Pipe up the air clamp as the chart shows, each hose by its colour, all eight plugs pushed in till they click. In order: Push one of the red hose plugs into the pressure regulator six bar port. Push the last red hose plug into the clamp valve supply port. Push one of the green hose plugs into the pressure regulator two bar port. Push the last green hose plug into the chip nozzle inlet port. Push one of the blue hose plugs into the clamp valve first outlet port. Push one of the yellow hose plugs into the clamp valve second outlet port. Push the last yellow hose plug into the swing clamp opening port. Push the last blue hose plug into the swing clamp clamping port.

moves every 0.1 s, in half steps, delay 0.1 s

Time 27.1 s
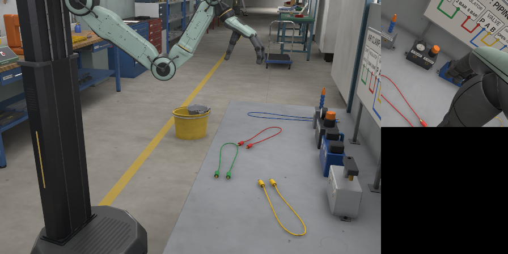C522 R553576620500600500593500462115t519487648i527625649m505626650r484626645e472588627

hold
Rm500498500
Ri497500500m500477498r500488501
Ri495500500m501448482r500451492
Ri493500499m502435455r502429465
Rm502452449r503439437
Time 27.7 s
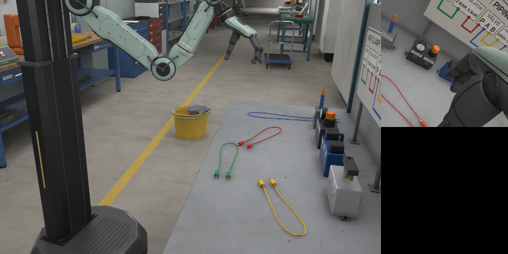C522 R553576620500600500593500462093t519487648i522624649m506574632r483578637e472588627

Rm502478463r503471444
Rm501495485
Rm501498492r500500491
Ri499500500m500500494
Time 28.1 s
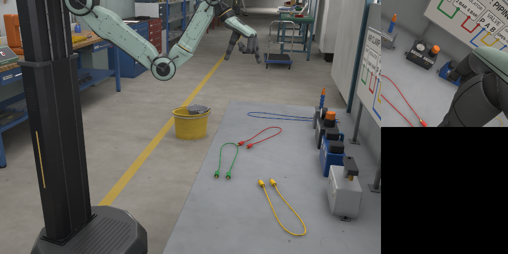C522 R553576620500600500593500462081t520487647i520621650m508553594r486549581e472588627

R500506492500504500500t500503501i500497500
R496514481502508498500t500507501i500494500
R493526466506516499500t500510501i500491500
R491536449507524504500t500511501i500491500
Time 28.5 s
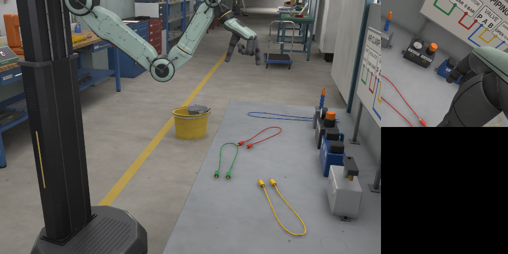C522 R552579616500600502590501456071t520494649i520614650m508553590r487548580e470590625

R487548431509530506500t500511500i500490500
R483558420511538507500t500511500i500489498
R479562413513542507500t500510500i500489492
R473564410513544507500t500508497i501490486
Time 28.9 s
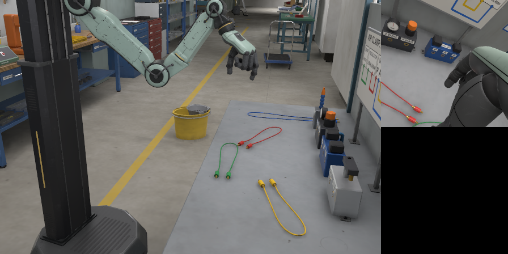C522 R548591599497599512574510434050t520507649i520599648m508553590r487548580e466594617

R469564411511544507500t500509491i502491483
R466564412510544508500t501510485i502491488
R464564416509544506500t502510482i502491494
R459564417507544506500t502509488i502490499
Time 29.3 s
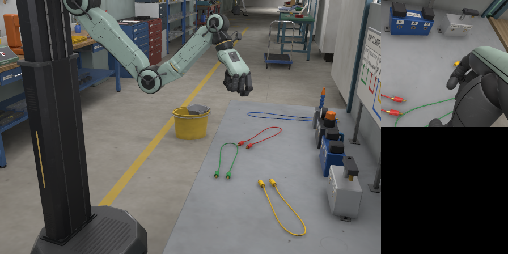C522 R542604582497598521550519416033t521518638i522588631m508553590r487548580e461597611

R453564418507546506500t501509494i501495500
R448562421507546506500t500510499i500495500
R445562424507546506500i500497500
R443560426507546506500t500505500i500497500
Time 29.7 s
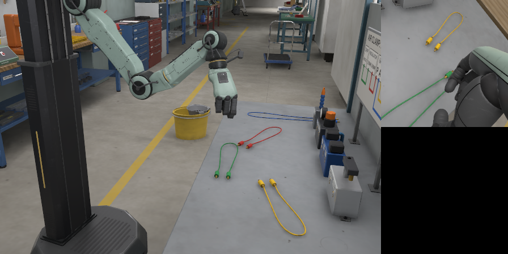C522 R530620562502596528513528405016t522531629i523580631m508553590r487548580e453602603

R439560427505546505500t500501500
R436560430503546507500t500501500
R431560433503546507500t500499500
R428556437503546507500t500501499i500496499m500500499r500500498
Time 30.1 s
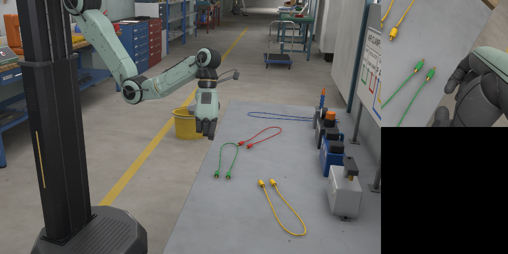C522 R516633546509595530477531408014t522533629i523579631m508553589r487548580e445605597

R425556440503546507500i500499500m500500501r500500499
R425556442501546506500t500502499i500498499m500500499
R422556446501546506500t500501500i500502500m500500501r500500501
R417556449500546508500i500501500
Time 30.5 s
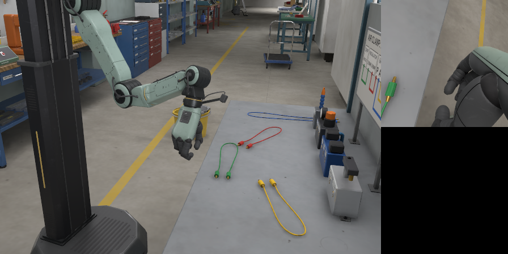C522 R499646533515595528445532423011t522534628i523577630m508552589r487548579e438608593

R414554452500546508500
R414552456498546508500
R410550461498546510500
R409548465498546510500
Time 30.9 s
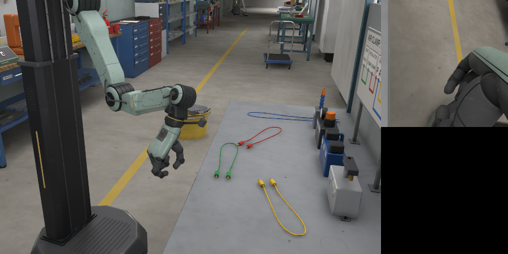C522 R479658523519596522419527448012t522535629i523578630m508552590r487549580e431610590

R407548469498548510500
R404548472495546511500
R403544476495546511500
R402542480493546511500
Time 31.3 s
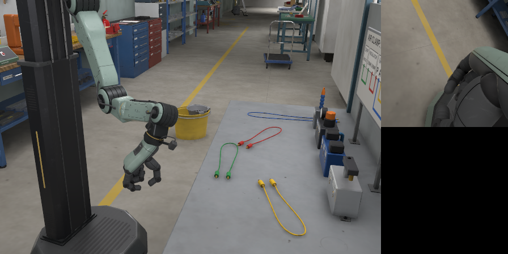C522 R461668517518597514405521476012t522535629i523578630m508552590r487549580e426611588

R401540484493544511500
R400540488493544511500
R399538494493546513500
R396536497493546515500
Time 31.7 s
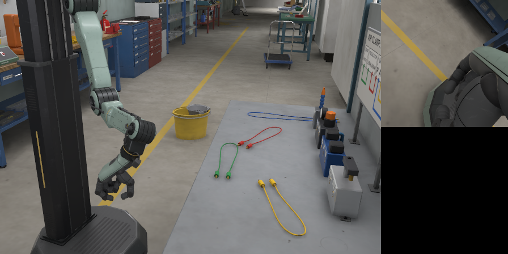C522 R435678513513599502402512514012t522535629i523578630m508552590r487549580e416613586

R398534499493546515500
R397532503491546514500
R396528507491544514500
R397528512490544516500
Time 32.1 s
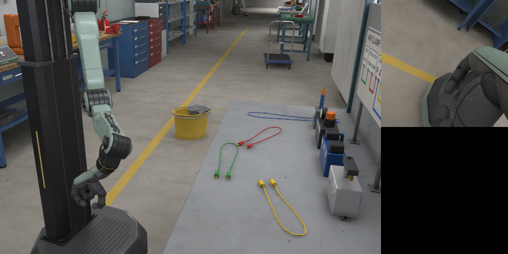C522 R411685513502600493412505547012t522535629i523578630m508552590r487549580e409615586

R396526514490546516500
R396524515490546516500
R402520517490542516500
R408518518490540516500
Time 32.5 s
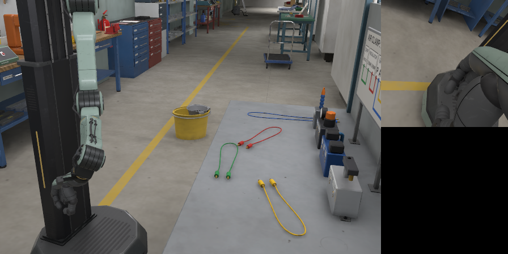C522 R388691516487598487433500574012t522535629i523578630m508552590r487549580e402615585

R424514518491534514500
R446508514493524511500
R469504509497512505500
hold
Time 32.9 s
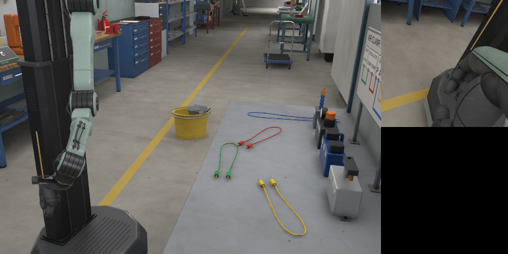C522 R374693519477596486449500586012t522535629i523578630m508552590r487549580e398616585

R500500500500502502500
hold
hold
hold
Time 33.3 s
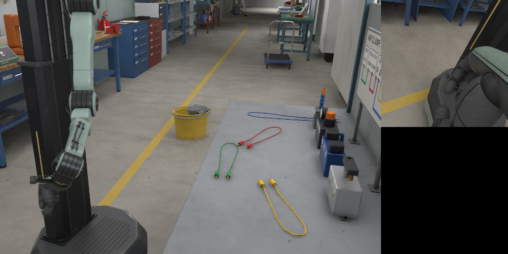C522 R374693519476596486449500586012t522535629i523578630m508552590r487549580e398616584

R500496500
R500488500e500488502
R500476500e500474500
R500466500e500464500
R500456500e500462502
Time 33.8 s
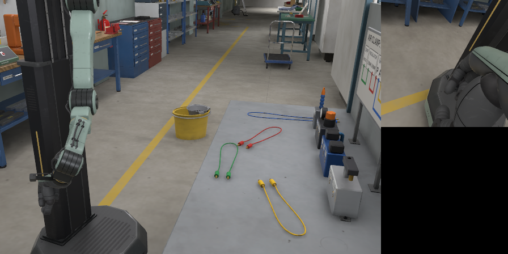C522 R374690519476596486449500586012t522535629i523578630m508552590r487549580e398613585

R500450502e499462504
R500454500e500460502
R500460500e500460500
R500460500e500460500
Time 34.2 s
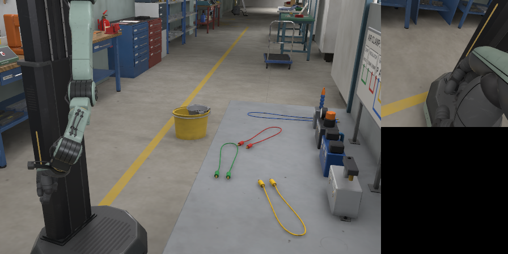C522 R374678519476596486449500586012t522535629i523578630m508552590r487549580e398602585

R500460500e500460500
R500462500e500460500
R500462500e500460500
R500460500e500460500
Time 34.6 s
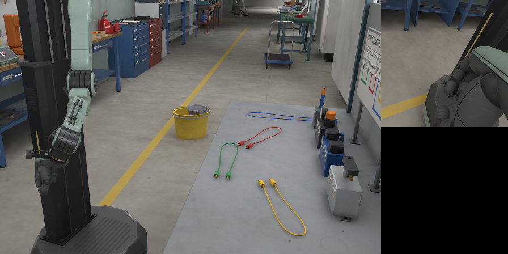C522 R374671519476596486449500586012t522535629i523578630m508552590r487549580e398595585

R500458500e500460500
R500460500e500460500
R500462500e500460500
R500462500e500460500
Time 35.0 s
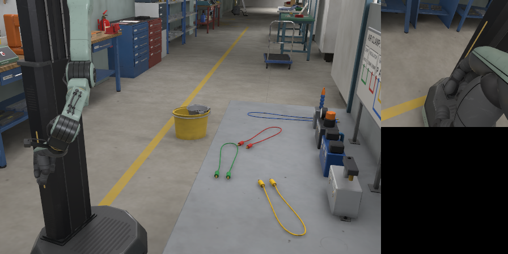C522 R374661519476596486449500586012t522535629i523578630m508552590r487549580e398584585

R502462500e500460500
R502462500e500460500
R500462500e500460500
R500466500e500460498
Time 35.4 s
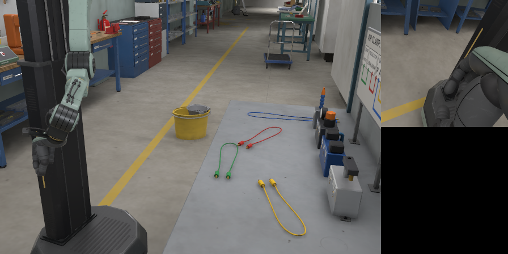C522 R374652519476596486449500586012t522535629i523578630m508552590r487549580e398575585

R500478500e501464496
R500490500e500480498
hold
hold
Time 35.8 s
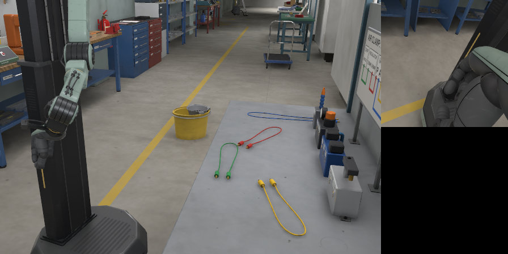C522 R374648519476596486449500586012t522535629i523578630m508552590r487549580e398570584

B500500501
B500500506
B500500514
B500500522
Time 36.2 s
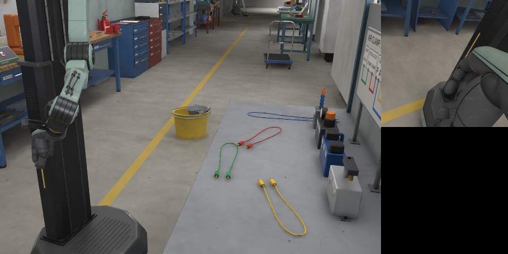C522 R376648519476596486448500586012t522535629i523578630m508552590r487549580e399571585

B500500530
R502498500500498500500 B500500538
B500500544
B500500550
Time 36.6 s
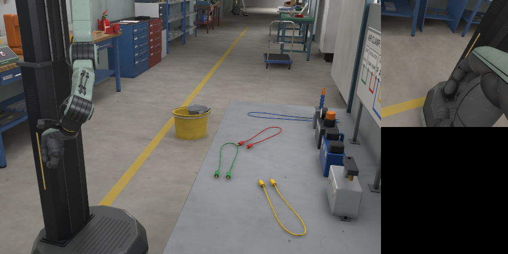C522 R385648519478596484441500581012t522535629i523578630m508552590r487549580e403571587

B500500555
B500500560
R502500500 B500500562
B500500564
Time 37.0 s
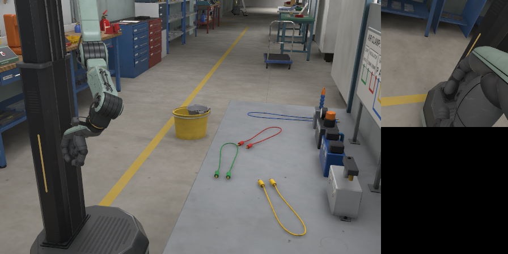C522 R408648524481596480426500567012t522535629i523578630m508552590r487549580e412571595

B500500565
B500500564
B500500563
B500500561
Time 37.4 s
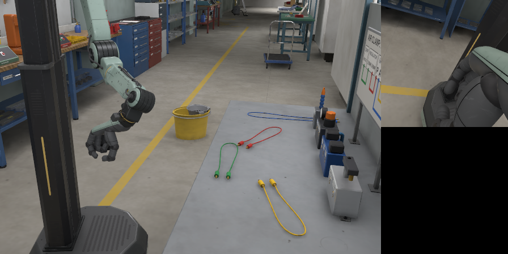C522 R429648533486596476414500551012t522535629i523578630m508552590r487549580e420571603

B500500557
B500500552
B500500547
B500500541
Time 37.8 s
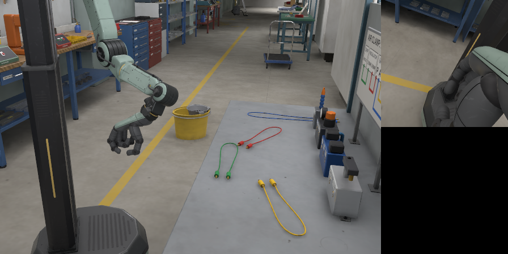C522 R446648544490596474407500536012t522535629i523578630m508552590r487549580e424571611

R498500500 B500500533
B500500525
B500500518
R498500498 B500500510
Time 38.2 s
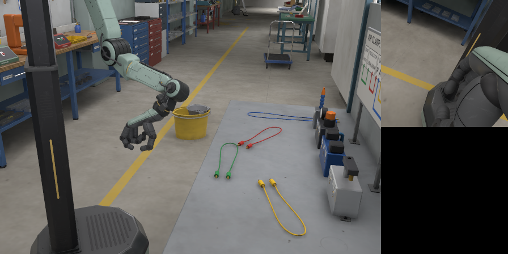C522 R454648551492596473404500527012t522535629i523578630m508552590r487549580e426571615

B502500502
B507500499
B514500499
B521500500
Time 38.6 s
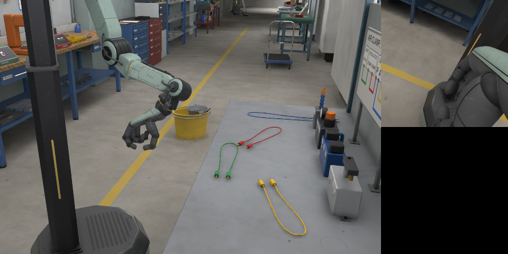C522 R456648552493596473403500526012t522535629i523578630m508552590r487549580e427571616

B528500500
B534500500
B540500500
B546500500
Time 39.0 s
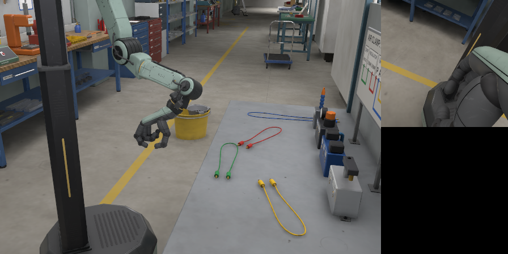C522 R469648557493596473403500526012t522535629i523578630m508552590r487549580e443571622

B550500500
B554500500
B558500500
B560500500
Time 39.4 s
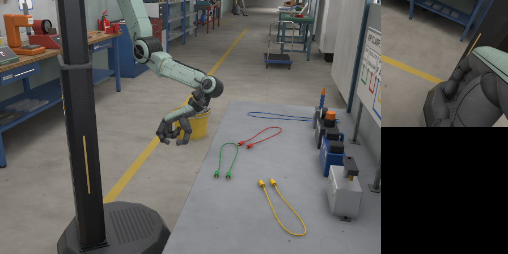C522 R487648564493596473403500526012t522535629i523578630m508552590r487549580e459571628

B561500500
B563500500
B563500500
B561500501
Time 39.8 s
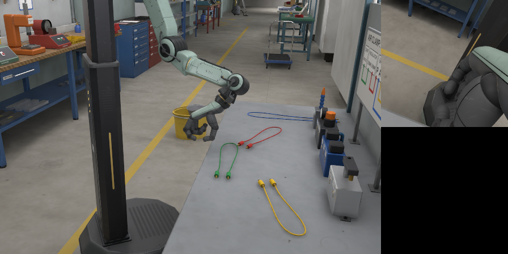C522 R516648576493596473403500526012t522535629i523578630m508552590r487549580e491571641

B559500501
B556500500
B553500500
B549500500
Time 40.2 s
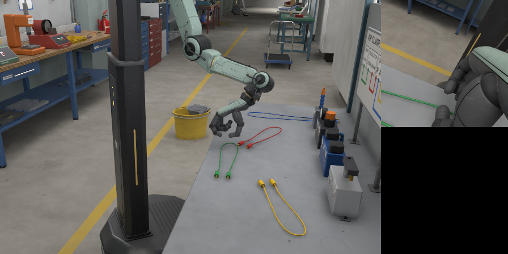C522 R538648585493596473403500526012t522535629i523578630m508552590r487549580e509571649

B544500500
B538500500
R498498500 B532500500
B526500500
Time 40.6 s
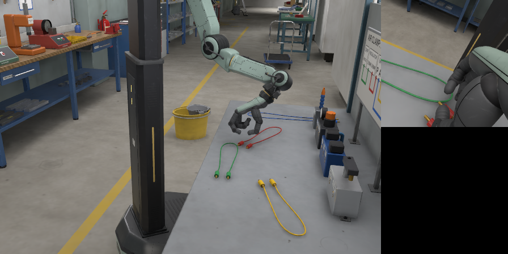C522 R556648592493596473403500526012t522535629i523578630m508552590r487549580e527571656

B519500500
B511500500
hold
hold
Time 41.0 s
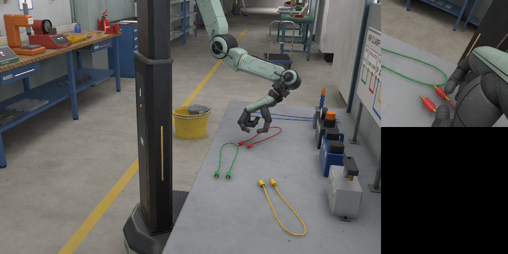C522 R565648596493596473403500526012t522535629i523578630m508552590r487549580e536571660

hold
hold
hold
hold
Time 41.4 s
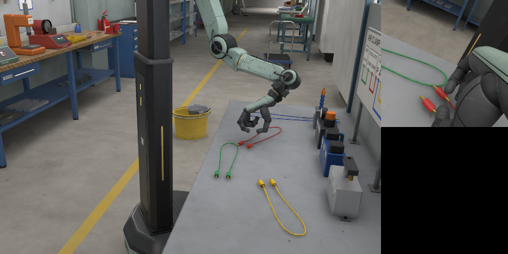C522 R564648596493596473403500526012t522535629i523578630m508552590r487549580e535571660

hold
hold
R507500506
R517500514500498500500
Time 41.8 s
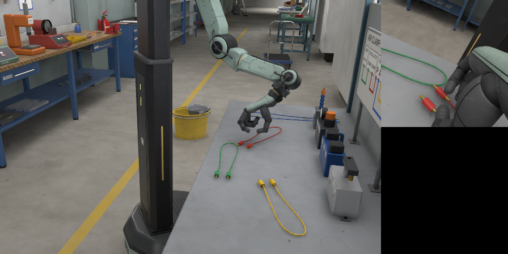C522 R564648596493596473403500526012t522535629i523578630m508552590r487549580e536571660

R524500520
R522500519500498500500
R514500511
hold
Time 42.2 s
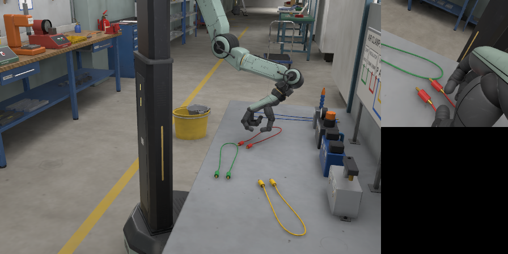C522 R569648600493596473403500524012t522535629i523578630m508552590r487549580e538570661

hold
R485512484
R470524471
R465528465
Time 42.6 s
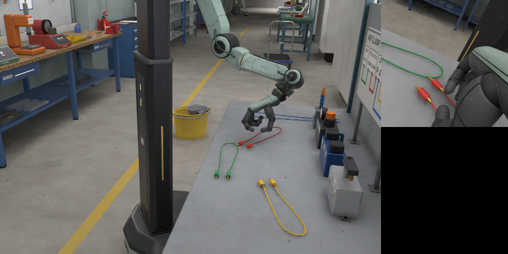C522 R567650597493596473403500524012t522535629i523578630m508552590r487549580e537570659

R468526468500498498500
R482516480
R493504494500500500500
hold
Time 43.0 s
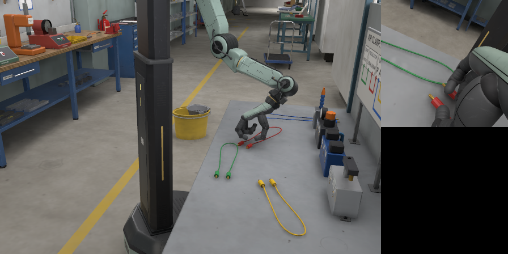C522 R562654592494596474403501523012t522535629i523578630m508552590r487549580e536570657

hold
R504510501498502500500
R506518501498502502500
R506518499
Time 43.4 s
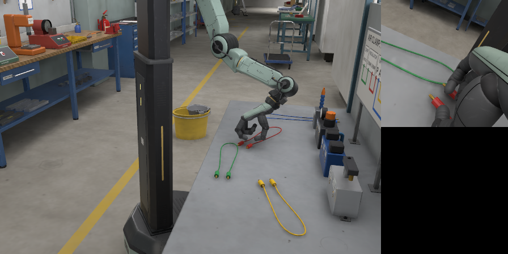C522 R562656592494596473403501525012t522535629i523578630m508552590r487549580e538569656

R505514497500498500500
R507510495500494500500
R510508492500492500500
R510508490500492498500
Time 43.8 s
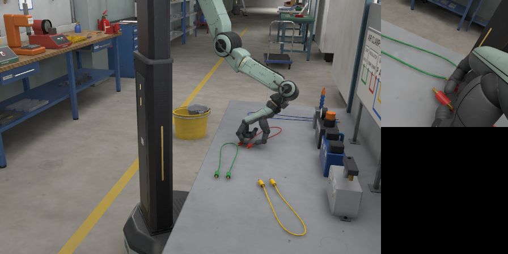C522 R564659591494596473402500522012t522535629i523578630m508552590r487549580e540567654

R510510490500492498500
R510512490500492500500
R511508488500492500500
R508506492500494500500
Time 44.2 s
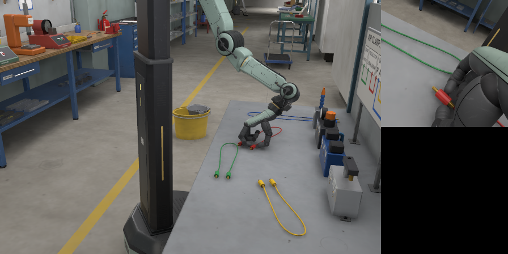C522 R566661589496596472401500516012t522535629i523578630m508552590r487549580e543565652

R505504495
R502500498500498500500
hold
hold
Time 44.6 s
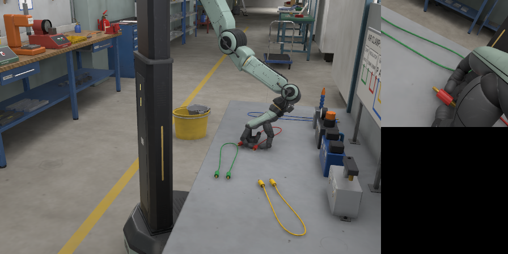C522 R567662588496596472401500513012t522535629i523578630m508552590r487549580e544565652

R500500500
hold
R500502500
R500504500
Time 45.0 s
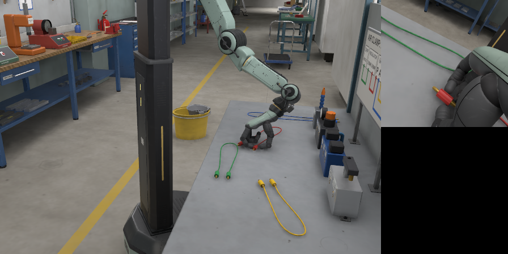C522 R567662588496596472401500513012t522535629i523578630m508552590r487549580e544564651

hold
R500502500
hold
hold
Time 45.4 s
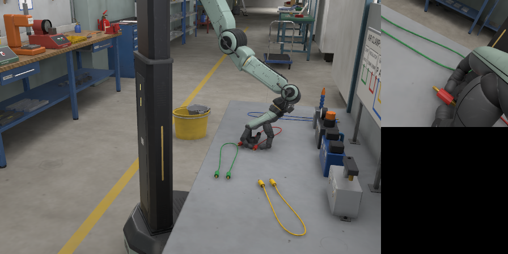C522 R567662588496596472401500513011t522535628i523578630m508552590r487549580e544564651

R500504500
hold
Rt500499501
R498504500
hold
Rt500499502
Rt501501501i500499500
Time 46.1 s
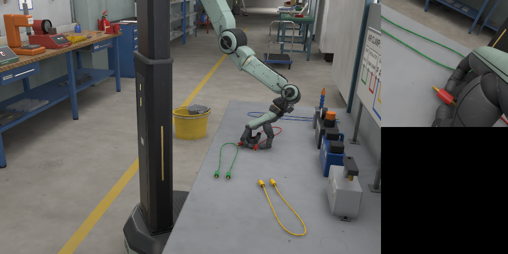C522 R567662588497596472401500513011t522535628i523578630m508552590r487549580e544564651

Rt500504501i500496501
hold
Ri500495500
Rt500502500i501495500
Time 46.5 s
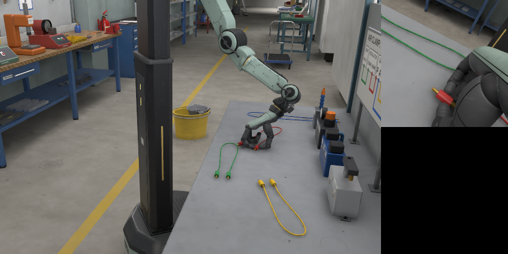C522 R567662587497596472401500513006t522538628i524574631m508552590r487549580e544564651

Ri501495500
Rt500497500i500499500
Rt501505498i501494497m500500498r500500498
Rt501513494i502488493m500499496r500500496
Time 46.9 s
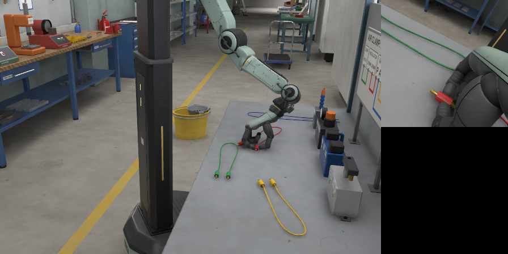C522 R567662587497596472401500513005t523538628i524571630m508552590r487549580e544564651

R500504502t502519491i503483490
Rm500500496r500500496
Rt503518492i503483491m500500496r500500497
Ri499483491m500500496r500500497
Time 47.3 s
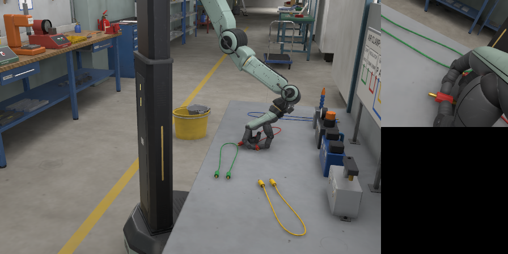C522 R567663588497596472401500513000t521542626i528568629m508552584r487549575e545564651

Rt504518492m500500496r500501497
Rm500500496r500501497
R500502500
R500490500i503483490m500500497r500501497
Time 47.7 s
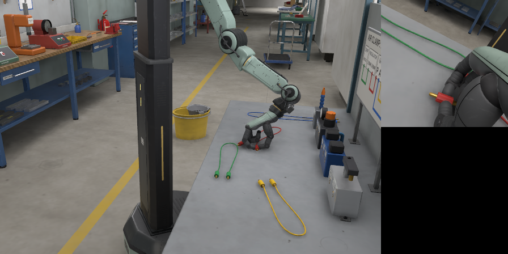C522 R567663588496596472401500513000t521542627i525569630m508552579r487550571e545564651

R504478499500498500500
R512464503498488500500t505514494i503486492m500501497r500501497
R519454506494480499500t504511496i502488494r500501498
R530456513492468498500t504508497i500491495m500501498r500501498
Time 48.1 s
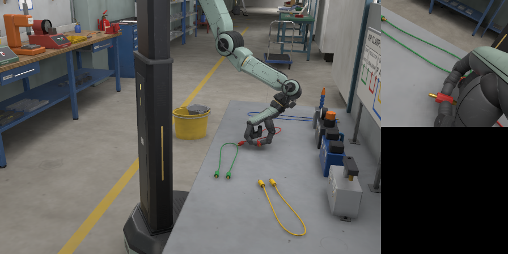C522 R570655588499596471400501505000t521542627i531568630m508553576r486551568e539569657

R543464518491454496500t505510495i496489493m500502499r500501499
R551472520491446496500t505513494i501487492
R553480520491444496500t504516492i502485491m500501500
R553488520493442496500t503518491i502484490
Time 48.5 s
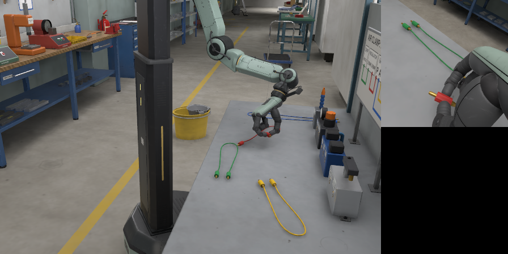C522 R581648592514594468406503467002t523541628i525569630m508555575r486552567e530575669

R551496520495442497500t504519490i504483489
R551498520497442495500i503483489
R550500522498442498500t504520490i503481489
R550500522500442498500
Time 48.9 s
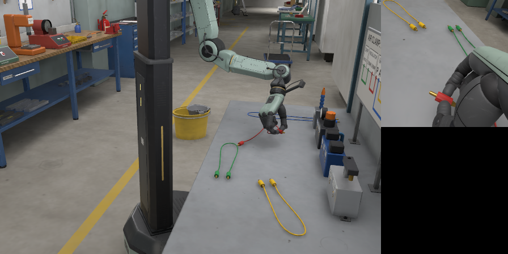C522 R593648597528593476429503430001t523541627i525569630m508554575r486552567e522578676

R552500522498440498500
R554502523496444499500
R557506521494448499500
R555510512494462499500
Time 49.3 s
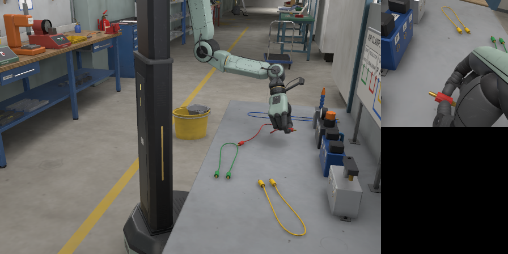C522 R605648602536592488464501407001t522542628i525569630m508554575r486552567e518579678

R549512503496480499500
R533508497498492498500
R513504499
hold
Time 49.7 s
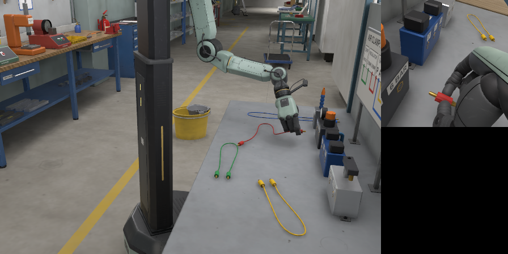C522 R613650602537592489473500404001t522542628i525569630m508554575r486552567e521578677

Rt504515493i502485491
Rt504511496i502489494m500500499r500501499
R513502497501496504500t504508497i499490495
R530504493504494511500t504509496i494490494
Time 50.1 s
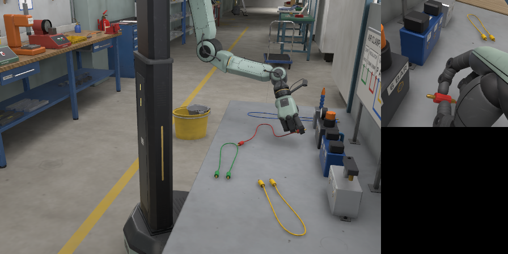C522 R613650602537593490474500403001t522541628i528568631m508554575r486553566e522578676

R539504490505494515500t504510496i498490494r500499501
R539504490505494515500t503512495m500500501
R532502493502496511500t503514494i503488494
R522500495t503516492i503486492
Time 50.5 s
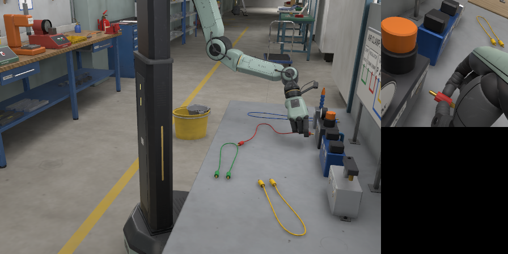C522 R621651600528596494478500402002t524540629i524569631m508554575r486552567e532575672

R513498497t502514494i502488493
R504498499500500500500t502509496i500490494m500500499
Ri501491495
Rt502510496m501500500
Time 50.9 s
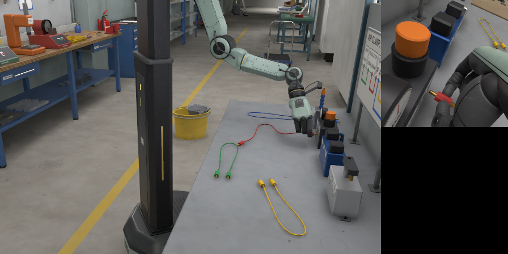C522 R623651600527596494478500402002t524541628i524569631m508554575r486552567e536573670

Rt502510496m500500501
R502500498502490502500
R505500497501480504500
R505500495502482502500
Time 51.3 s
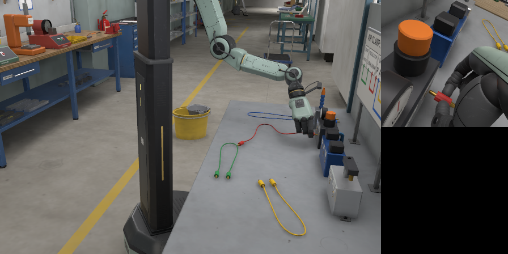C522 R623651600525597496485500401002t524541629i525569631m508554576r486552567e535573670

R507500497
R507500497
R509500498
R513498499500500500500t502512494i502488493
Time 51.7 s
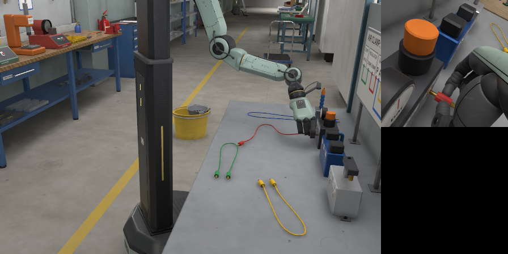C522 R624652599525597498489501401002t524541628i525569631m508554576r486552567e536573669

R515498497t503515493i502486492
R515498497t504517492i503484490
Rt504518491i504483490
Rt505520490i504481488
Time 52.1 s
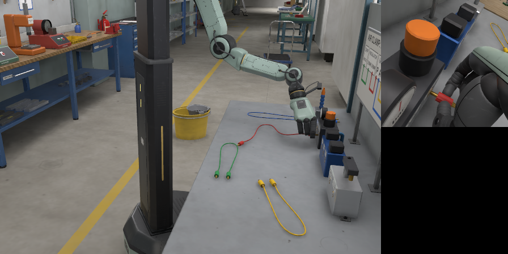C522 R624652599525597498489501401001t523541628i524569630m508554576r486552567e536573669

hold
Rt505520490
R506498499
R497498503
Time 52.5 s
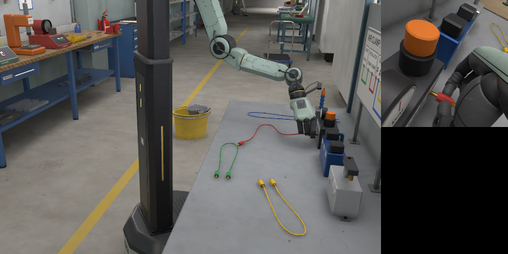C522 R624652599525597498489501401001t523542628i525569630m508554576r486552567e536573669

R495498503
hold
Rt503515493i503485491m500500499
Rt503511496i502489494m500500498r500501499
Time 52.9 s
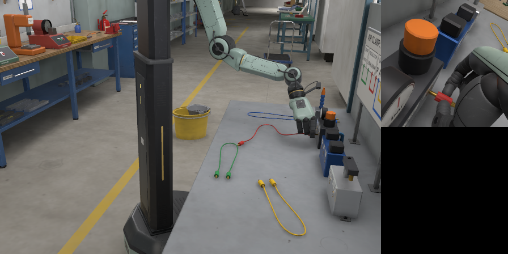C522 R624651600525597498489501401001t524541628i524569630m508554576r486552567e535573670

Rt503509497i502491496m500500499
Ri502491495
Rt502509496m500500501r500500501
hold
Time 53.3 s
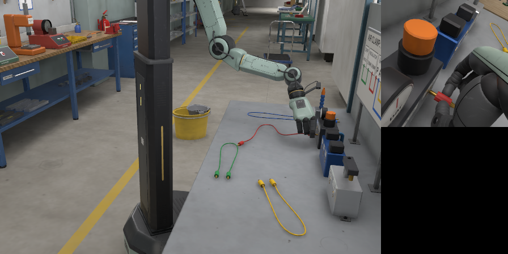C522 R624651599525597498489501401002t525541629i525569631m508554575r486553566e535573670

R500500502500500502500
R498498502499500504500
R500498500499502504500
hold
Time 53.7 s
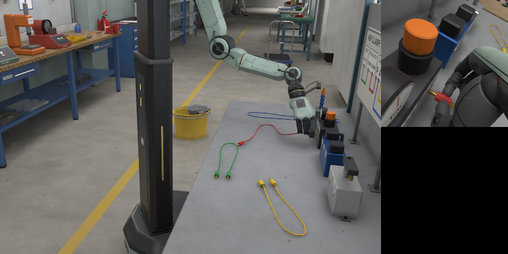C522 R623651599523597497488500401002t525541629i525569631m508555575r486552567e536573669

R504500501
R504500501
R504498501
R502500498
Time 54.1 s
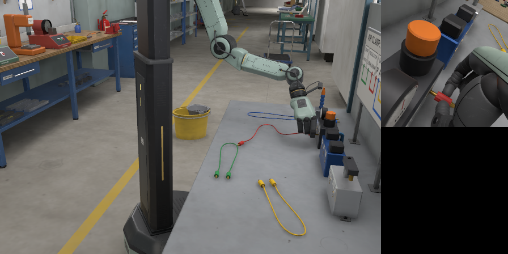C522 R624651600523597497488500401002t525541629i525569631m508555575r486552567e536573669

R503502497
R505500497
R506498499t501510496
R508500500t502512495i502488494r500499500
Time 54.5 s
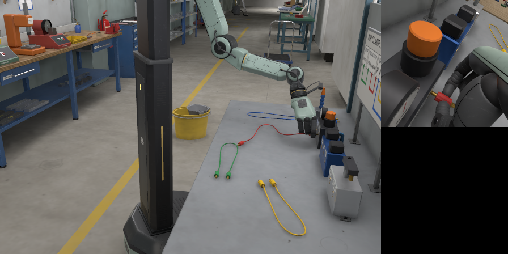C522 R625651599523597497488500401002t524541629i525569631m508555575r486552567e537572669

R509500498t502515493i502486492
Rt503517492i503485491
Rt504519491i504483490
Rt504520489i504481488
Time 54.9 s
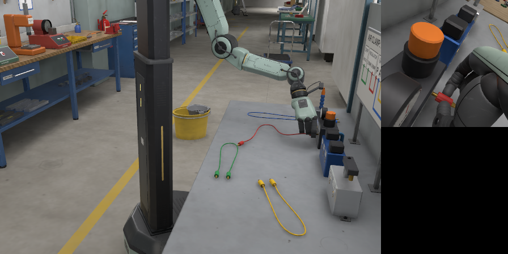C522 R625651599523597497488500401001t523541628i524569630m508555575r486552567e538572669

hold
R506500499
R510500500t504520490
R514498501
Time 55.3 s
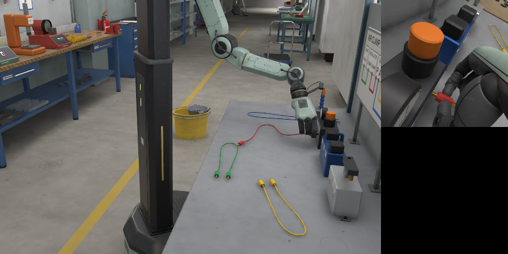C522 R625651599523597497488500401001t522542628i525569630m508555575r486551567e538572668

R516498502
R516500502
R518498500500502500500
R522498501
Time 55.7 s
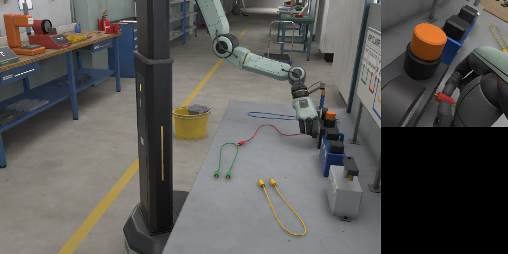C522 R626651599523597497487500401000t522542628i525569630m508555575r486551567e540571668

R527498500500502500500
R529496498500504500500t504519490i504480488
R529496498
R531498499500502500500
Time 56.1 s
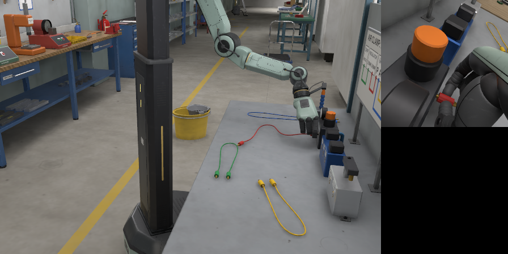C522 R626651599523597497484500401000t520543627i524569630m508555575r486551567e542570667

hold
hold
R526496502
R524494503
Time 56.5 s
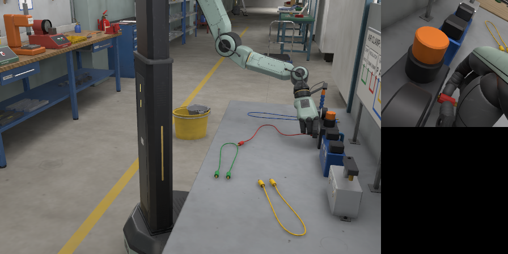C522 R627651599523597497482501402000t519543627i524569630m508555575r486551567e542570667

R526494504
R528496504
R526498504
hold
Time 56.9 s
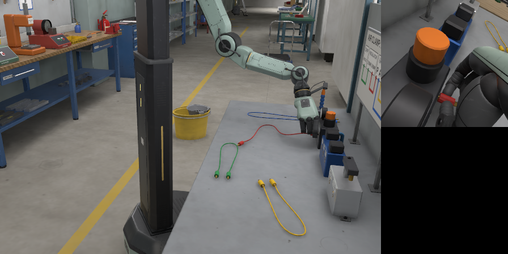C522 R627651599522597497482501402000t519543627i524569631m508555575r486551567e542570667

R524498501
R525496499
R525496499
R525498499
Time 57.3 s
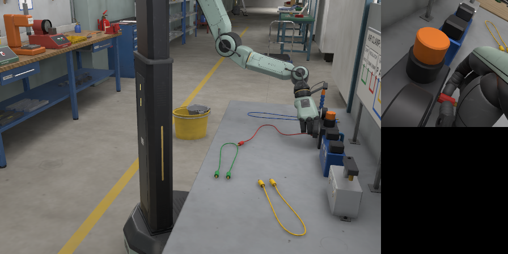C522 R627651599522597497482501402000t519543627i524569631m508555575r486551567e542570667

hold
hold
R510500500
R500500502500500500500
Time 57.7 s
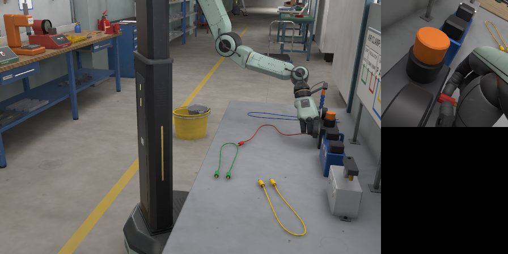C522 R627651599523597497482501402000t520543627i524569631m508555575r486551567e542570667

R498500502
hold
hold
Rt503514493i503485492
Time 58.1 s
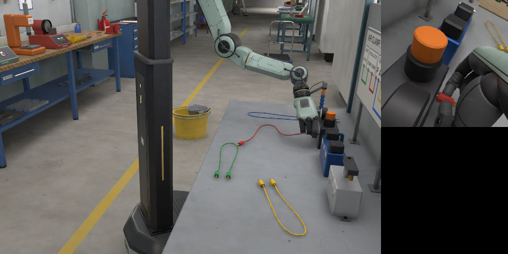C522 R626651599523597497482501402000t521542627i524569631m508555575r486551567e541571668

Rt501505498i501494498
Rt500499500i500499500
Ri500501500
hold
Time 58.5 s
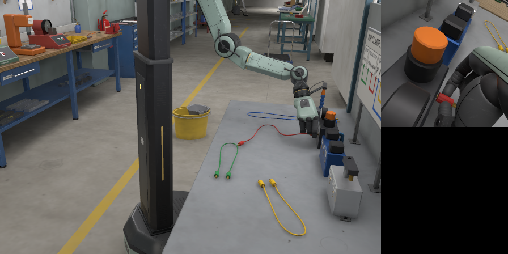C522 R626651599523597497482501402003t521540628i524570631m508555575r486551567e541571668

Rt500500499i500501499
Rt500498499i500502499
Rt501494500i499507499m500499504r500499503
Rt502493501i499507499m500499507r500499506
R500500500t501496501i499504500r500499507
Rt501500501m500500507r500499507
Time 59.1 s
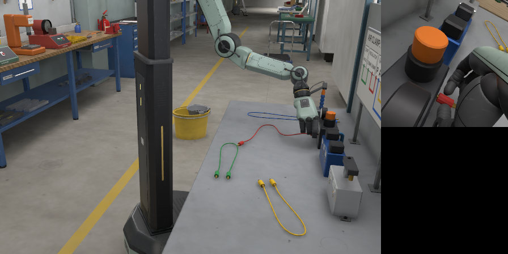C522 R626651599523597497482501402012t522534628i523578630m508553580r486550571e541571668

Rt500502500m500500507r500499506
Rt500502500i500499500r500498505
Rt500501500m500499504r500499503
Rm500500502
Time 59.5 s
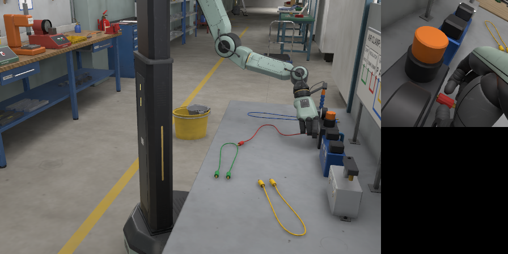C522 R627651599523597497482501402011t522536628i523577630m508553588r487549579e541571668

Rm500500502
R493502503497504495500m500500501
R487502505496508491500
R488502506497508493500
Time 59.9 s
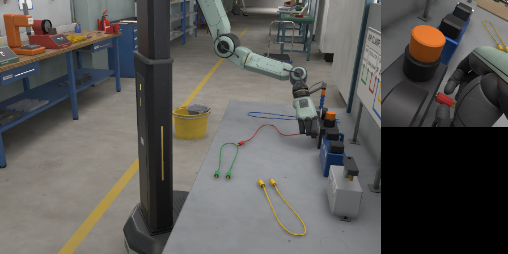C522 R625651599526597494479500402010t522536629i523577630m508553590r487548580e539572669

hold
hold
hold
hold
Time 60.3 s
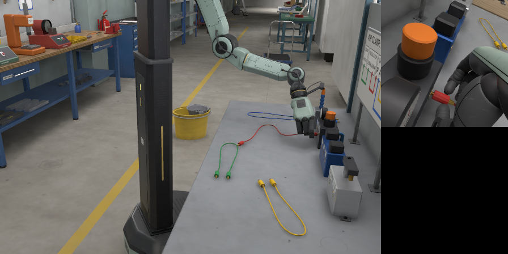C522 R625652600526596494477500403010t522536629i523577630m508553590r487548580e538572669

hold
Rt500503500i500497500
Rt500504500i500495500
hold
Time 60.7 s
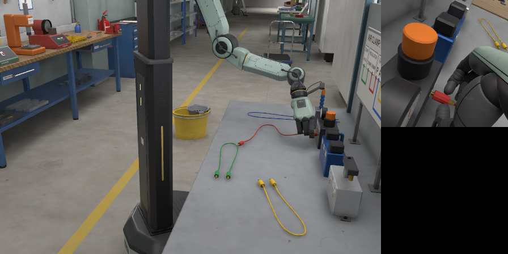C522 R625651600526596494477500403007t522538629i524575630m508553590r487548580e538572669

Rt500503500i500495500
Ri500495500
Rt500497500i500498500
Rt501504497i501494496m500500498r500500499
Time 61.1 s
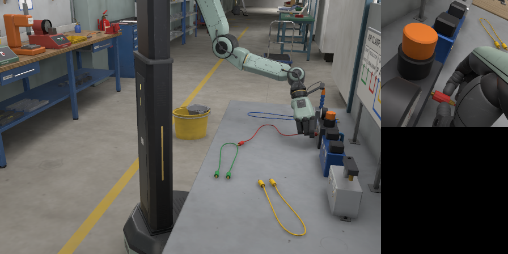C522 R625651600526596494477500403004t522539629i524571631m508553590r487548580e538572669

Rt502513493i503487492m500499496r500500496
Rt503520489i504483489
Rt502518491i503484491m500500496r500500496
Rt502519491i503482491m500500496r500500497
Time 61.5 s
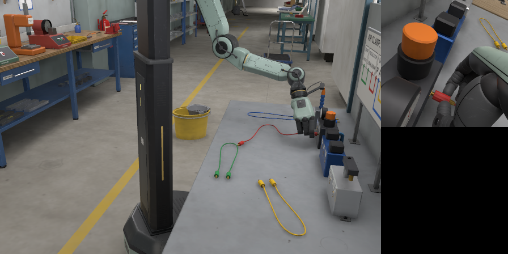C522 R625652600526596494477500403000t523541627i525569629m508552586r487549576e538572669

Rm500500496r500500497
Ri502482490m500500496r500501497
Rm500500496r500501497
hold
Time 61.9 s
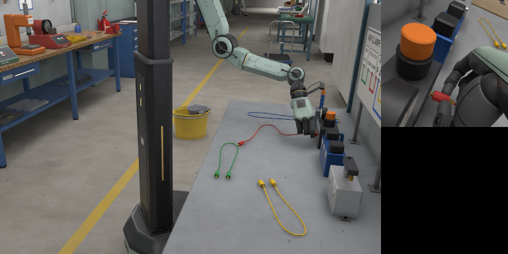C522 R625652599526596494477500403000t522542628i525569630m508552580r487549572e538572669

R504500501m500500497r500501497
R506500499
R510498500500502500500m500501498r500501497
R515498499500504500500
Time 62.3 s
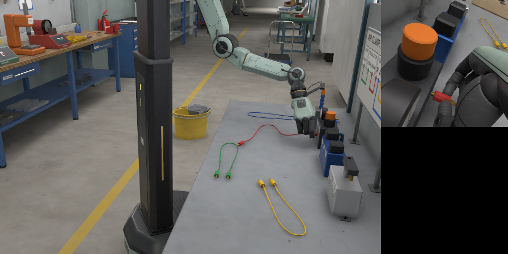C522 R625652599526596494477500403000t521542628i524569630m508552577r486550569e539572669

R518498500500504500500
R523496499500504500500t505517491m500501499r500501499
R525496499500504500500
R527498500
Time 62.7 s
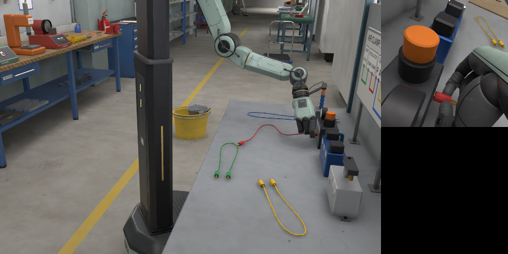C522 R626651599526596493473500404000t520542627i524569630m508553576r486551567e541571668

R527498498
R521498497
R523498497
hold
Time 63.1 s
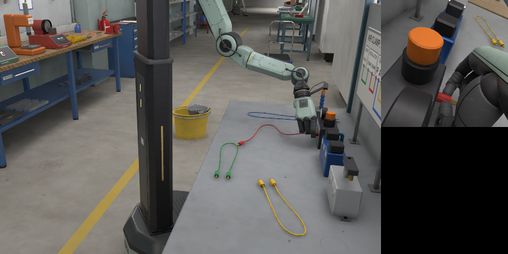C522 R627651599526596492472500404000t520542627i524569630m508554576r486552567e543570668

hold
R508500500
R496500501500500500500
R496502501500500502500
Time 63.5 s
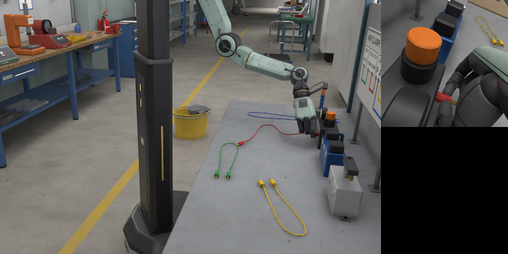C522 R626651599527596492472500404000t522542627i524569630m508554576r486552567e541571668

Rt503518490
hold
hold
Rt501509496i502490495
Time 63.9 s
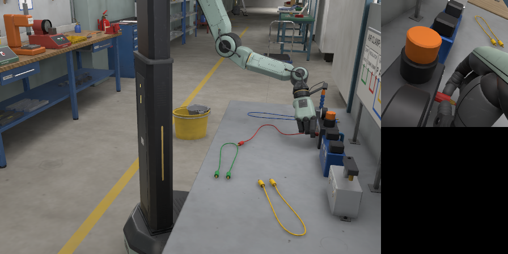C522 R626651599526596492472500404000t522542627i524569630m508554576r486552567e542570668

R498500502t501500500i500499500
Rt500499500i500501500
hold
Rt500500499i500500499
Rt500499500i500501500
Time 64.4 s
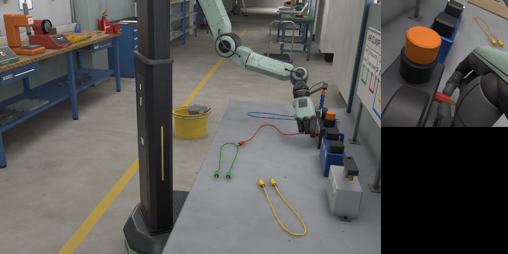C522 R626651599526596492472500404004t522540628i524571630m508554576r486552567e541571668

Rt500495500i499505500m500500501r500500501
Rt500492502i499508500m500499506r500498506
Rt500493501i499507500m500498509r500496508
Rt500498500i499503500m500498509r500498509
Rt500502500m500500507r500499507
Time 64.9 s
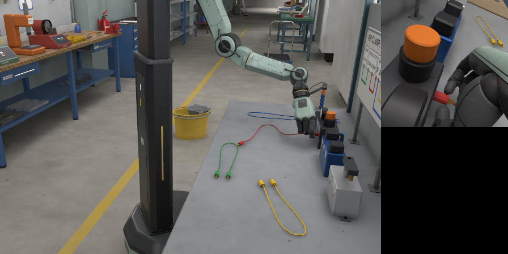C522 R626652599526596492472500404014t522532629i523579630m508552583r487549573e541571669

Ri500499500m500501505
hold
Rr500500501
Rr500500501
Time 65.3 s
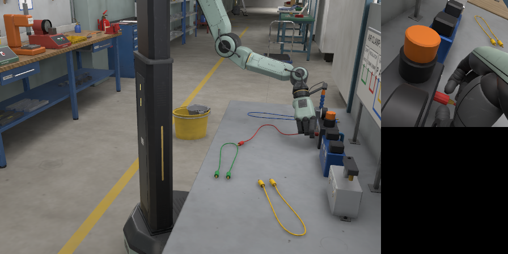C522 R626652599526596492472500404012t522535629i523578630m508553589r487548579e541571668

R498494502
R494482501
R481468502500504500500
R464458504500512500500
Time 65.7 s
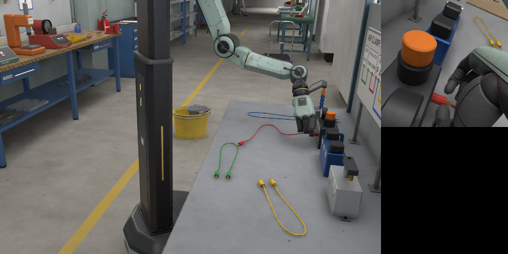C522 R624647600526596492471500404011t522535629i523578630m508553589r487548580e538572670

R450464505500524500500
R436482504500538500500
R430498501498548500500
R431506499498554500500
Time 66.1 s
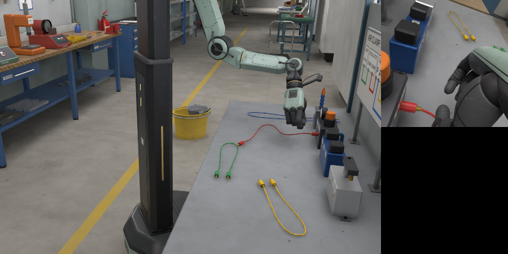C522 R612642600524596486451500413011t522535629i523578630m508553589r487548580e533574672

R431508499498556500500
R431510499498554500500
R431510499498554500500
R431508499498556500500
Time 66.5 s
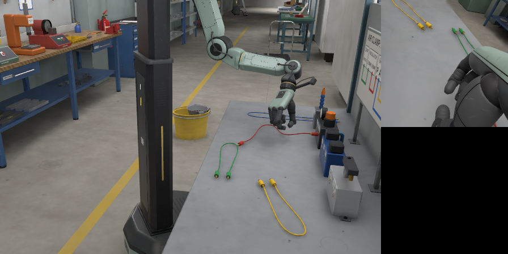C522 R595644599517595475417500444011t522535629i523578630m508553589r487548580e532574672

R433508499498554502500
R433508499496554501500
R431508497496556501500
R431510497498556500500
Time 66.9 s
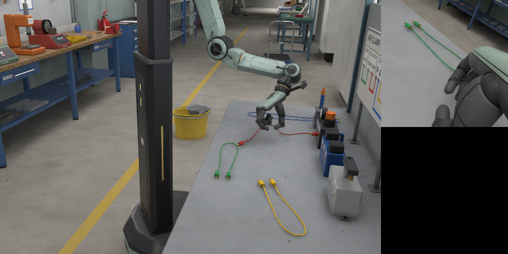C522 R579646599506594467402500483011t522535629i523578630m508553589r487548580e533574669

R435508498498552500500
R439506498498548502500
R451506499498540502500
R465504500498530502500
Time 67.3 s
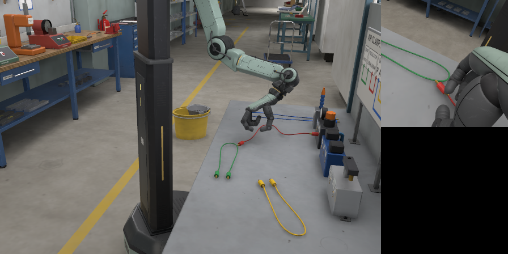C522 R566648598494594465402501518011t522535629i523578630m508553589r487548580e533573665

R477502501500518502500
hold
R498500500500502500500
hold
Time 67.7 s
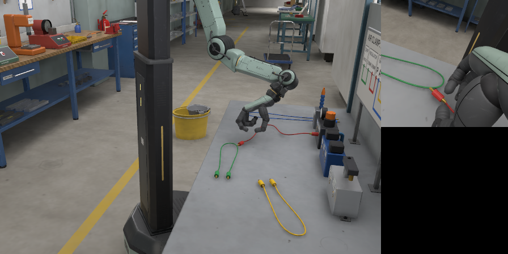C522 R563648598491593466404500526011t522535629i523578630m508553589r487548580e533573664

hold
R482514500500498500500
R461526499500496500500
R455530500500496500500
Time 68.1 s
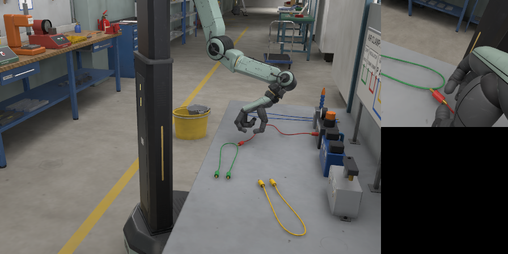C522 R558651598491593466403500525011t522535629i523578630m508553589r487548580e530574665

R459528499500496502500
R476532499
R494536501
R500532500
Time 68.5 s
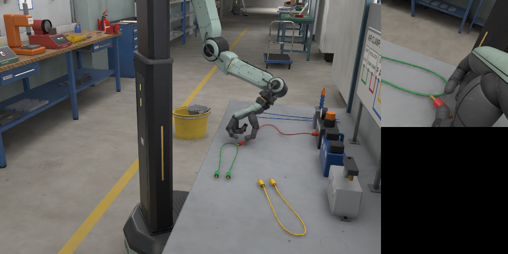C522 R553658598491593465403499524011t522535629i523578630m508553589r487548580e528575665

R502526500
R500518500
R500512502
R500508502
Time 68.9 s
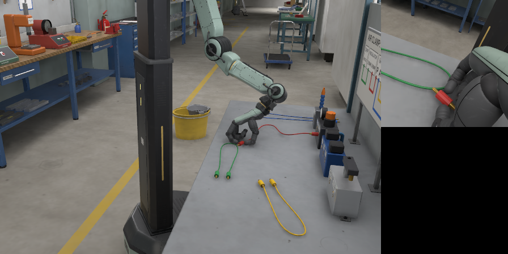C522 R553662598491593465403499524011t522535628i523578630m508553589r487548580e530574664

Rt500499501
hold
Rt499498501
R498506500
R495506497t499498502
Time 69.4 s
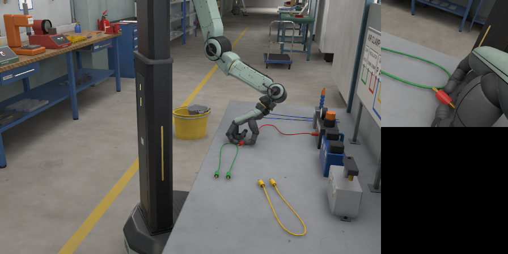C522 R553662598491593465403500524011t523535628i523578630m508553589r487548580e530574664

R493504494t499498502i500501501
R493504494
R495506497
Rt500498502
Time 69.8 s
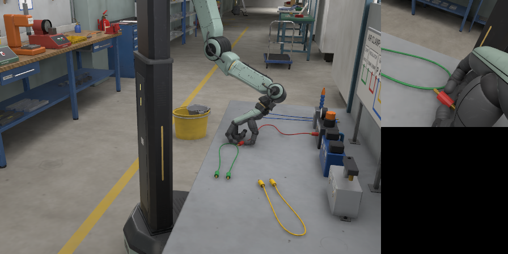C522 R553662597492593465403500524012t522535628i523578630m508553589r487548580e529574664

hold
Rt501500502i500499501
Rt500504501i500495500
hold
Rt500504500i501495500
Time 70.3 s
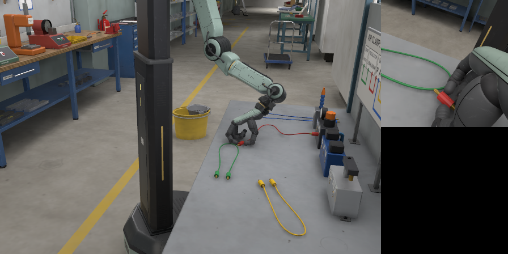C522 R553662597492593465403500524008t522537628i524574631m508553589r487548580e529574664

Ri501495500
Ri501495500
Rt500501499i500496498
Rt501510495i502489494m500500497r500500497
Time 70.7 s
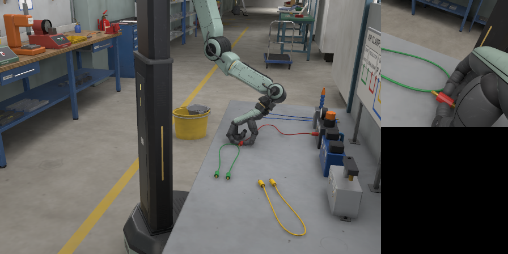C522 R552662597491593465403500524005t523538628i524571631m508553589r487548580e529574664

Rt502519492i503483490m500500496r500500496
Rt502520491i504482490
Rm500500496r500500496
Ri502482490m500500496
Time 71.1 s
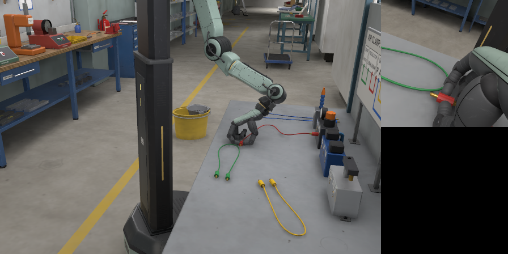C522 R552663597491593465403500524000t522541626i525568629m508553585r487548575e529574664

Rt503518492r500500497
Rt503519492m500500496r500501497
hold
Rr500500497
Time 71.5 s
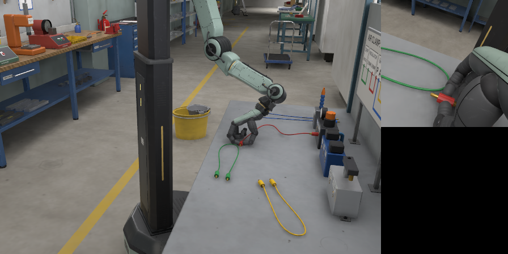C522 R552662597491593465403500524000t521541627i525568630m508553580r487549571e529574664

Rt503513494i503488493m500500501r500499501
Rt501503499i500499498m500499506r500499506
R498504502500500500500t501496502i499508501m500500507r500500508
Rt500494502i497509501m500501508r500500507
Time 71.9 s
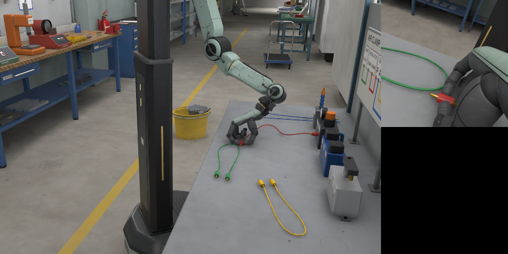C522 R552663597491593465403500524002t522541627i525571630m508552584r487548576e529574664

Rt500493502i498508501m500500505
Rt500494502i498506501m500500503
Rt500495502
Ri499502501
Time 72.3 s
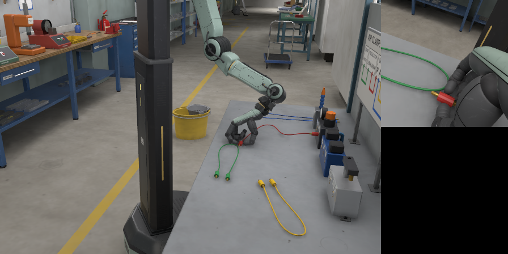C522 R552662597491593465403500524011t523536628i523578630m508553589r487548579e529574664

Rt500501500i500498500m500500499r500500499
Rt500504499i501494499m500500496r500500497
Rt500508498i501492497r500500496
Rm500500496
Rt499503500i500497500m500500496r500500497
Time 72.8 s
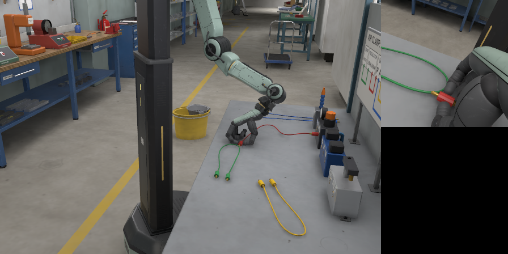C522 R552663597491593465403500524002t523541626i524572628m508553585r487548576e529574664

R499500504t499497502i499503502m500500496r500500497
R503498507t499496502m500500496r500501497
R505498507t499498501i499502501m500500501r500501500
R503502505i500500501m500500504r500500503
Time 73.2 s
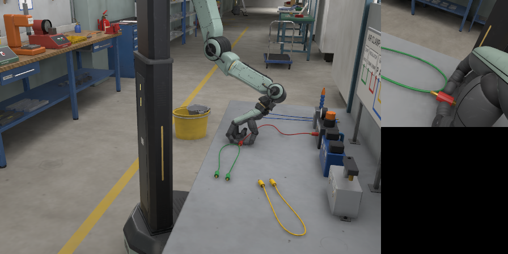C522 R553662598491593465403500524006t523539628i524575630m508553581r487549573e529574664

R502506502t500497501i500502501m500500508r500499507
Rt500496501m500500507
Rt499495502i499503501
Ri499504501
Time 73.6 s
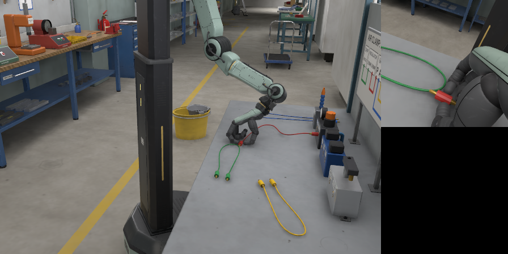C522 R553662598491593465403500524007t523537628i524575630m508552589r487548579e529574664

Rt499496502
Rt499501501i500498501
Rt499503501i500496501
hold
Rt499503500i500495500
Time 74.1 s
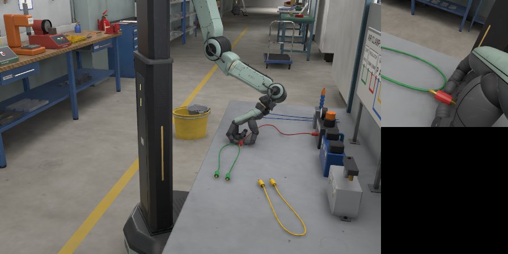C522 R553662598491593465403500524006t523538628i524574631m508552590r487548580e529574664

Ri500495500
Rt499502500i500498500
Rt500504498i501495497m500500498r500501499
Rt501512494i502488493m500499496r500500497
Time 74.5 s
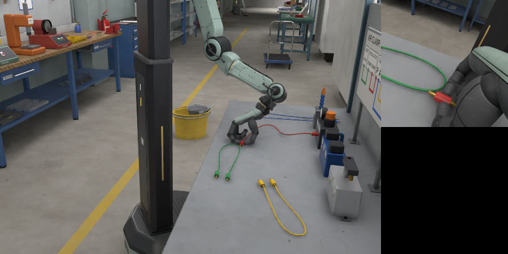C522 R553662598491593465403500524003t523539628i524571631m508552590r487548580e529574664

Rt502518490i504482489r500500496
Rt502517492m500500496
Rt502518492i504483491m500500496r500500496
Rm500500496
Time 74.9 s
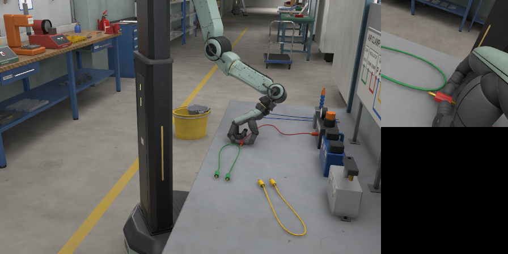C522 R553663598491593465403500524000t523541626i525569629m508552585r487548576e529574664

Rm500500496r500500497
Rm500500496r500501497
hold
R500498500i504483490m500500496r500501497
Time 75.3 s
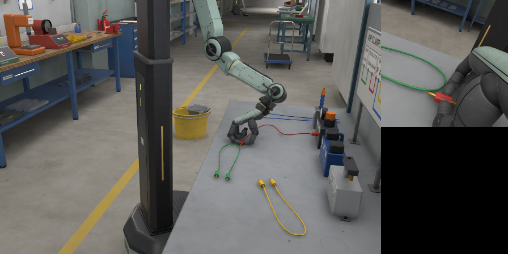C522 R553663598491593465403500524000t523542627i525569629m508552580r487549572e529574664

R500484498500498500500
R508468494500492500500t503517492i504484491m500501498r500501497
R515454489500482500500t502513494i502487493m500501498
R526450483498470498500t502508497i502491496m500501498r500501498
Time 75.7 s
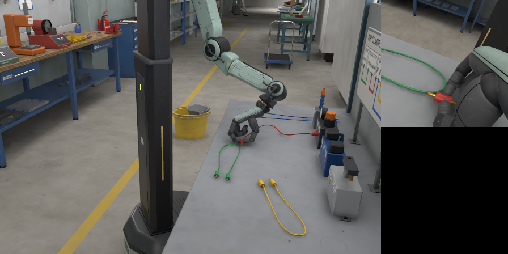C522 R554658597493593465402500519000t522542627i524569630m508553577r487550568e527575667

R538460476498458498500t502510496i502490495m500502498r500502499
R548470468496450499500t503512494i503487493m500501500
R551478466496446499500t503515493i503486492
R551486466498444498500t503516492i503484490
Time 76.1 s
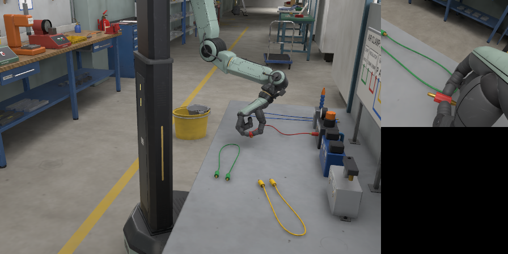C522 R564649591506593464401501486001t522541627i526569630m508554575r487552567e523577671

R551492466498444498500t503518491i502482489
R551496466498446498500
R553500465498446498500t504520490i504481489
R553500465498444498500
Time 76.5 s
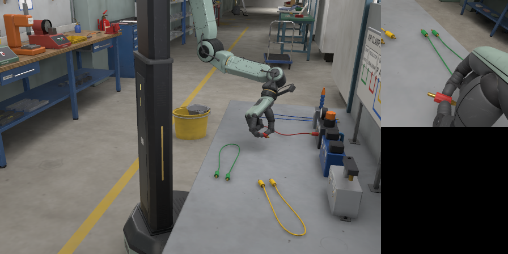C522 R576648584521593470415502447001t522541627i525568630m508554575r487552567e521577672

R555500465498444498500
R555500465498444498500
R555500465497444497500
R557500466497448497500
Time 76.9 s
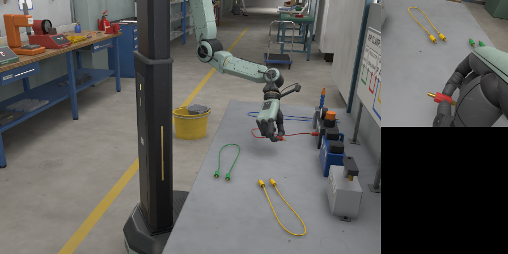C522 R589648577532593482446502416001t522542628i524568630m508554575r487552567e521577670

R563504467497452497500
R560508470497462497500
R550510478497480497500
R534508487498492498500
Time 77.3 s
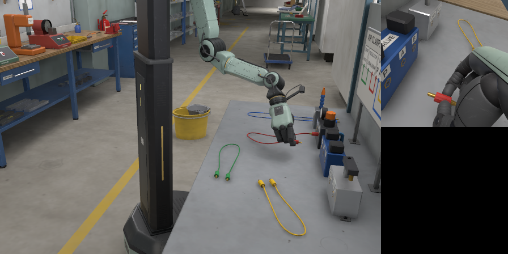C522 R602649570537592491475501403001t522542628i524568630m508554575r487552567e526575663

hold
R502500500498500500500t504519491i504482490
Rt503514494i503486493m500500499
Rt503510496i502490495m500501498r500501499
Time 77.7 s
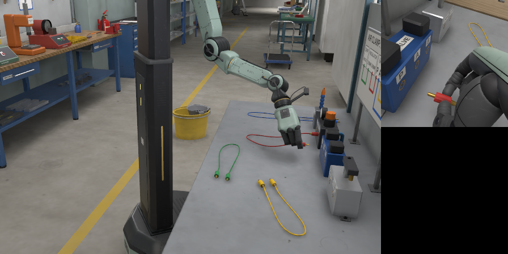C522 R605650570538592491477500403001t522542628i524569630m508554575r487552567e527574662

R507500497t502509496i501491495m500500499r500500499
R522502495501502504500
R533504491503504507500t502509496m500500501r500499501
R537504490503504507500t503510496i502490495m500500501
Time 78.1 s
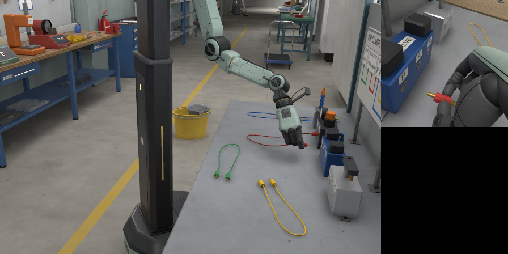C522 R608651569536593491476500403002t523541628i524569631m508554574r487552566e532572659

R535502491503504505500
R528498494502502502500t502513494i502488493
R517498498t502515493i503486492
R506500499t502511495i502489494
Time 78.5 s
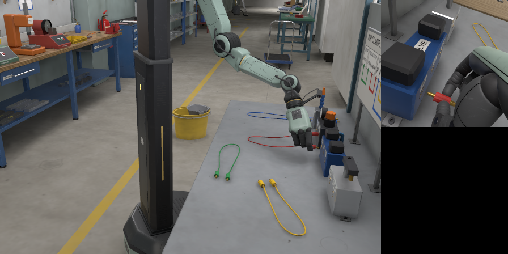C522 R615651567533594492474501404002t523541628i524569631m508554575r487552567e539568655

Rt502509496i502491495
hold
hold
hold
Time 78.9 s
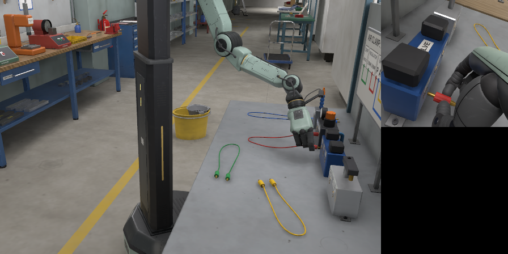C522 R615651567533594491474501404002t523541628i525569631m508554575r487552567e540568654

R502500498500496502500
R507500497500492502500
R509500498
R509500498
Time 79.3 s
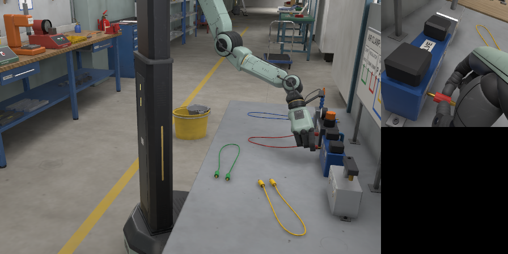C522 R616651567532594492477500403002t523541628i525569631m508554575r487552567e540567654

R511498498
R509498498t502510496i501490495
R509498498t503512495i502488494
Rt504514493i503486492
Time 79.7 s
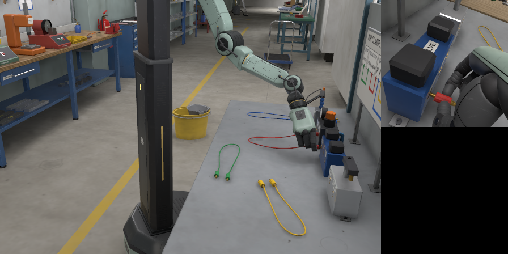C522 R617651566532594493477500403002t522541628i524569631m508554575r487552567e541566653

Rt504516492i503484491
Rt504518491i503482489
Rt504520490i502480487
hold
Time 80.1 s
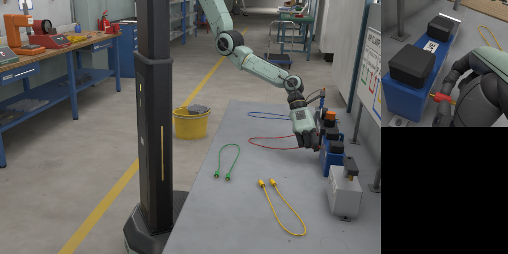C522 R617651566533594493477500403001t523542628i526569631m508554575r487552567e542566653

Ri503481488
hold
R508500500
R512500501
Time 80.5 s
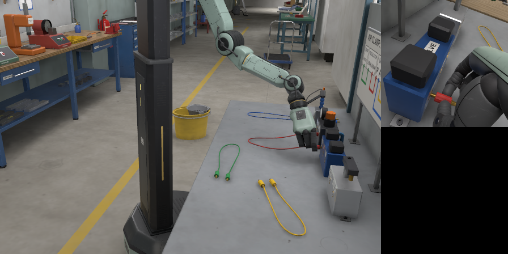C522 R618651566533594492477500403001t522542628i525569630m508554575r487552567e542566653

R515498499
R515498499
R518498500498502500500
R520496501
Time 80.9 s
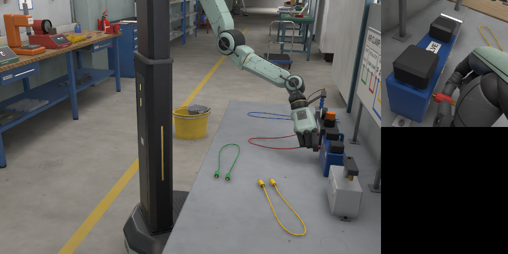C522 R619651566532594492476500403000t522542628i525569630m508554575r487552567e543565652

R523496499500502500500
R525496499500504500500
R527496498500504500500t504519490
hold
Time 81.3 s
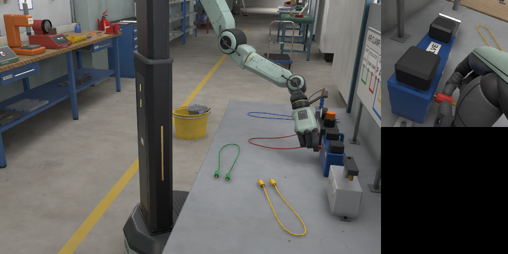C522 R620651566533594491473500404000t522542628i525569630m508554575r487552567e546563651

hold
R506498499500500500500
R496500501
R496500501
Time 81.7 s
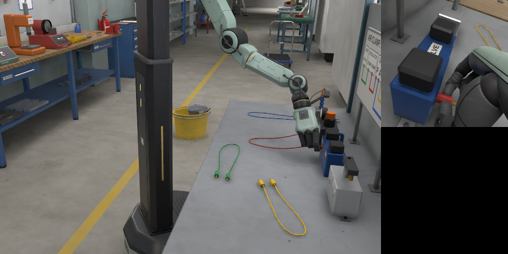C522 R620651566533594491472501404000t521542628i525569630m508554575r487552567e545564651

R497500503
R497500503t502517491i503482490
Rt503519490i504481488
Rt502515493i503485492
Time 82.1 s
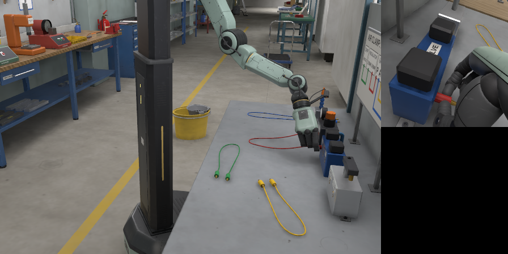C522 R620651566532594491472500404001t522542628i525569631m508554575r487552567e545564652

Rt501505498i501494498
Rt500499500i501500500
hold
Rt500499499i500501499
hold
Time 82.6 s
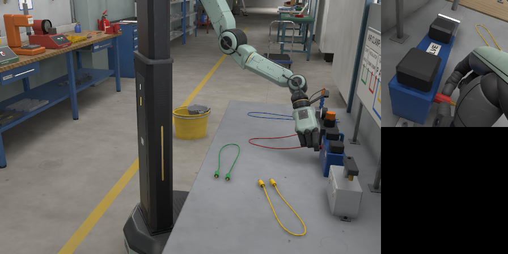C522 R619651566532594491472500404004t522540628i525570631m508554575r487552567e544564652

Rt500498499i499503499
Rt500493501i499508499m500499504r500499503
Rt500491502i498509499m500499507r500499506
Rt500496501i499506500m500499507r500499506
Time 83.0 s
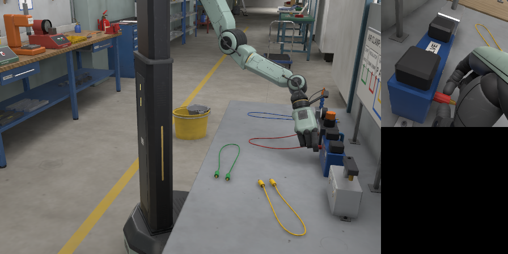C522 R619651566532594491472500404013t522534628i524577630m508553579r487551570e544565652

Rt500501500i499501501m500500507r500499507
Rm499500507r500499506
Rm499499506r500498505
Ri500499500r500499503
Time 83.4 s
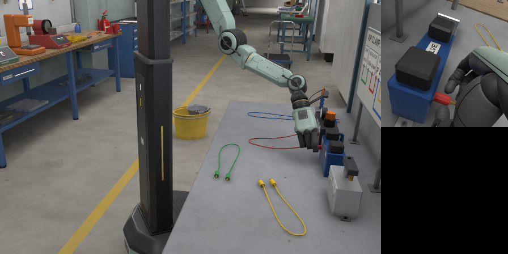C522 R619651566532594491472500404012t522534628i523579631m508553588r487549578e544565652

Rm500500502
R500498500r500500501
R496488499
R488476499500502500500
R472460498500506502500
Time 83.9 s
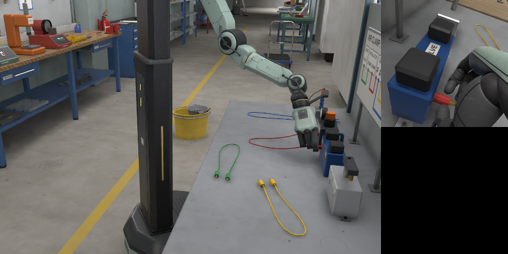C522 R619649566532594491472500404012t522535628i523578631m508553589r487549580e542566653

R454452496498514500500
R432456483498528500500
R414464470498540500500
R408468463496548499500
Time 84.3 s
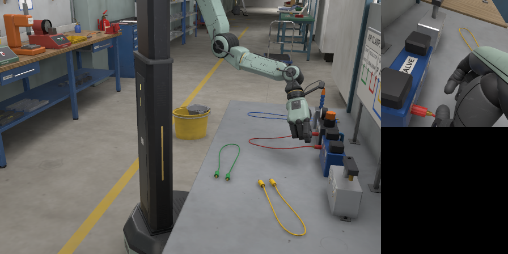C522 R606640563530594485457499410012t522535628i523578631m508553589r487549580e535570657

R404474460496552499500
R404474460496552499500
R403472460496554499500
R403472460494554499500
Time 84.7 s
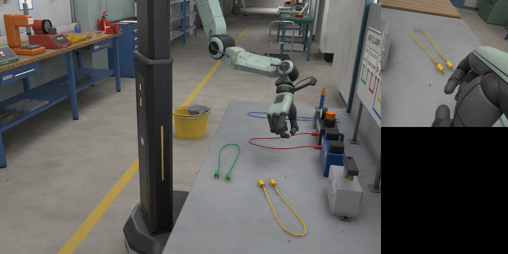C522 R585633554524593472426499433012t522535628i523578631m508553589r487549580e532571655

R403474460494554499500
R404474462496554501500
R404472460496552501500
R404470460494552499500
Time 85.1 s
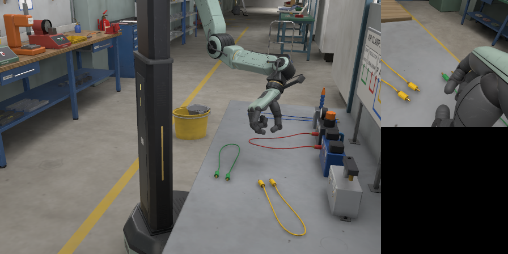C522 R563627545512591461406498467012t522535628i523578631m508553589r487549580e532568648

R404470462494552499500
R407472465496550499500
R417476467496544499500
R438480476496534501500
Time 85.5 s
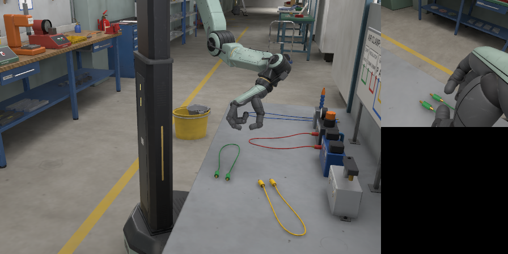C522 R542621537498590456400500504012t522535628i523578631m508553589r487549580e531563637

R456486484498524502500
R477492493
R494496499500504500500
hold
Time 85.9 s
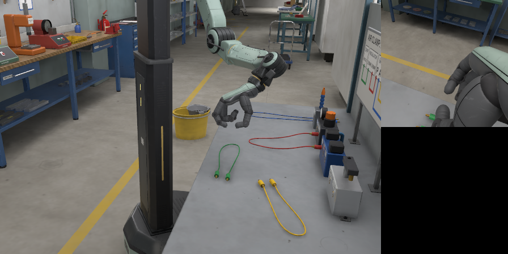C522 R534619534492589455402500519012t522535628i523578631m508553589r487549580e530561633

R500500500
hold
R500508500e500508500
R500520500e500520500
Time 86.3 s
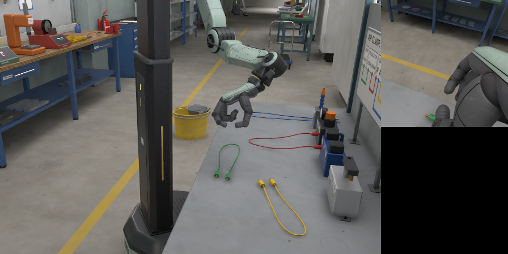C522 R534619534491589455402500519012t522535628i523578631m508553589r487549580e530561633

R500534500e500532500
R500546500e500538498
R500548500e502540498
R500542500e500540500
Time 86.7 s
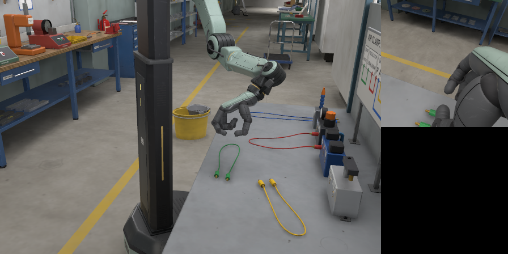C522 R534629534491589455402500519012t522535628i523578631m508553589r487549580e530569633

R500540500e500540500
R500540502e500540500
R500538502e500540500
R500538500e500540500
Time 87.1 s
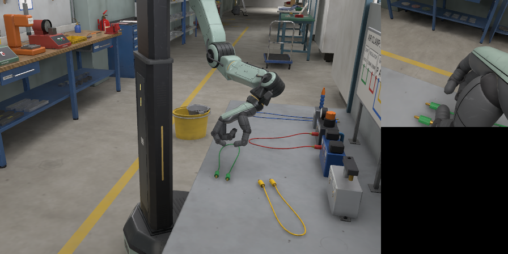C522 R534638534491589455402500519012t522535628i523578631m508553589r487549580e530578633

R500538500e500540500
R500536500e500540500
R500536500e500540500
R500530500e500542502
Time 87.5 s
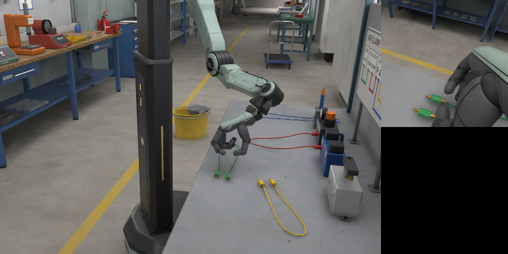C522 R534646534491589455402500519012t522535628i523578631m508553589r487549580e530587633

R500514500e500528502
hold
R500500500
hold
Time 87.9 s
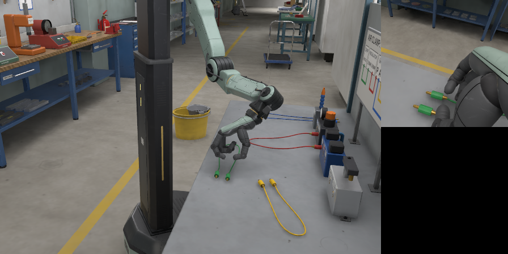C522 R534648534491589455402500519012t522535628i523578631m508553589r487549580e530590633

hold
R498502498
R497512487
R496522474
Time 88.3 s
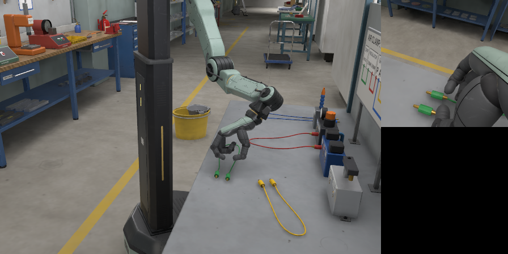C522 R534649533491589455402500519012t522535628i523578631m508553589r487549580e531589632

R496528470
R496528472
R498526483
R499526494
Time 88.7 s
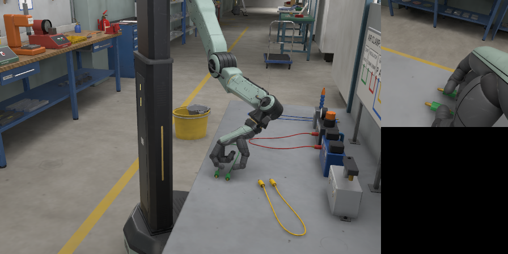C522 R533656527491589455402500519012t522535628i523578631m508553589r487549580e533583625

R502522500500498500500
R504516501498496500500
R510512500500494500500
R517510498500492500500
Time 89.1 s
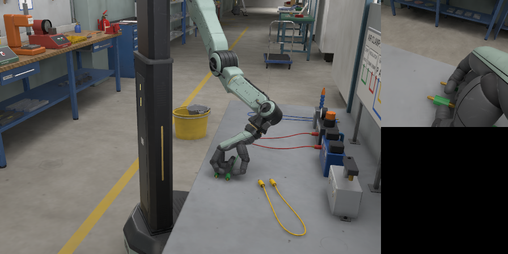C522 R534659527492589455401500517012t522535628i523578631m508553589r487549580e534582624

R519512496500490500500
R517516498500490500500
R515516497500492498500
R511516496500492498500
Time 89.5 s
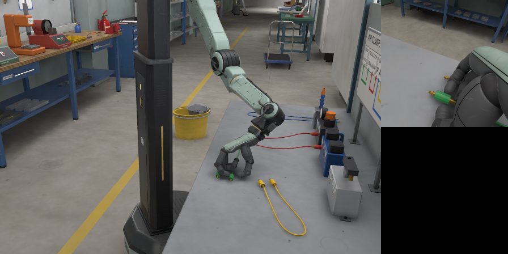C522 R538662526495589454401499510011t522535628i523578631m508553589r487549580e535581624

R510506494500492498500
R509506498
R506506499500498500500t500498501
hold
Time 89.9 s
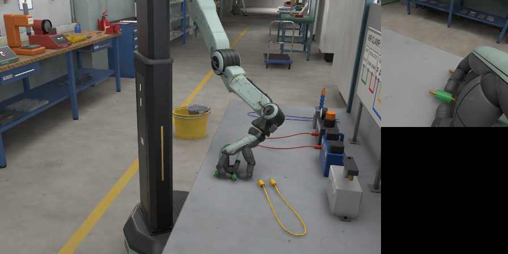C522 R540662525497589454400500506010t522536628i523578630m508553589r487549580e536581624

Rt500497502
R500506500i500501501
Rt499499502i500499501
Rt499503501i500496501
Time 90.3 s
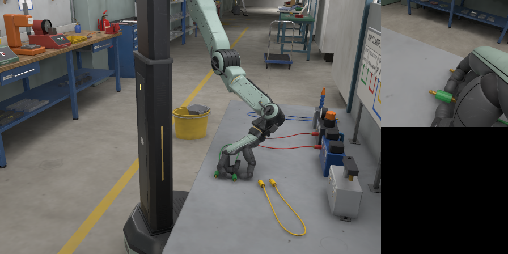C522 R540662525497589454400500506011t523536628i523578630m508553589r487549580e536581624

Ri500495500
Rt500503500i501495500
Ri501495500
Ri500495500
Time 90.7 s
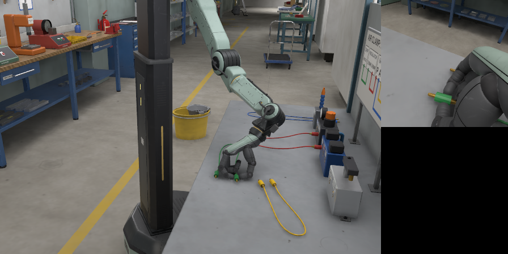C522 R540662525497589454400500506005t523539628i524572630m508553589r487549580e536581624

Rt499502501i500495500
Rt499501500i500497499
Rt501509496i502491495m500500497r500500497
Rt501516491i503485490m500500496r500500496
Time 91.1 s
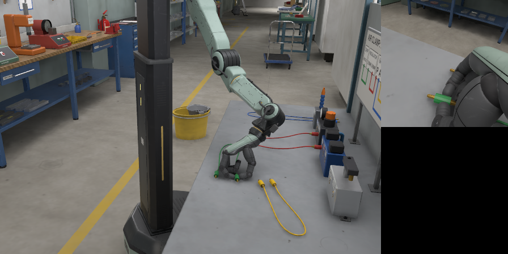C522 R540662525497589454400500506003t523539628i524569630m508553589r487549579e536581624

Rt502518490i504483489
Rt502519491i504482490m500500496r500500497
Rm500500496r500500497
Rt501519491r500500497
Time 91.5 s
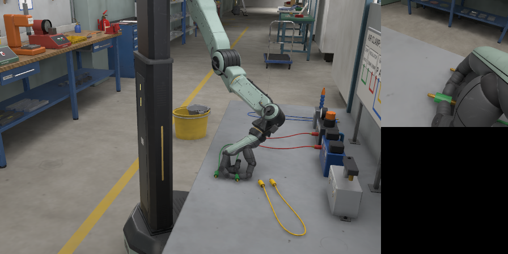C522 R540663525497589454400500506001t524541627i525568629m508553583r487549574e536581624

Rm500500496r500501497
R498502502m500500496r500501497
R500494500
R502482500m500500497r500501497
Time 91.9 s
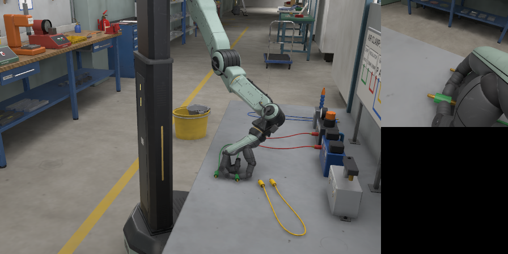C522 R540662525497589454400500506001t523541627i525568629m508553579r487550571e536581624

R509466506498496502500t502517491i503484491m500501497r500501497
R515458516500492502500t501513494i502488494m500501497r500501497
R527460533500488502500t501509496i501492496m500501497r500501497
R539468546498484502500t501511495i501490495m500501499r500502498
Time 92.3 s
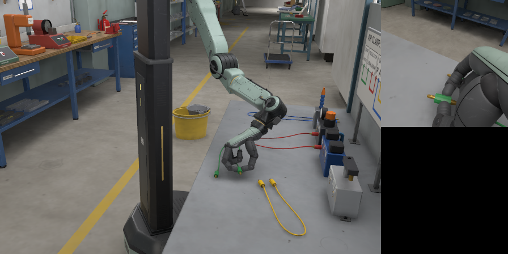C522 R544654529499589454400499501002t522540628i525568630m508554575r487551567e534589632

R548476558500478502500t502514494i503488494r500501500
R556476568500472502500t502516492i503486492
R559480575498470502500t503518491i503484491
R560484577498468502500t503519489i501482489
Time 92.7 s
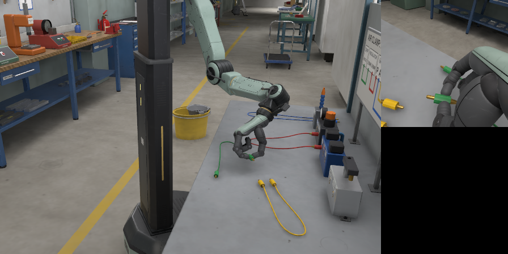C522 R556649543507588454402498481002t522541628i527568630m508555575r487552567e530598649

R562490580500468502500
R564494580502468502500t503521489i503481489
R562496578502466500500
R562496578500466500500
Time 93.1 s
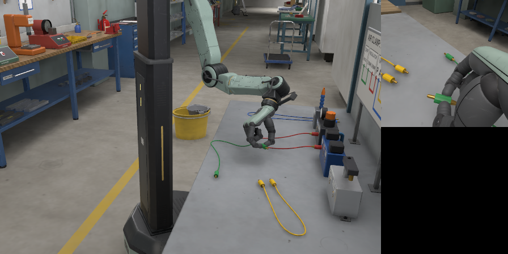C522 R570647561517589457410497457001t522541628i525568630m508555575r487552567e526604663

R562496580500466500500
R562496580502466500500
R560496577502466500500
R560496577502466498500
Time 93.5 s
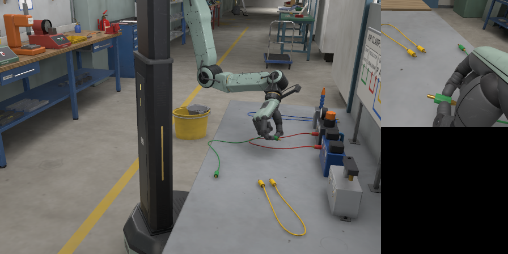C522 R584645578526589463423496436001t522541628i525568630m508555575r487552567e521607673

R560496577502466498500
R562494578502466498500
R562494580502464498500
R560496579502464498500
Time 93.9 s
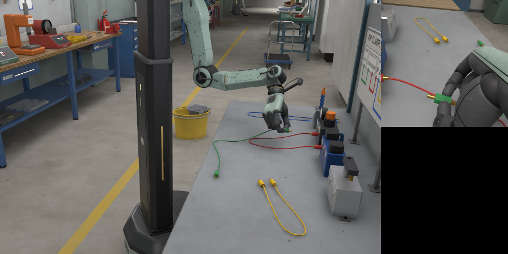C522 R598644596535589472442497418001t522541628i525568630m508555575r487552567e517609679

R560502577502464498500
R560512577504466501500
R562520569504468501500
R563528555504472499500
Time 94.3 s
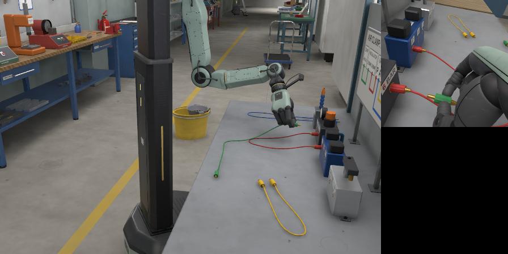C522 R612646613540590483465498407001t522541628i525568630m508555575r487552567e515609682

R557528538502478498500
R545522516502488498500
R530514505502494498500t504521488i504481489
hold
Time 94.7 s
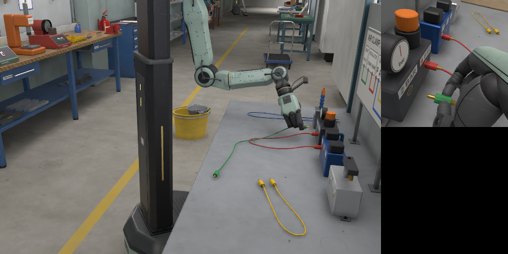C522 R622652618542590488475499403001t522541628i525568630m508555575r487552567e519608681

R502500500t504520490i503483491
Rt503516492i502487493r500500499
Rt503511495i502491496m500500499r500501499
Ri502491496
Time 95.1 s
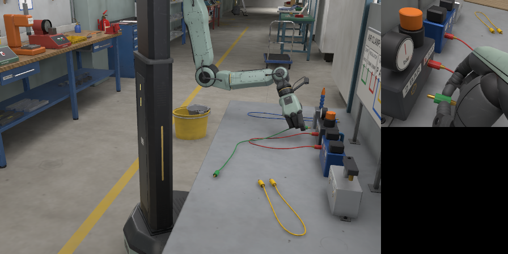C522 R622652618543590489475500403002t523541628i524568631m508555575r487552567e519608681

Rt502510495
Rm500500501r500499501
R502498500
R513498497500504500500
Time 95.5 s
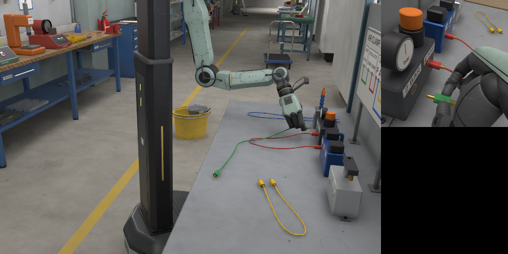C522 R622652618543590489475500403002t523541628i525568631m508555575r487552567e519608681

R524496493500508500500
R522498493502506500500
R515500495
R509500498
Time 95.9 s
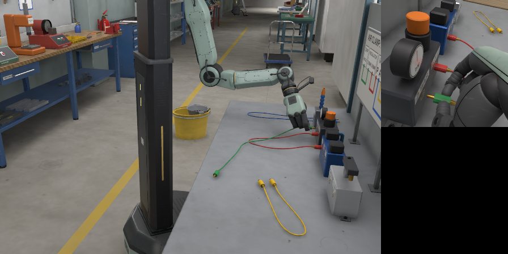C522 R626651617542590488471500404002t523541628i525568631m508555575r487552567e525607680

R509498498
R509498498
R511500498
R509502498
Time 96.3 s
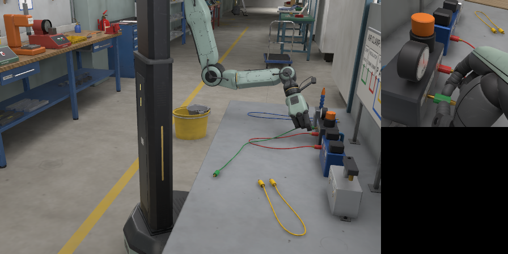C522 R628651616542590488471500404002t523541628i525568631m508555575r487552567e527607679

R509500498t502511495i501490495
Rt503514493i502488493
Rt503516492i502486492
R506500499t504518491i503484491
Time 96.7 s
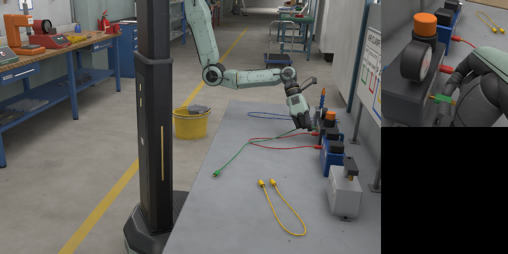C522 R629651616542590488471500404002t523541628i524568631m508555575r487552567e528606679

Rt504519490i504482490
Rt504521488i504481488
R509498498
R511498498
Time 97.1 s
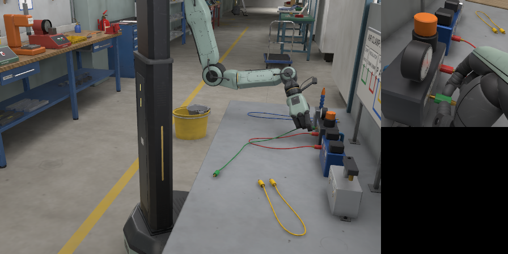C522 R629651616542590488471500404001t522541628i525568631m508555575r487552567e528606679

R513498497i504481489
R513498497
R515496499500502500500
R519498498500504500500
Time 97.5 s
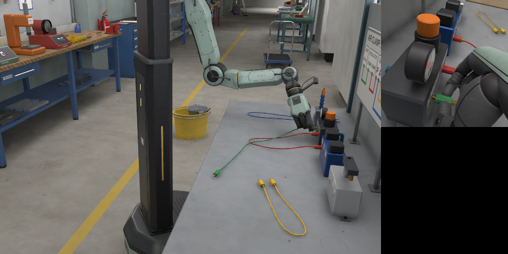C522 R630651616542590487471500404001t522541628i524568630m508555575r487552567e530606678

R521498499500504500500
R523496499498504500500
R523498497498504500500t504520490i504480488
R523498497500504500500
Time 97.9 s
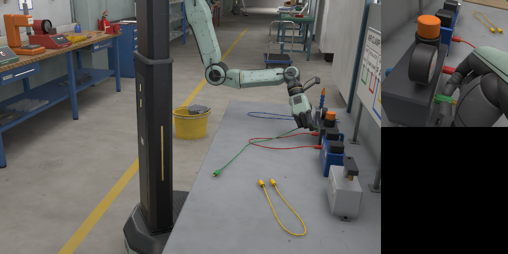C522 R631651616541590485467500405001t521541628i524568631m508555575r487552567e531605678

hold
R519498498
R519498498500500500500
hold
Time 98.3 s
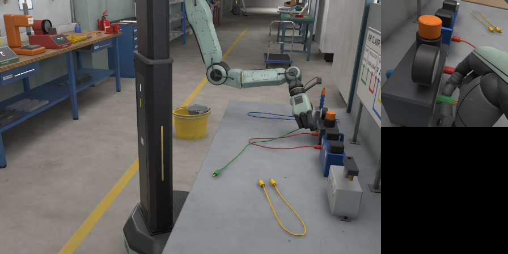C522 R632651616541590485466500406001t520541628i525568631m508555575r487552567e533605678

R517498498
R506498499
R496500501
R493500503
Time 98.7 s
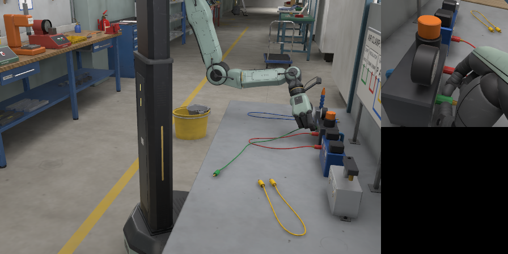C522 R631651616541590485466500406001t521541628i525568631m508555575r487552567e532605678

Rt504519490i503481489
Ri503481488
Rt504521489
Rt503517491i503484490
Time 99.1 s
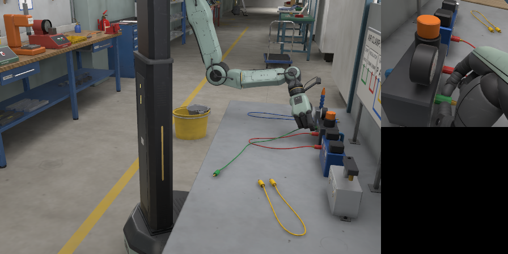C522 R631651616541590485466500406001t521541629i526568631m508555575r487552567e532605678

Rt501507497i501493497
Rt500499500i501500500
Ri501501500
Rt500499500
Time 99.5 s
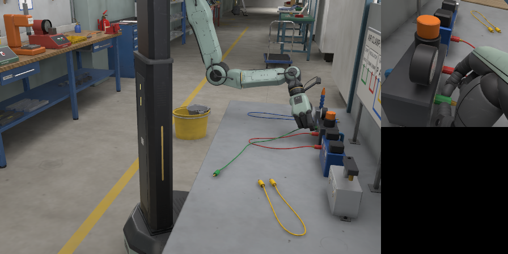C522 R631651616541590485466500406004t521539629i526569632m508555575r487552567e532605678

Ri500501499
Rt500498499i500502499
Rt500494499i499508499m500499503r500499503
Rt501491501i498510499m500498508r500497507
Rt501495500i498507500m500498509r500497508
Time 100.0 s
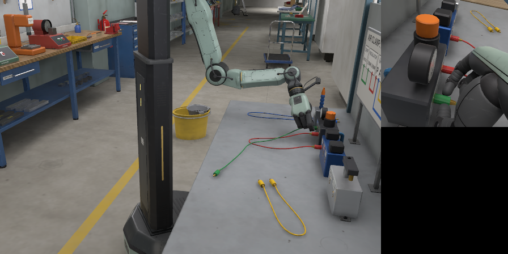C522 R631651616541590485466500406012t521534628i525577630m508553579r487550570e531605678

Rt501500500i499502500m500499509r500498508
Rt500503500m500500506r500500506
Rm500500504r500500504
Rt500501500
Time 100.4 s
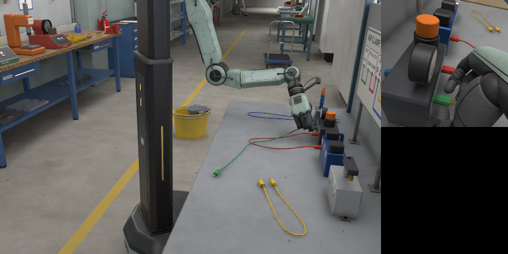C522 R631651616541590485466500406012t522534629i524579630m508552588r487548579e531605678

Rm500500502
R500498500
R496488499
R490476500500502500500
R478464497500504500500
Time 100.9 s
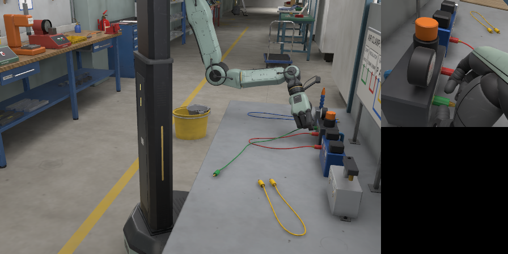C522 R630648616541590485465500406012t522534629i524579630m508552590r487548579e531606678

R465458492500508500500
R448466474500518500500
R437480453500530502500
R433490442500534502500
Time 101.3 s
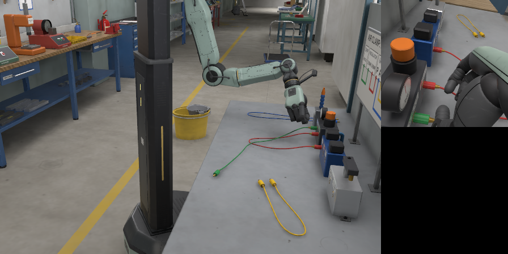C522 R619641610539590479453500412012t522534629i524579630m508552590r487548579e528606678

R436496440500536502500
R435496442500536502500
R435494442500536502500
R435494442500538502500
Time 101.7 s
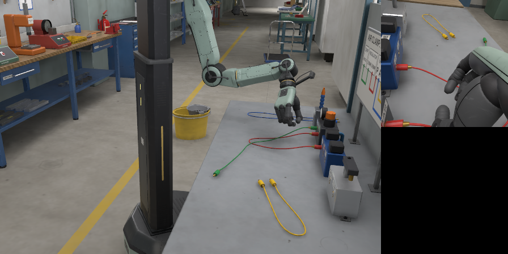C522 R604640597531590470431500427012t522534629i524579630m508552590r487548579e528606674

R436496440498538502500
R436496440498536502500
R435496442500536502500
R435496442500536502500
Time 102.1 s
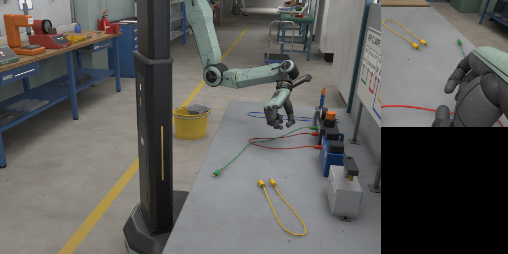C522 R589639583522590462414499449012t522534629i524579630m508552590r487548579e530605669

R435494442498536502500
R435494442498536500500
R433494442500536500500
R434494440500534502500
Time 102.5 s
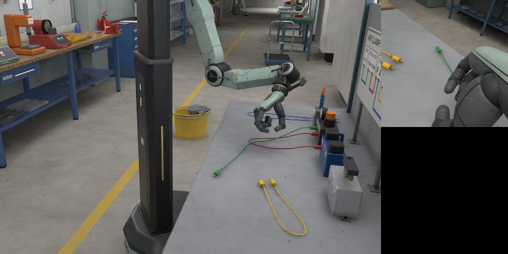C522 R574638570511590457403500475012t522534629i524579630m508552590r487548579e532602661

R434494440500534502500
R433494442500536502500
R433494442498536502500
R433492442498536500500
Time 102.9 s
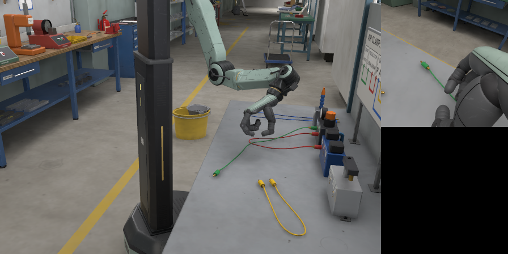C522 R558636556498590456400499502012t522534629i524579630m508552590r487548579e534598650

R433492442500536500500
R432492439500536500500
R431492441498534500500
R433492444498532500500
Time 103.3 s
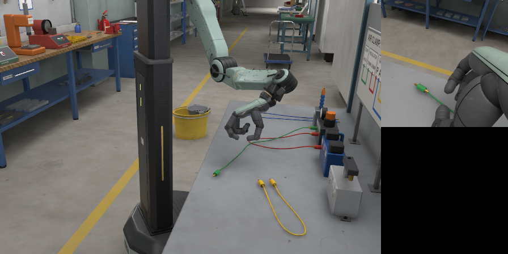C522 R543635543487589457404500529012t522534629i524579630m508552590r487548579e535590635

R438492449500530500500
R452492460500524500500
R467494474498516500500
R482496488498508500500
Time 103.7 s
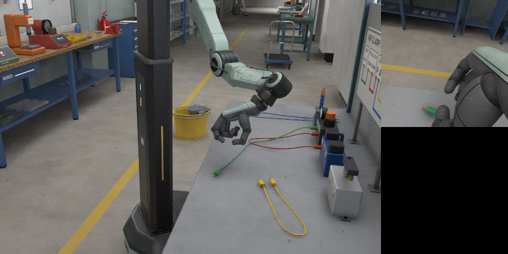C522 R532634535480589460411500545012t522534629i524579630m508552590r487548579e534583625

hold
hold
hold
hold
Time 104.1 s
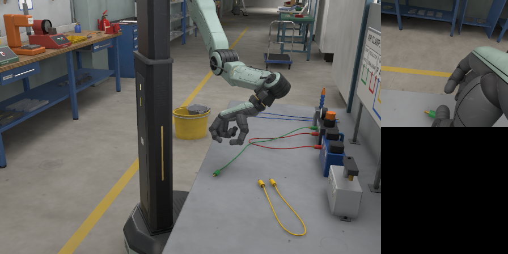C522 R530633534479589460412500547012t522534629i524579630m508552590r487548579e534581623

R500510500e500508500
R500524500e500524500
R500538502e500538500
R500546500e500540500
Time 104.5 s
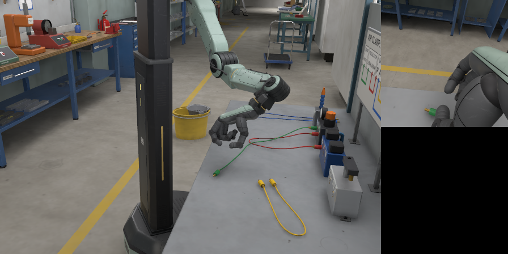C522 R530637534479589460412500547012t522534629i524579630m508552590r487548579e534584623

R500550500e500538498
R500542500e500538500
R500530500e500540500
R500514500e500530500
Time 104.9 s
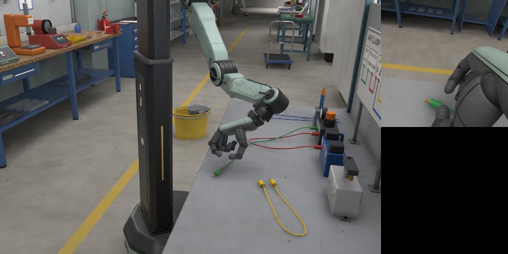C522 R530648534479589460412500547012t522534629i524579630m508552590r487548579e534595623

hold
hold
hold
hold
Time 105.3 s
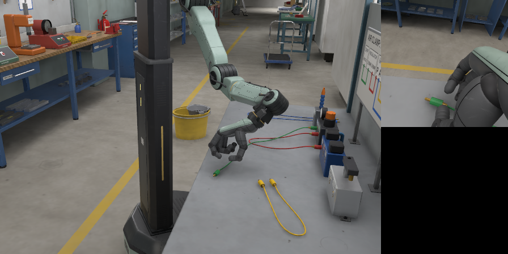C522 R530648534479589460412500547012t522534629i524579630m508552590r487548579e534596623

R488512499
R476524499500498500500
R471528500
R473528500500498500500
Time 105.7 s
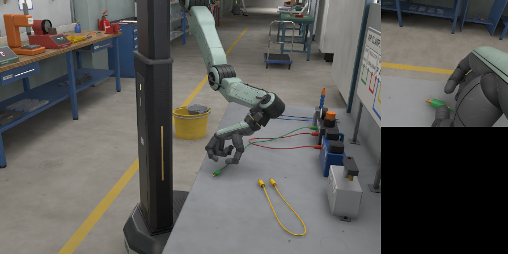C522 R527652533479589460411500546012t522534629i524579630m508552590r487548579e532597623

R484532500
R494534501
R500530500
R502526500
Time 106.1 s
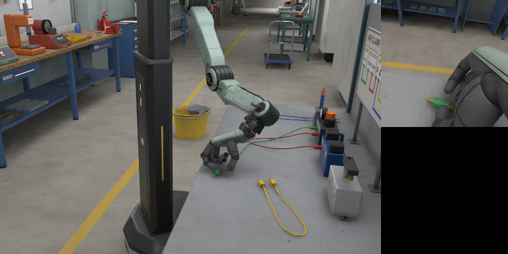C522 R524660533479589460411500546012t522534629i524579630m508552590r487548579e531598623

R502520500
R500514500
hold
hold
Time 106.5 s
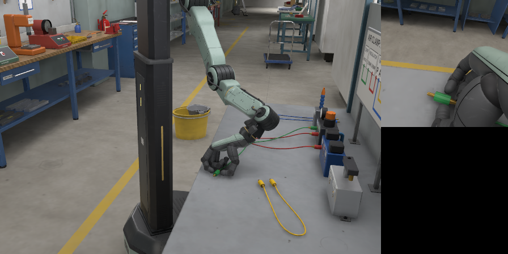C522 R524662533480589459411500546011t522535628i524579630m508552590r487548579e531597623

Rt500500501i500499500
Rt500504501i500496501
hold
Ri500496501
Ri500495500
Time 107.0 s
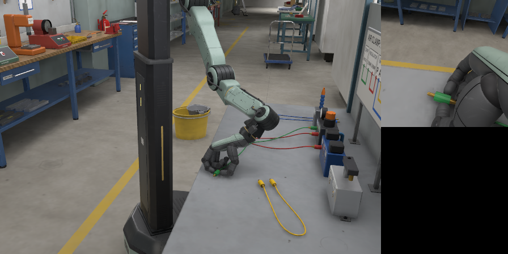C522 R524662533480589459411500546006t523538628i524575631m508552590r487548579e531597623

Rt499501500i500495500
Rt499501500i500495500
Rt499499500i500498500
Rt500505498i501494497m500500498r500500499
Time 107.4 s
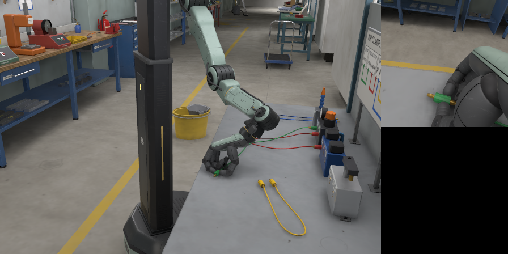C522 R524662533479589459411500546004t523539628i524571631m508552590r487548579e531597623

Rt501513494i503487493m500499496r500500496
Rt502519490i504482489
Ri503484490m500500496r500500496
Rt502520490i503483490m500500496r500500497
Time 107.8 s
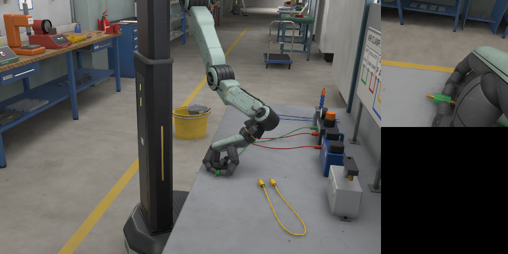C522 R524662533480589459411500546000t523540627i525568629m508552586r487548575e531597623

Rt502520491m500500496r500500497
Rm500500496r500501497
R498502502m500500496r500501497
R500492502
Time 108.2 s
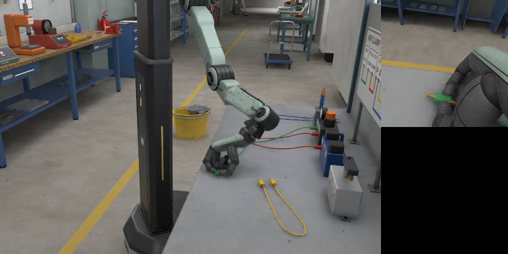C522 R524662533480589459411501546000t523541628i525568629m508552580r487549572e531597623

R503478505502498500500m500500497r500501497
R516460512500494502500t502515492i503486492m500501497r500501497
R530450523497490503500t502511495i502489495m500501497r500501497
R548456542495486503500t501509496i501491496r500501498
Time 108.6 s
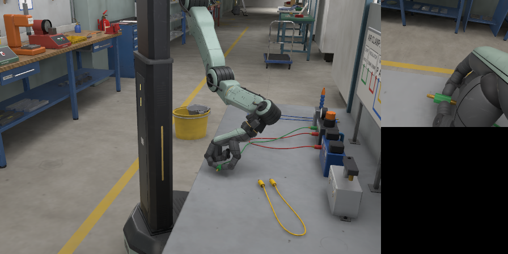C522 R528655536481589458409500542000t522541628i526568630m508553577r487550568e531601627

R564466560493480503500t502511495i501489495m500502498r500502499
R570476569491476504500t502514493i502488493
R572482572491474504500t503516492i503486492m500501500
R572488574493472503500t503518491i503484491
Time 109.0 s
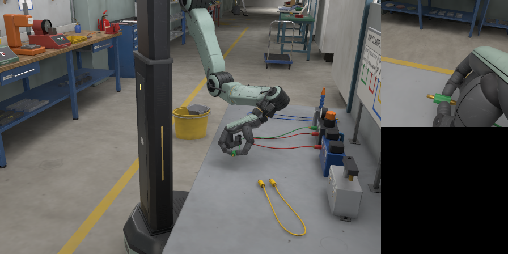C522 R543648550487586450403500525002t522541628i525568630m508554575r487552567e532611644

R572494574495472503500t503519489i504482489
R571500576497472503500
R571502576498472502500t503521489i502481489
R569500577498470500500
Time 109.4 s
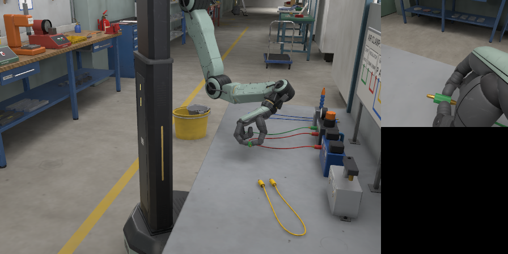C522 R559647566497584446400498504001t522541628i525568630m508554575r487552567e531617659

R566500579500470500500
R564500578502470502500
R564498578502468502500
R562498580504468501500
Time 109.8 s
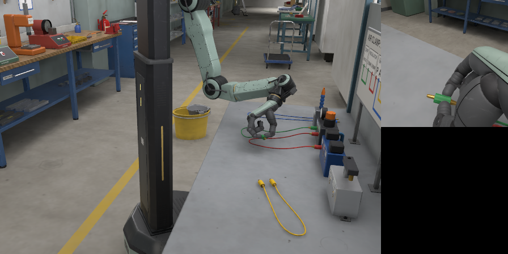C522 R574647584508584446402497480001t522541628i525568630m508554576r487552567e528620670

R560498581504468501500
R560494581504466501500
R557494583506464501500
R555494584506464501500
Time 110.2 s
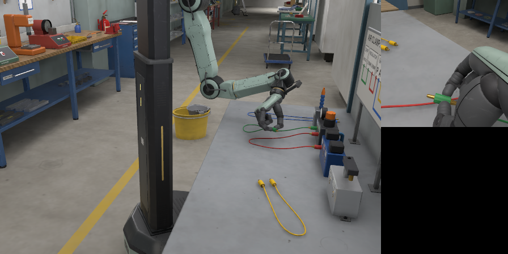C522 R588646602520586452410496456001t522541628i525568630m508554576r487552567e525622677

R555494584503464503500
R555496582503464503500
R551498581506464501500
R551500581506464501500
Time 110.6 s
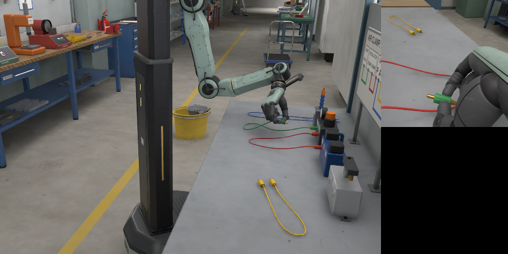C522 R600645621530587461425496434001t522541628i525568630m508554576r487552567e522623682

R552502579506462501500
R552508577506462501500
R554510578506464501500t505521488
R554510578504464501500
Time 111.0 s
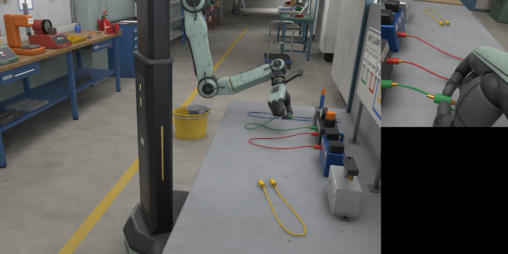C522 R612646639537589473446497416001t522541628i525568630m508554576r487552567e521623686

R554510578504464499500
R554512570506466499500
R557514558506472501500
R552516534504482501500
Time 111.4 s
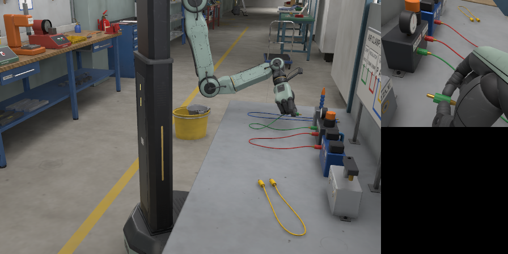C522 R624649655541590485468499405001t523541628i525568630m508554576r487552567e524622688

R542514514502490498500
R522508503
hold
Rt503519490i503483491
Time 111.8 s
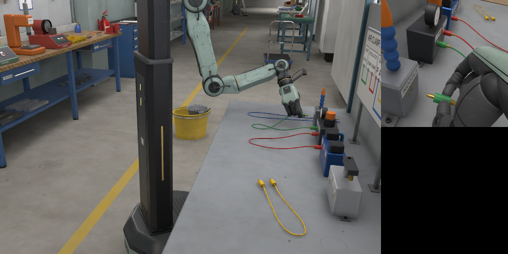C522 R630651657542590488472500404001t523541628i525568630m508554576r487552567e527622688

Rt503515492i503487493m500500499r500500499
R502500498t502511495i501491496
R516502493502498502500t502510495
R527502490501498504500
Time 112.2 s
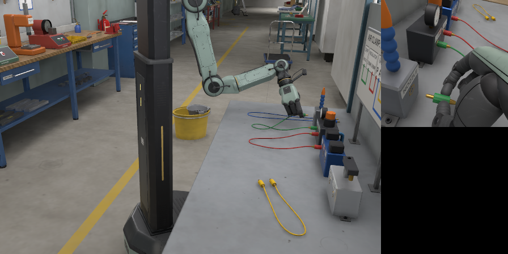C522 R630651656542590488473500404001t523541628i526568631m508554575r487552566e527622688

R526500492i501491496m500500501r500500501
R520500494
R511500496
R509498498
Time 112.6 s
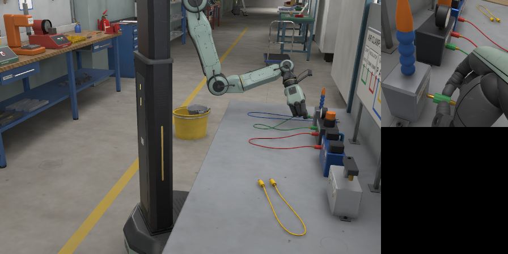C522 R635651655541591489473500404002t523541628i524569631m508554576r487552567e533620688

R509498498
R509500498
R508502500
R509500498t502511495i502490495
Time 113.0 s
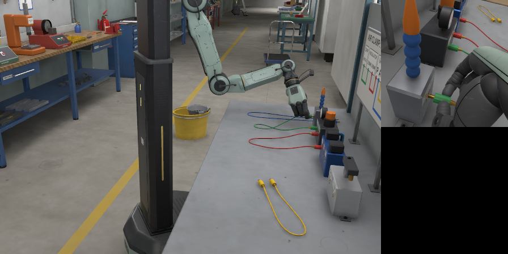C522 R637651654541591489473500404002t523541628i524569631m508554576r487552567e534620688

Rt503513494i503488493
Rt503515493i503486492
Rt504517492i503484491
Rt503519490i502482489
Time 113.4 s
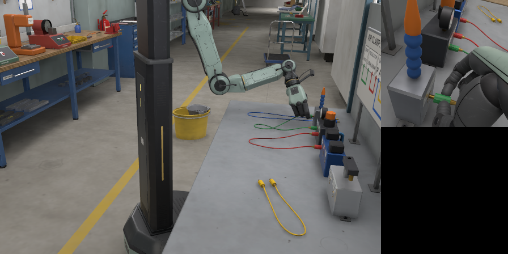C522 R637651654541591489473500404001t523541628i525568631m508554576r487552567e535620688

R506500501t504521489i503481489
R508500500
R510500500
R512500501
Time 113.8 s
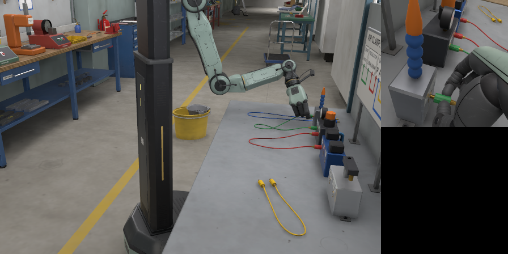C522 R638651654541591489473500404001t523541628i525568631m508554576r487552567e535619688

R512500501
R516498500500502500500
R518498500500504500500
R520500501500504500500
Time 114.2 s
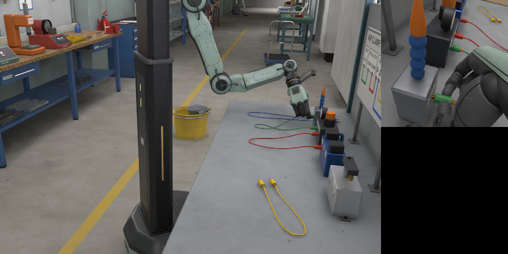C522 R639651654540591488471500404001t522542628i525569631m508554576r487552567e537619688

R523500499500504500500
R525500499t504520489i504480487
R519500498500502500500
R518498500
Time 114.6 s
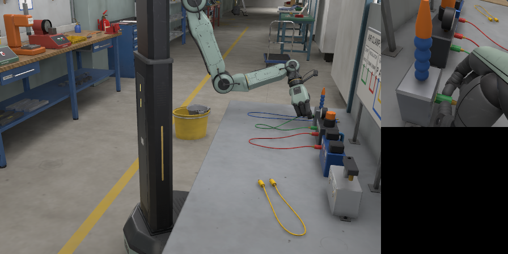C522 R640651654540591487469500405000t521542628i524569631m508554576r487552567e539618688

hold
R518500500500500500500
hold
R516500500
R506500501
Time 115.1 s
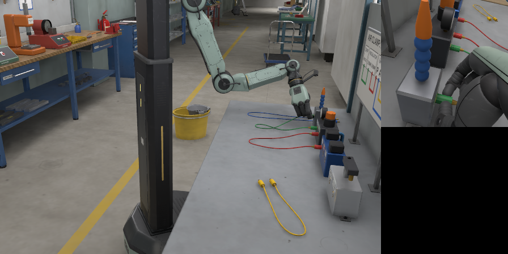C522 R640651654540591486468500405000t520542628i524569630m508554576r487552567e539618688

R496500501
R496500501
hold
hold
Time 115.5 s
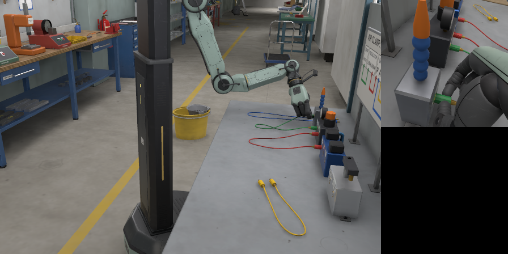C522 R640651654540591487468500405001t522542628i524568630m508554576r487552567e538618688

R498500502t501511495i502489495
Rt499500500i500499500
Rt500499500i500501500
hold
Rt500500499i500500499
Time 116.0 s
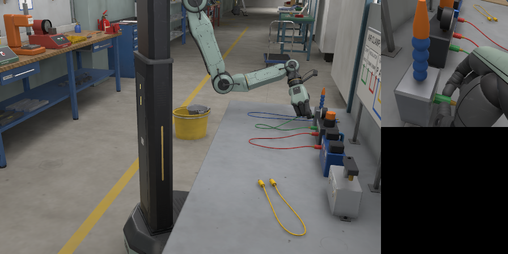C522 R639651654540591487468500405004t522540629i524571631m508554576r487552567e538618688

Rt500499499i500500499
Rt500495500i499505499m500500501r500500501
Rt500492500i499509499m500499506r500498505
Ri499509500m500499507r500496508
Rt500498500i499504500m500500507r500497508
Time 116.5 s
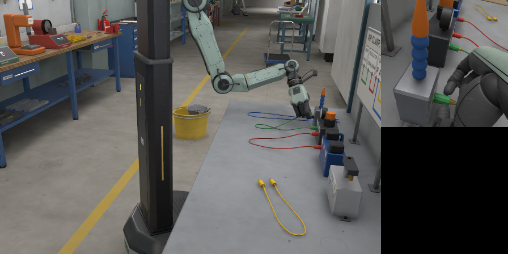C522 R639651654540591487468500405014t522533628i523578630m508553580r487550572e538618688

Rt500502500m500500507r500499506
Ri500499500m500499506r500500505
Rm500499505
hold
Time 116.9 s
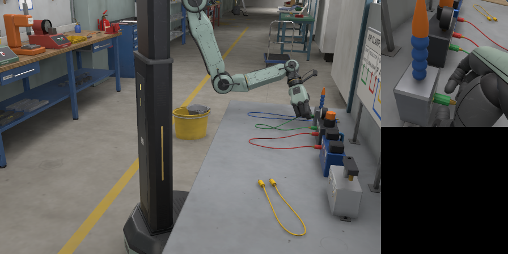C522 R639651654540591487468500405012t522535628i523579630m508552589r487549579e538618688

hold
R496488501t500495500i499504500
R491476504t500491500i499508500
R487462511t500489500i499510500
R486454524498498500500t498489506i498511505
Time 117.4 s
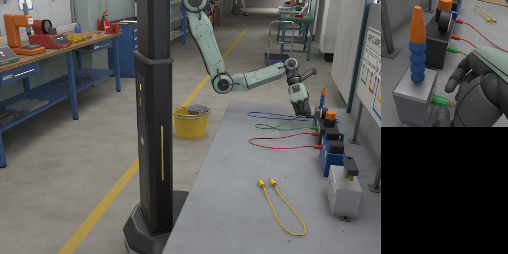C522 R638647655540591487468500405021t522529628i523584630m508552589r487549579e538618688

R501460549t496489512i497509510
R523474571496498501500t497489516i497511516
R546486576494496501500t499490514i499507514
R564496572496494499500t502495508
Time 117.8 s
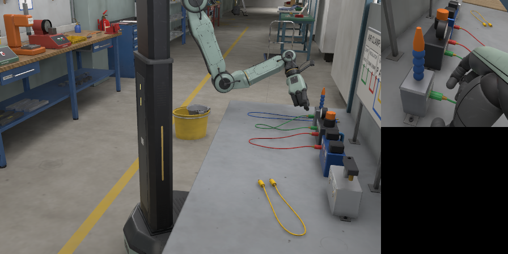C522 R640639667541590485470497405042t518515642i519599644m508552589r487549579e543616694

R576508556498494500500i500503504
R579520540500492500500i500502501
R577530523504492499500t500499501
R569534512507492497500t500498501
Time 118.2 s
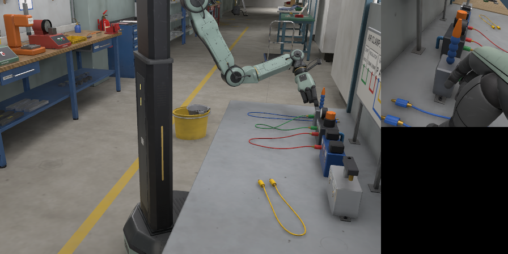C522 R657642678541590485474496403047t520512648i519603650m508552589r487549579e556609699

R551528503507494497500t499498501
R533520499506496499500t499499500
R516510500
R504504499
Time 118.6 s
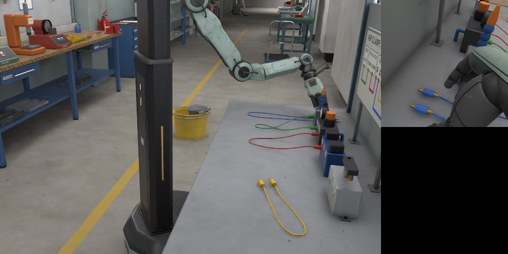C522 R667648679542590490478500403049t519509649i519603650m508552589r487549579e562605699

hold
hold
R509502506502498498500
R518506512505498497500
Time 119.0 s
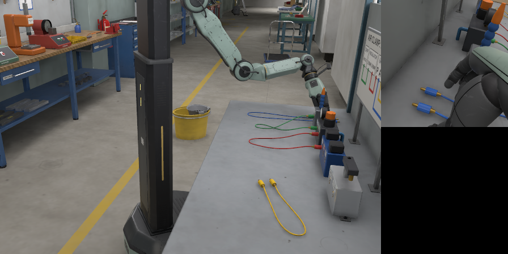C522 R668648680543590491478501402049t519509649i519603650m508552589r487549579e562604699

R521508515504498499500
R521508515504498499500
R520508513505498497500
R518508512505498497500
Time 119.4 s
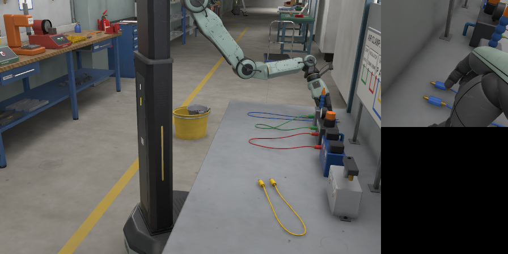C522 R673650683544590495480504402049t519509649i519603650m508552589r487549579e566602700

R512518509502498498500
R503526503
R500524500
R500516500
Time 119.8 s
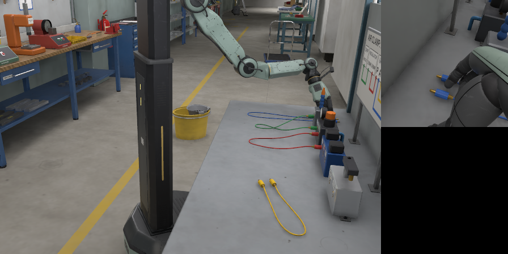C522 R674655684545589496481505402049t519509649i519603650m508552589r487549579e567601700

R502508502
R501504506
R502502511
R503500515
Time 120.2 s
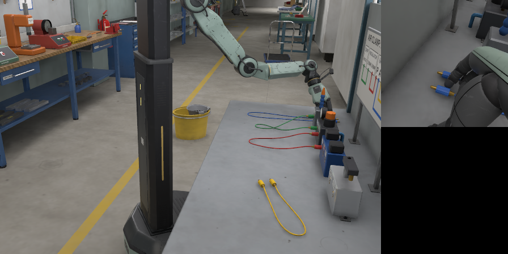C522 R675656685545589496481505402050t519509649i519603650m508552589r487549579e567600701

R504500526
R507500534
R506500536
R507498532
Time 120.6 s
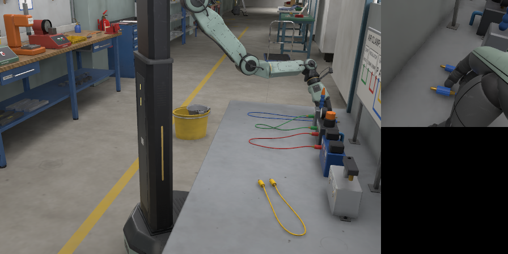C522 R676656692545589496480505402050t519509649i519603650m508552589r487549579e570597704

R504490517
R500482500
hold
R497496497
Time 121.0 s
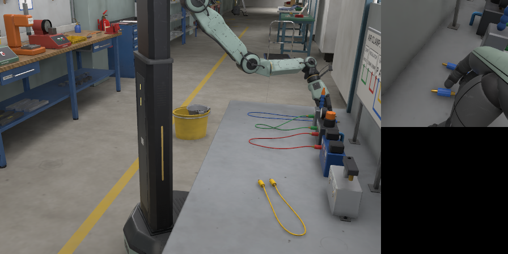C522 R676654694545589496481506402049t519509649i519603650m508552589r487549579e570597705

R498500500
hold
hold
hold
R500482500t500503497i500496496
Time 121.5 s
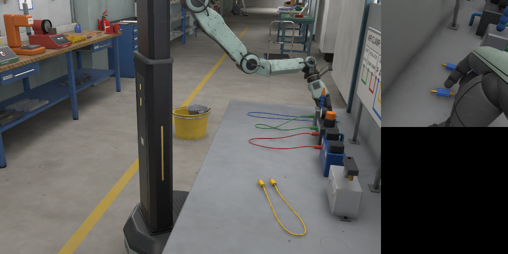C522 R676654694545589496481506402049t519509649i519603650m508552589r487549579e570597705

R500468498t501507490i501493490
R495476487500504502500t502511483i502491485
R489492475500510502500t502510483i502491485
R490498473498510502500t502509489i502491490
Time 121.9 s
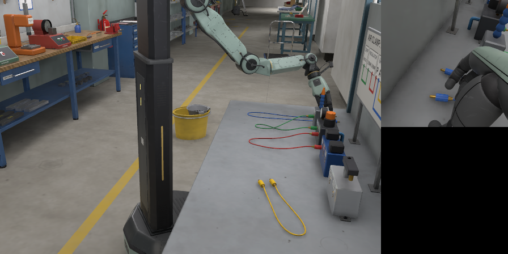C522 R675649692544590495478505403034t521519636i521593637m508552589r487549579e570597704

R488500473498510502500t501509496i501490496
R488498473498512502500t500509499i501490499
R488498471498512502500t500507500i501495500
R488498471498510502500i500496500
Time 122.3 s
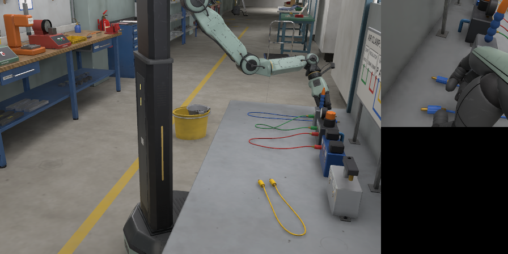C522 R673649685542590490470504405018t522530629i523581631m508552589r487549579e570597702

R488498473498510502500t500500499i500498500
R488498473500512502500t500500499
R490498473500512502500t500502500
R490498471498512502500t501500500i500498499
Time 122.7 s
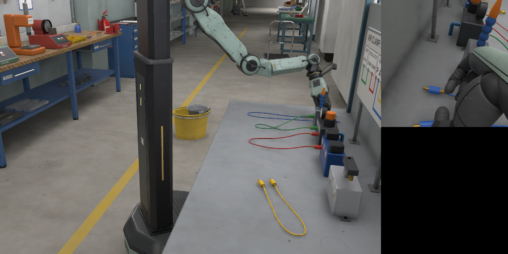C522 R670649679541590486462503408015t522532628i523579631m508552589r487549579e571597700

R488498471498510502500t501503499i501495498m500500498r500500498
R488500473498510502500t500501500i500499500m500500501r500499500
R487500475498510502500t500502500i500498500m499500500
R493498484i500503501m500500501r500500501
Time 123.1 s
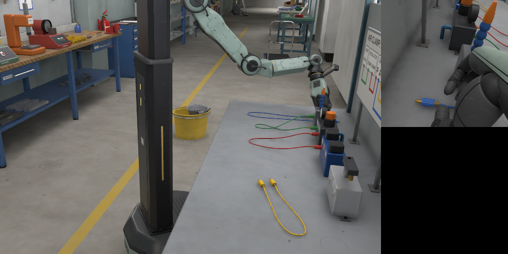C522 R668648673539590482456501410011t523534628i524575629m508552588r487549578e571597698

R499498496500502500500
hold
hold
R510512490i499502500
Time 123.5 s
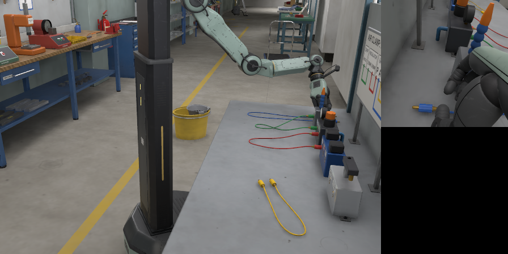C522 R667648671538590480453500412010t523535628i524577630m508552589r487548579e571597698

R522524483t500499500
R528530478i499503500
R526532477i499503501
R517532487
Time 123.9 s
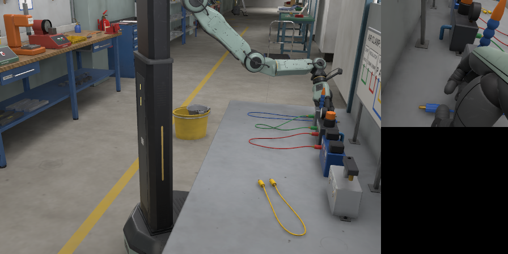C522 R671653669537590479453499412012t523535628i523578630m508552589r487549579e576593697

R504532499502500500500i500499500
R499530504
R500524502
R500520500
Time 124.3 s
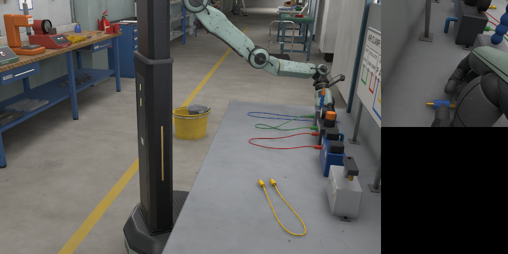C522 R673660667537591480452500412012t523534628i523579631m508552589r487549579e580588697

R500514500
R500506500
hold
Rt499500501
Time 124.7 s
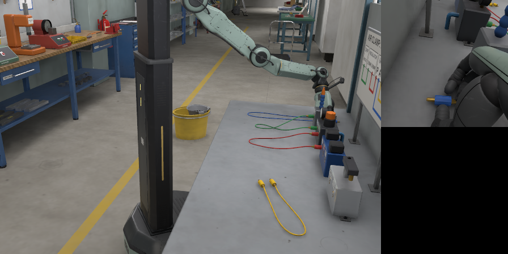C522 R673662667537591480453500412012t523534628i523578630m508552589r487549579e581587697

hold
Rt499501501i500499501
Rt500504500i501495500
hold
Ri501495500
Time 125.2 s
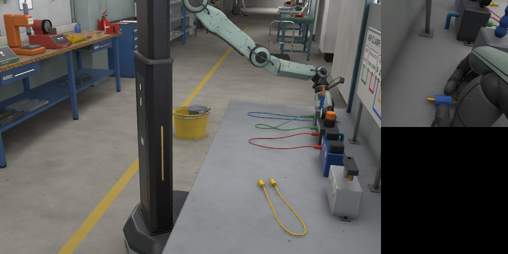C522 R673662667537591480453501412007t523537628i524575630m508552589r487549579e581587697

Ri500496500
Rt499501501i500496501
Rt499502500i500496500
Rt500502499i501497499
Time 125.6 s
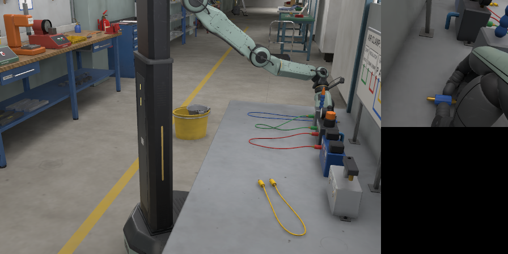C522 R673662667537591480453500412004t523539629i524571631m508552589r487549579e581587697

Rt501510495i502491494m500500497r500500497
Rt501517491i503484490m500500496r500500496
Rt501518491i503483490
Rt501519491i503483492m500500496r500500497
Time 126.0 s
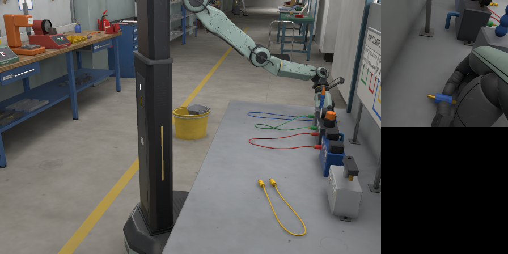C522 R673663667537591480453500412001t523540627i525568628m508552586r487549576e581587697

Rt502520490m500500496r500500497
Rm500500496r500500497
Ri503484491m500500496r500501497
Rm500500496r500501497
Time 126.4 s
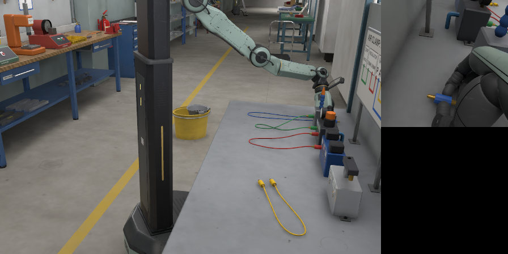C522 R673662667537591480453501412001t523540628i525568629m508552581r487549572e581587697

R498496502
R497486505m500501497r500501497
R492470510498500500500t502519490i503485492r500501497
R482458514t501514493i502489495m500501497
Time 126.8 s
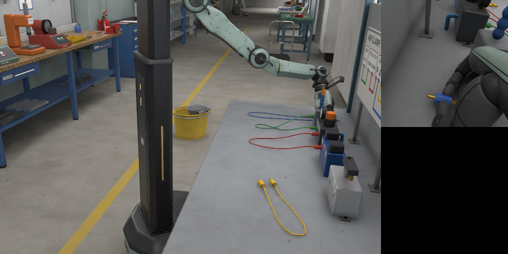C522 R672659668537591480453500412001t523540628i525568629m508553577r487550569e578590697

R471454520t500510495i501493497r500501498
R462454524t501512494i502491496m500501498r500502499
R455456527t501515492i502488494m500501500
R449460527500498500500t502517491i503486492
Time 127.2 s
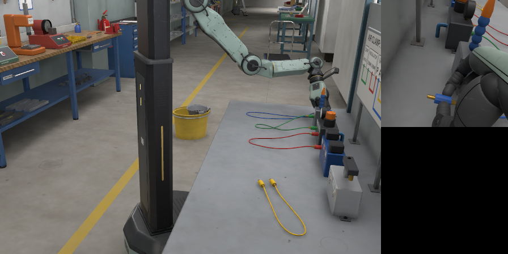C522 R664649674538591480453500412002t523540628i525568630m508554575r487552567e569599699

R441462526t502519489i503484491m500500501
R436464520498496500500t502520489i503483491r500499500
R432468511498492498500t502522488i501482490
R427472506498490498500
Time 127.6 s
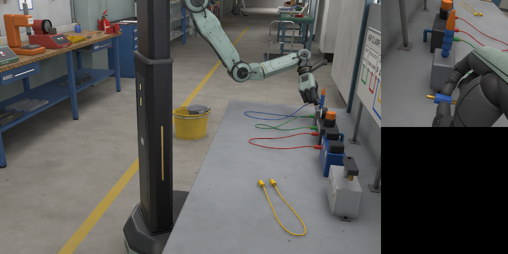C522 R650641678540590482457501410002t523541628i526568630m508554575r487552567e555609699

R420470500498490498500
R415470493498490498500
R414472472500492500500
R419476449500494502500
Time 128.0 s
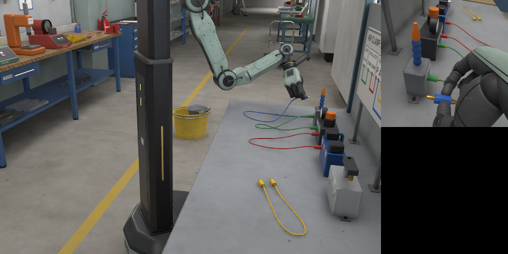C522 R632634676543589485464502407001t522541629i527568630m508554575r487551567e538618695

R422478435499494504500
R426480430499494504500
R430482427499494504500
R435482424499496504500
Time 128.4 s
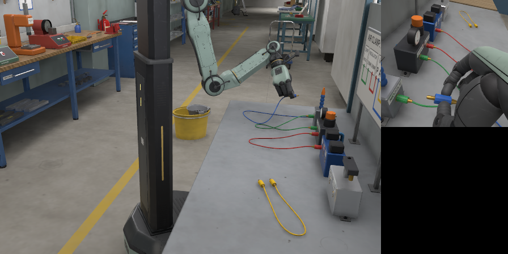C522 R615629661542590488469501405001t522541629i527568630m508554575r487551567e524622689

R450488413499498504500t504521488
R473498404499500504500
R482504398
R482504398
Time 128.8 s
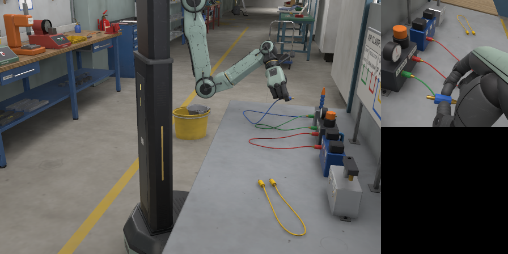C522 R608628640540591489471501404001t522541629i527568630m508554575r487551567e518624685

R475502400498502500500
R471502401498504500500
R471504401
R475508400498504498500
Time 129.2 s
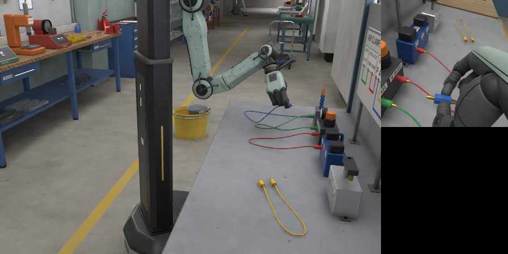C522 R602629618539591489470501405001t523541629i527568630m508554575r487551567e516624681

R482516399502504498500t505522487i502482490
R490524399506504499500
R496528399506506499500
R499530397506504499500
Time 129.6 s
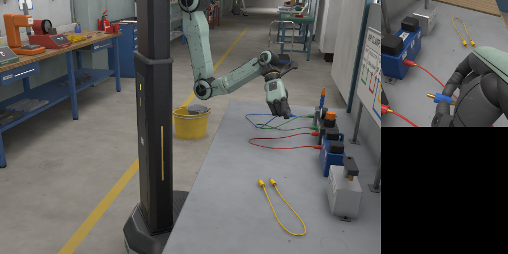C522 R599634596540591492467506406001t525541629i525568630m508554576r487551567e520622674

R499530397508504500500
R498528399509504498500
R498530399509502498500
R496532399509502498500
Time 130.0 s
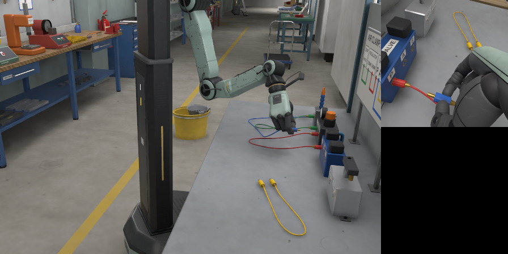C522 R599641574540591499466514407001t525541629i525568630m508554576r487551567e527619662

R504536409509502498500
R513540423507502497500
R523536446505502497500
R527526471
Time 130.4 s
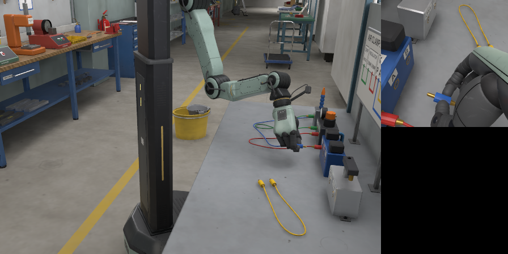C522 R601649559542591505466521408001t525541629i525568630m508554576r487551567e531614652

R521512488
hold
Rt501521488i503483491
Rt501517491i503487494m500500499r499501500
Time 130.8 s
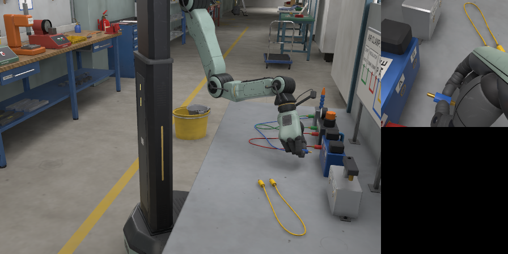C522 R604651556542590505465521409001t525541629i525568630m508554576r487551567e533612648

Rt500512493i501491496m500500498r499501499
R520500494501490504500t500510494i499492497m500500499
R541500489502480509500
R543500489501484506500t501512493i502490495m500500501r500500501
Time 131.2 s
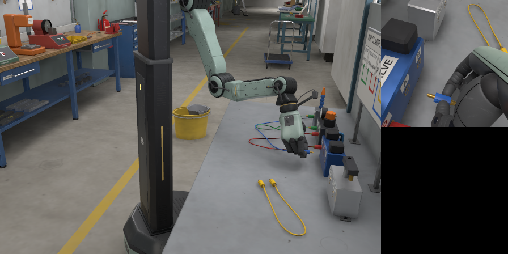C522 R608651555539592508472520406002t524541628i524569631m508554574r486552566e537610645

R530502494t501515492i502487493
R515500497
R502496498500500500500t501510495i502491496
hold
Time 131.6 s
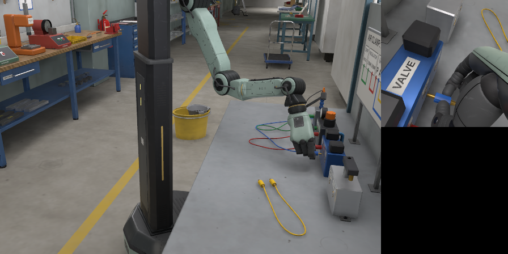C522 R612651554538592510474520406002t524541628i524569631m508554575r486552567e539607643

R500500500
hold
hold
hold
R500498500500504500500
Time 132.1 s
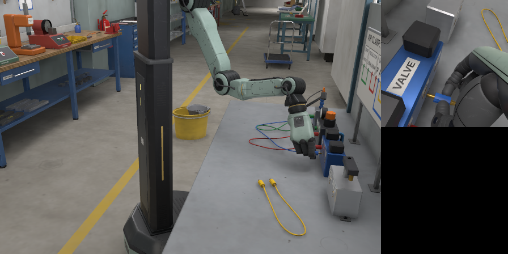C522 R612651554538592510474520406002t525541628i525569631m508554575r486552567e539607643

R502498500500508498500
R504498501500506498500
R504500499
R507500497
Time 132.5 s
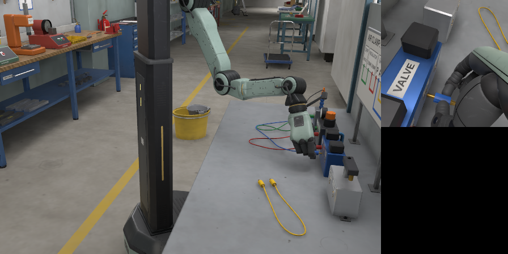C522 R613651554539592508471521407002t525541628i525569631m508554575r486552567e540607643

R509500498
R508498500
R508498500
Rt500512494i501489494m500500501
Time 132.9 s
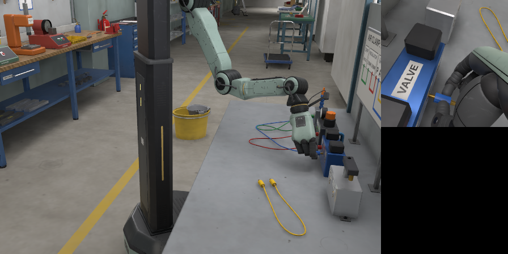C522 R614651554539592508470521407002t524541628i525569631m508554575r486552567e541606643

R506498499t501514493i502487493
Rt501516491i503485491
Rt502518490i503483490
Rt502521488i504481488
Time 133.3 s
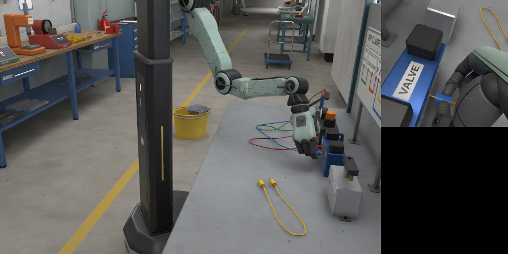C522 R615651554539592508470521407002t523541628i524569631m508554576r486552567e541606642

R508500500i503481489
R510500500
R513498499t503521488
R515498499
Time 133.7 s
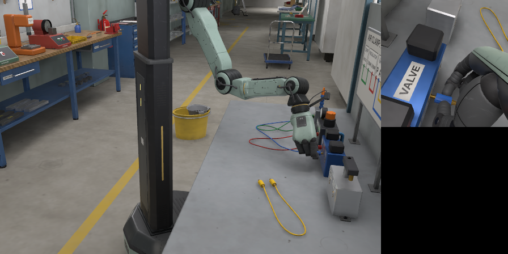C522 R615651553539592508470521407001t523541628i525568630m508554576r486552567e542606642

R516500500500502502500
R516498500500504502500
R518498500500504500500
R521498499500504500500
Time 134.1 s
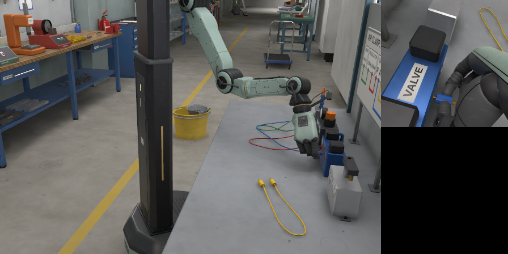C522 R616651553538592507468521407001t522541628i525568630m508554576r486552567e543605642

R523498499
R523498499500502502500t504520489i504480488
hold
hold
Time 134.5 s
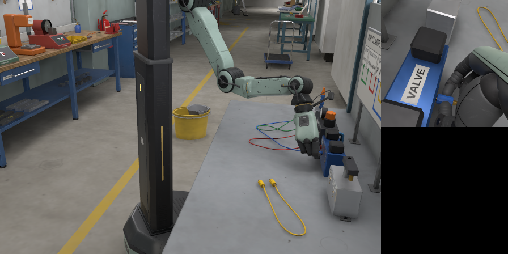C522 R618651553538592506465521409001t520542628i524569630m508554576r486552567e545604641

R515498499
hold
R512498501
R504498501500500500500
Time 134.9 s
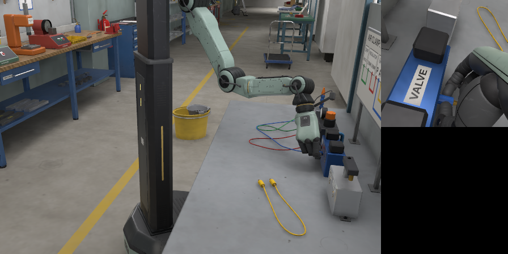C522 R618651553538592506465521409001t520542628i524568630m508554576r486552567e545604641

R495498503
R493498503
hold
hold
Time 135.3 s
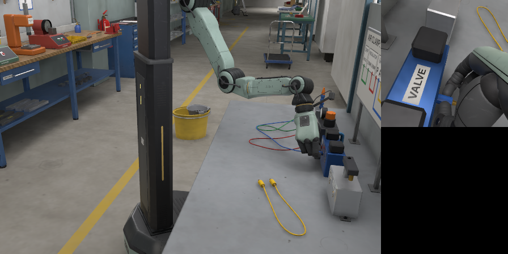C522 R617651553538592506465521409001t522541628i524568630m508554576r486552567e544604642

Rt501511495i502490495
Rt499500500i500499500
Rt500499500i500501500
hold
Rt500500499i500500499
Rt500499499i500501499
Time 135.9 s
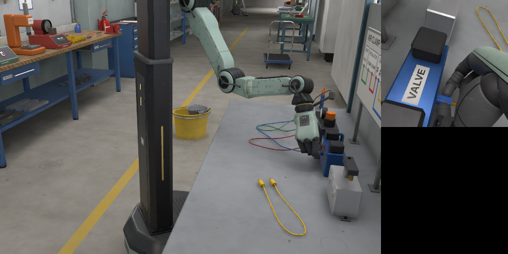C522 R617651553538592506465520409004t521539629i524570631m508554576r486552567e544604642

Rt500495500i499505500m500500501r500500501
Rt500494500i499507500m500499506r500498505
R500500500t500496500m500500507r501497508
Rt501500500i500502500m500500507r501497508
Rt501502500m500500507r501498507
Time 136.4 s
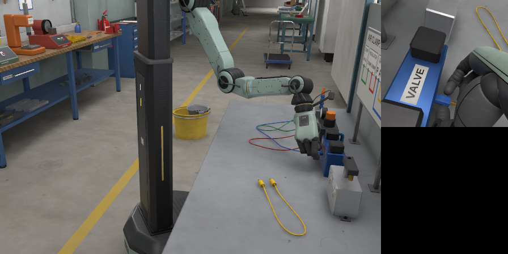C522 R617651553538592506465521409012t521534629i523577630m508554581r486550572e544605642

Rm500499506r500499505
Rm500499505
hold
hold
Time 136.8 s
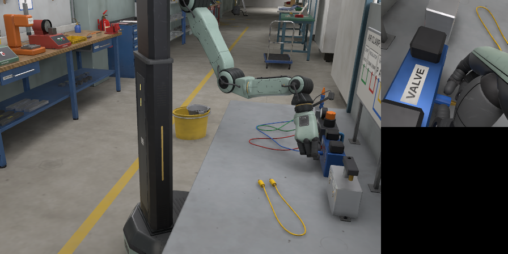C522 R617651553538592506465521409010t522536629i524577630m508553589r487548579e544605642

R494488499t500499500i500502500
R488472499
R480458508502494502500
R475452521503488503500t500499500
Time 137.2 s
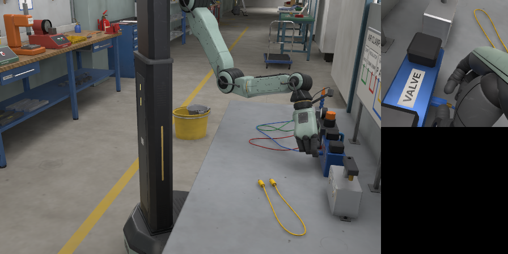C522 R614645554537593507467521408012t522535629i524578630m508553589r487548579e543605642

R480464545507478506500
R489482565510470510500
R496492573510466510500
R497498575512464511500
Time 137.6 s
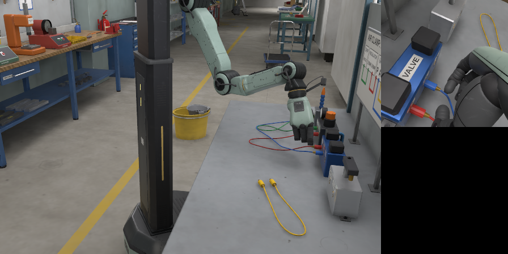C522 R611640567529594519484524404012t522535629i524579630m508553589r487548579e540609646

R495498575512464509500
R496498573512464509500
R496498573510464508500
R497498575510464508500
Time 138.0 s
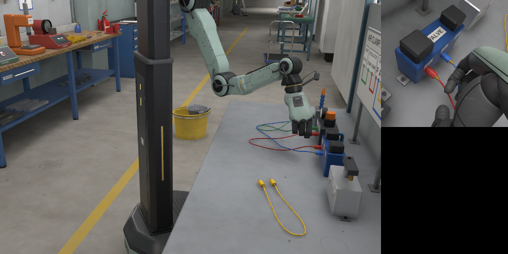C522 R609639583516593532508531405012t522535629i524579630m508553589r487548579e538611650

R496498571510466508500
R496498563510470508500
R497500549508476508500
R499500533505482505500
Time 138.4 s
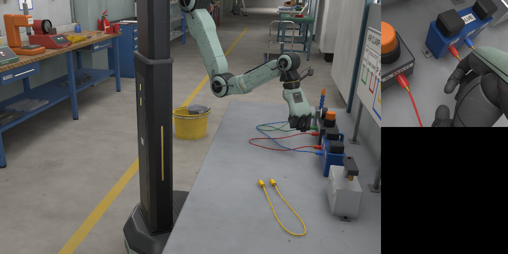C522 R608639596504592539525537410012t522535629i524579630m508553589r487548579e537613653

R500500518
hold
R500500502502500500500
hold
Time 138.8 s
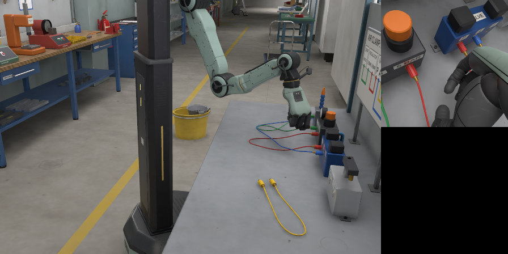C522 R607639600500591541530539413012t522535629i524579630m508553589r487548579e538613654

hold
B492500500
B479500500
B466500500
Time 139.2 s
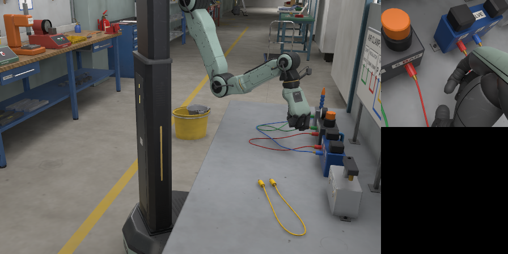C522 R605639599499591541529539413012t522535629i524579630m508553589r487548579e534613652

B457500500
B453500500
B455500500
B461500500
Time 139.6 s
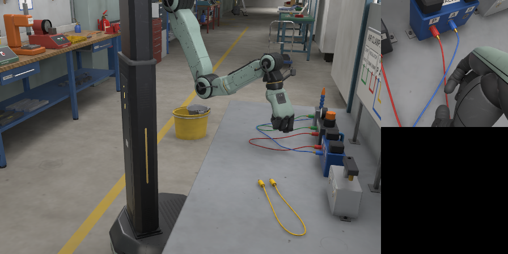C522 R585639591500591541530539413012t522535629i524579630m508553589r487548579e515613645

B471500500
B484500500
B496500498
B501500493
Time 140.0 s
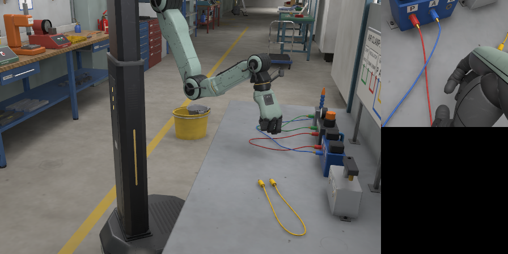C522 R577639587500591541529539413012t522535629i524579630m508553589r487548579e508613642

B501500486
B500500479
R495498495 B500500472
B500500465
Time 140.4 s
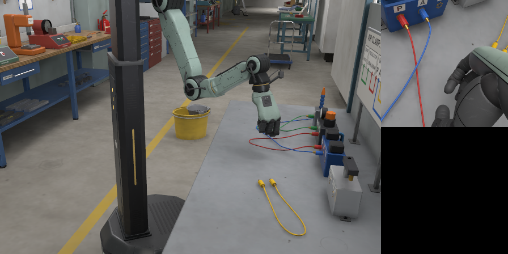C522 R573639580502591541524539411012t522535629i524579630m508553589r487548579e506613638

R500500500 B500500459
B500500454
B500500450
B500500445
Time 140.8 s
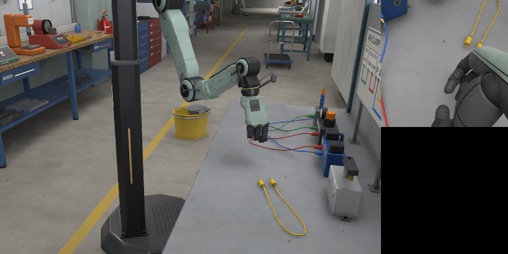C522 R559639564508591540511539409012t522535629i524579630m508553589r487548579e502613631

B500500441
R500500500 B500500438
B500500436
B500500434
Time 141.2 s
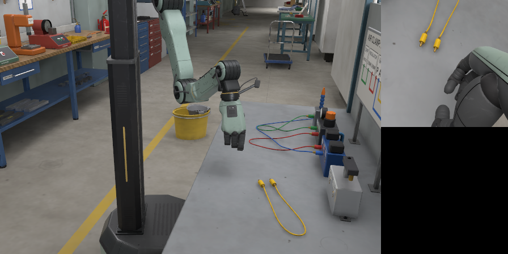C522 R538639546515591538494539408012t522535629i524579630m508553589r487548579e494613623

B500500434
B500500433
R500500500 B500500434
B500500435
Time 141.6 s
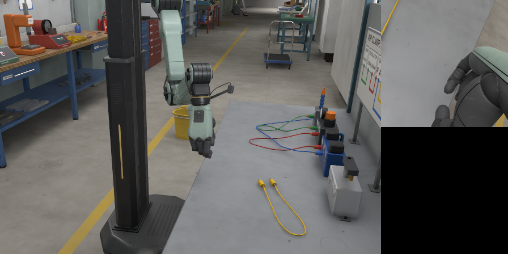C522 R511639531523591534475539411012t522535629i524579630m508553589r487548579e484613616

B500500438
B500500441
B500500444
B500500448
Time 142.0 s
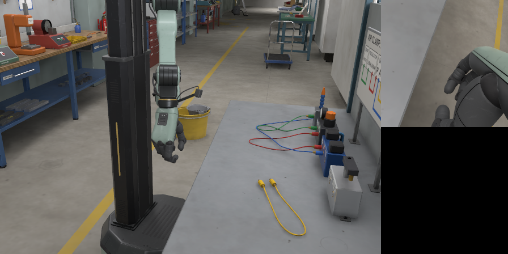C522 R485639523529591529459539418012t522535629i524579630m508553589r487548579e474613611

B500500453
B500500459
R502500500 B500500464
B500500470
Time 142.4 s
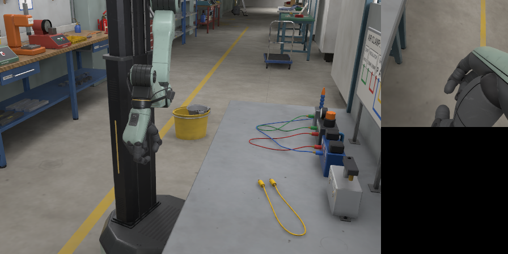C522 R467639521532591525449539423012t522535629i524579630m508553589r487548579e468613609

B500500477
B500500484
R504500501 B500500491
B502500497
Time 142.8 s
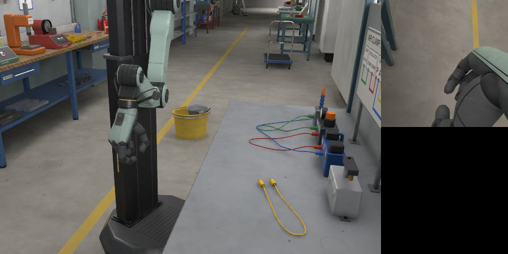C522 R458639520534591523444539427012t522535629i524579630m508553589r487548579e464613608

B510500500
B522500501
B535500501
B544500501
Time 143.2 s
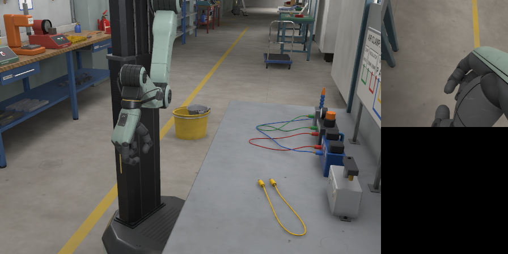C522 R465639515534591523444539427012t522535629i524579630m508553589r487548579e471613603

B550500500
B552500500
R498498502 B550500500
B544500500
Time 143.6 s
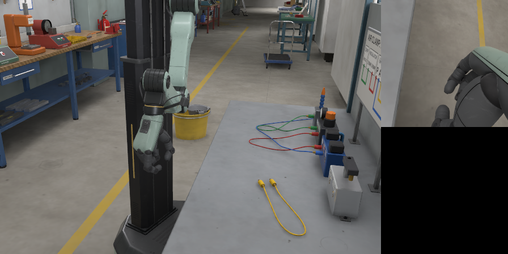C522 R482639504534591523444539427012t522535629i524579630m508553589r487548579e486613594

B536500500
B524500500
B511500500
hold
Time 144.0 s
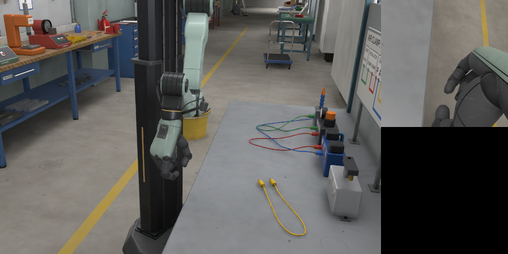C522 R494639496533591523444539427012t522535629i524579630m508553589r487548579e499613584

hold
hold
hold
R509502498500494498500
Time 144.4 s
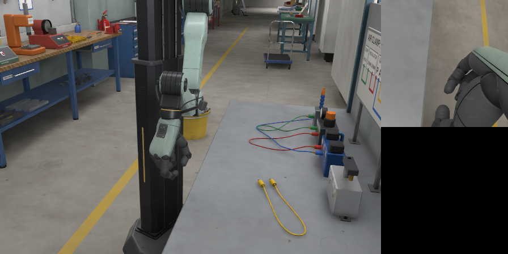C522 R493639496534591523444539427012t522535629i524579630m508553589r487548579e499613585

R514502501499486496500
R522502501499476494500
R533504501500468492500
R541506499498458489500
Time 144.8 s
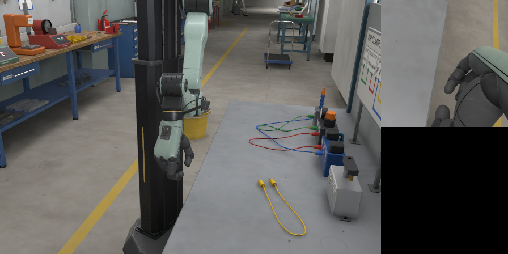C522 R499639497533590529460541418012t522535629i524579630m508553589r487548579e499613584

R547508500497452487500
R551508501497450487500
R553508502495448487500
R553508502495448485500
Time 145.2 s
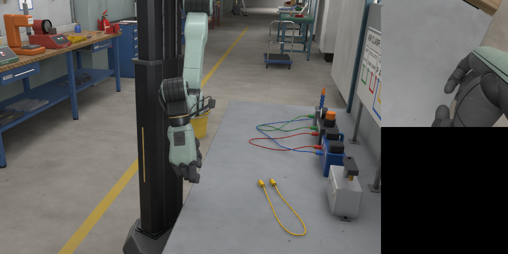C522 R510641497528588539498541409012t522535629i524579630m508553589r487548579e500612582

R553508502497448485500
R553508502497448485500
R555508502495448485500
R555508502495448485500
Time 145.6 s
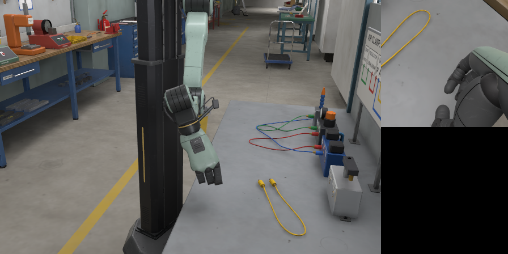C522 R520643498521586546534538414012t522535629i524579630m508553589r487548579e501610579

R555508502495448485500
R555506502495448485500
R554506504495448485500
R554506504493450484500
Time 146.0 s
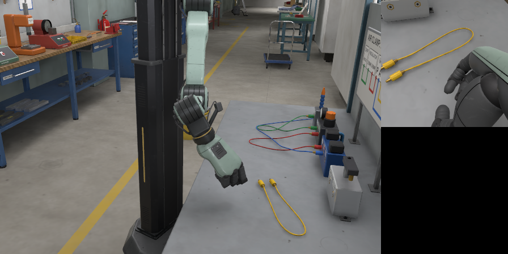C522 R533645499509586550574528438012t522535629i524579630m508553589r487548579e505604570

R556508505493450484500
R556508505495450485500
R556506505495448485500
R556506505493448484500
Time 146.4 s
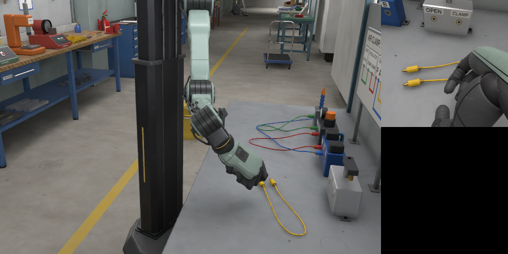C522 R545647500500588548595516472012t522535629i524579630m508553589r487548579e510597562

R556506506493450484500
R554504508493454484500
R548504507493458486500
R536504504494468488500
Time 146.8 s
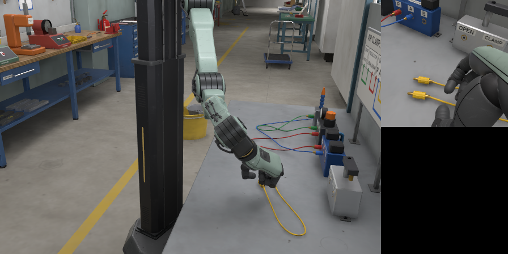C522 R556648501494590543600505504012t522535629i524579630m508553589r487548579e516590556

R526502504496478491500
R514500503
hold
hold
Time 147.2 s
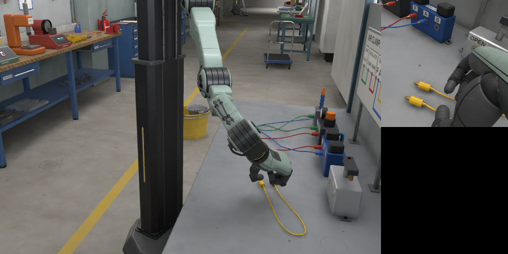C522 R561648502493591540598500518012t522535629i524579630m508553589r487548579e521584552

R498510518500500500500
R498522534
R501528543
R501526541
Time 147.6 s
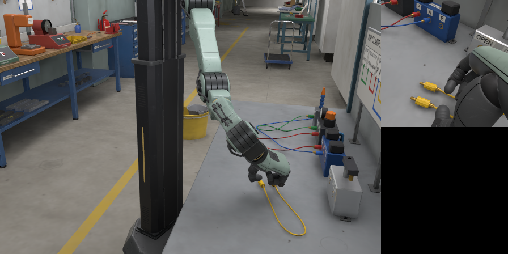C522 R560652508493591540598500518012t522535629i524579630m508553589r487548579e520592559

R498528536500500500500
R496528528
R495524513500498500500
R495518503500496500500
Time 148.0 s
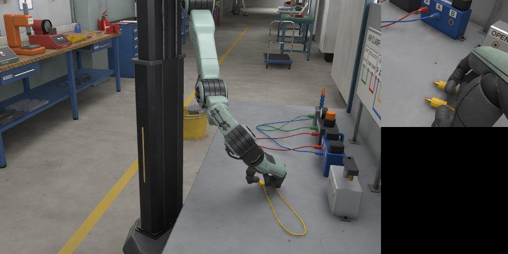C522 R560658514492592540598500518012t522535629i524579630m508553589r487548579e519598564

R490512498500494500500
R486508497500492500500
R484508498500492500500
R484512498500492500500i499500500
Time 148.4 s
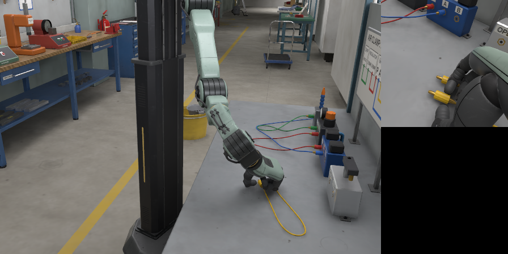C522 R557660513491592539597500524012t522535629i524578630m508553589r487548579e519596562

R484514498500492502500
R485514501500492502500
R490508500500494500500
R492504500500496500500
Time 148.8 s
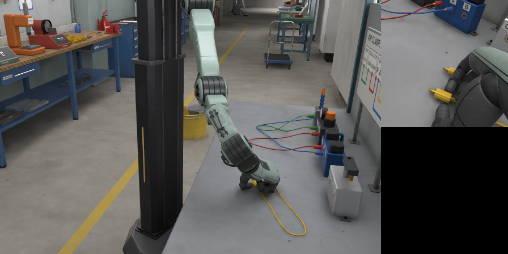C522 R554662513489592539596500529011t523536628i523578630m508553589r487548579e518594560

hold
Ri500500501
Rt499498502
hold
Rt499499501i500499500
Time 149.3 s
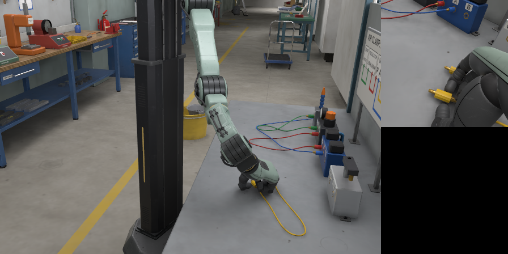C522 R553662513488592538595500530011t523536628i523578630m508553589r487548579e518594560

Rt499503500i500495500
hold
Rt499503501
Ri500495501
hold
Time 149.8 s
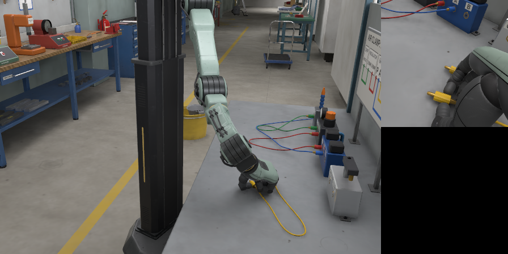C522 R553662513488592538595500530006t523538628i524573630m508553589r487548579e518594560

Rt500502500i501495500
Rt500501499i501497498
Rt501509495i502490494m500500497r500500497
Rt501516492i503484490m500499496r500500496
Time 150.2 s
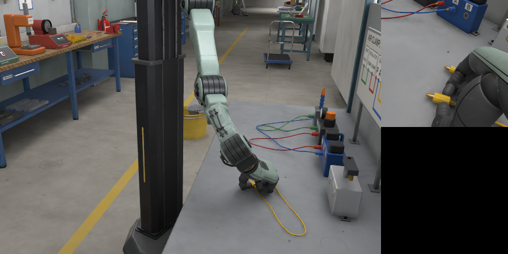C522 R553662513488592538595500530003t523539628i524570631m508553589r487548579e518594560

Rt502519491i504483490
Rt502519491i503482490m500500496r500500497
Rt502520491m500500496r500500497
Rm500500496r500500497
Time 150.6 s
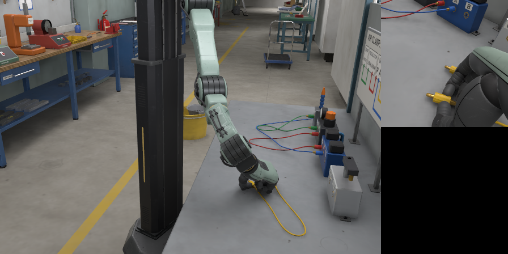C522 R553662513488592538595500530000t523540627i525567629m508552585r487548575e518594560

Rt502520490m500500496r500501497
R502502500m500500496r500501497
R502492492
R504480482502502500500m500500497r500501497
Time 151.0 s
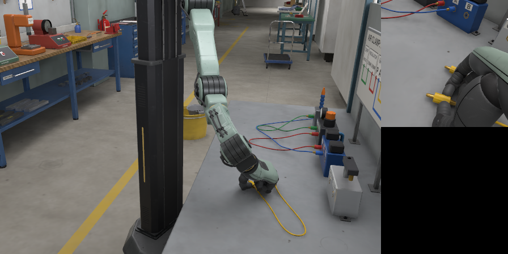C522 R553662513488592539595500530000t523540628i525568629m508552579r487549571e518593559

R512462472503508503500t503518491i503484492m500501497r500501497
R519450471505516505500t502514493i502488494m500501497r500501497
R530450486510530508500t501510496i501492497r500501498
R540460503516542512500t501509496i501493497m500501498r500502499
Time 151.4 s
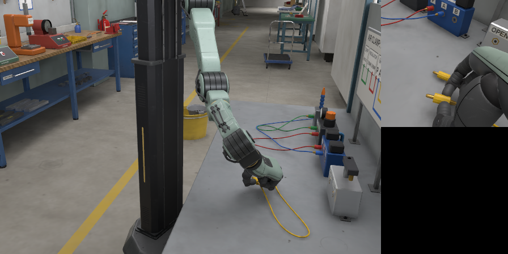C522 R556653507489590543598502520001t522540628i525568630m508553576r486551567e519589556

R546474514516548512500t502511495i502491495m500501500
R545484520516552512500t502513493i502488493
R541492526514552511500t503515492i503486492
R541498528512552511500t503517491i503485491
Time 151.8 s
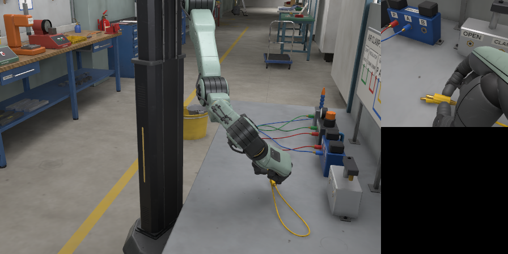C522 R567648511499583555598512484002t522540628i524568630m508554575r486552567e519599566

R540502530510554512500t503519490i503483490
R538502531508554512500t503520489i502482489
R537502535504554511500t503522489i501481489
R535502537502554511500
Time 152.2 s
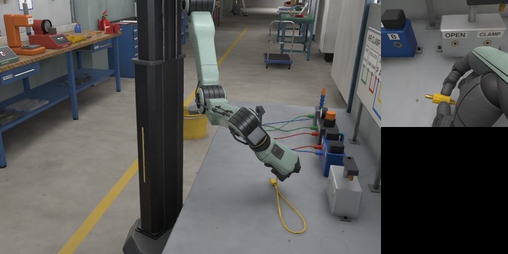C522 R576647517515581557582522447002t522540628i526567630m508554575r486552567e519611582

R532500538502554509500
R532500540500554508500
R532502542498552510500
R531500544498552510500
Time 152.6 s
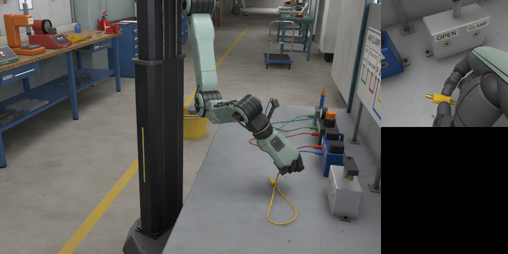C522 R584648526531582547551527419001t522541629i526568630m508554575r486552567e518619601

R531500546496554509500
R529500545493554511500
R528500547493554511500t505521488
R528502547494552509500
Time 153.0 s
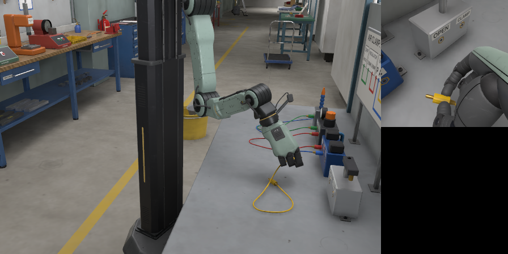C522 R591648535540587528511526404001t522541629i526568630m508554575r486552567e517623617

R531508544494548509500
R535512537494544507500
R538514521497530505500
R538514506498514502500
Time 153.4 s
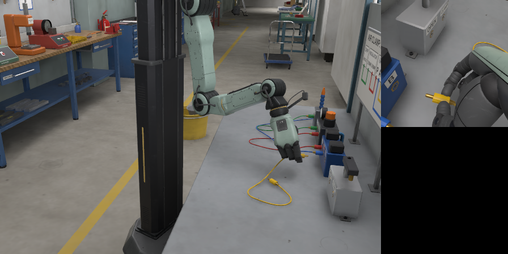C522 R598650543542590509475521405001t523541629i526568630m508554575r486552567e519623621

R523508499500504500500
hold
R500498500t504520488i502483490
Rt503516491i501487493m500500499
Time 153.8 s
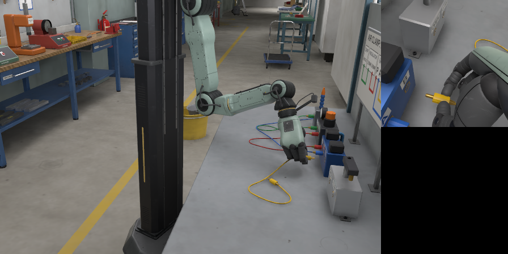C522 R602651543542591507472521406001t523541629i526568630m508554575r486552567e520623620

R504500499500500500500t503512494i500491496r500500499
R520500492500504502500t503511495i501492497
R533500489501506504500r499500500
R533500491502504502500m500500501r500500501
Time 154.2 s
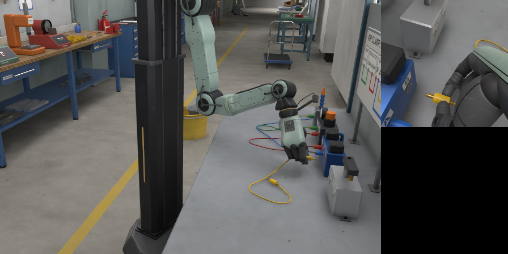C522 R605651542541591507470520407002t524541629i524568632m508554575r486552566e524622618

R524500493t502510495i502491495
R515500497
R509498498
R509500498
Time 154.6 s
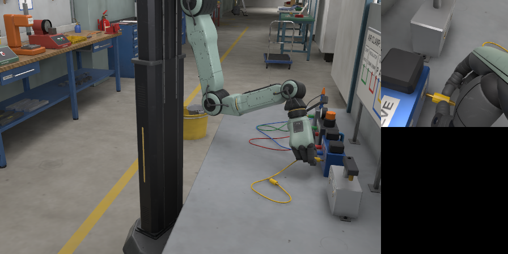C522 R610651541541591507469521407002t524541628i525569632m508554575r486552567e528621616

R509500498
R509500498
R509500496t502512494i502489494r500499500
Rt502514493i502487492
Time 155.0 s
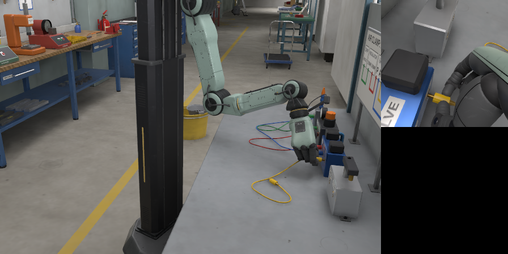C522 R611651540541591507469521407002t524541628i525569631m508554575r486552567e529621615

R507500497t503516492i503485491
Rt503518490i503483490
Rt504520489i504482489
Rt504521489i504481489
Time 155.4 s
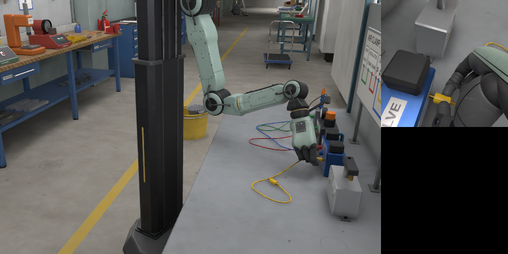C522 R612651540541591507469521407001t523541628i525568631m508554575r486552567e529621615

R507500497
R509500496
R513500495
R513498497
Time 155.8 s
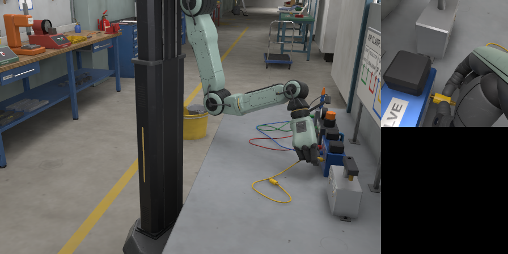C522 R612651540541591507469521407001t523541628i525568631m508554575r486552567e529621615

R515498497500502500500
R517498498500504502500
R519498496500504502500
R523500497500504500500
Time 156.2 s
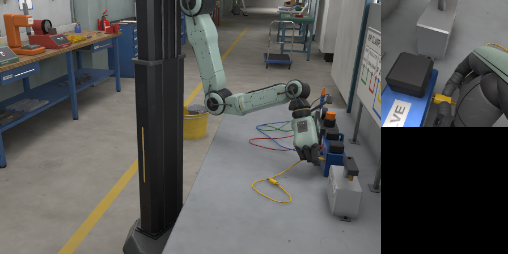C522 R613651540540592506466520408001t521541628i524568631m508554575r486552567e531620614

R523500497500504500500t504520489i504480488
R519500496500504502500
R519498496
hold
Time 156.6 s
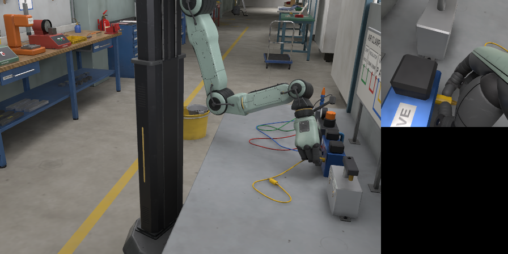C522 R614651540540592504463520409001t520541628i525568631m508554575r486552567e533620614

hold
hold
R504500499
R496500501500500500500
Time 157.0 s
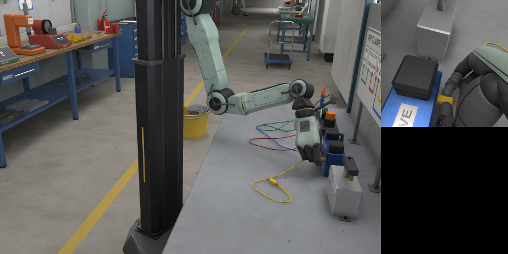C522 R614651539540591504463520409001t520541628i525568631m508554575r486552567e532620614

R495498503
hold
hold
Rt503516492i503485491
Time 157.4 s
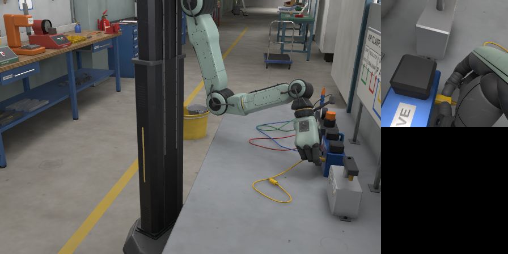C522 R614651540540592504463520409001t521541629i525568631m508554575r486552567e532620614

Rt501506497i501494497
Rt500499500i501500500
Ri501501500
Rt500499500
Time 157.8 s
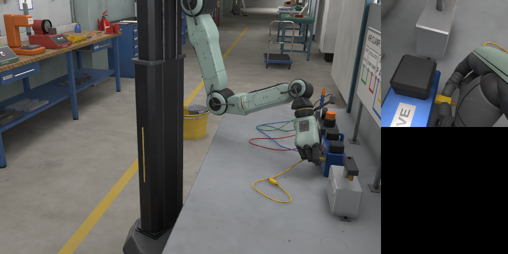C522 R614650540540592504463520409004t521539629i525570631m508554575r486552567e532620614

Ri500501499
Rt500497499i499502499
Rt501494500i499508499m500499504r500499504
Ri498508499m500498508r500499506
Rt501498500i499505500m500498509r500499507
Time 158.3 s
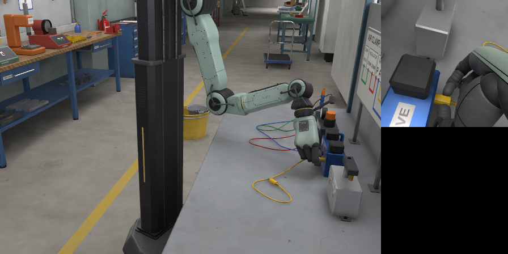C522 R614651540540592504463520409011t521534629i524576630m508553579r487551570e532620614

Rt501502500i499500500m500499509r500499507
Rr500499506
Ri500499500m500501504r500498505
hold
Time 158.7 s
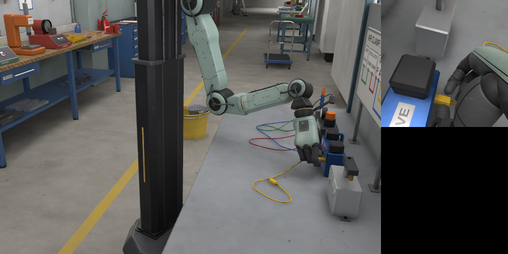C522 R614651540540592504463520409009t522536629i523577630m508552588r487549578e532620614

hold
R495488497t500498500i500501500
R487474495500498500500
R474460488500490500500
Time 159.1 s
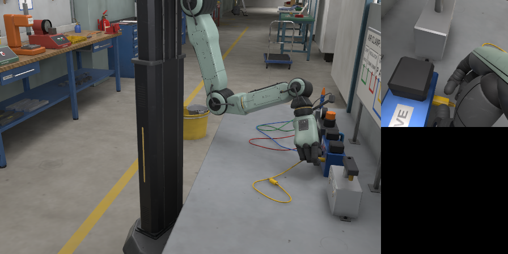C522 R612648539540592504464520409011t522535629i523577630m508553589r487548580e531620614

R465456484502478500500i500501500
R464470478504462499500
R470488471504450499500
R472500469504446499500
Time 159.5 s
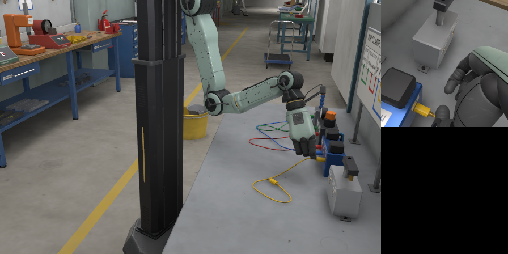C522 R605641535537591517490522403012t522534629i523578630m508553589r487548580e528620611

R474504471502444498500
R474506471501442496500
R472506471501444496500
R472506471501444496500
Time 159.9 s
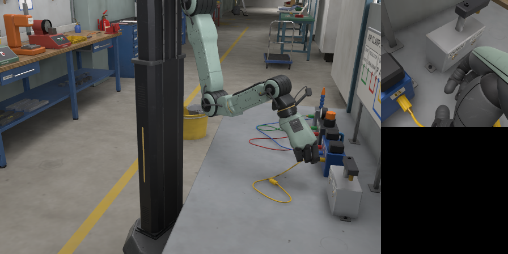C522 R598642529528590533532524408012t522534629i523578630m508553589r487548580e525619603

R473508473501444496500
R473508473501444494500
R473506473499444494500
R473506473500446492500
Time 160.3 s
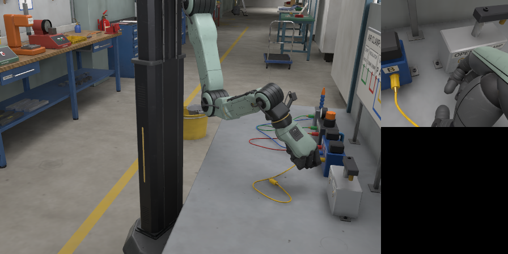C522 R592644524514589543569522431012t522534629i523578630m508553589r487548580e525614591

R473508475500446492500
R471508475498444491500
R473506475498444491500
R473506475498444489500
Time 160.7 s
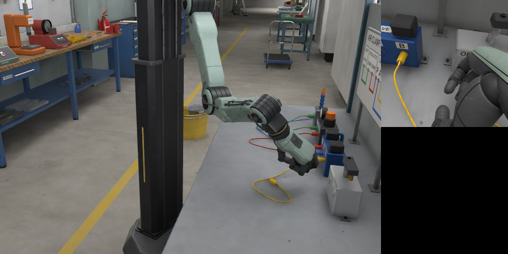C522 R585646518501589546593516467012t522534629i523578630m508553589r487548580e526607578

R473506475498446489500
R472506477498446489500
R474504480498448489500
R476504480496450489500
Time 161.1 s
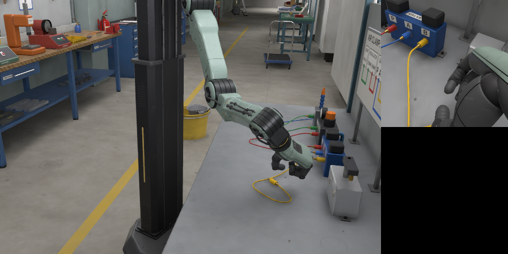C522 R578647513490590543599507508012t522534629i523578630m508553589r487548580e528595563

R475504482496454489500
R480502487498464491500
R485502493497474493500
R493500496498486498500
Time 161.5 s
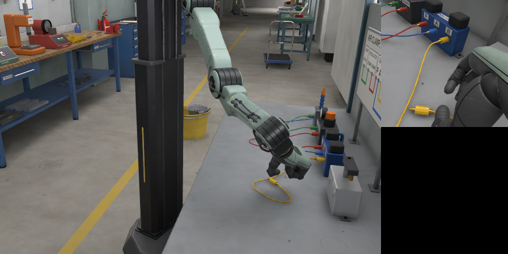C522 R574648510485591538593500536012t522534629i523578630m508553589r487548580e530584554

hold
hold
R500500500500500500500
hold
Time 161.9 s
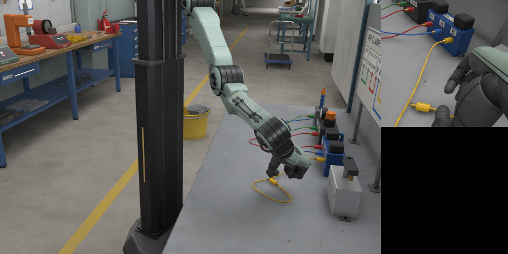C522 R574648510485591538593500538012t522534629i523578630m508553589r487548580e531583553

R500502502
R496510509
R492522519500504500500
R491528523500506500500
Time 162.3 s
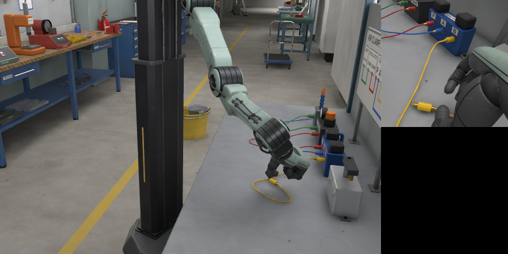C522 R573651512485591538593500537012t522534629i523578630m508553589r487548580e530586555

R490528524500504500500
R493532523
R495536521500502500500
R497532514
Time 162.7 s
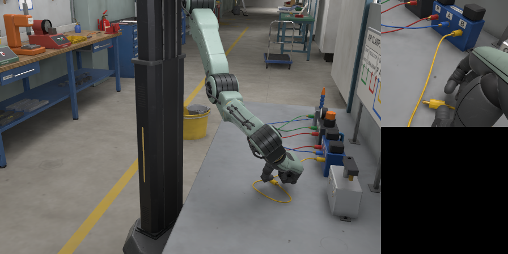C522 R571658517486591538594500534012t522534629i523578630m508553589r487548580e528593561

R499526506
R500520500
R500516500
hold
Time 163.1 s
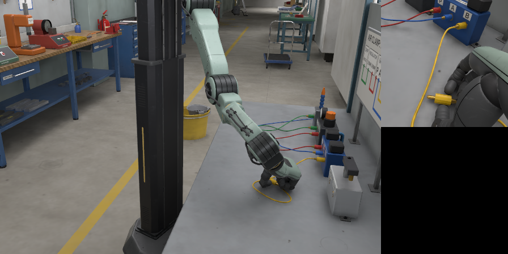C522 R571662517486591538594500534012t522534628i523578630m508553589r487548580e528593561

R500506502
Rt499500501
hold
Ri500500501
Rt499504501i500496501
hold
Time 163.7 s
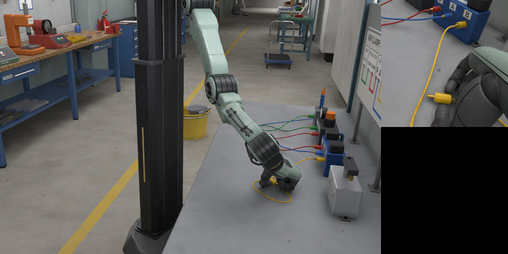C522 R571662517486592538594500534012t523535628i524578630m508553589r487548580e528593561

Rt499504500i500495500
Ri500495500
Rt499502500i500495500
Ri500495500
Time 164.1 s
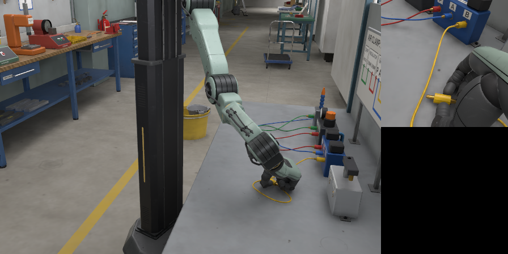C522 R571662517486592538594500534005t523539628i524571630m508553589r487548580e528593561

Rt499499500i500499500
Rt500507497i501492496m500500498r500501498
Rt501515493i503486492m500500496r500500496
Rt502519490i504483489
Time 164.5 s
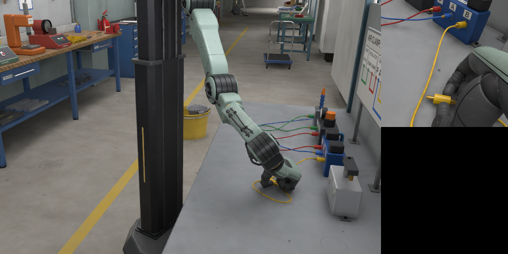C522 R571662517486592538594500534002t523540627i525568629m508553587r487549578e528593561

Ri503484490m500500496r500500496
Rt502520491i504483491m500500496r500500497
Rr500500497
Rm500500496r500501497
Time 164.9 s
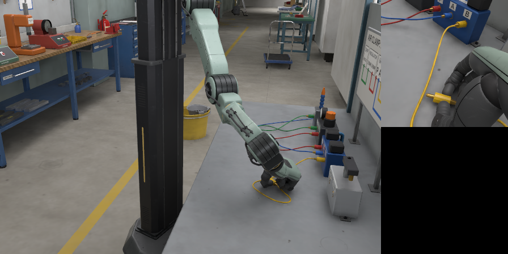C522 R571662517486592538594500534001t524540628i525568629m508553582r487548573e528593561

Rm500500496r500501497
R500494498
R503482495500502500500t501519490m500500497r500501497
R505462485502510500500t501517491i503485492m500501497r500501497
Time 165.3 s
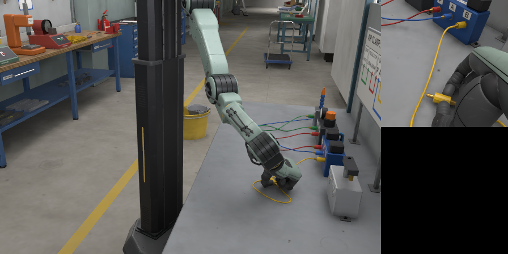C522 R571661516486592538594500534001t523541628i525568629m509553578r487549570e528593561

R508448481503520503500t501512494i502489495m500501497r500501497
R511448480503534503500t500508496i501493497m500501497r500501498
R512462482505546503500t501510495i502491496m500500499r500502499
R514474485507552504500t501513494i502489494
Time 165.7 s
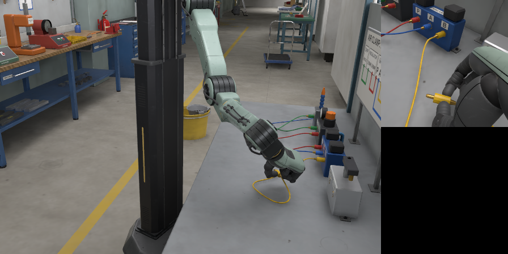C522 R573651513493591542599501514002t523540628i524568630m509554575r486551567e526594562

R513484487507554504500t502515492i503487492
R513492489505554505500t502517491i503485491m500500501
R514496491503554505500t502519490i503483490
R513500495501554504500t502520489
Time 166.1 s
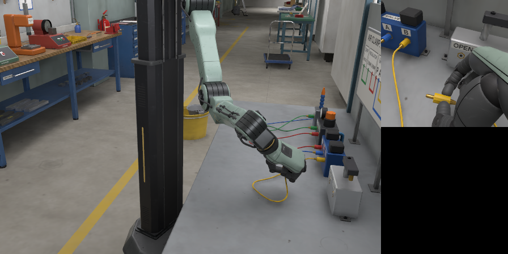C522 R578648510510588546595506468001t523541628i525568630m509554575r486552567e521604572

R511502496501554504500
R511500496499556504500
R511500498497554503500
R510502500497554503500
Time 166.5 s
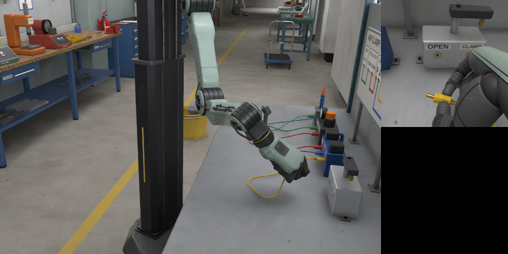C522 R581648508525589538573509432001t523541628i525568630m509554576r486552567e519613585

R510502500497554503500
R510500500495554503500
R512500503495554503500
R511502505495554503500
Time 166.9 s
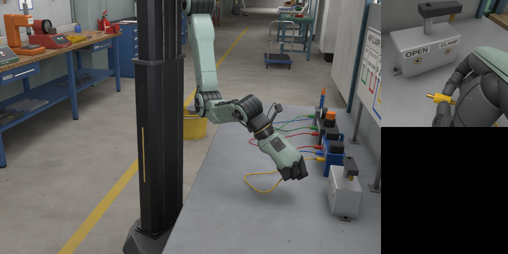C522 R583648508536590523538508408001t523541628i525568630m509554576r486552567e519618599

R509502504495554505500
R509502504493554505500
R512502503493554503500
R516508502493552503500
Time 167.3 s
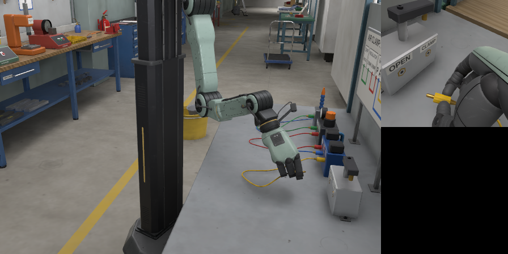C522 R586648507540592503497504400001t523541628i525568630m509554576r486552567e520621608

R522512501493546503500
R530514496493532503500
R536514494496518501500
R526510496
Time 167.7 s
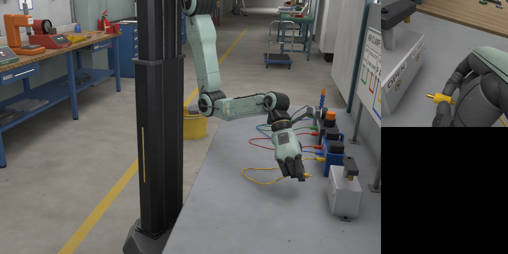C522 R592650506538592489471500404001t523541628i525568630m509554576r486552567e524621609

Rt502517491i503486493
R500500500500500500500t502514493i502488495m500500499
Rt501510495i499492497r500500499
Rt502509495i496493497
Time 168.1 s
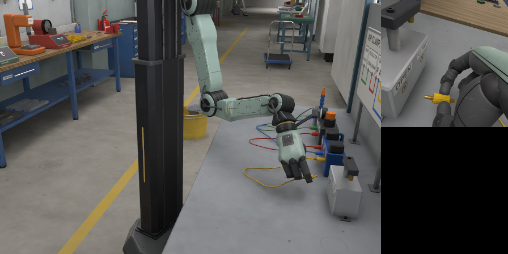C522 R593651506538592488471500404001t522541628i526568631m509554575r486552567e525620609

Rr499500500
Rm500500501r500500501
R504500499
R524500493501504504500
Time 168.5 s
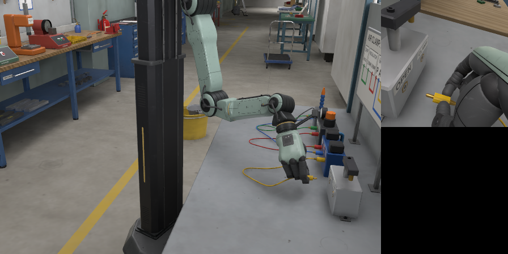C522 R593651506538592488471500404002t523541628i525569631m509554575r486552567e525620609

R541500489503508507500
R538500488t501510495
R524500493t501509496
R511498498t502511495i502490495
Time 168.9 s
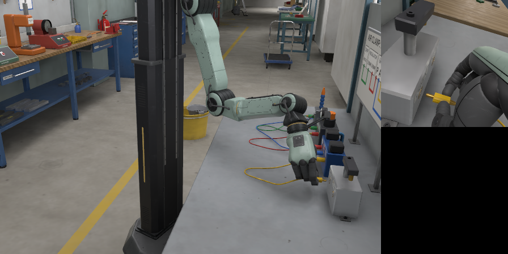C522 R601651504534593488467500406002t523541628i525569631m509554576r486552567e531618604

Rt501509496i501492496
hold
hold
hold
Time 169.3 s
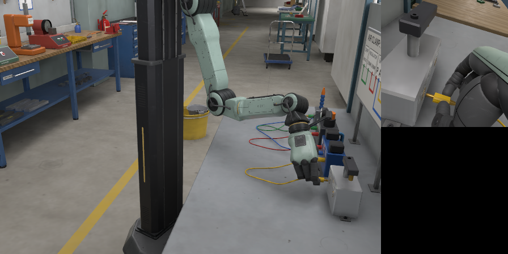C522 R601651504534593488467500405002t524541628i524569631m509554576r486552567e531617604

R502500498500498500500
R505500497500496500500
R507500497500496500500
R509500498
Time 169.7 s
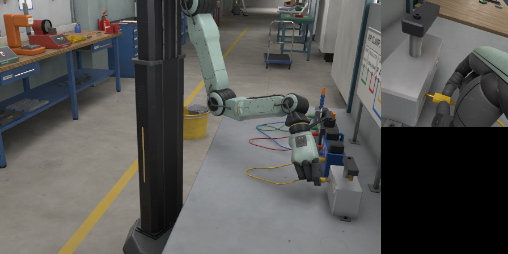C522 R602651503535593489469500405002t524541628i524569631m509554576r486552567e532617603

R509498498
R508498500
R508500500t502511495i502490495
Rt502513493i502488493
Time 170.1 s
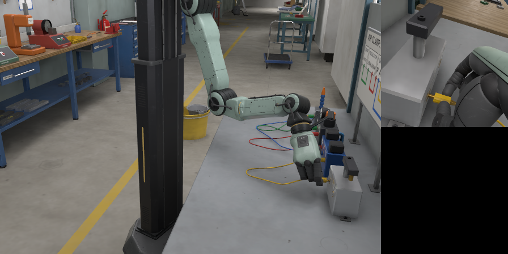C522 R603651503535593489469500405002t523541628i524569631m509554576r486552567e533617603

Rt503515492i503486492
Rt503517491i503485491
Rt503519489i504482489
R506498499
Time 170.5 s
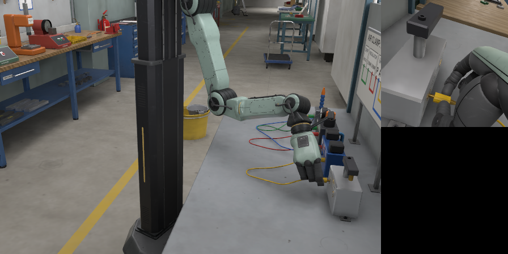C522 R603651503535593489469500405001t524541628i527568630m509554576r486552567e533617603

R511498498t503521489i502481489
R513498499
R515498497
R515498499498502500500
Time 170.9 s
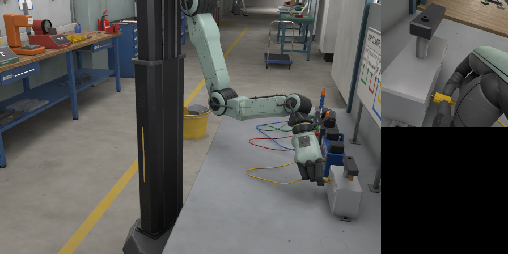C522 R604651503535593489469500405001t522541628i524568630m509554576r486552567e533616602

R516498500498504500500
R519498498500504500500
R521498497500504500500
R521500497
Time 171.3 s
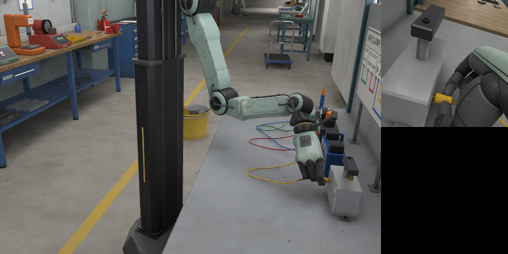C522 R605651503534593487466500406001t521542628i524568630m509554576r486552567e535616602

R523500497500502500500t504520490
hold
hold
R516498500500500500500
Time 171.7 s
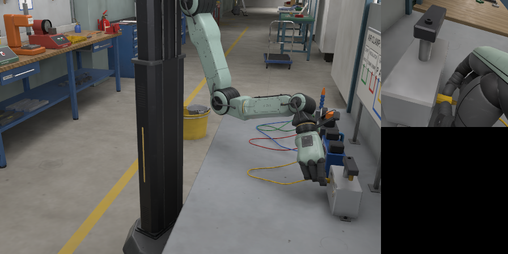C522 R606651503534593487465500406001t521542628i524569630m509554576r486552567e535616601

hold
R515500499
R504500501
R494500501
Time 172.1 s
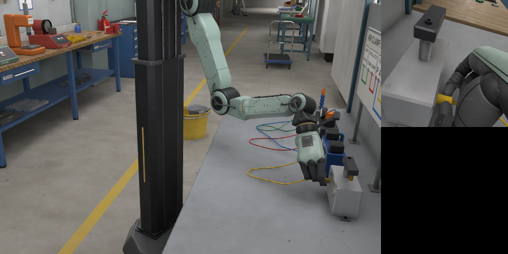C522 R606651503535593487465500406000t521542628i524569630m509554576r486552567e535616602

R494500501
hold
Rt503518490i504482489
R496500501t503519489i504481488
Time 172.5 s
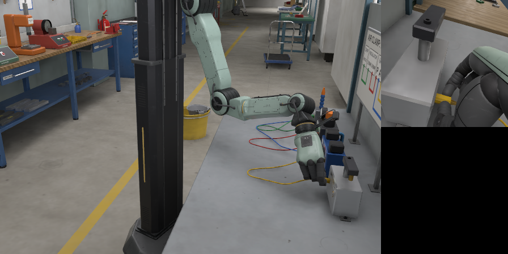C522 R605651503534593487465500406001t522541629i524568630m509554576r486552567e535616602

Rt502515492i503485492
Rt501506498i501494498
Rt499500500i499500500
Rt499499500i499501500
R498502502
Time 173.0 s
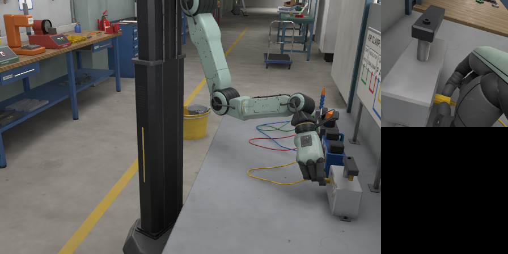C522 R605651503534593487465500406003t522540629i524569631m509554576r486552567e535616602

Rt500500499i500501499
Rt500498499i500503499
Rt500493501i499508499m500499504r500498503
Rt501492500i499510500m500499507r500497507
Rt500496500i499506500m500500507r500497508
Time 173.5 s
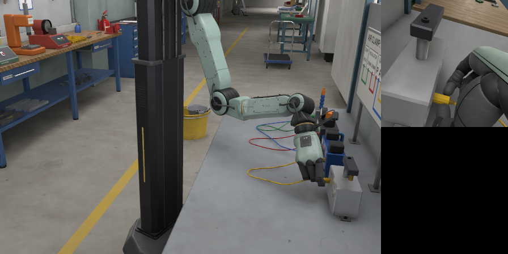C522 R605651503534593487465500406012t522534629i523577630m509553579r487550570e534616602

Rt501501499i500501500m499500507r500498508
Rt500502500m499500507r500499506
hold
hold
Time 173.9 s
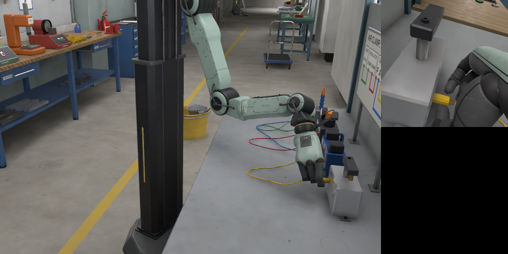C522 R605651503534593487465500406013t522534629i523579630m508553588r487548579e534616602

R496488501m500500502
R491474504
R486462517498498498500
R483456537
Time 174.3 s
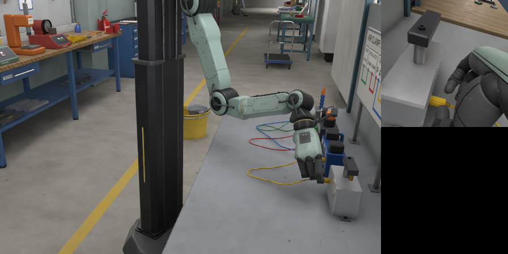C522 R603646504535593487465500406012t522534629i523579630m508553590r487548579e533617603

R494468564499494496500
R504482589498492491500
R506490600496490491500
R503490603498488491500
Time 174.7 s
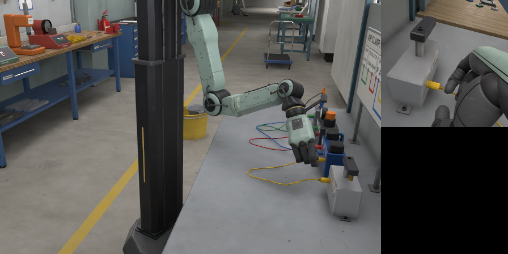C522 R603640522540590486470499405012t522534629i523578630m508553590r487548579e525621615

R497488602498490489500
R494484601498490489500
R494482601500488490500
R498484600502488492500
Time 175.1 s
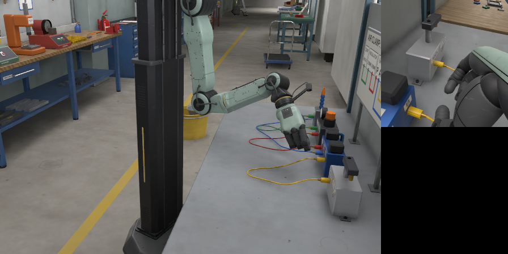C522 R602637545548587488478499403012t522534629i523578630m508553590r487548579e513624627

R512492599503490495500
R529498597503490497500
R536502596502492498500
R535502598502492500500
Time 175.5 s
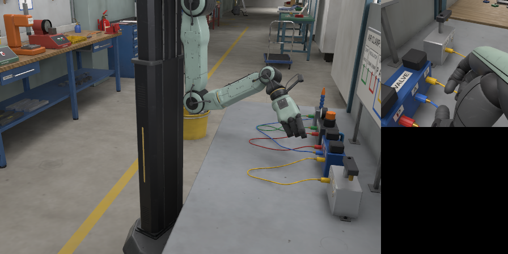C522 R607635567551586492484500401012t522534629i523578630m508553590r487548579e506625632

R531502599502492498500
R527500600502492498500
R520498603502492498500
R514498604501492496500
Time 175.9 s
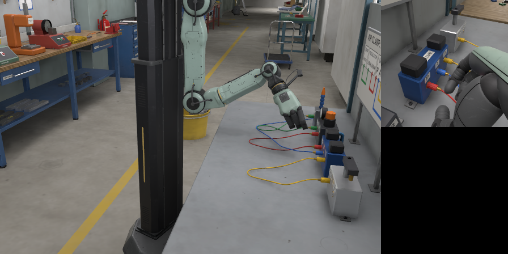C522 R612635589552585494489500401012t522534629i523578630m508553590r487548579e505625632

R510496603501492496500
R507496604501492496500
R516498602501492496500
R527502598501490496500
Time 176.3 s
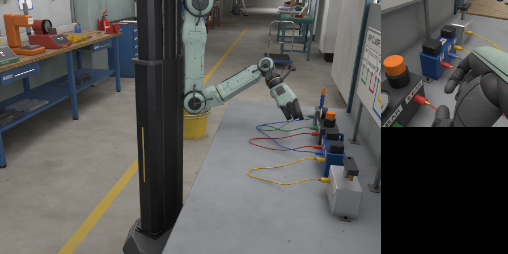C522 R614634609555584496493499400012t522534629i523578630m508553590r487548579e503625632

R538504597502490498500
R542504596502490500500
R542502596502490500500
R537502599502490500500
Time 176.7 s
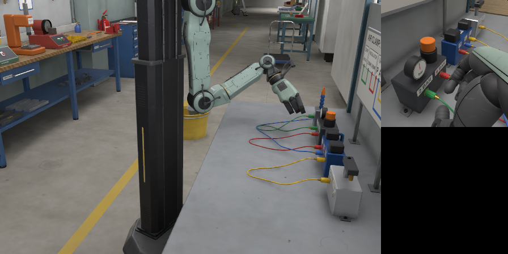C522 R622635630556583499499499400012t522534629i523578630m508553590r487548579e511625634

R531500599502492500500
R527498600502492500500
R524498602500490500500
R525500600500492500500
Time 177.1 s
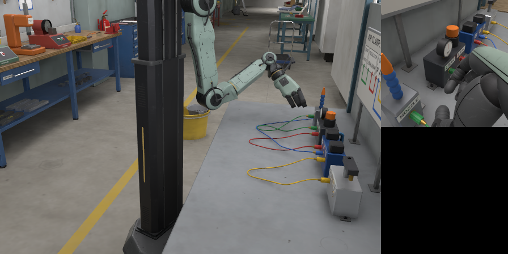C522 R628635653556583502505499400012t522534629i523578630m508553590r487548579e521623640

R536508594500492502500
R548516587497494503500
R560522579497494505500
R570524569497492505500
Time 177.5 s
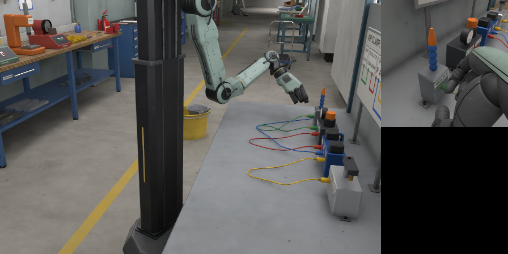C522 R639638675554584503510496401012t522534629i523578630m508553590r487548579e536618654

R582528553499492506500
R588530538501492506500
R587530522503492507500
R582528508505490507500
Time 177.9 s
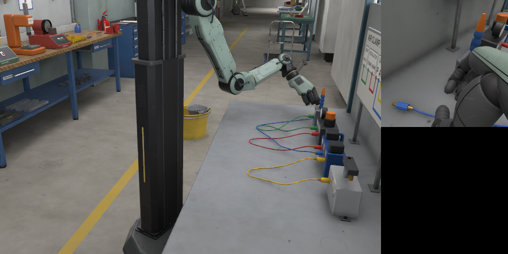C522 R658645685549587504516496401012t522534629i523578630m508553590r487548579e551609663

R564522498506492508500
R543514493505494505500
R520506492
R505502495
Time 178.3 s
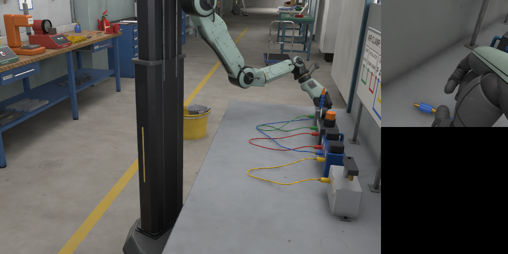C522 R667649685545589508520499402012t522534629i523578630m508553590r487548579e558605664

hold
hold
R514512501502498498500
R528522504502496498500
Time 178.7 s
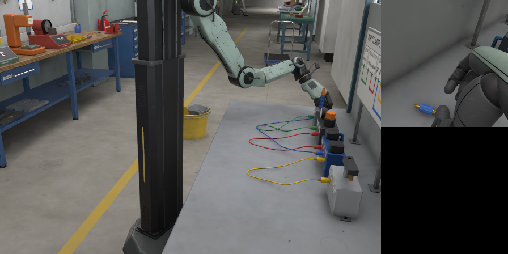C522 R669650685546588510521500402012t522534629i523578630m508553590r487548579e559604664

R530526505500494500500
R527526506500494500500
R516530504
R504532501
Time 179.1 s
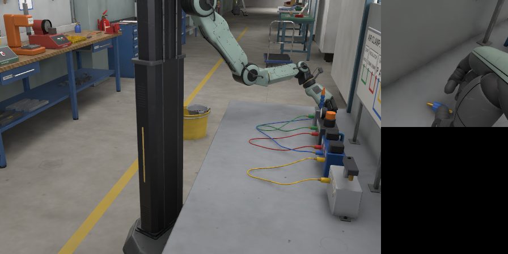C522 R675656686546588511524500403012t522534629i523578630m508553590r487548579e563601665

R500532500
R500524500
R498518500
R500514500
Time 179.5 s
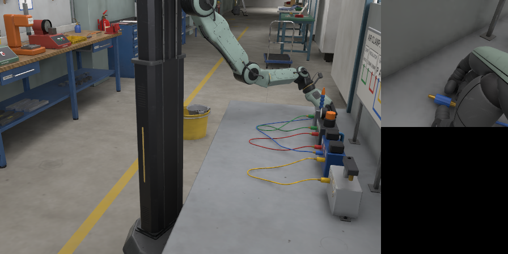C522 R675662686546588511524500403012t522534629i523578630m508553590r487548579e564600665

R500508500
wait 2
Rt500501500i500499500
Rt499504500i500496500
hold
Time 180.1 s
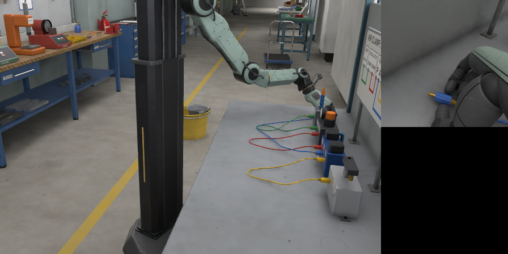C522 R675662686546588512524501403011t523535628i523578630m508553590r487548579e564600665

Ri500496501
Ri501496501
Ri501495501
Rt500502501i501495500
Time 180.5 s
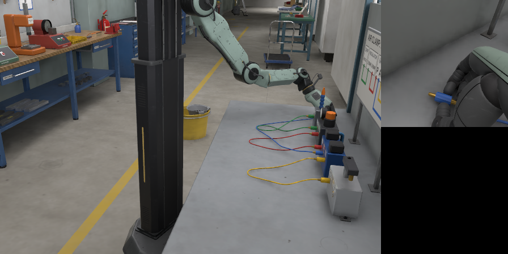C522 R675662686546588512524500403005t522539628i524573631m508553590r487548579e564600666

Ri500495500
Rt500501499i500497498
Rt501509495i502490494m500500497r500501498
Rt502516492i503484490m500499496r500500496
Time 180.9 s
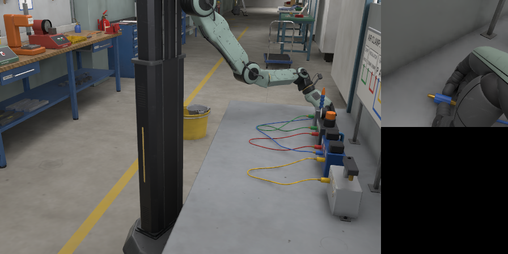C522 R675662686546588512524500403003t522539628i524570631m508553590r487548579e564600665

Rt502519491i503483490
Rt502519491i502482490m500500496r500500497
Rt502520491m500500496r500500497
Rr500500497
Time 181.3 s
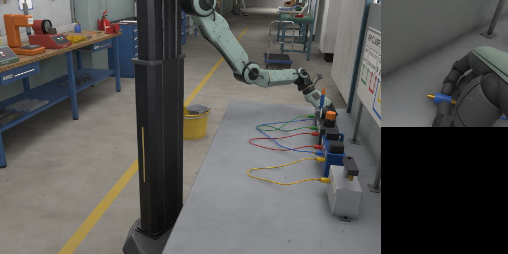C522 R675662686546588512524500403000t522541627i526568630m508552585r487549575e564600666

Rm500500496r500501497
Rt503519490r500501497
R498502498m501500496r500501497
R497492497500502500500
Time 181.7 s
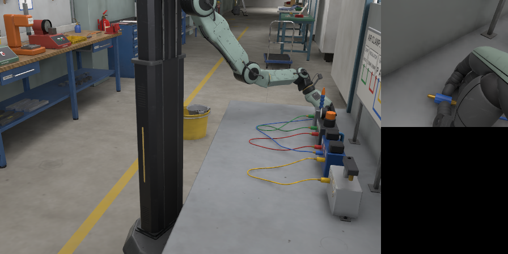C522 R675662686546588512524500403000t522541628i525568630m508552580r487550571e564600666

R492476498500504500500m500501497r500501497
R486452499500506498500t503516492i503485492m500501497
R476438499499508496500t502512495i502489495r500501498
R461434499500508492500t503514494i503487494m500501498r500502499
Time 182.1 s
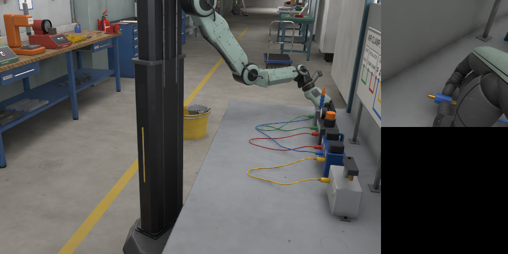C522 R672655685547588510520500402001t522541628i524568630m508553576r487551568e561603665

R451430501501508488500t503516492i503485491
R439432497501508486500t503518490i502482489m500501500r500501500
R430434490501508486500t503520489i501481488
R424438483501510486500
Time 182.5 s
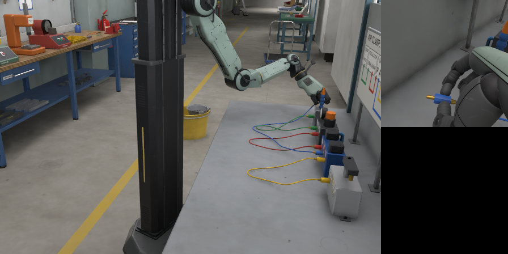C522 R661639685556583508515500401001t522541628i527568631m508554575r486552567e549611662

R421440476501510486500t504520489
R419446469501508486500i503482489
R416450465501508486500
R417454457501510488500
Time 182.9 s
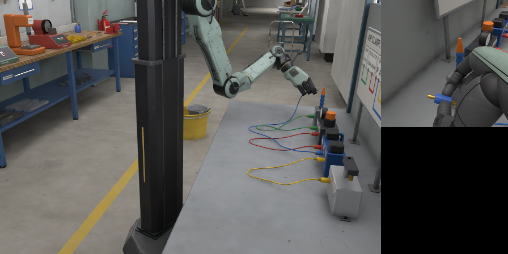C522 R643626679565576506509500400001t522541628i525568630m508554575r486552567e536618655

R422460447500510492500
R429470435499510494500
R436480422499510496500
R439486415500510498500
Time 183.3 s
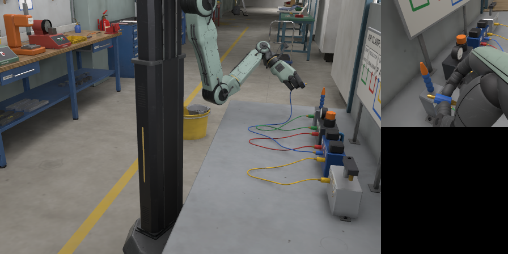C522 R627618666570571502502501400001t522541628i525568630m508554575r486552567e524622646

R441486415500510498500
R448486412498510500500
R457490408497512503500
R471496403499512506500
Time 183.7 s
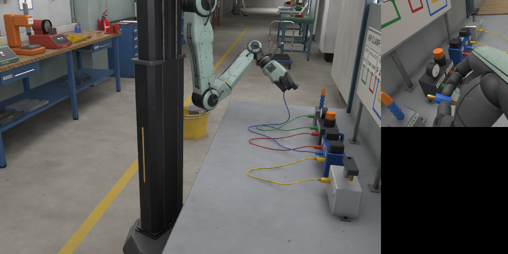C522 R615614646570571497495501400001t522541628i525568630m508554575r486552567e513624637

R482502398499514506500
R485504396499514506500
R480504397501514506500
R476504398501516506500
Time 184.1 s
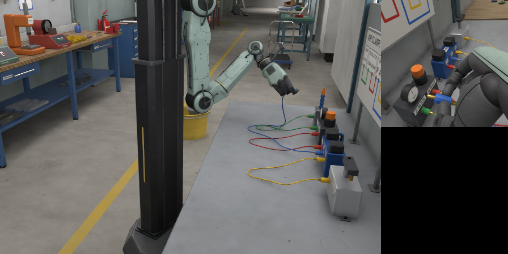C522 R610615624567574492486501401001t522541628i525568630m508554575r486552567e507625632

R473504400499516506500
R475506400499514506500
R482510398499512506500
R485514396499512506500
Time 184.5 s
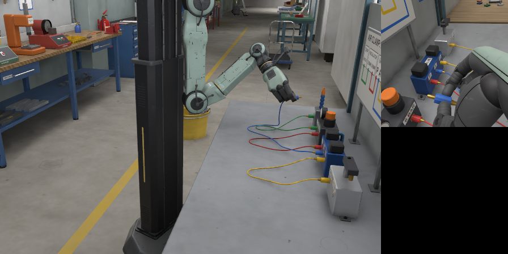C522 R605616602562577486477501403001t522541628i525568630m508554575r486552567e504625632

R482516398499512506500
R475514400499512504500
R469512401499512504500
R465512402499512504500
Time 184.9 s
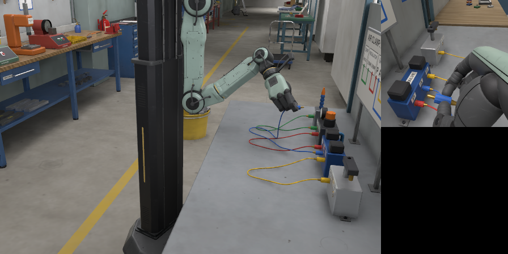C522 R600619579558580482469501405001t522541628i525568630m508554575r486552567e503625633

R460514403499512504500
R464518404499510504500
R473522402499506504500
R481530401501504506500
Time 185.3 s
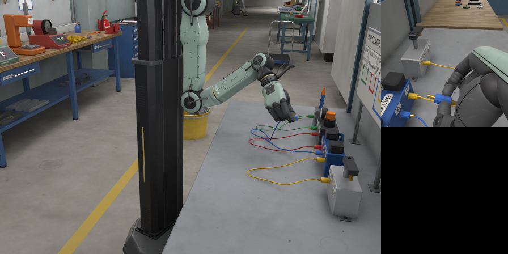C522 R592623557554581479463501407001t522541628i525568630m508554575r486552567e506625633

R489534401501502506500
R494536400499500506500
R496536399499498506500
R496536399501498506500
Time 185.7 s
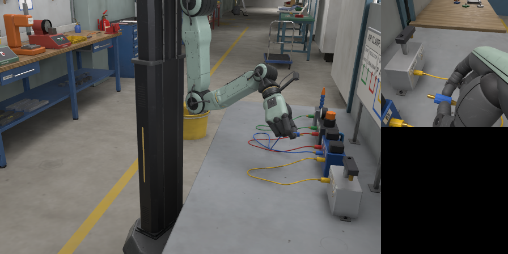C522 R590630538551584481463501407001t522541628i525568630m508554575r486552567e511625628

R494536400501498506500
R494538400501496506500
R492538400501496506500
R492536400501496506500
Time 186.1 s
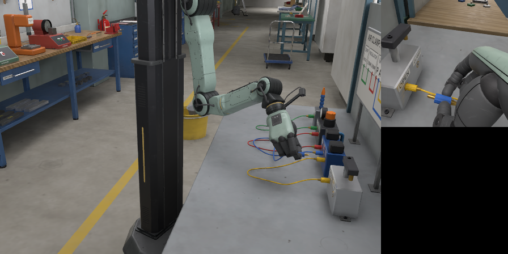C522 R589639514547587484467501406001t522541628i525568630m508554575r486552567e520622614

R494536400501496506500
R499536405501496504500
R505536415499496504500
R515532436
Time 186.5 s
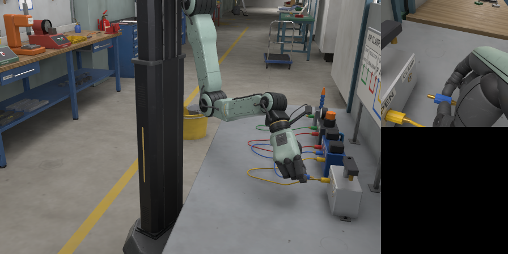C522 R588648493544589488471502404001t522541628i525568630m508554575r486552567e525618600

R525524463t505520488i503483490
R522514483
R512506494500500500500
Rt503518490i503485491
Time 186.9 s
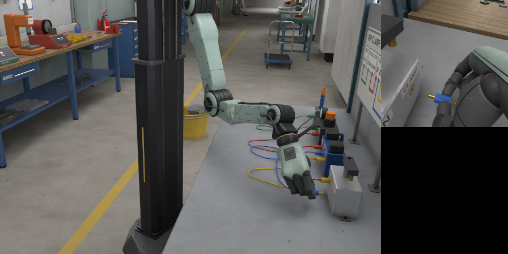C522 R593652485544589488471501404001t523541628i525568630m508554575r486552567e529615595

Rt502514493i502488494m500500499r500500499
Rt502510496i502492497
R509496498498496502500t501509496i501493497
R522492495499490506500
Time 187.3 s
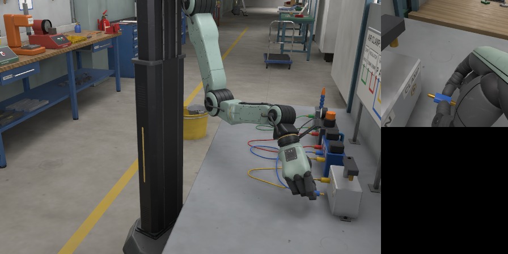C522 R593652485544589488472501404002t524541628i525569631m508554575r487552566e529615595

R524492493499490506500i501492496m500500501r500500501
R515496495
R509498498500498500500
R509498498
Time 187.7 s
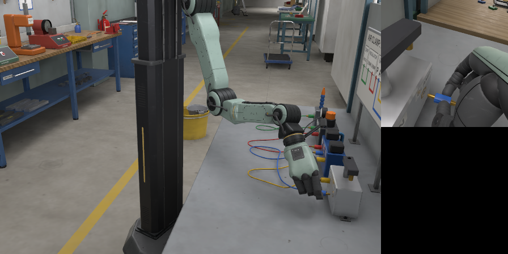C522 R597651484542590489477499403002t523541628i524569631m508554575r487552567e531614593

R511500498
R511500498
R509500498
R509500498
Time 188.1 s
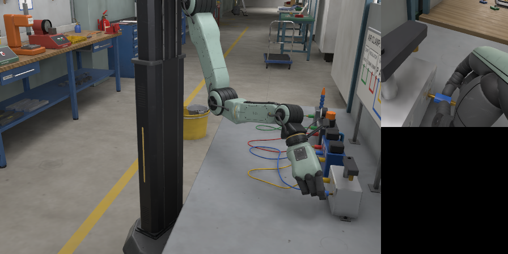C522 R599651484542590490477499403002t523541628i524569631m508554576r486552567e532613592

R508500500t501511495i502489494
Rt502513494i503487493
Rt502515493i503485491
Rt502516492i503484490
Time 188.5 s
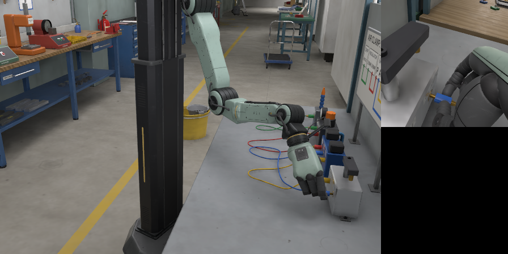C522 R599651483542590490477499403001t523541627i525569631m508554576r486552567e532613592

Rt503519490i503481488
R506498499
R510498500
R512498501
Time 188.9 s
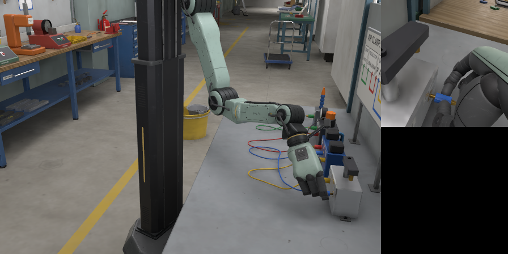C522 R599651483542590490477499403001t523542628i525569631m508554576r486552567e533613591

R515498499
R515498499500500500500
R516498502500502500500
R518498500500504500500
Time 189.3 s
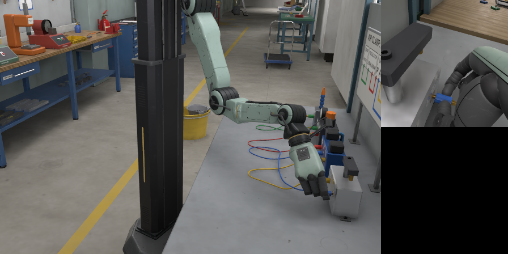C522 R600651483542590489476500403001t522542627i525569631m508554576r486552567e533612591

R522498501500504500500
R523498499500504500500
R525498499498504500500t504518491i504480488
hold
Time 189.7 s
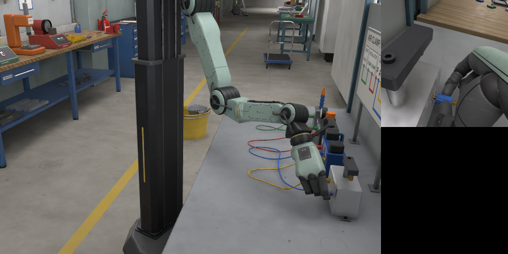C522 R602651483542590488472500404001t521542628i525569631m508554576r486552567e535612591

R516498500
R516498500
hold
hold
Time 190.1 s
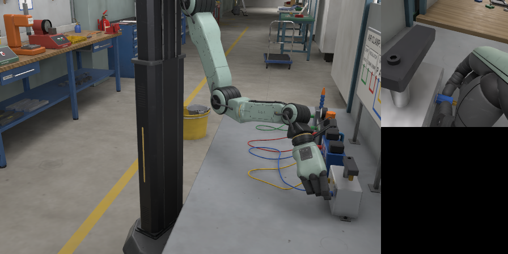C522 R602651483542590487472500404001t521542627i524569631m508554576r486552567e535612591

R510498500
R498500502
R493500503
hold
hold
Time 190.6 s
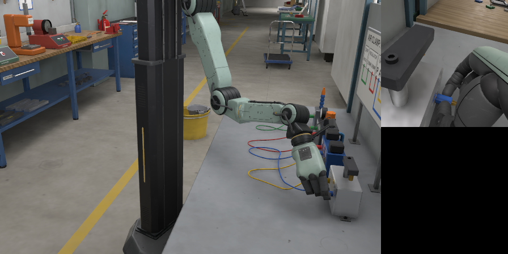C522 R602651483542590487472499404001t522542628i524568631m508554576r486552567e534612591

R498500502500502500500t502513493i503486492
Rt500504498i501496498
Rt499500500i500501500
Rt500499500
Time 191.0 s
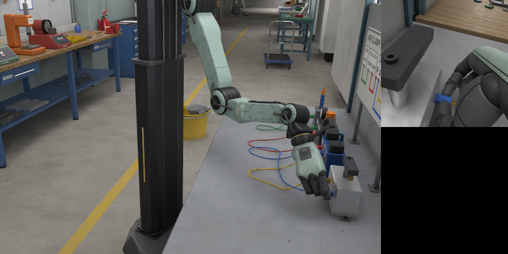C522 R602651483542590487471499404002t522541628i525569631m508554576r486552567e534612591

Ri499500500
R498500502t500499499i500500499
R500500502t500497499i500503499
Rt500492501i499509499m500499505r500498504
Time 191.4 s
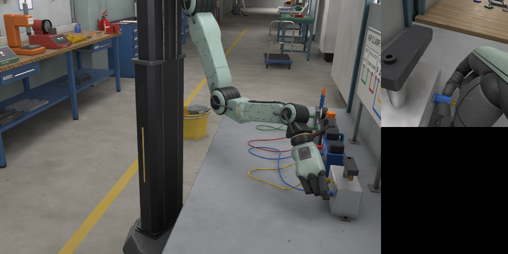C522 R601651483542590487471499404005t522539628i524571631m508554576r486552567e534612592

Rt500493501i499510500m500499507r500499506
Rt500497501i499506500m500500507r500499506
Rt500501500i500501500m500500507r500499507
Rt500502500i500498500m500499506
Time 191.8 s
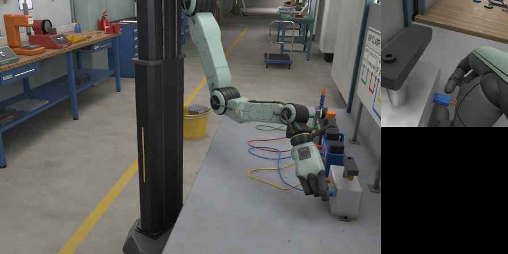C522 R601651483542590487471499404015t522533629i523580630m508554583r487551573e534612592

Rm500499505r500498505
Rm500499503
Rr500499502
R498496500t500497500i500503500
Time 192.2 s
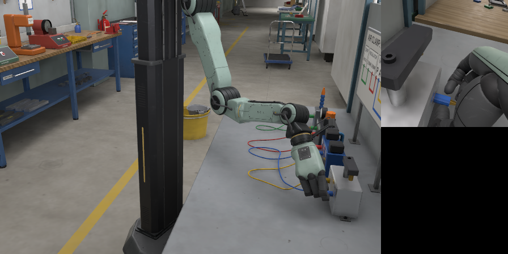C522 R601651483542590487471499404012t522534629i523578631m508552589r487548579e534612592

R494486501t500494500i499506500
R489474504t500490501i499509500
R478458505t500491501i499509500
R464446506
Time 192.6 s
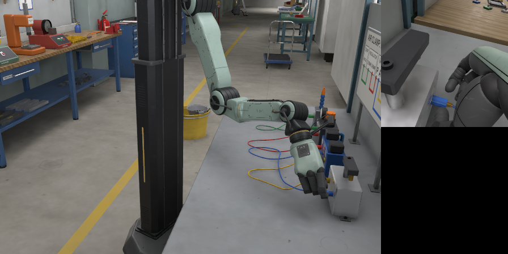C522 R600648484542590487471499404020t522529629i523584631m508552589r487548580e533613592

R446438510t500497499
R433434514
R427434516
R425434516
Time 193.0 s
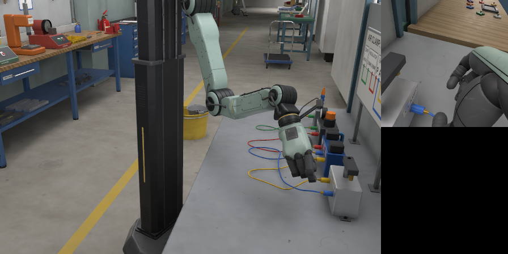C522 R587633486542590486471499404029t522523629i522590631m508552589r487548580e527615594

R429440515
R436446512
R450460511
R467474509
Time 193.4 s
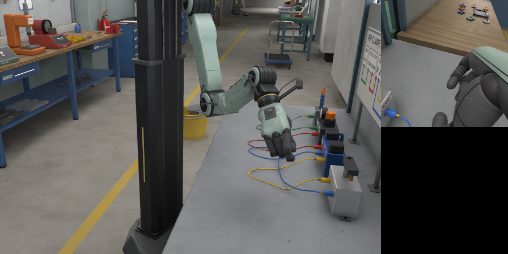C522 R573621489542590486471499404029t522523628i522590631m508552589r487548580e523616595

R485488503
R496496499
hold
hold
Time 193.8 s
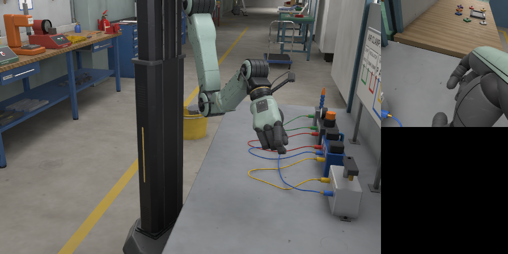C522 R569618490542590487471499404029t522523628i522590631m508552589r487548580e522616594

hold
hold
hold
hold
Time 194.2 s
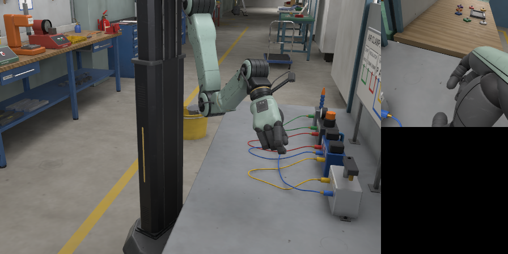C522 R569617490542590487471499404029t522523628i522590631m508552589r487548580e522616594

hold
hold
hold
hold
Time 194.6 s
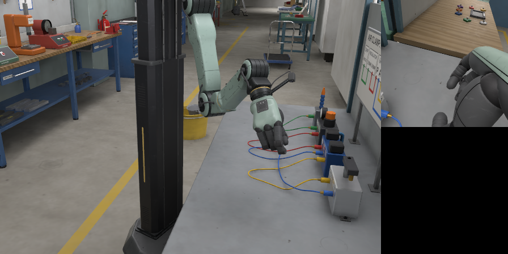C522 R569618490542590487471499404029t522523628i522590631m508552589r487548580e522616594

done
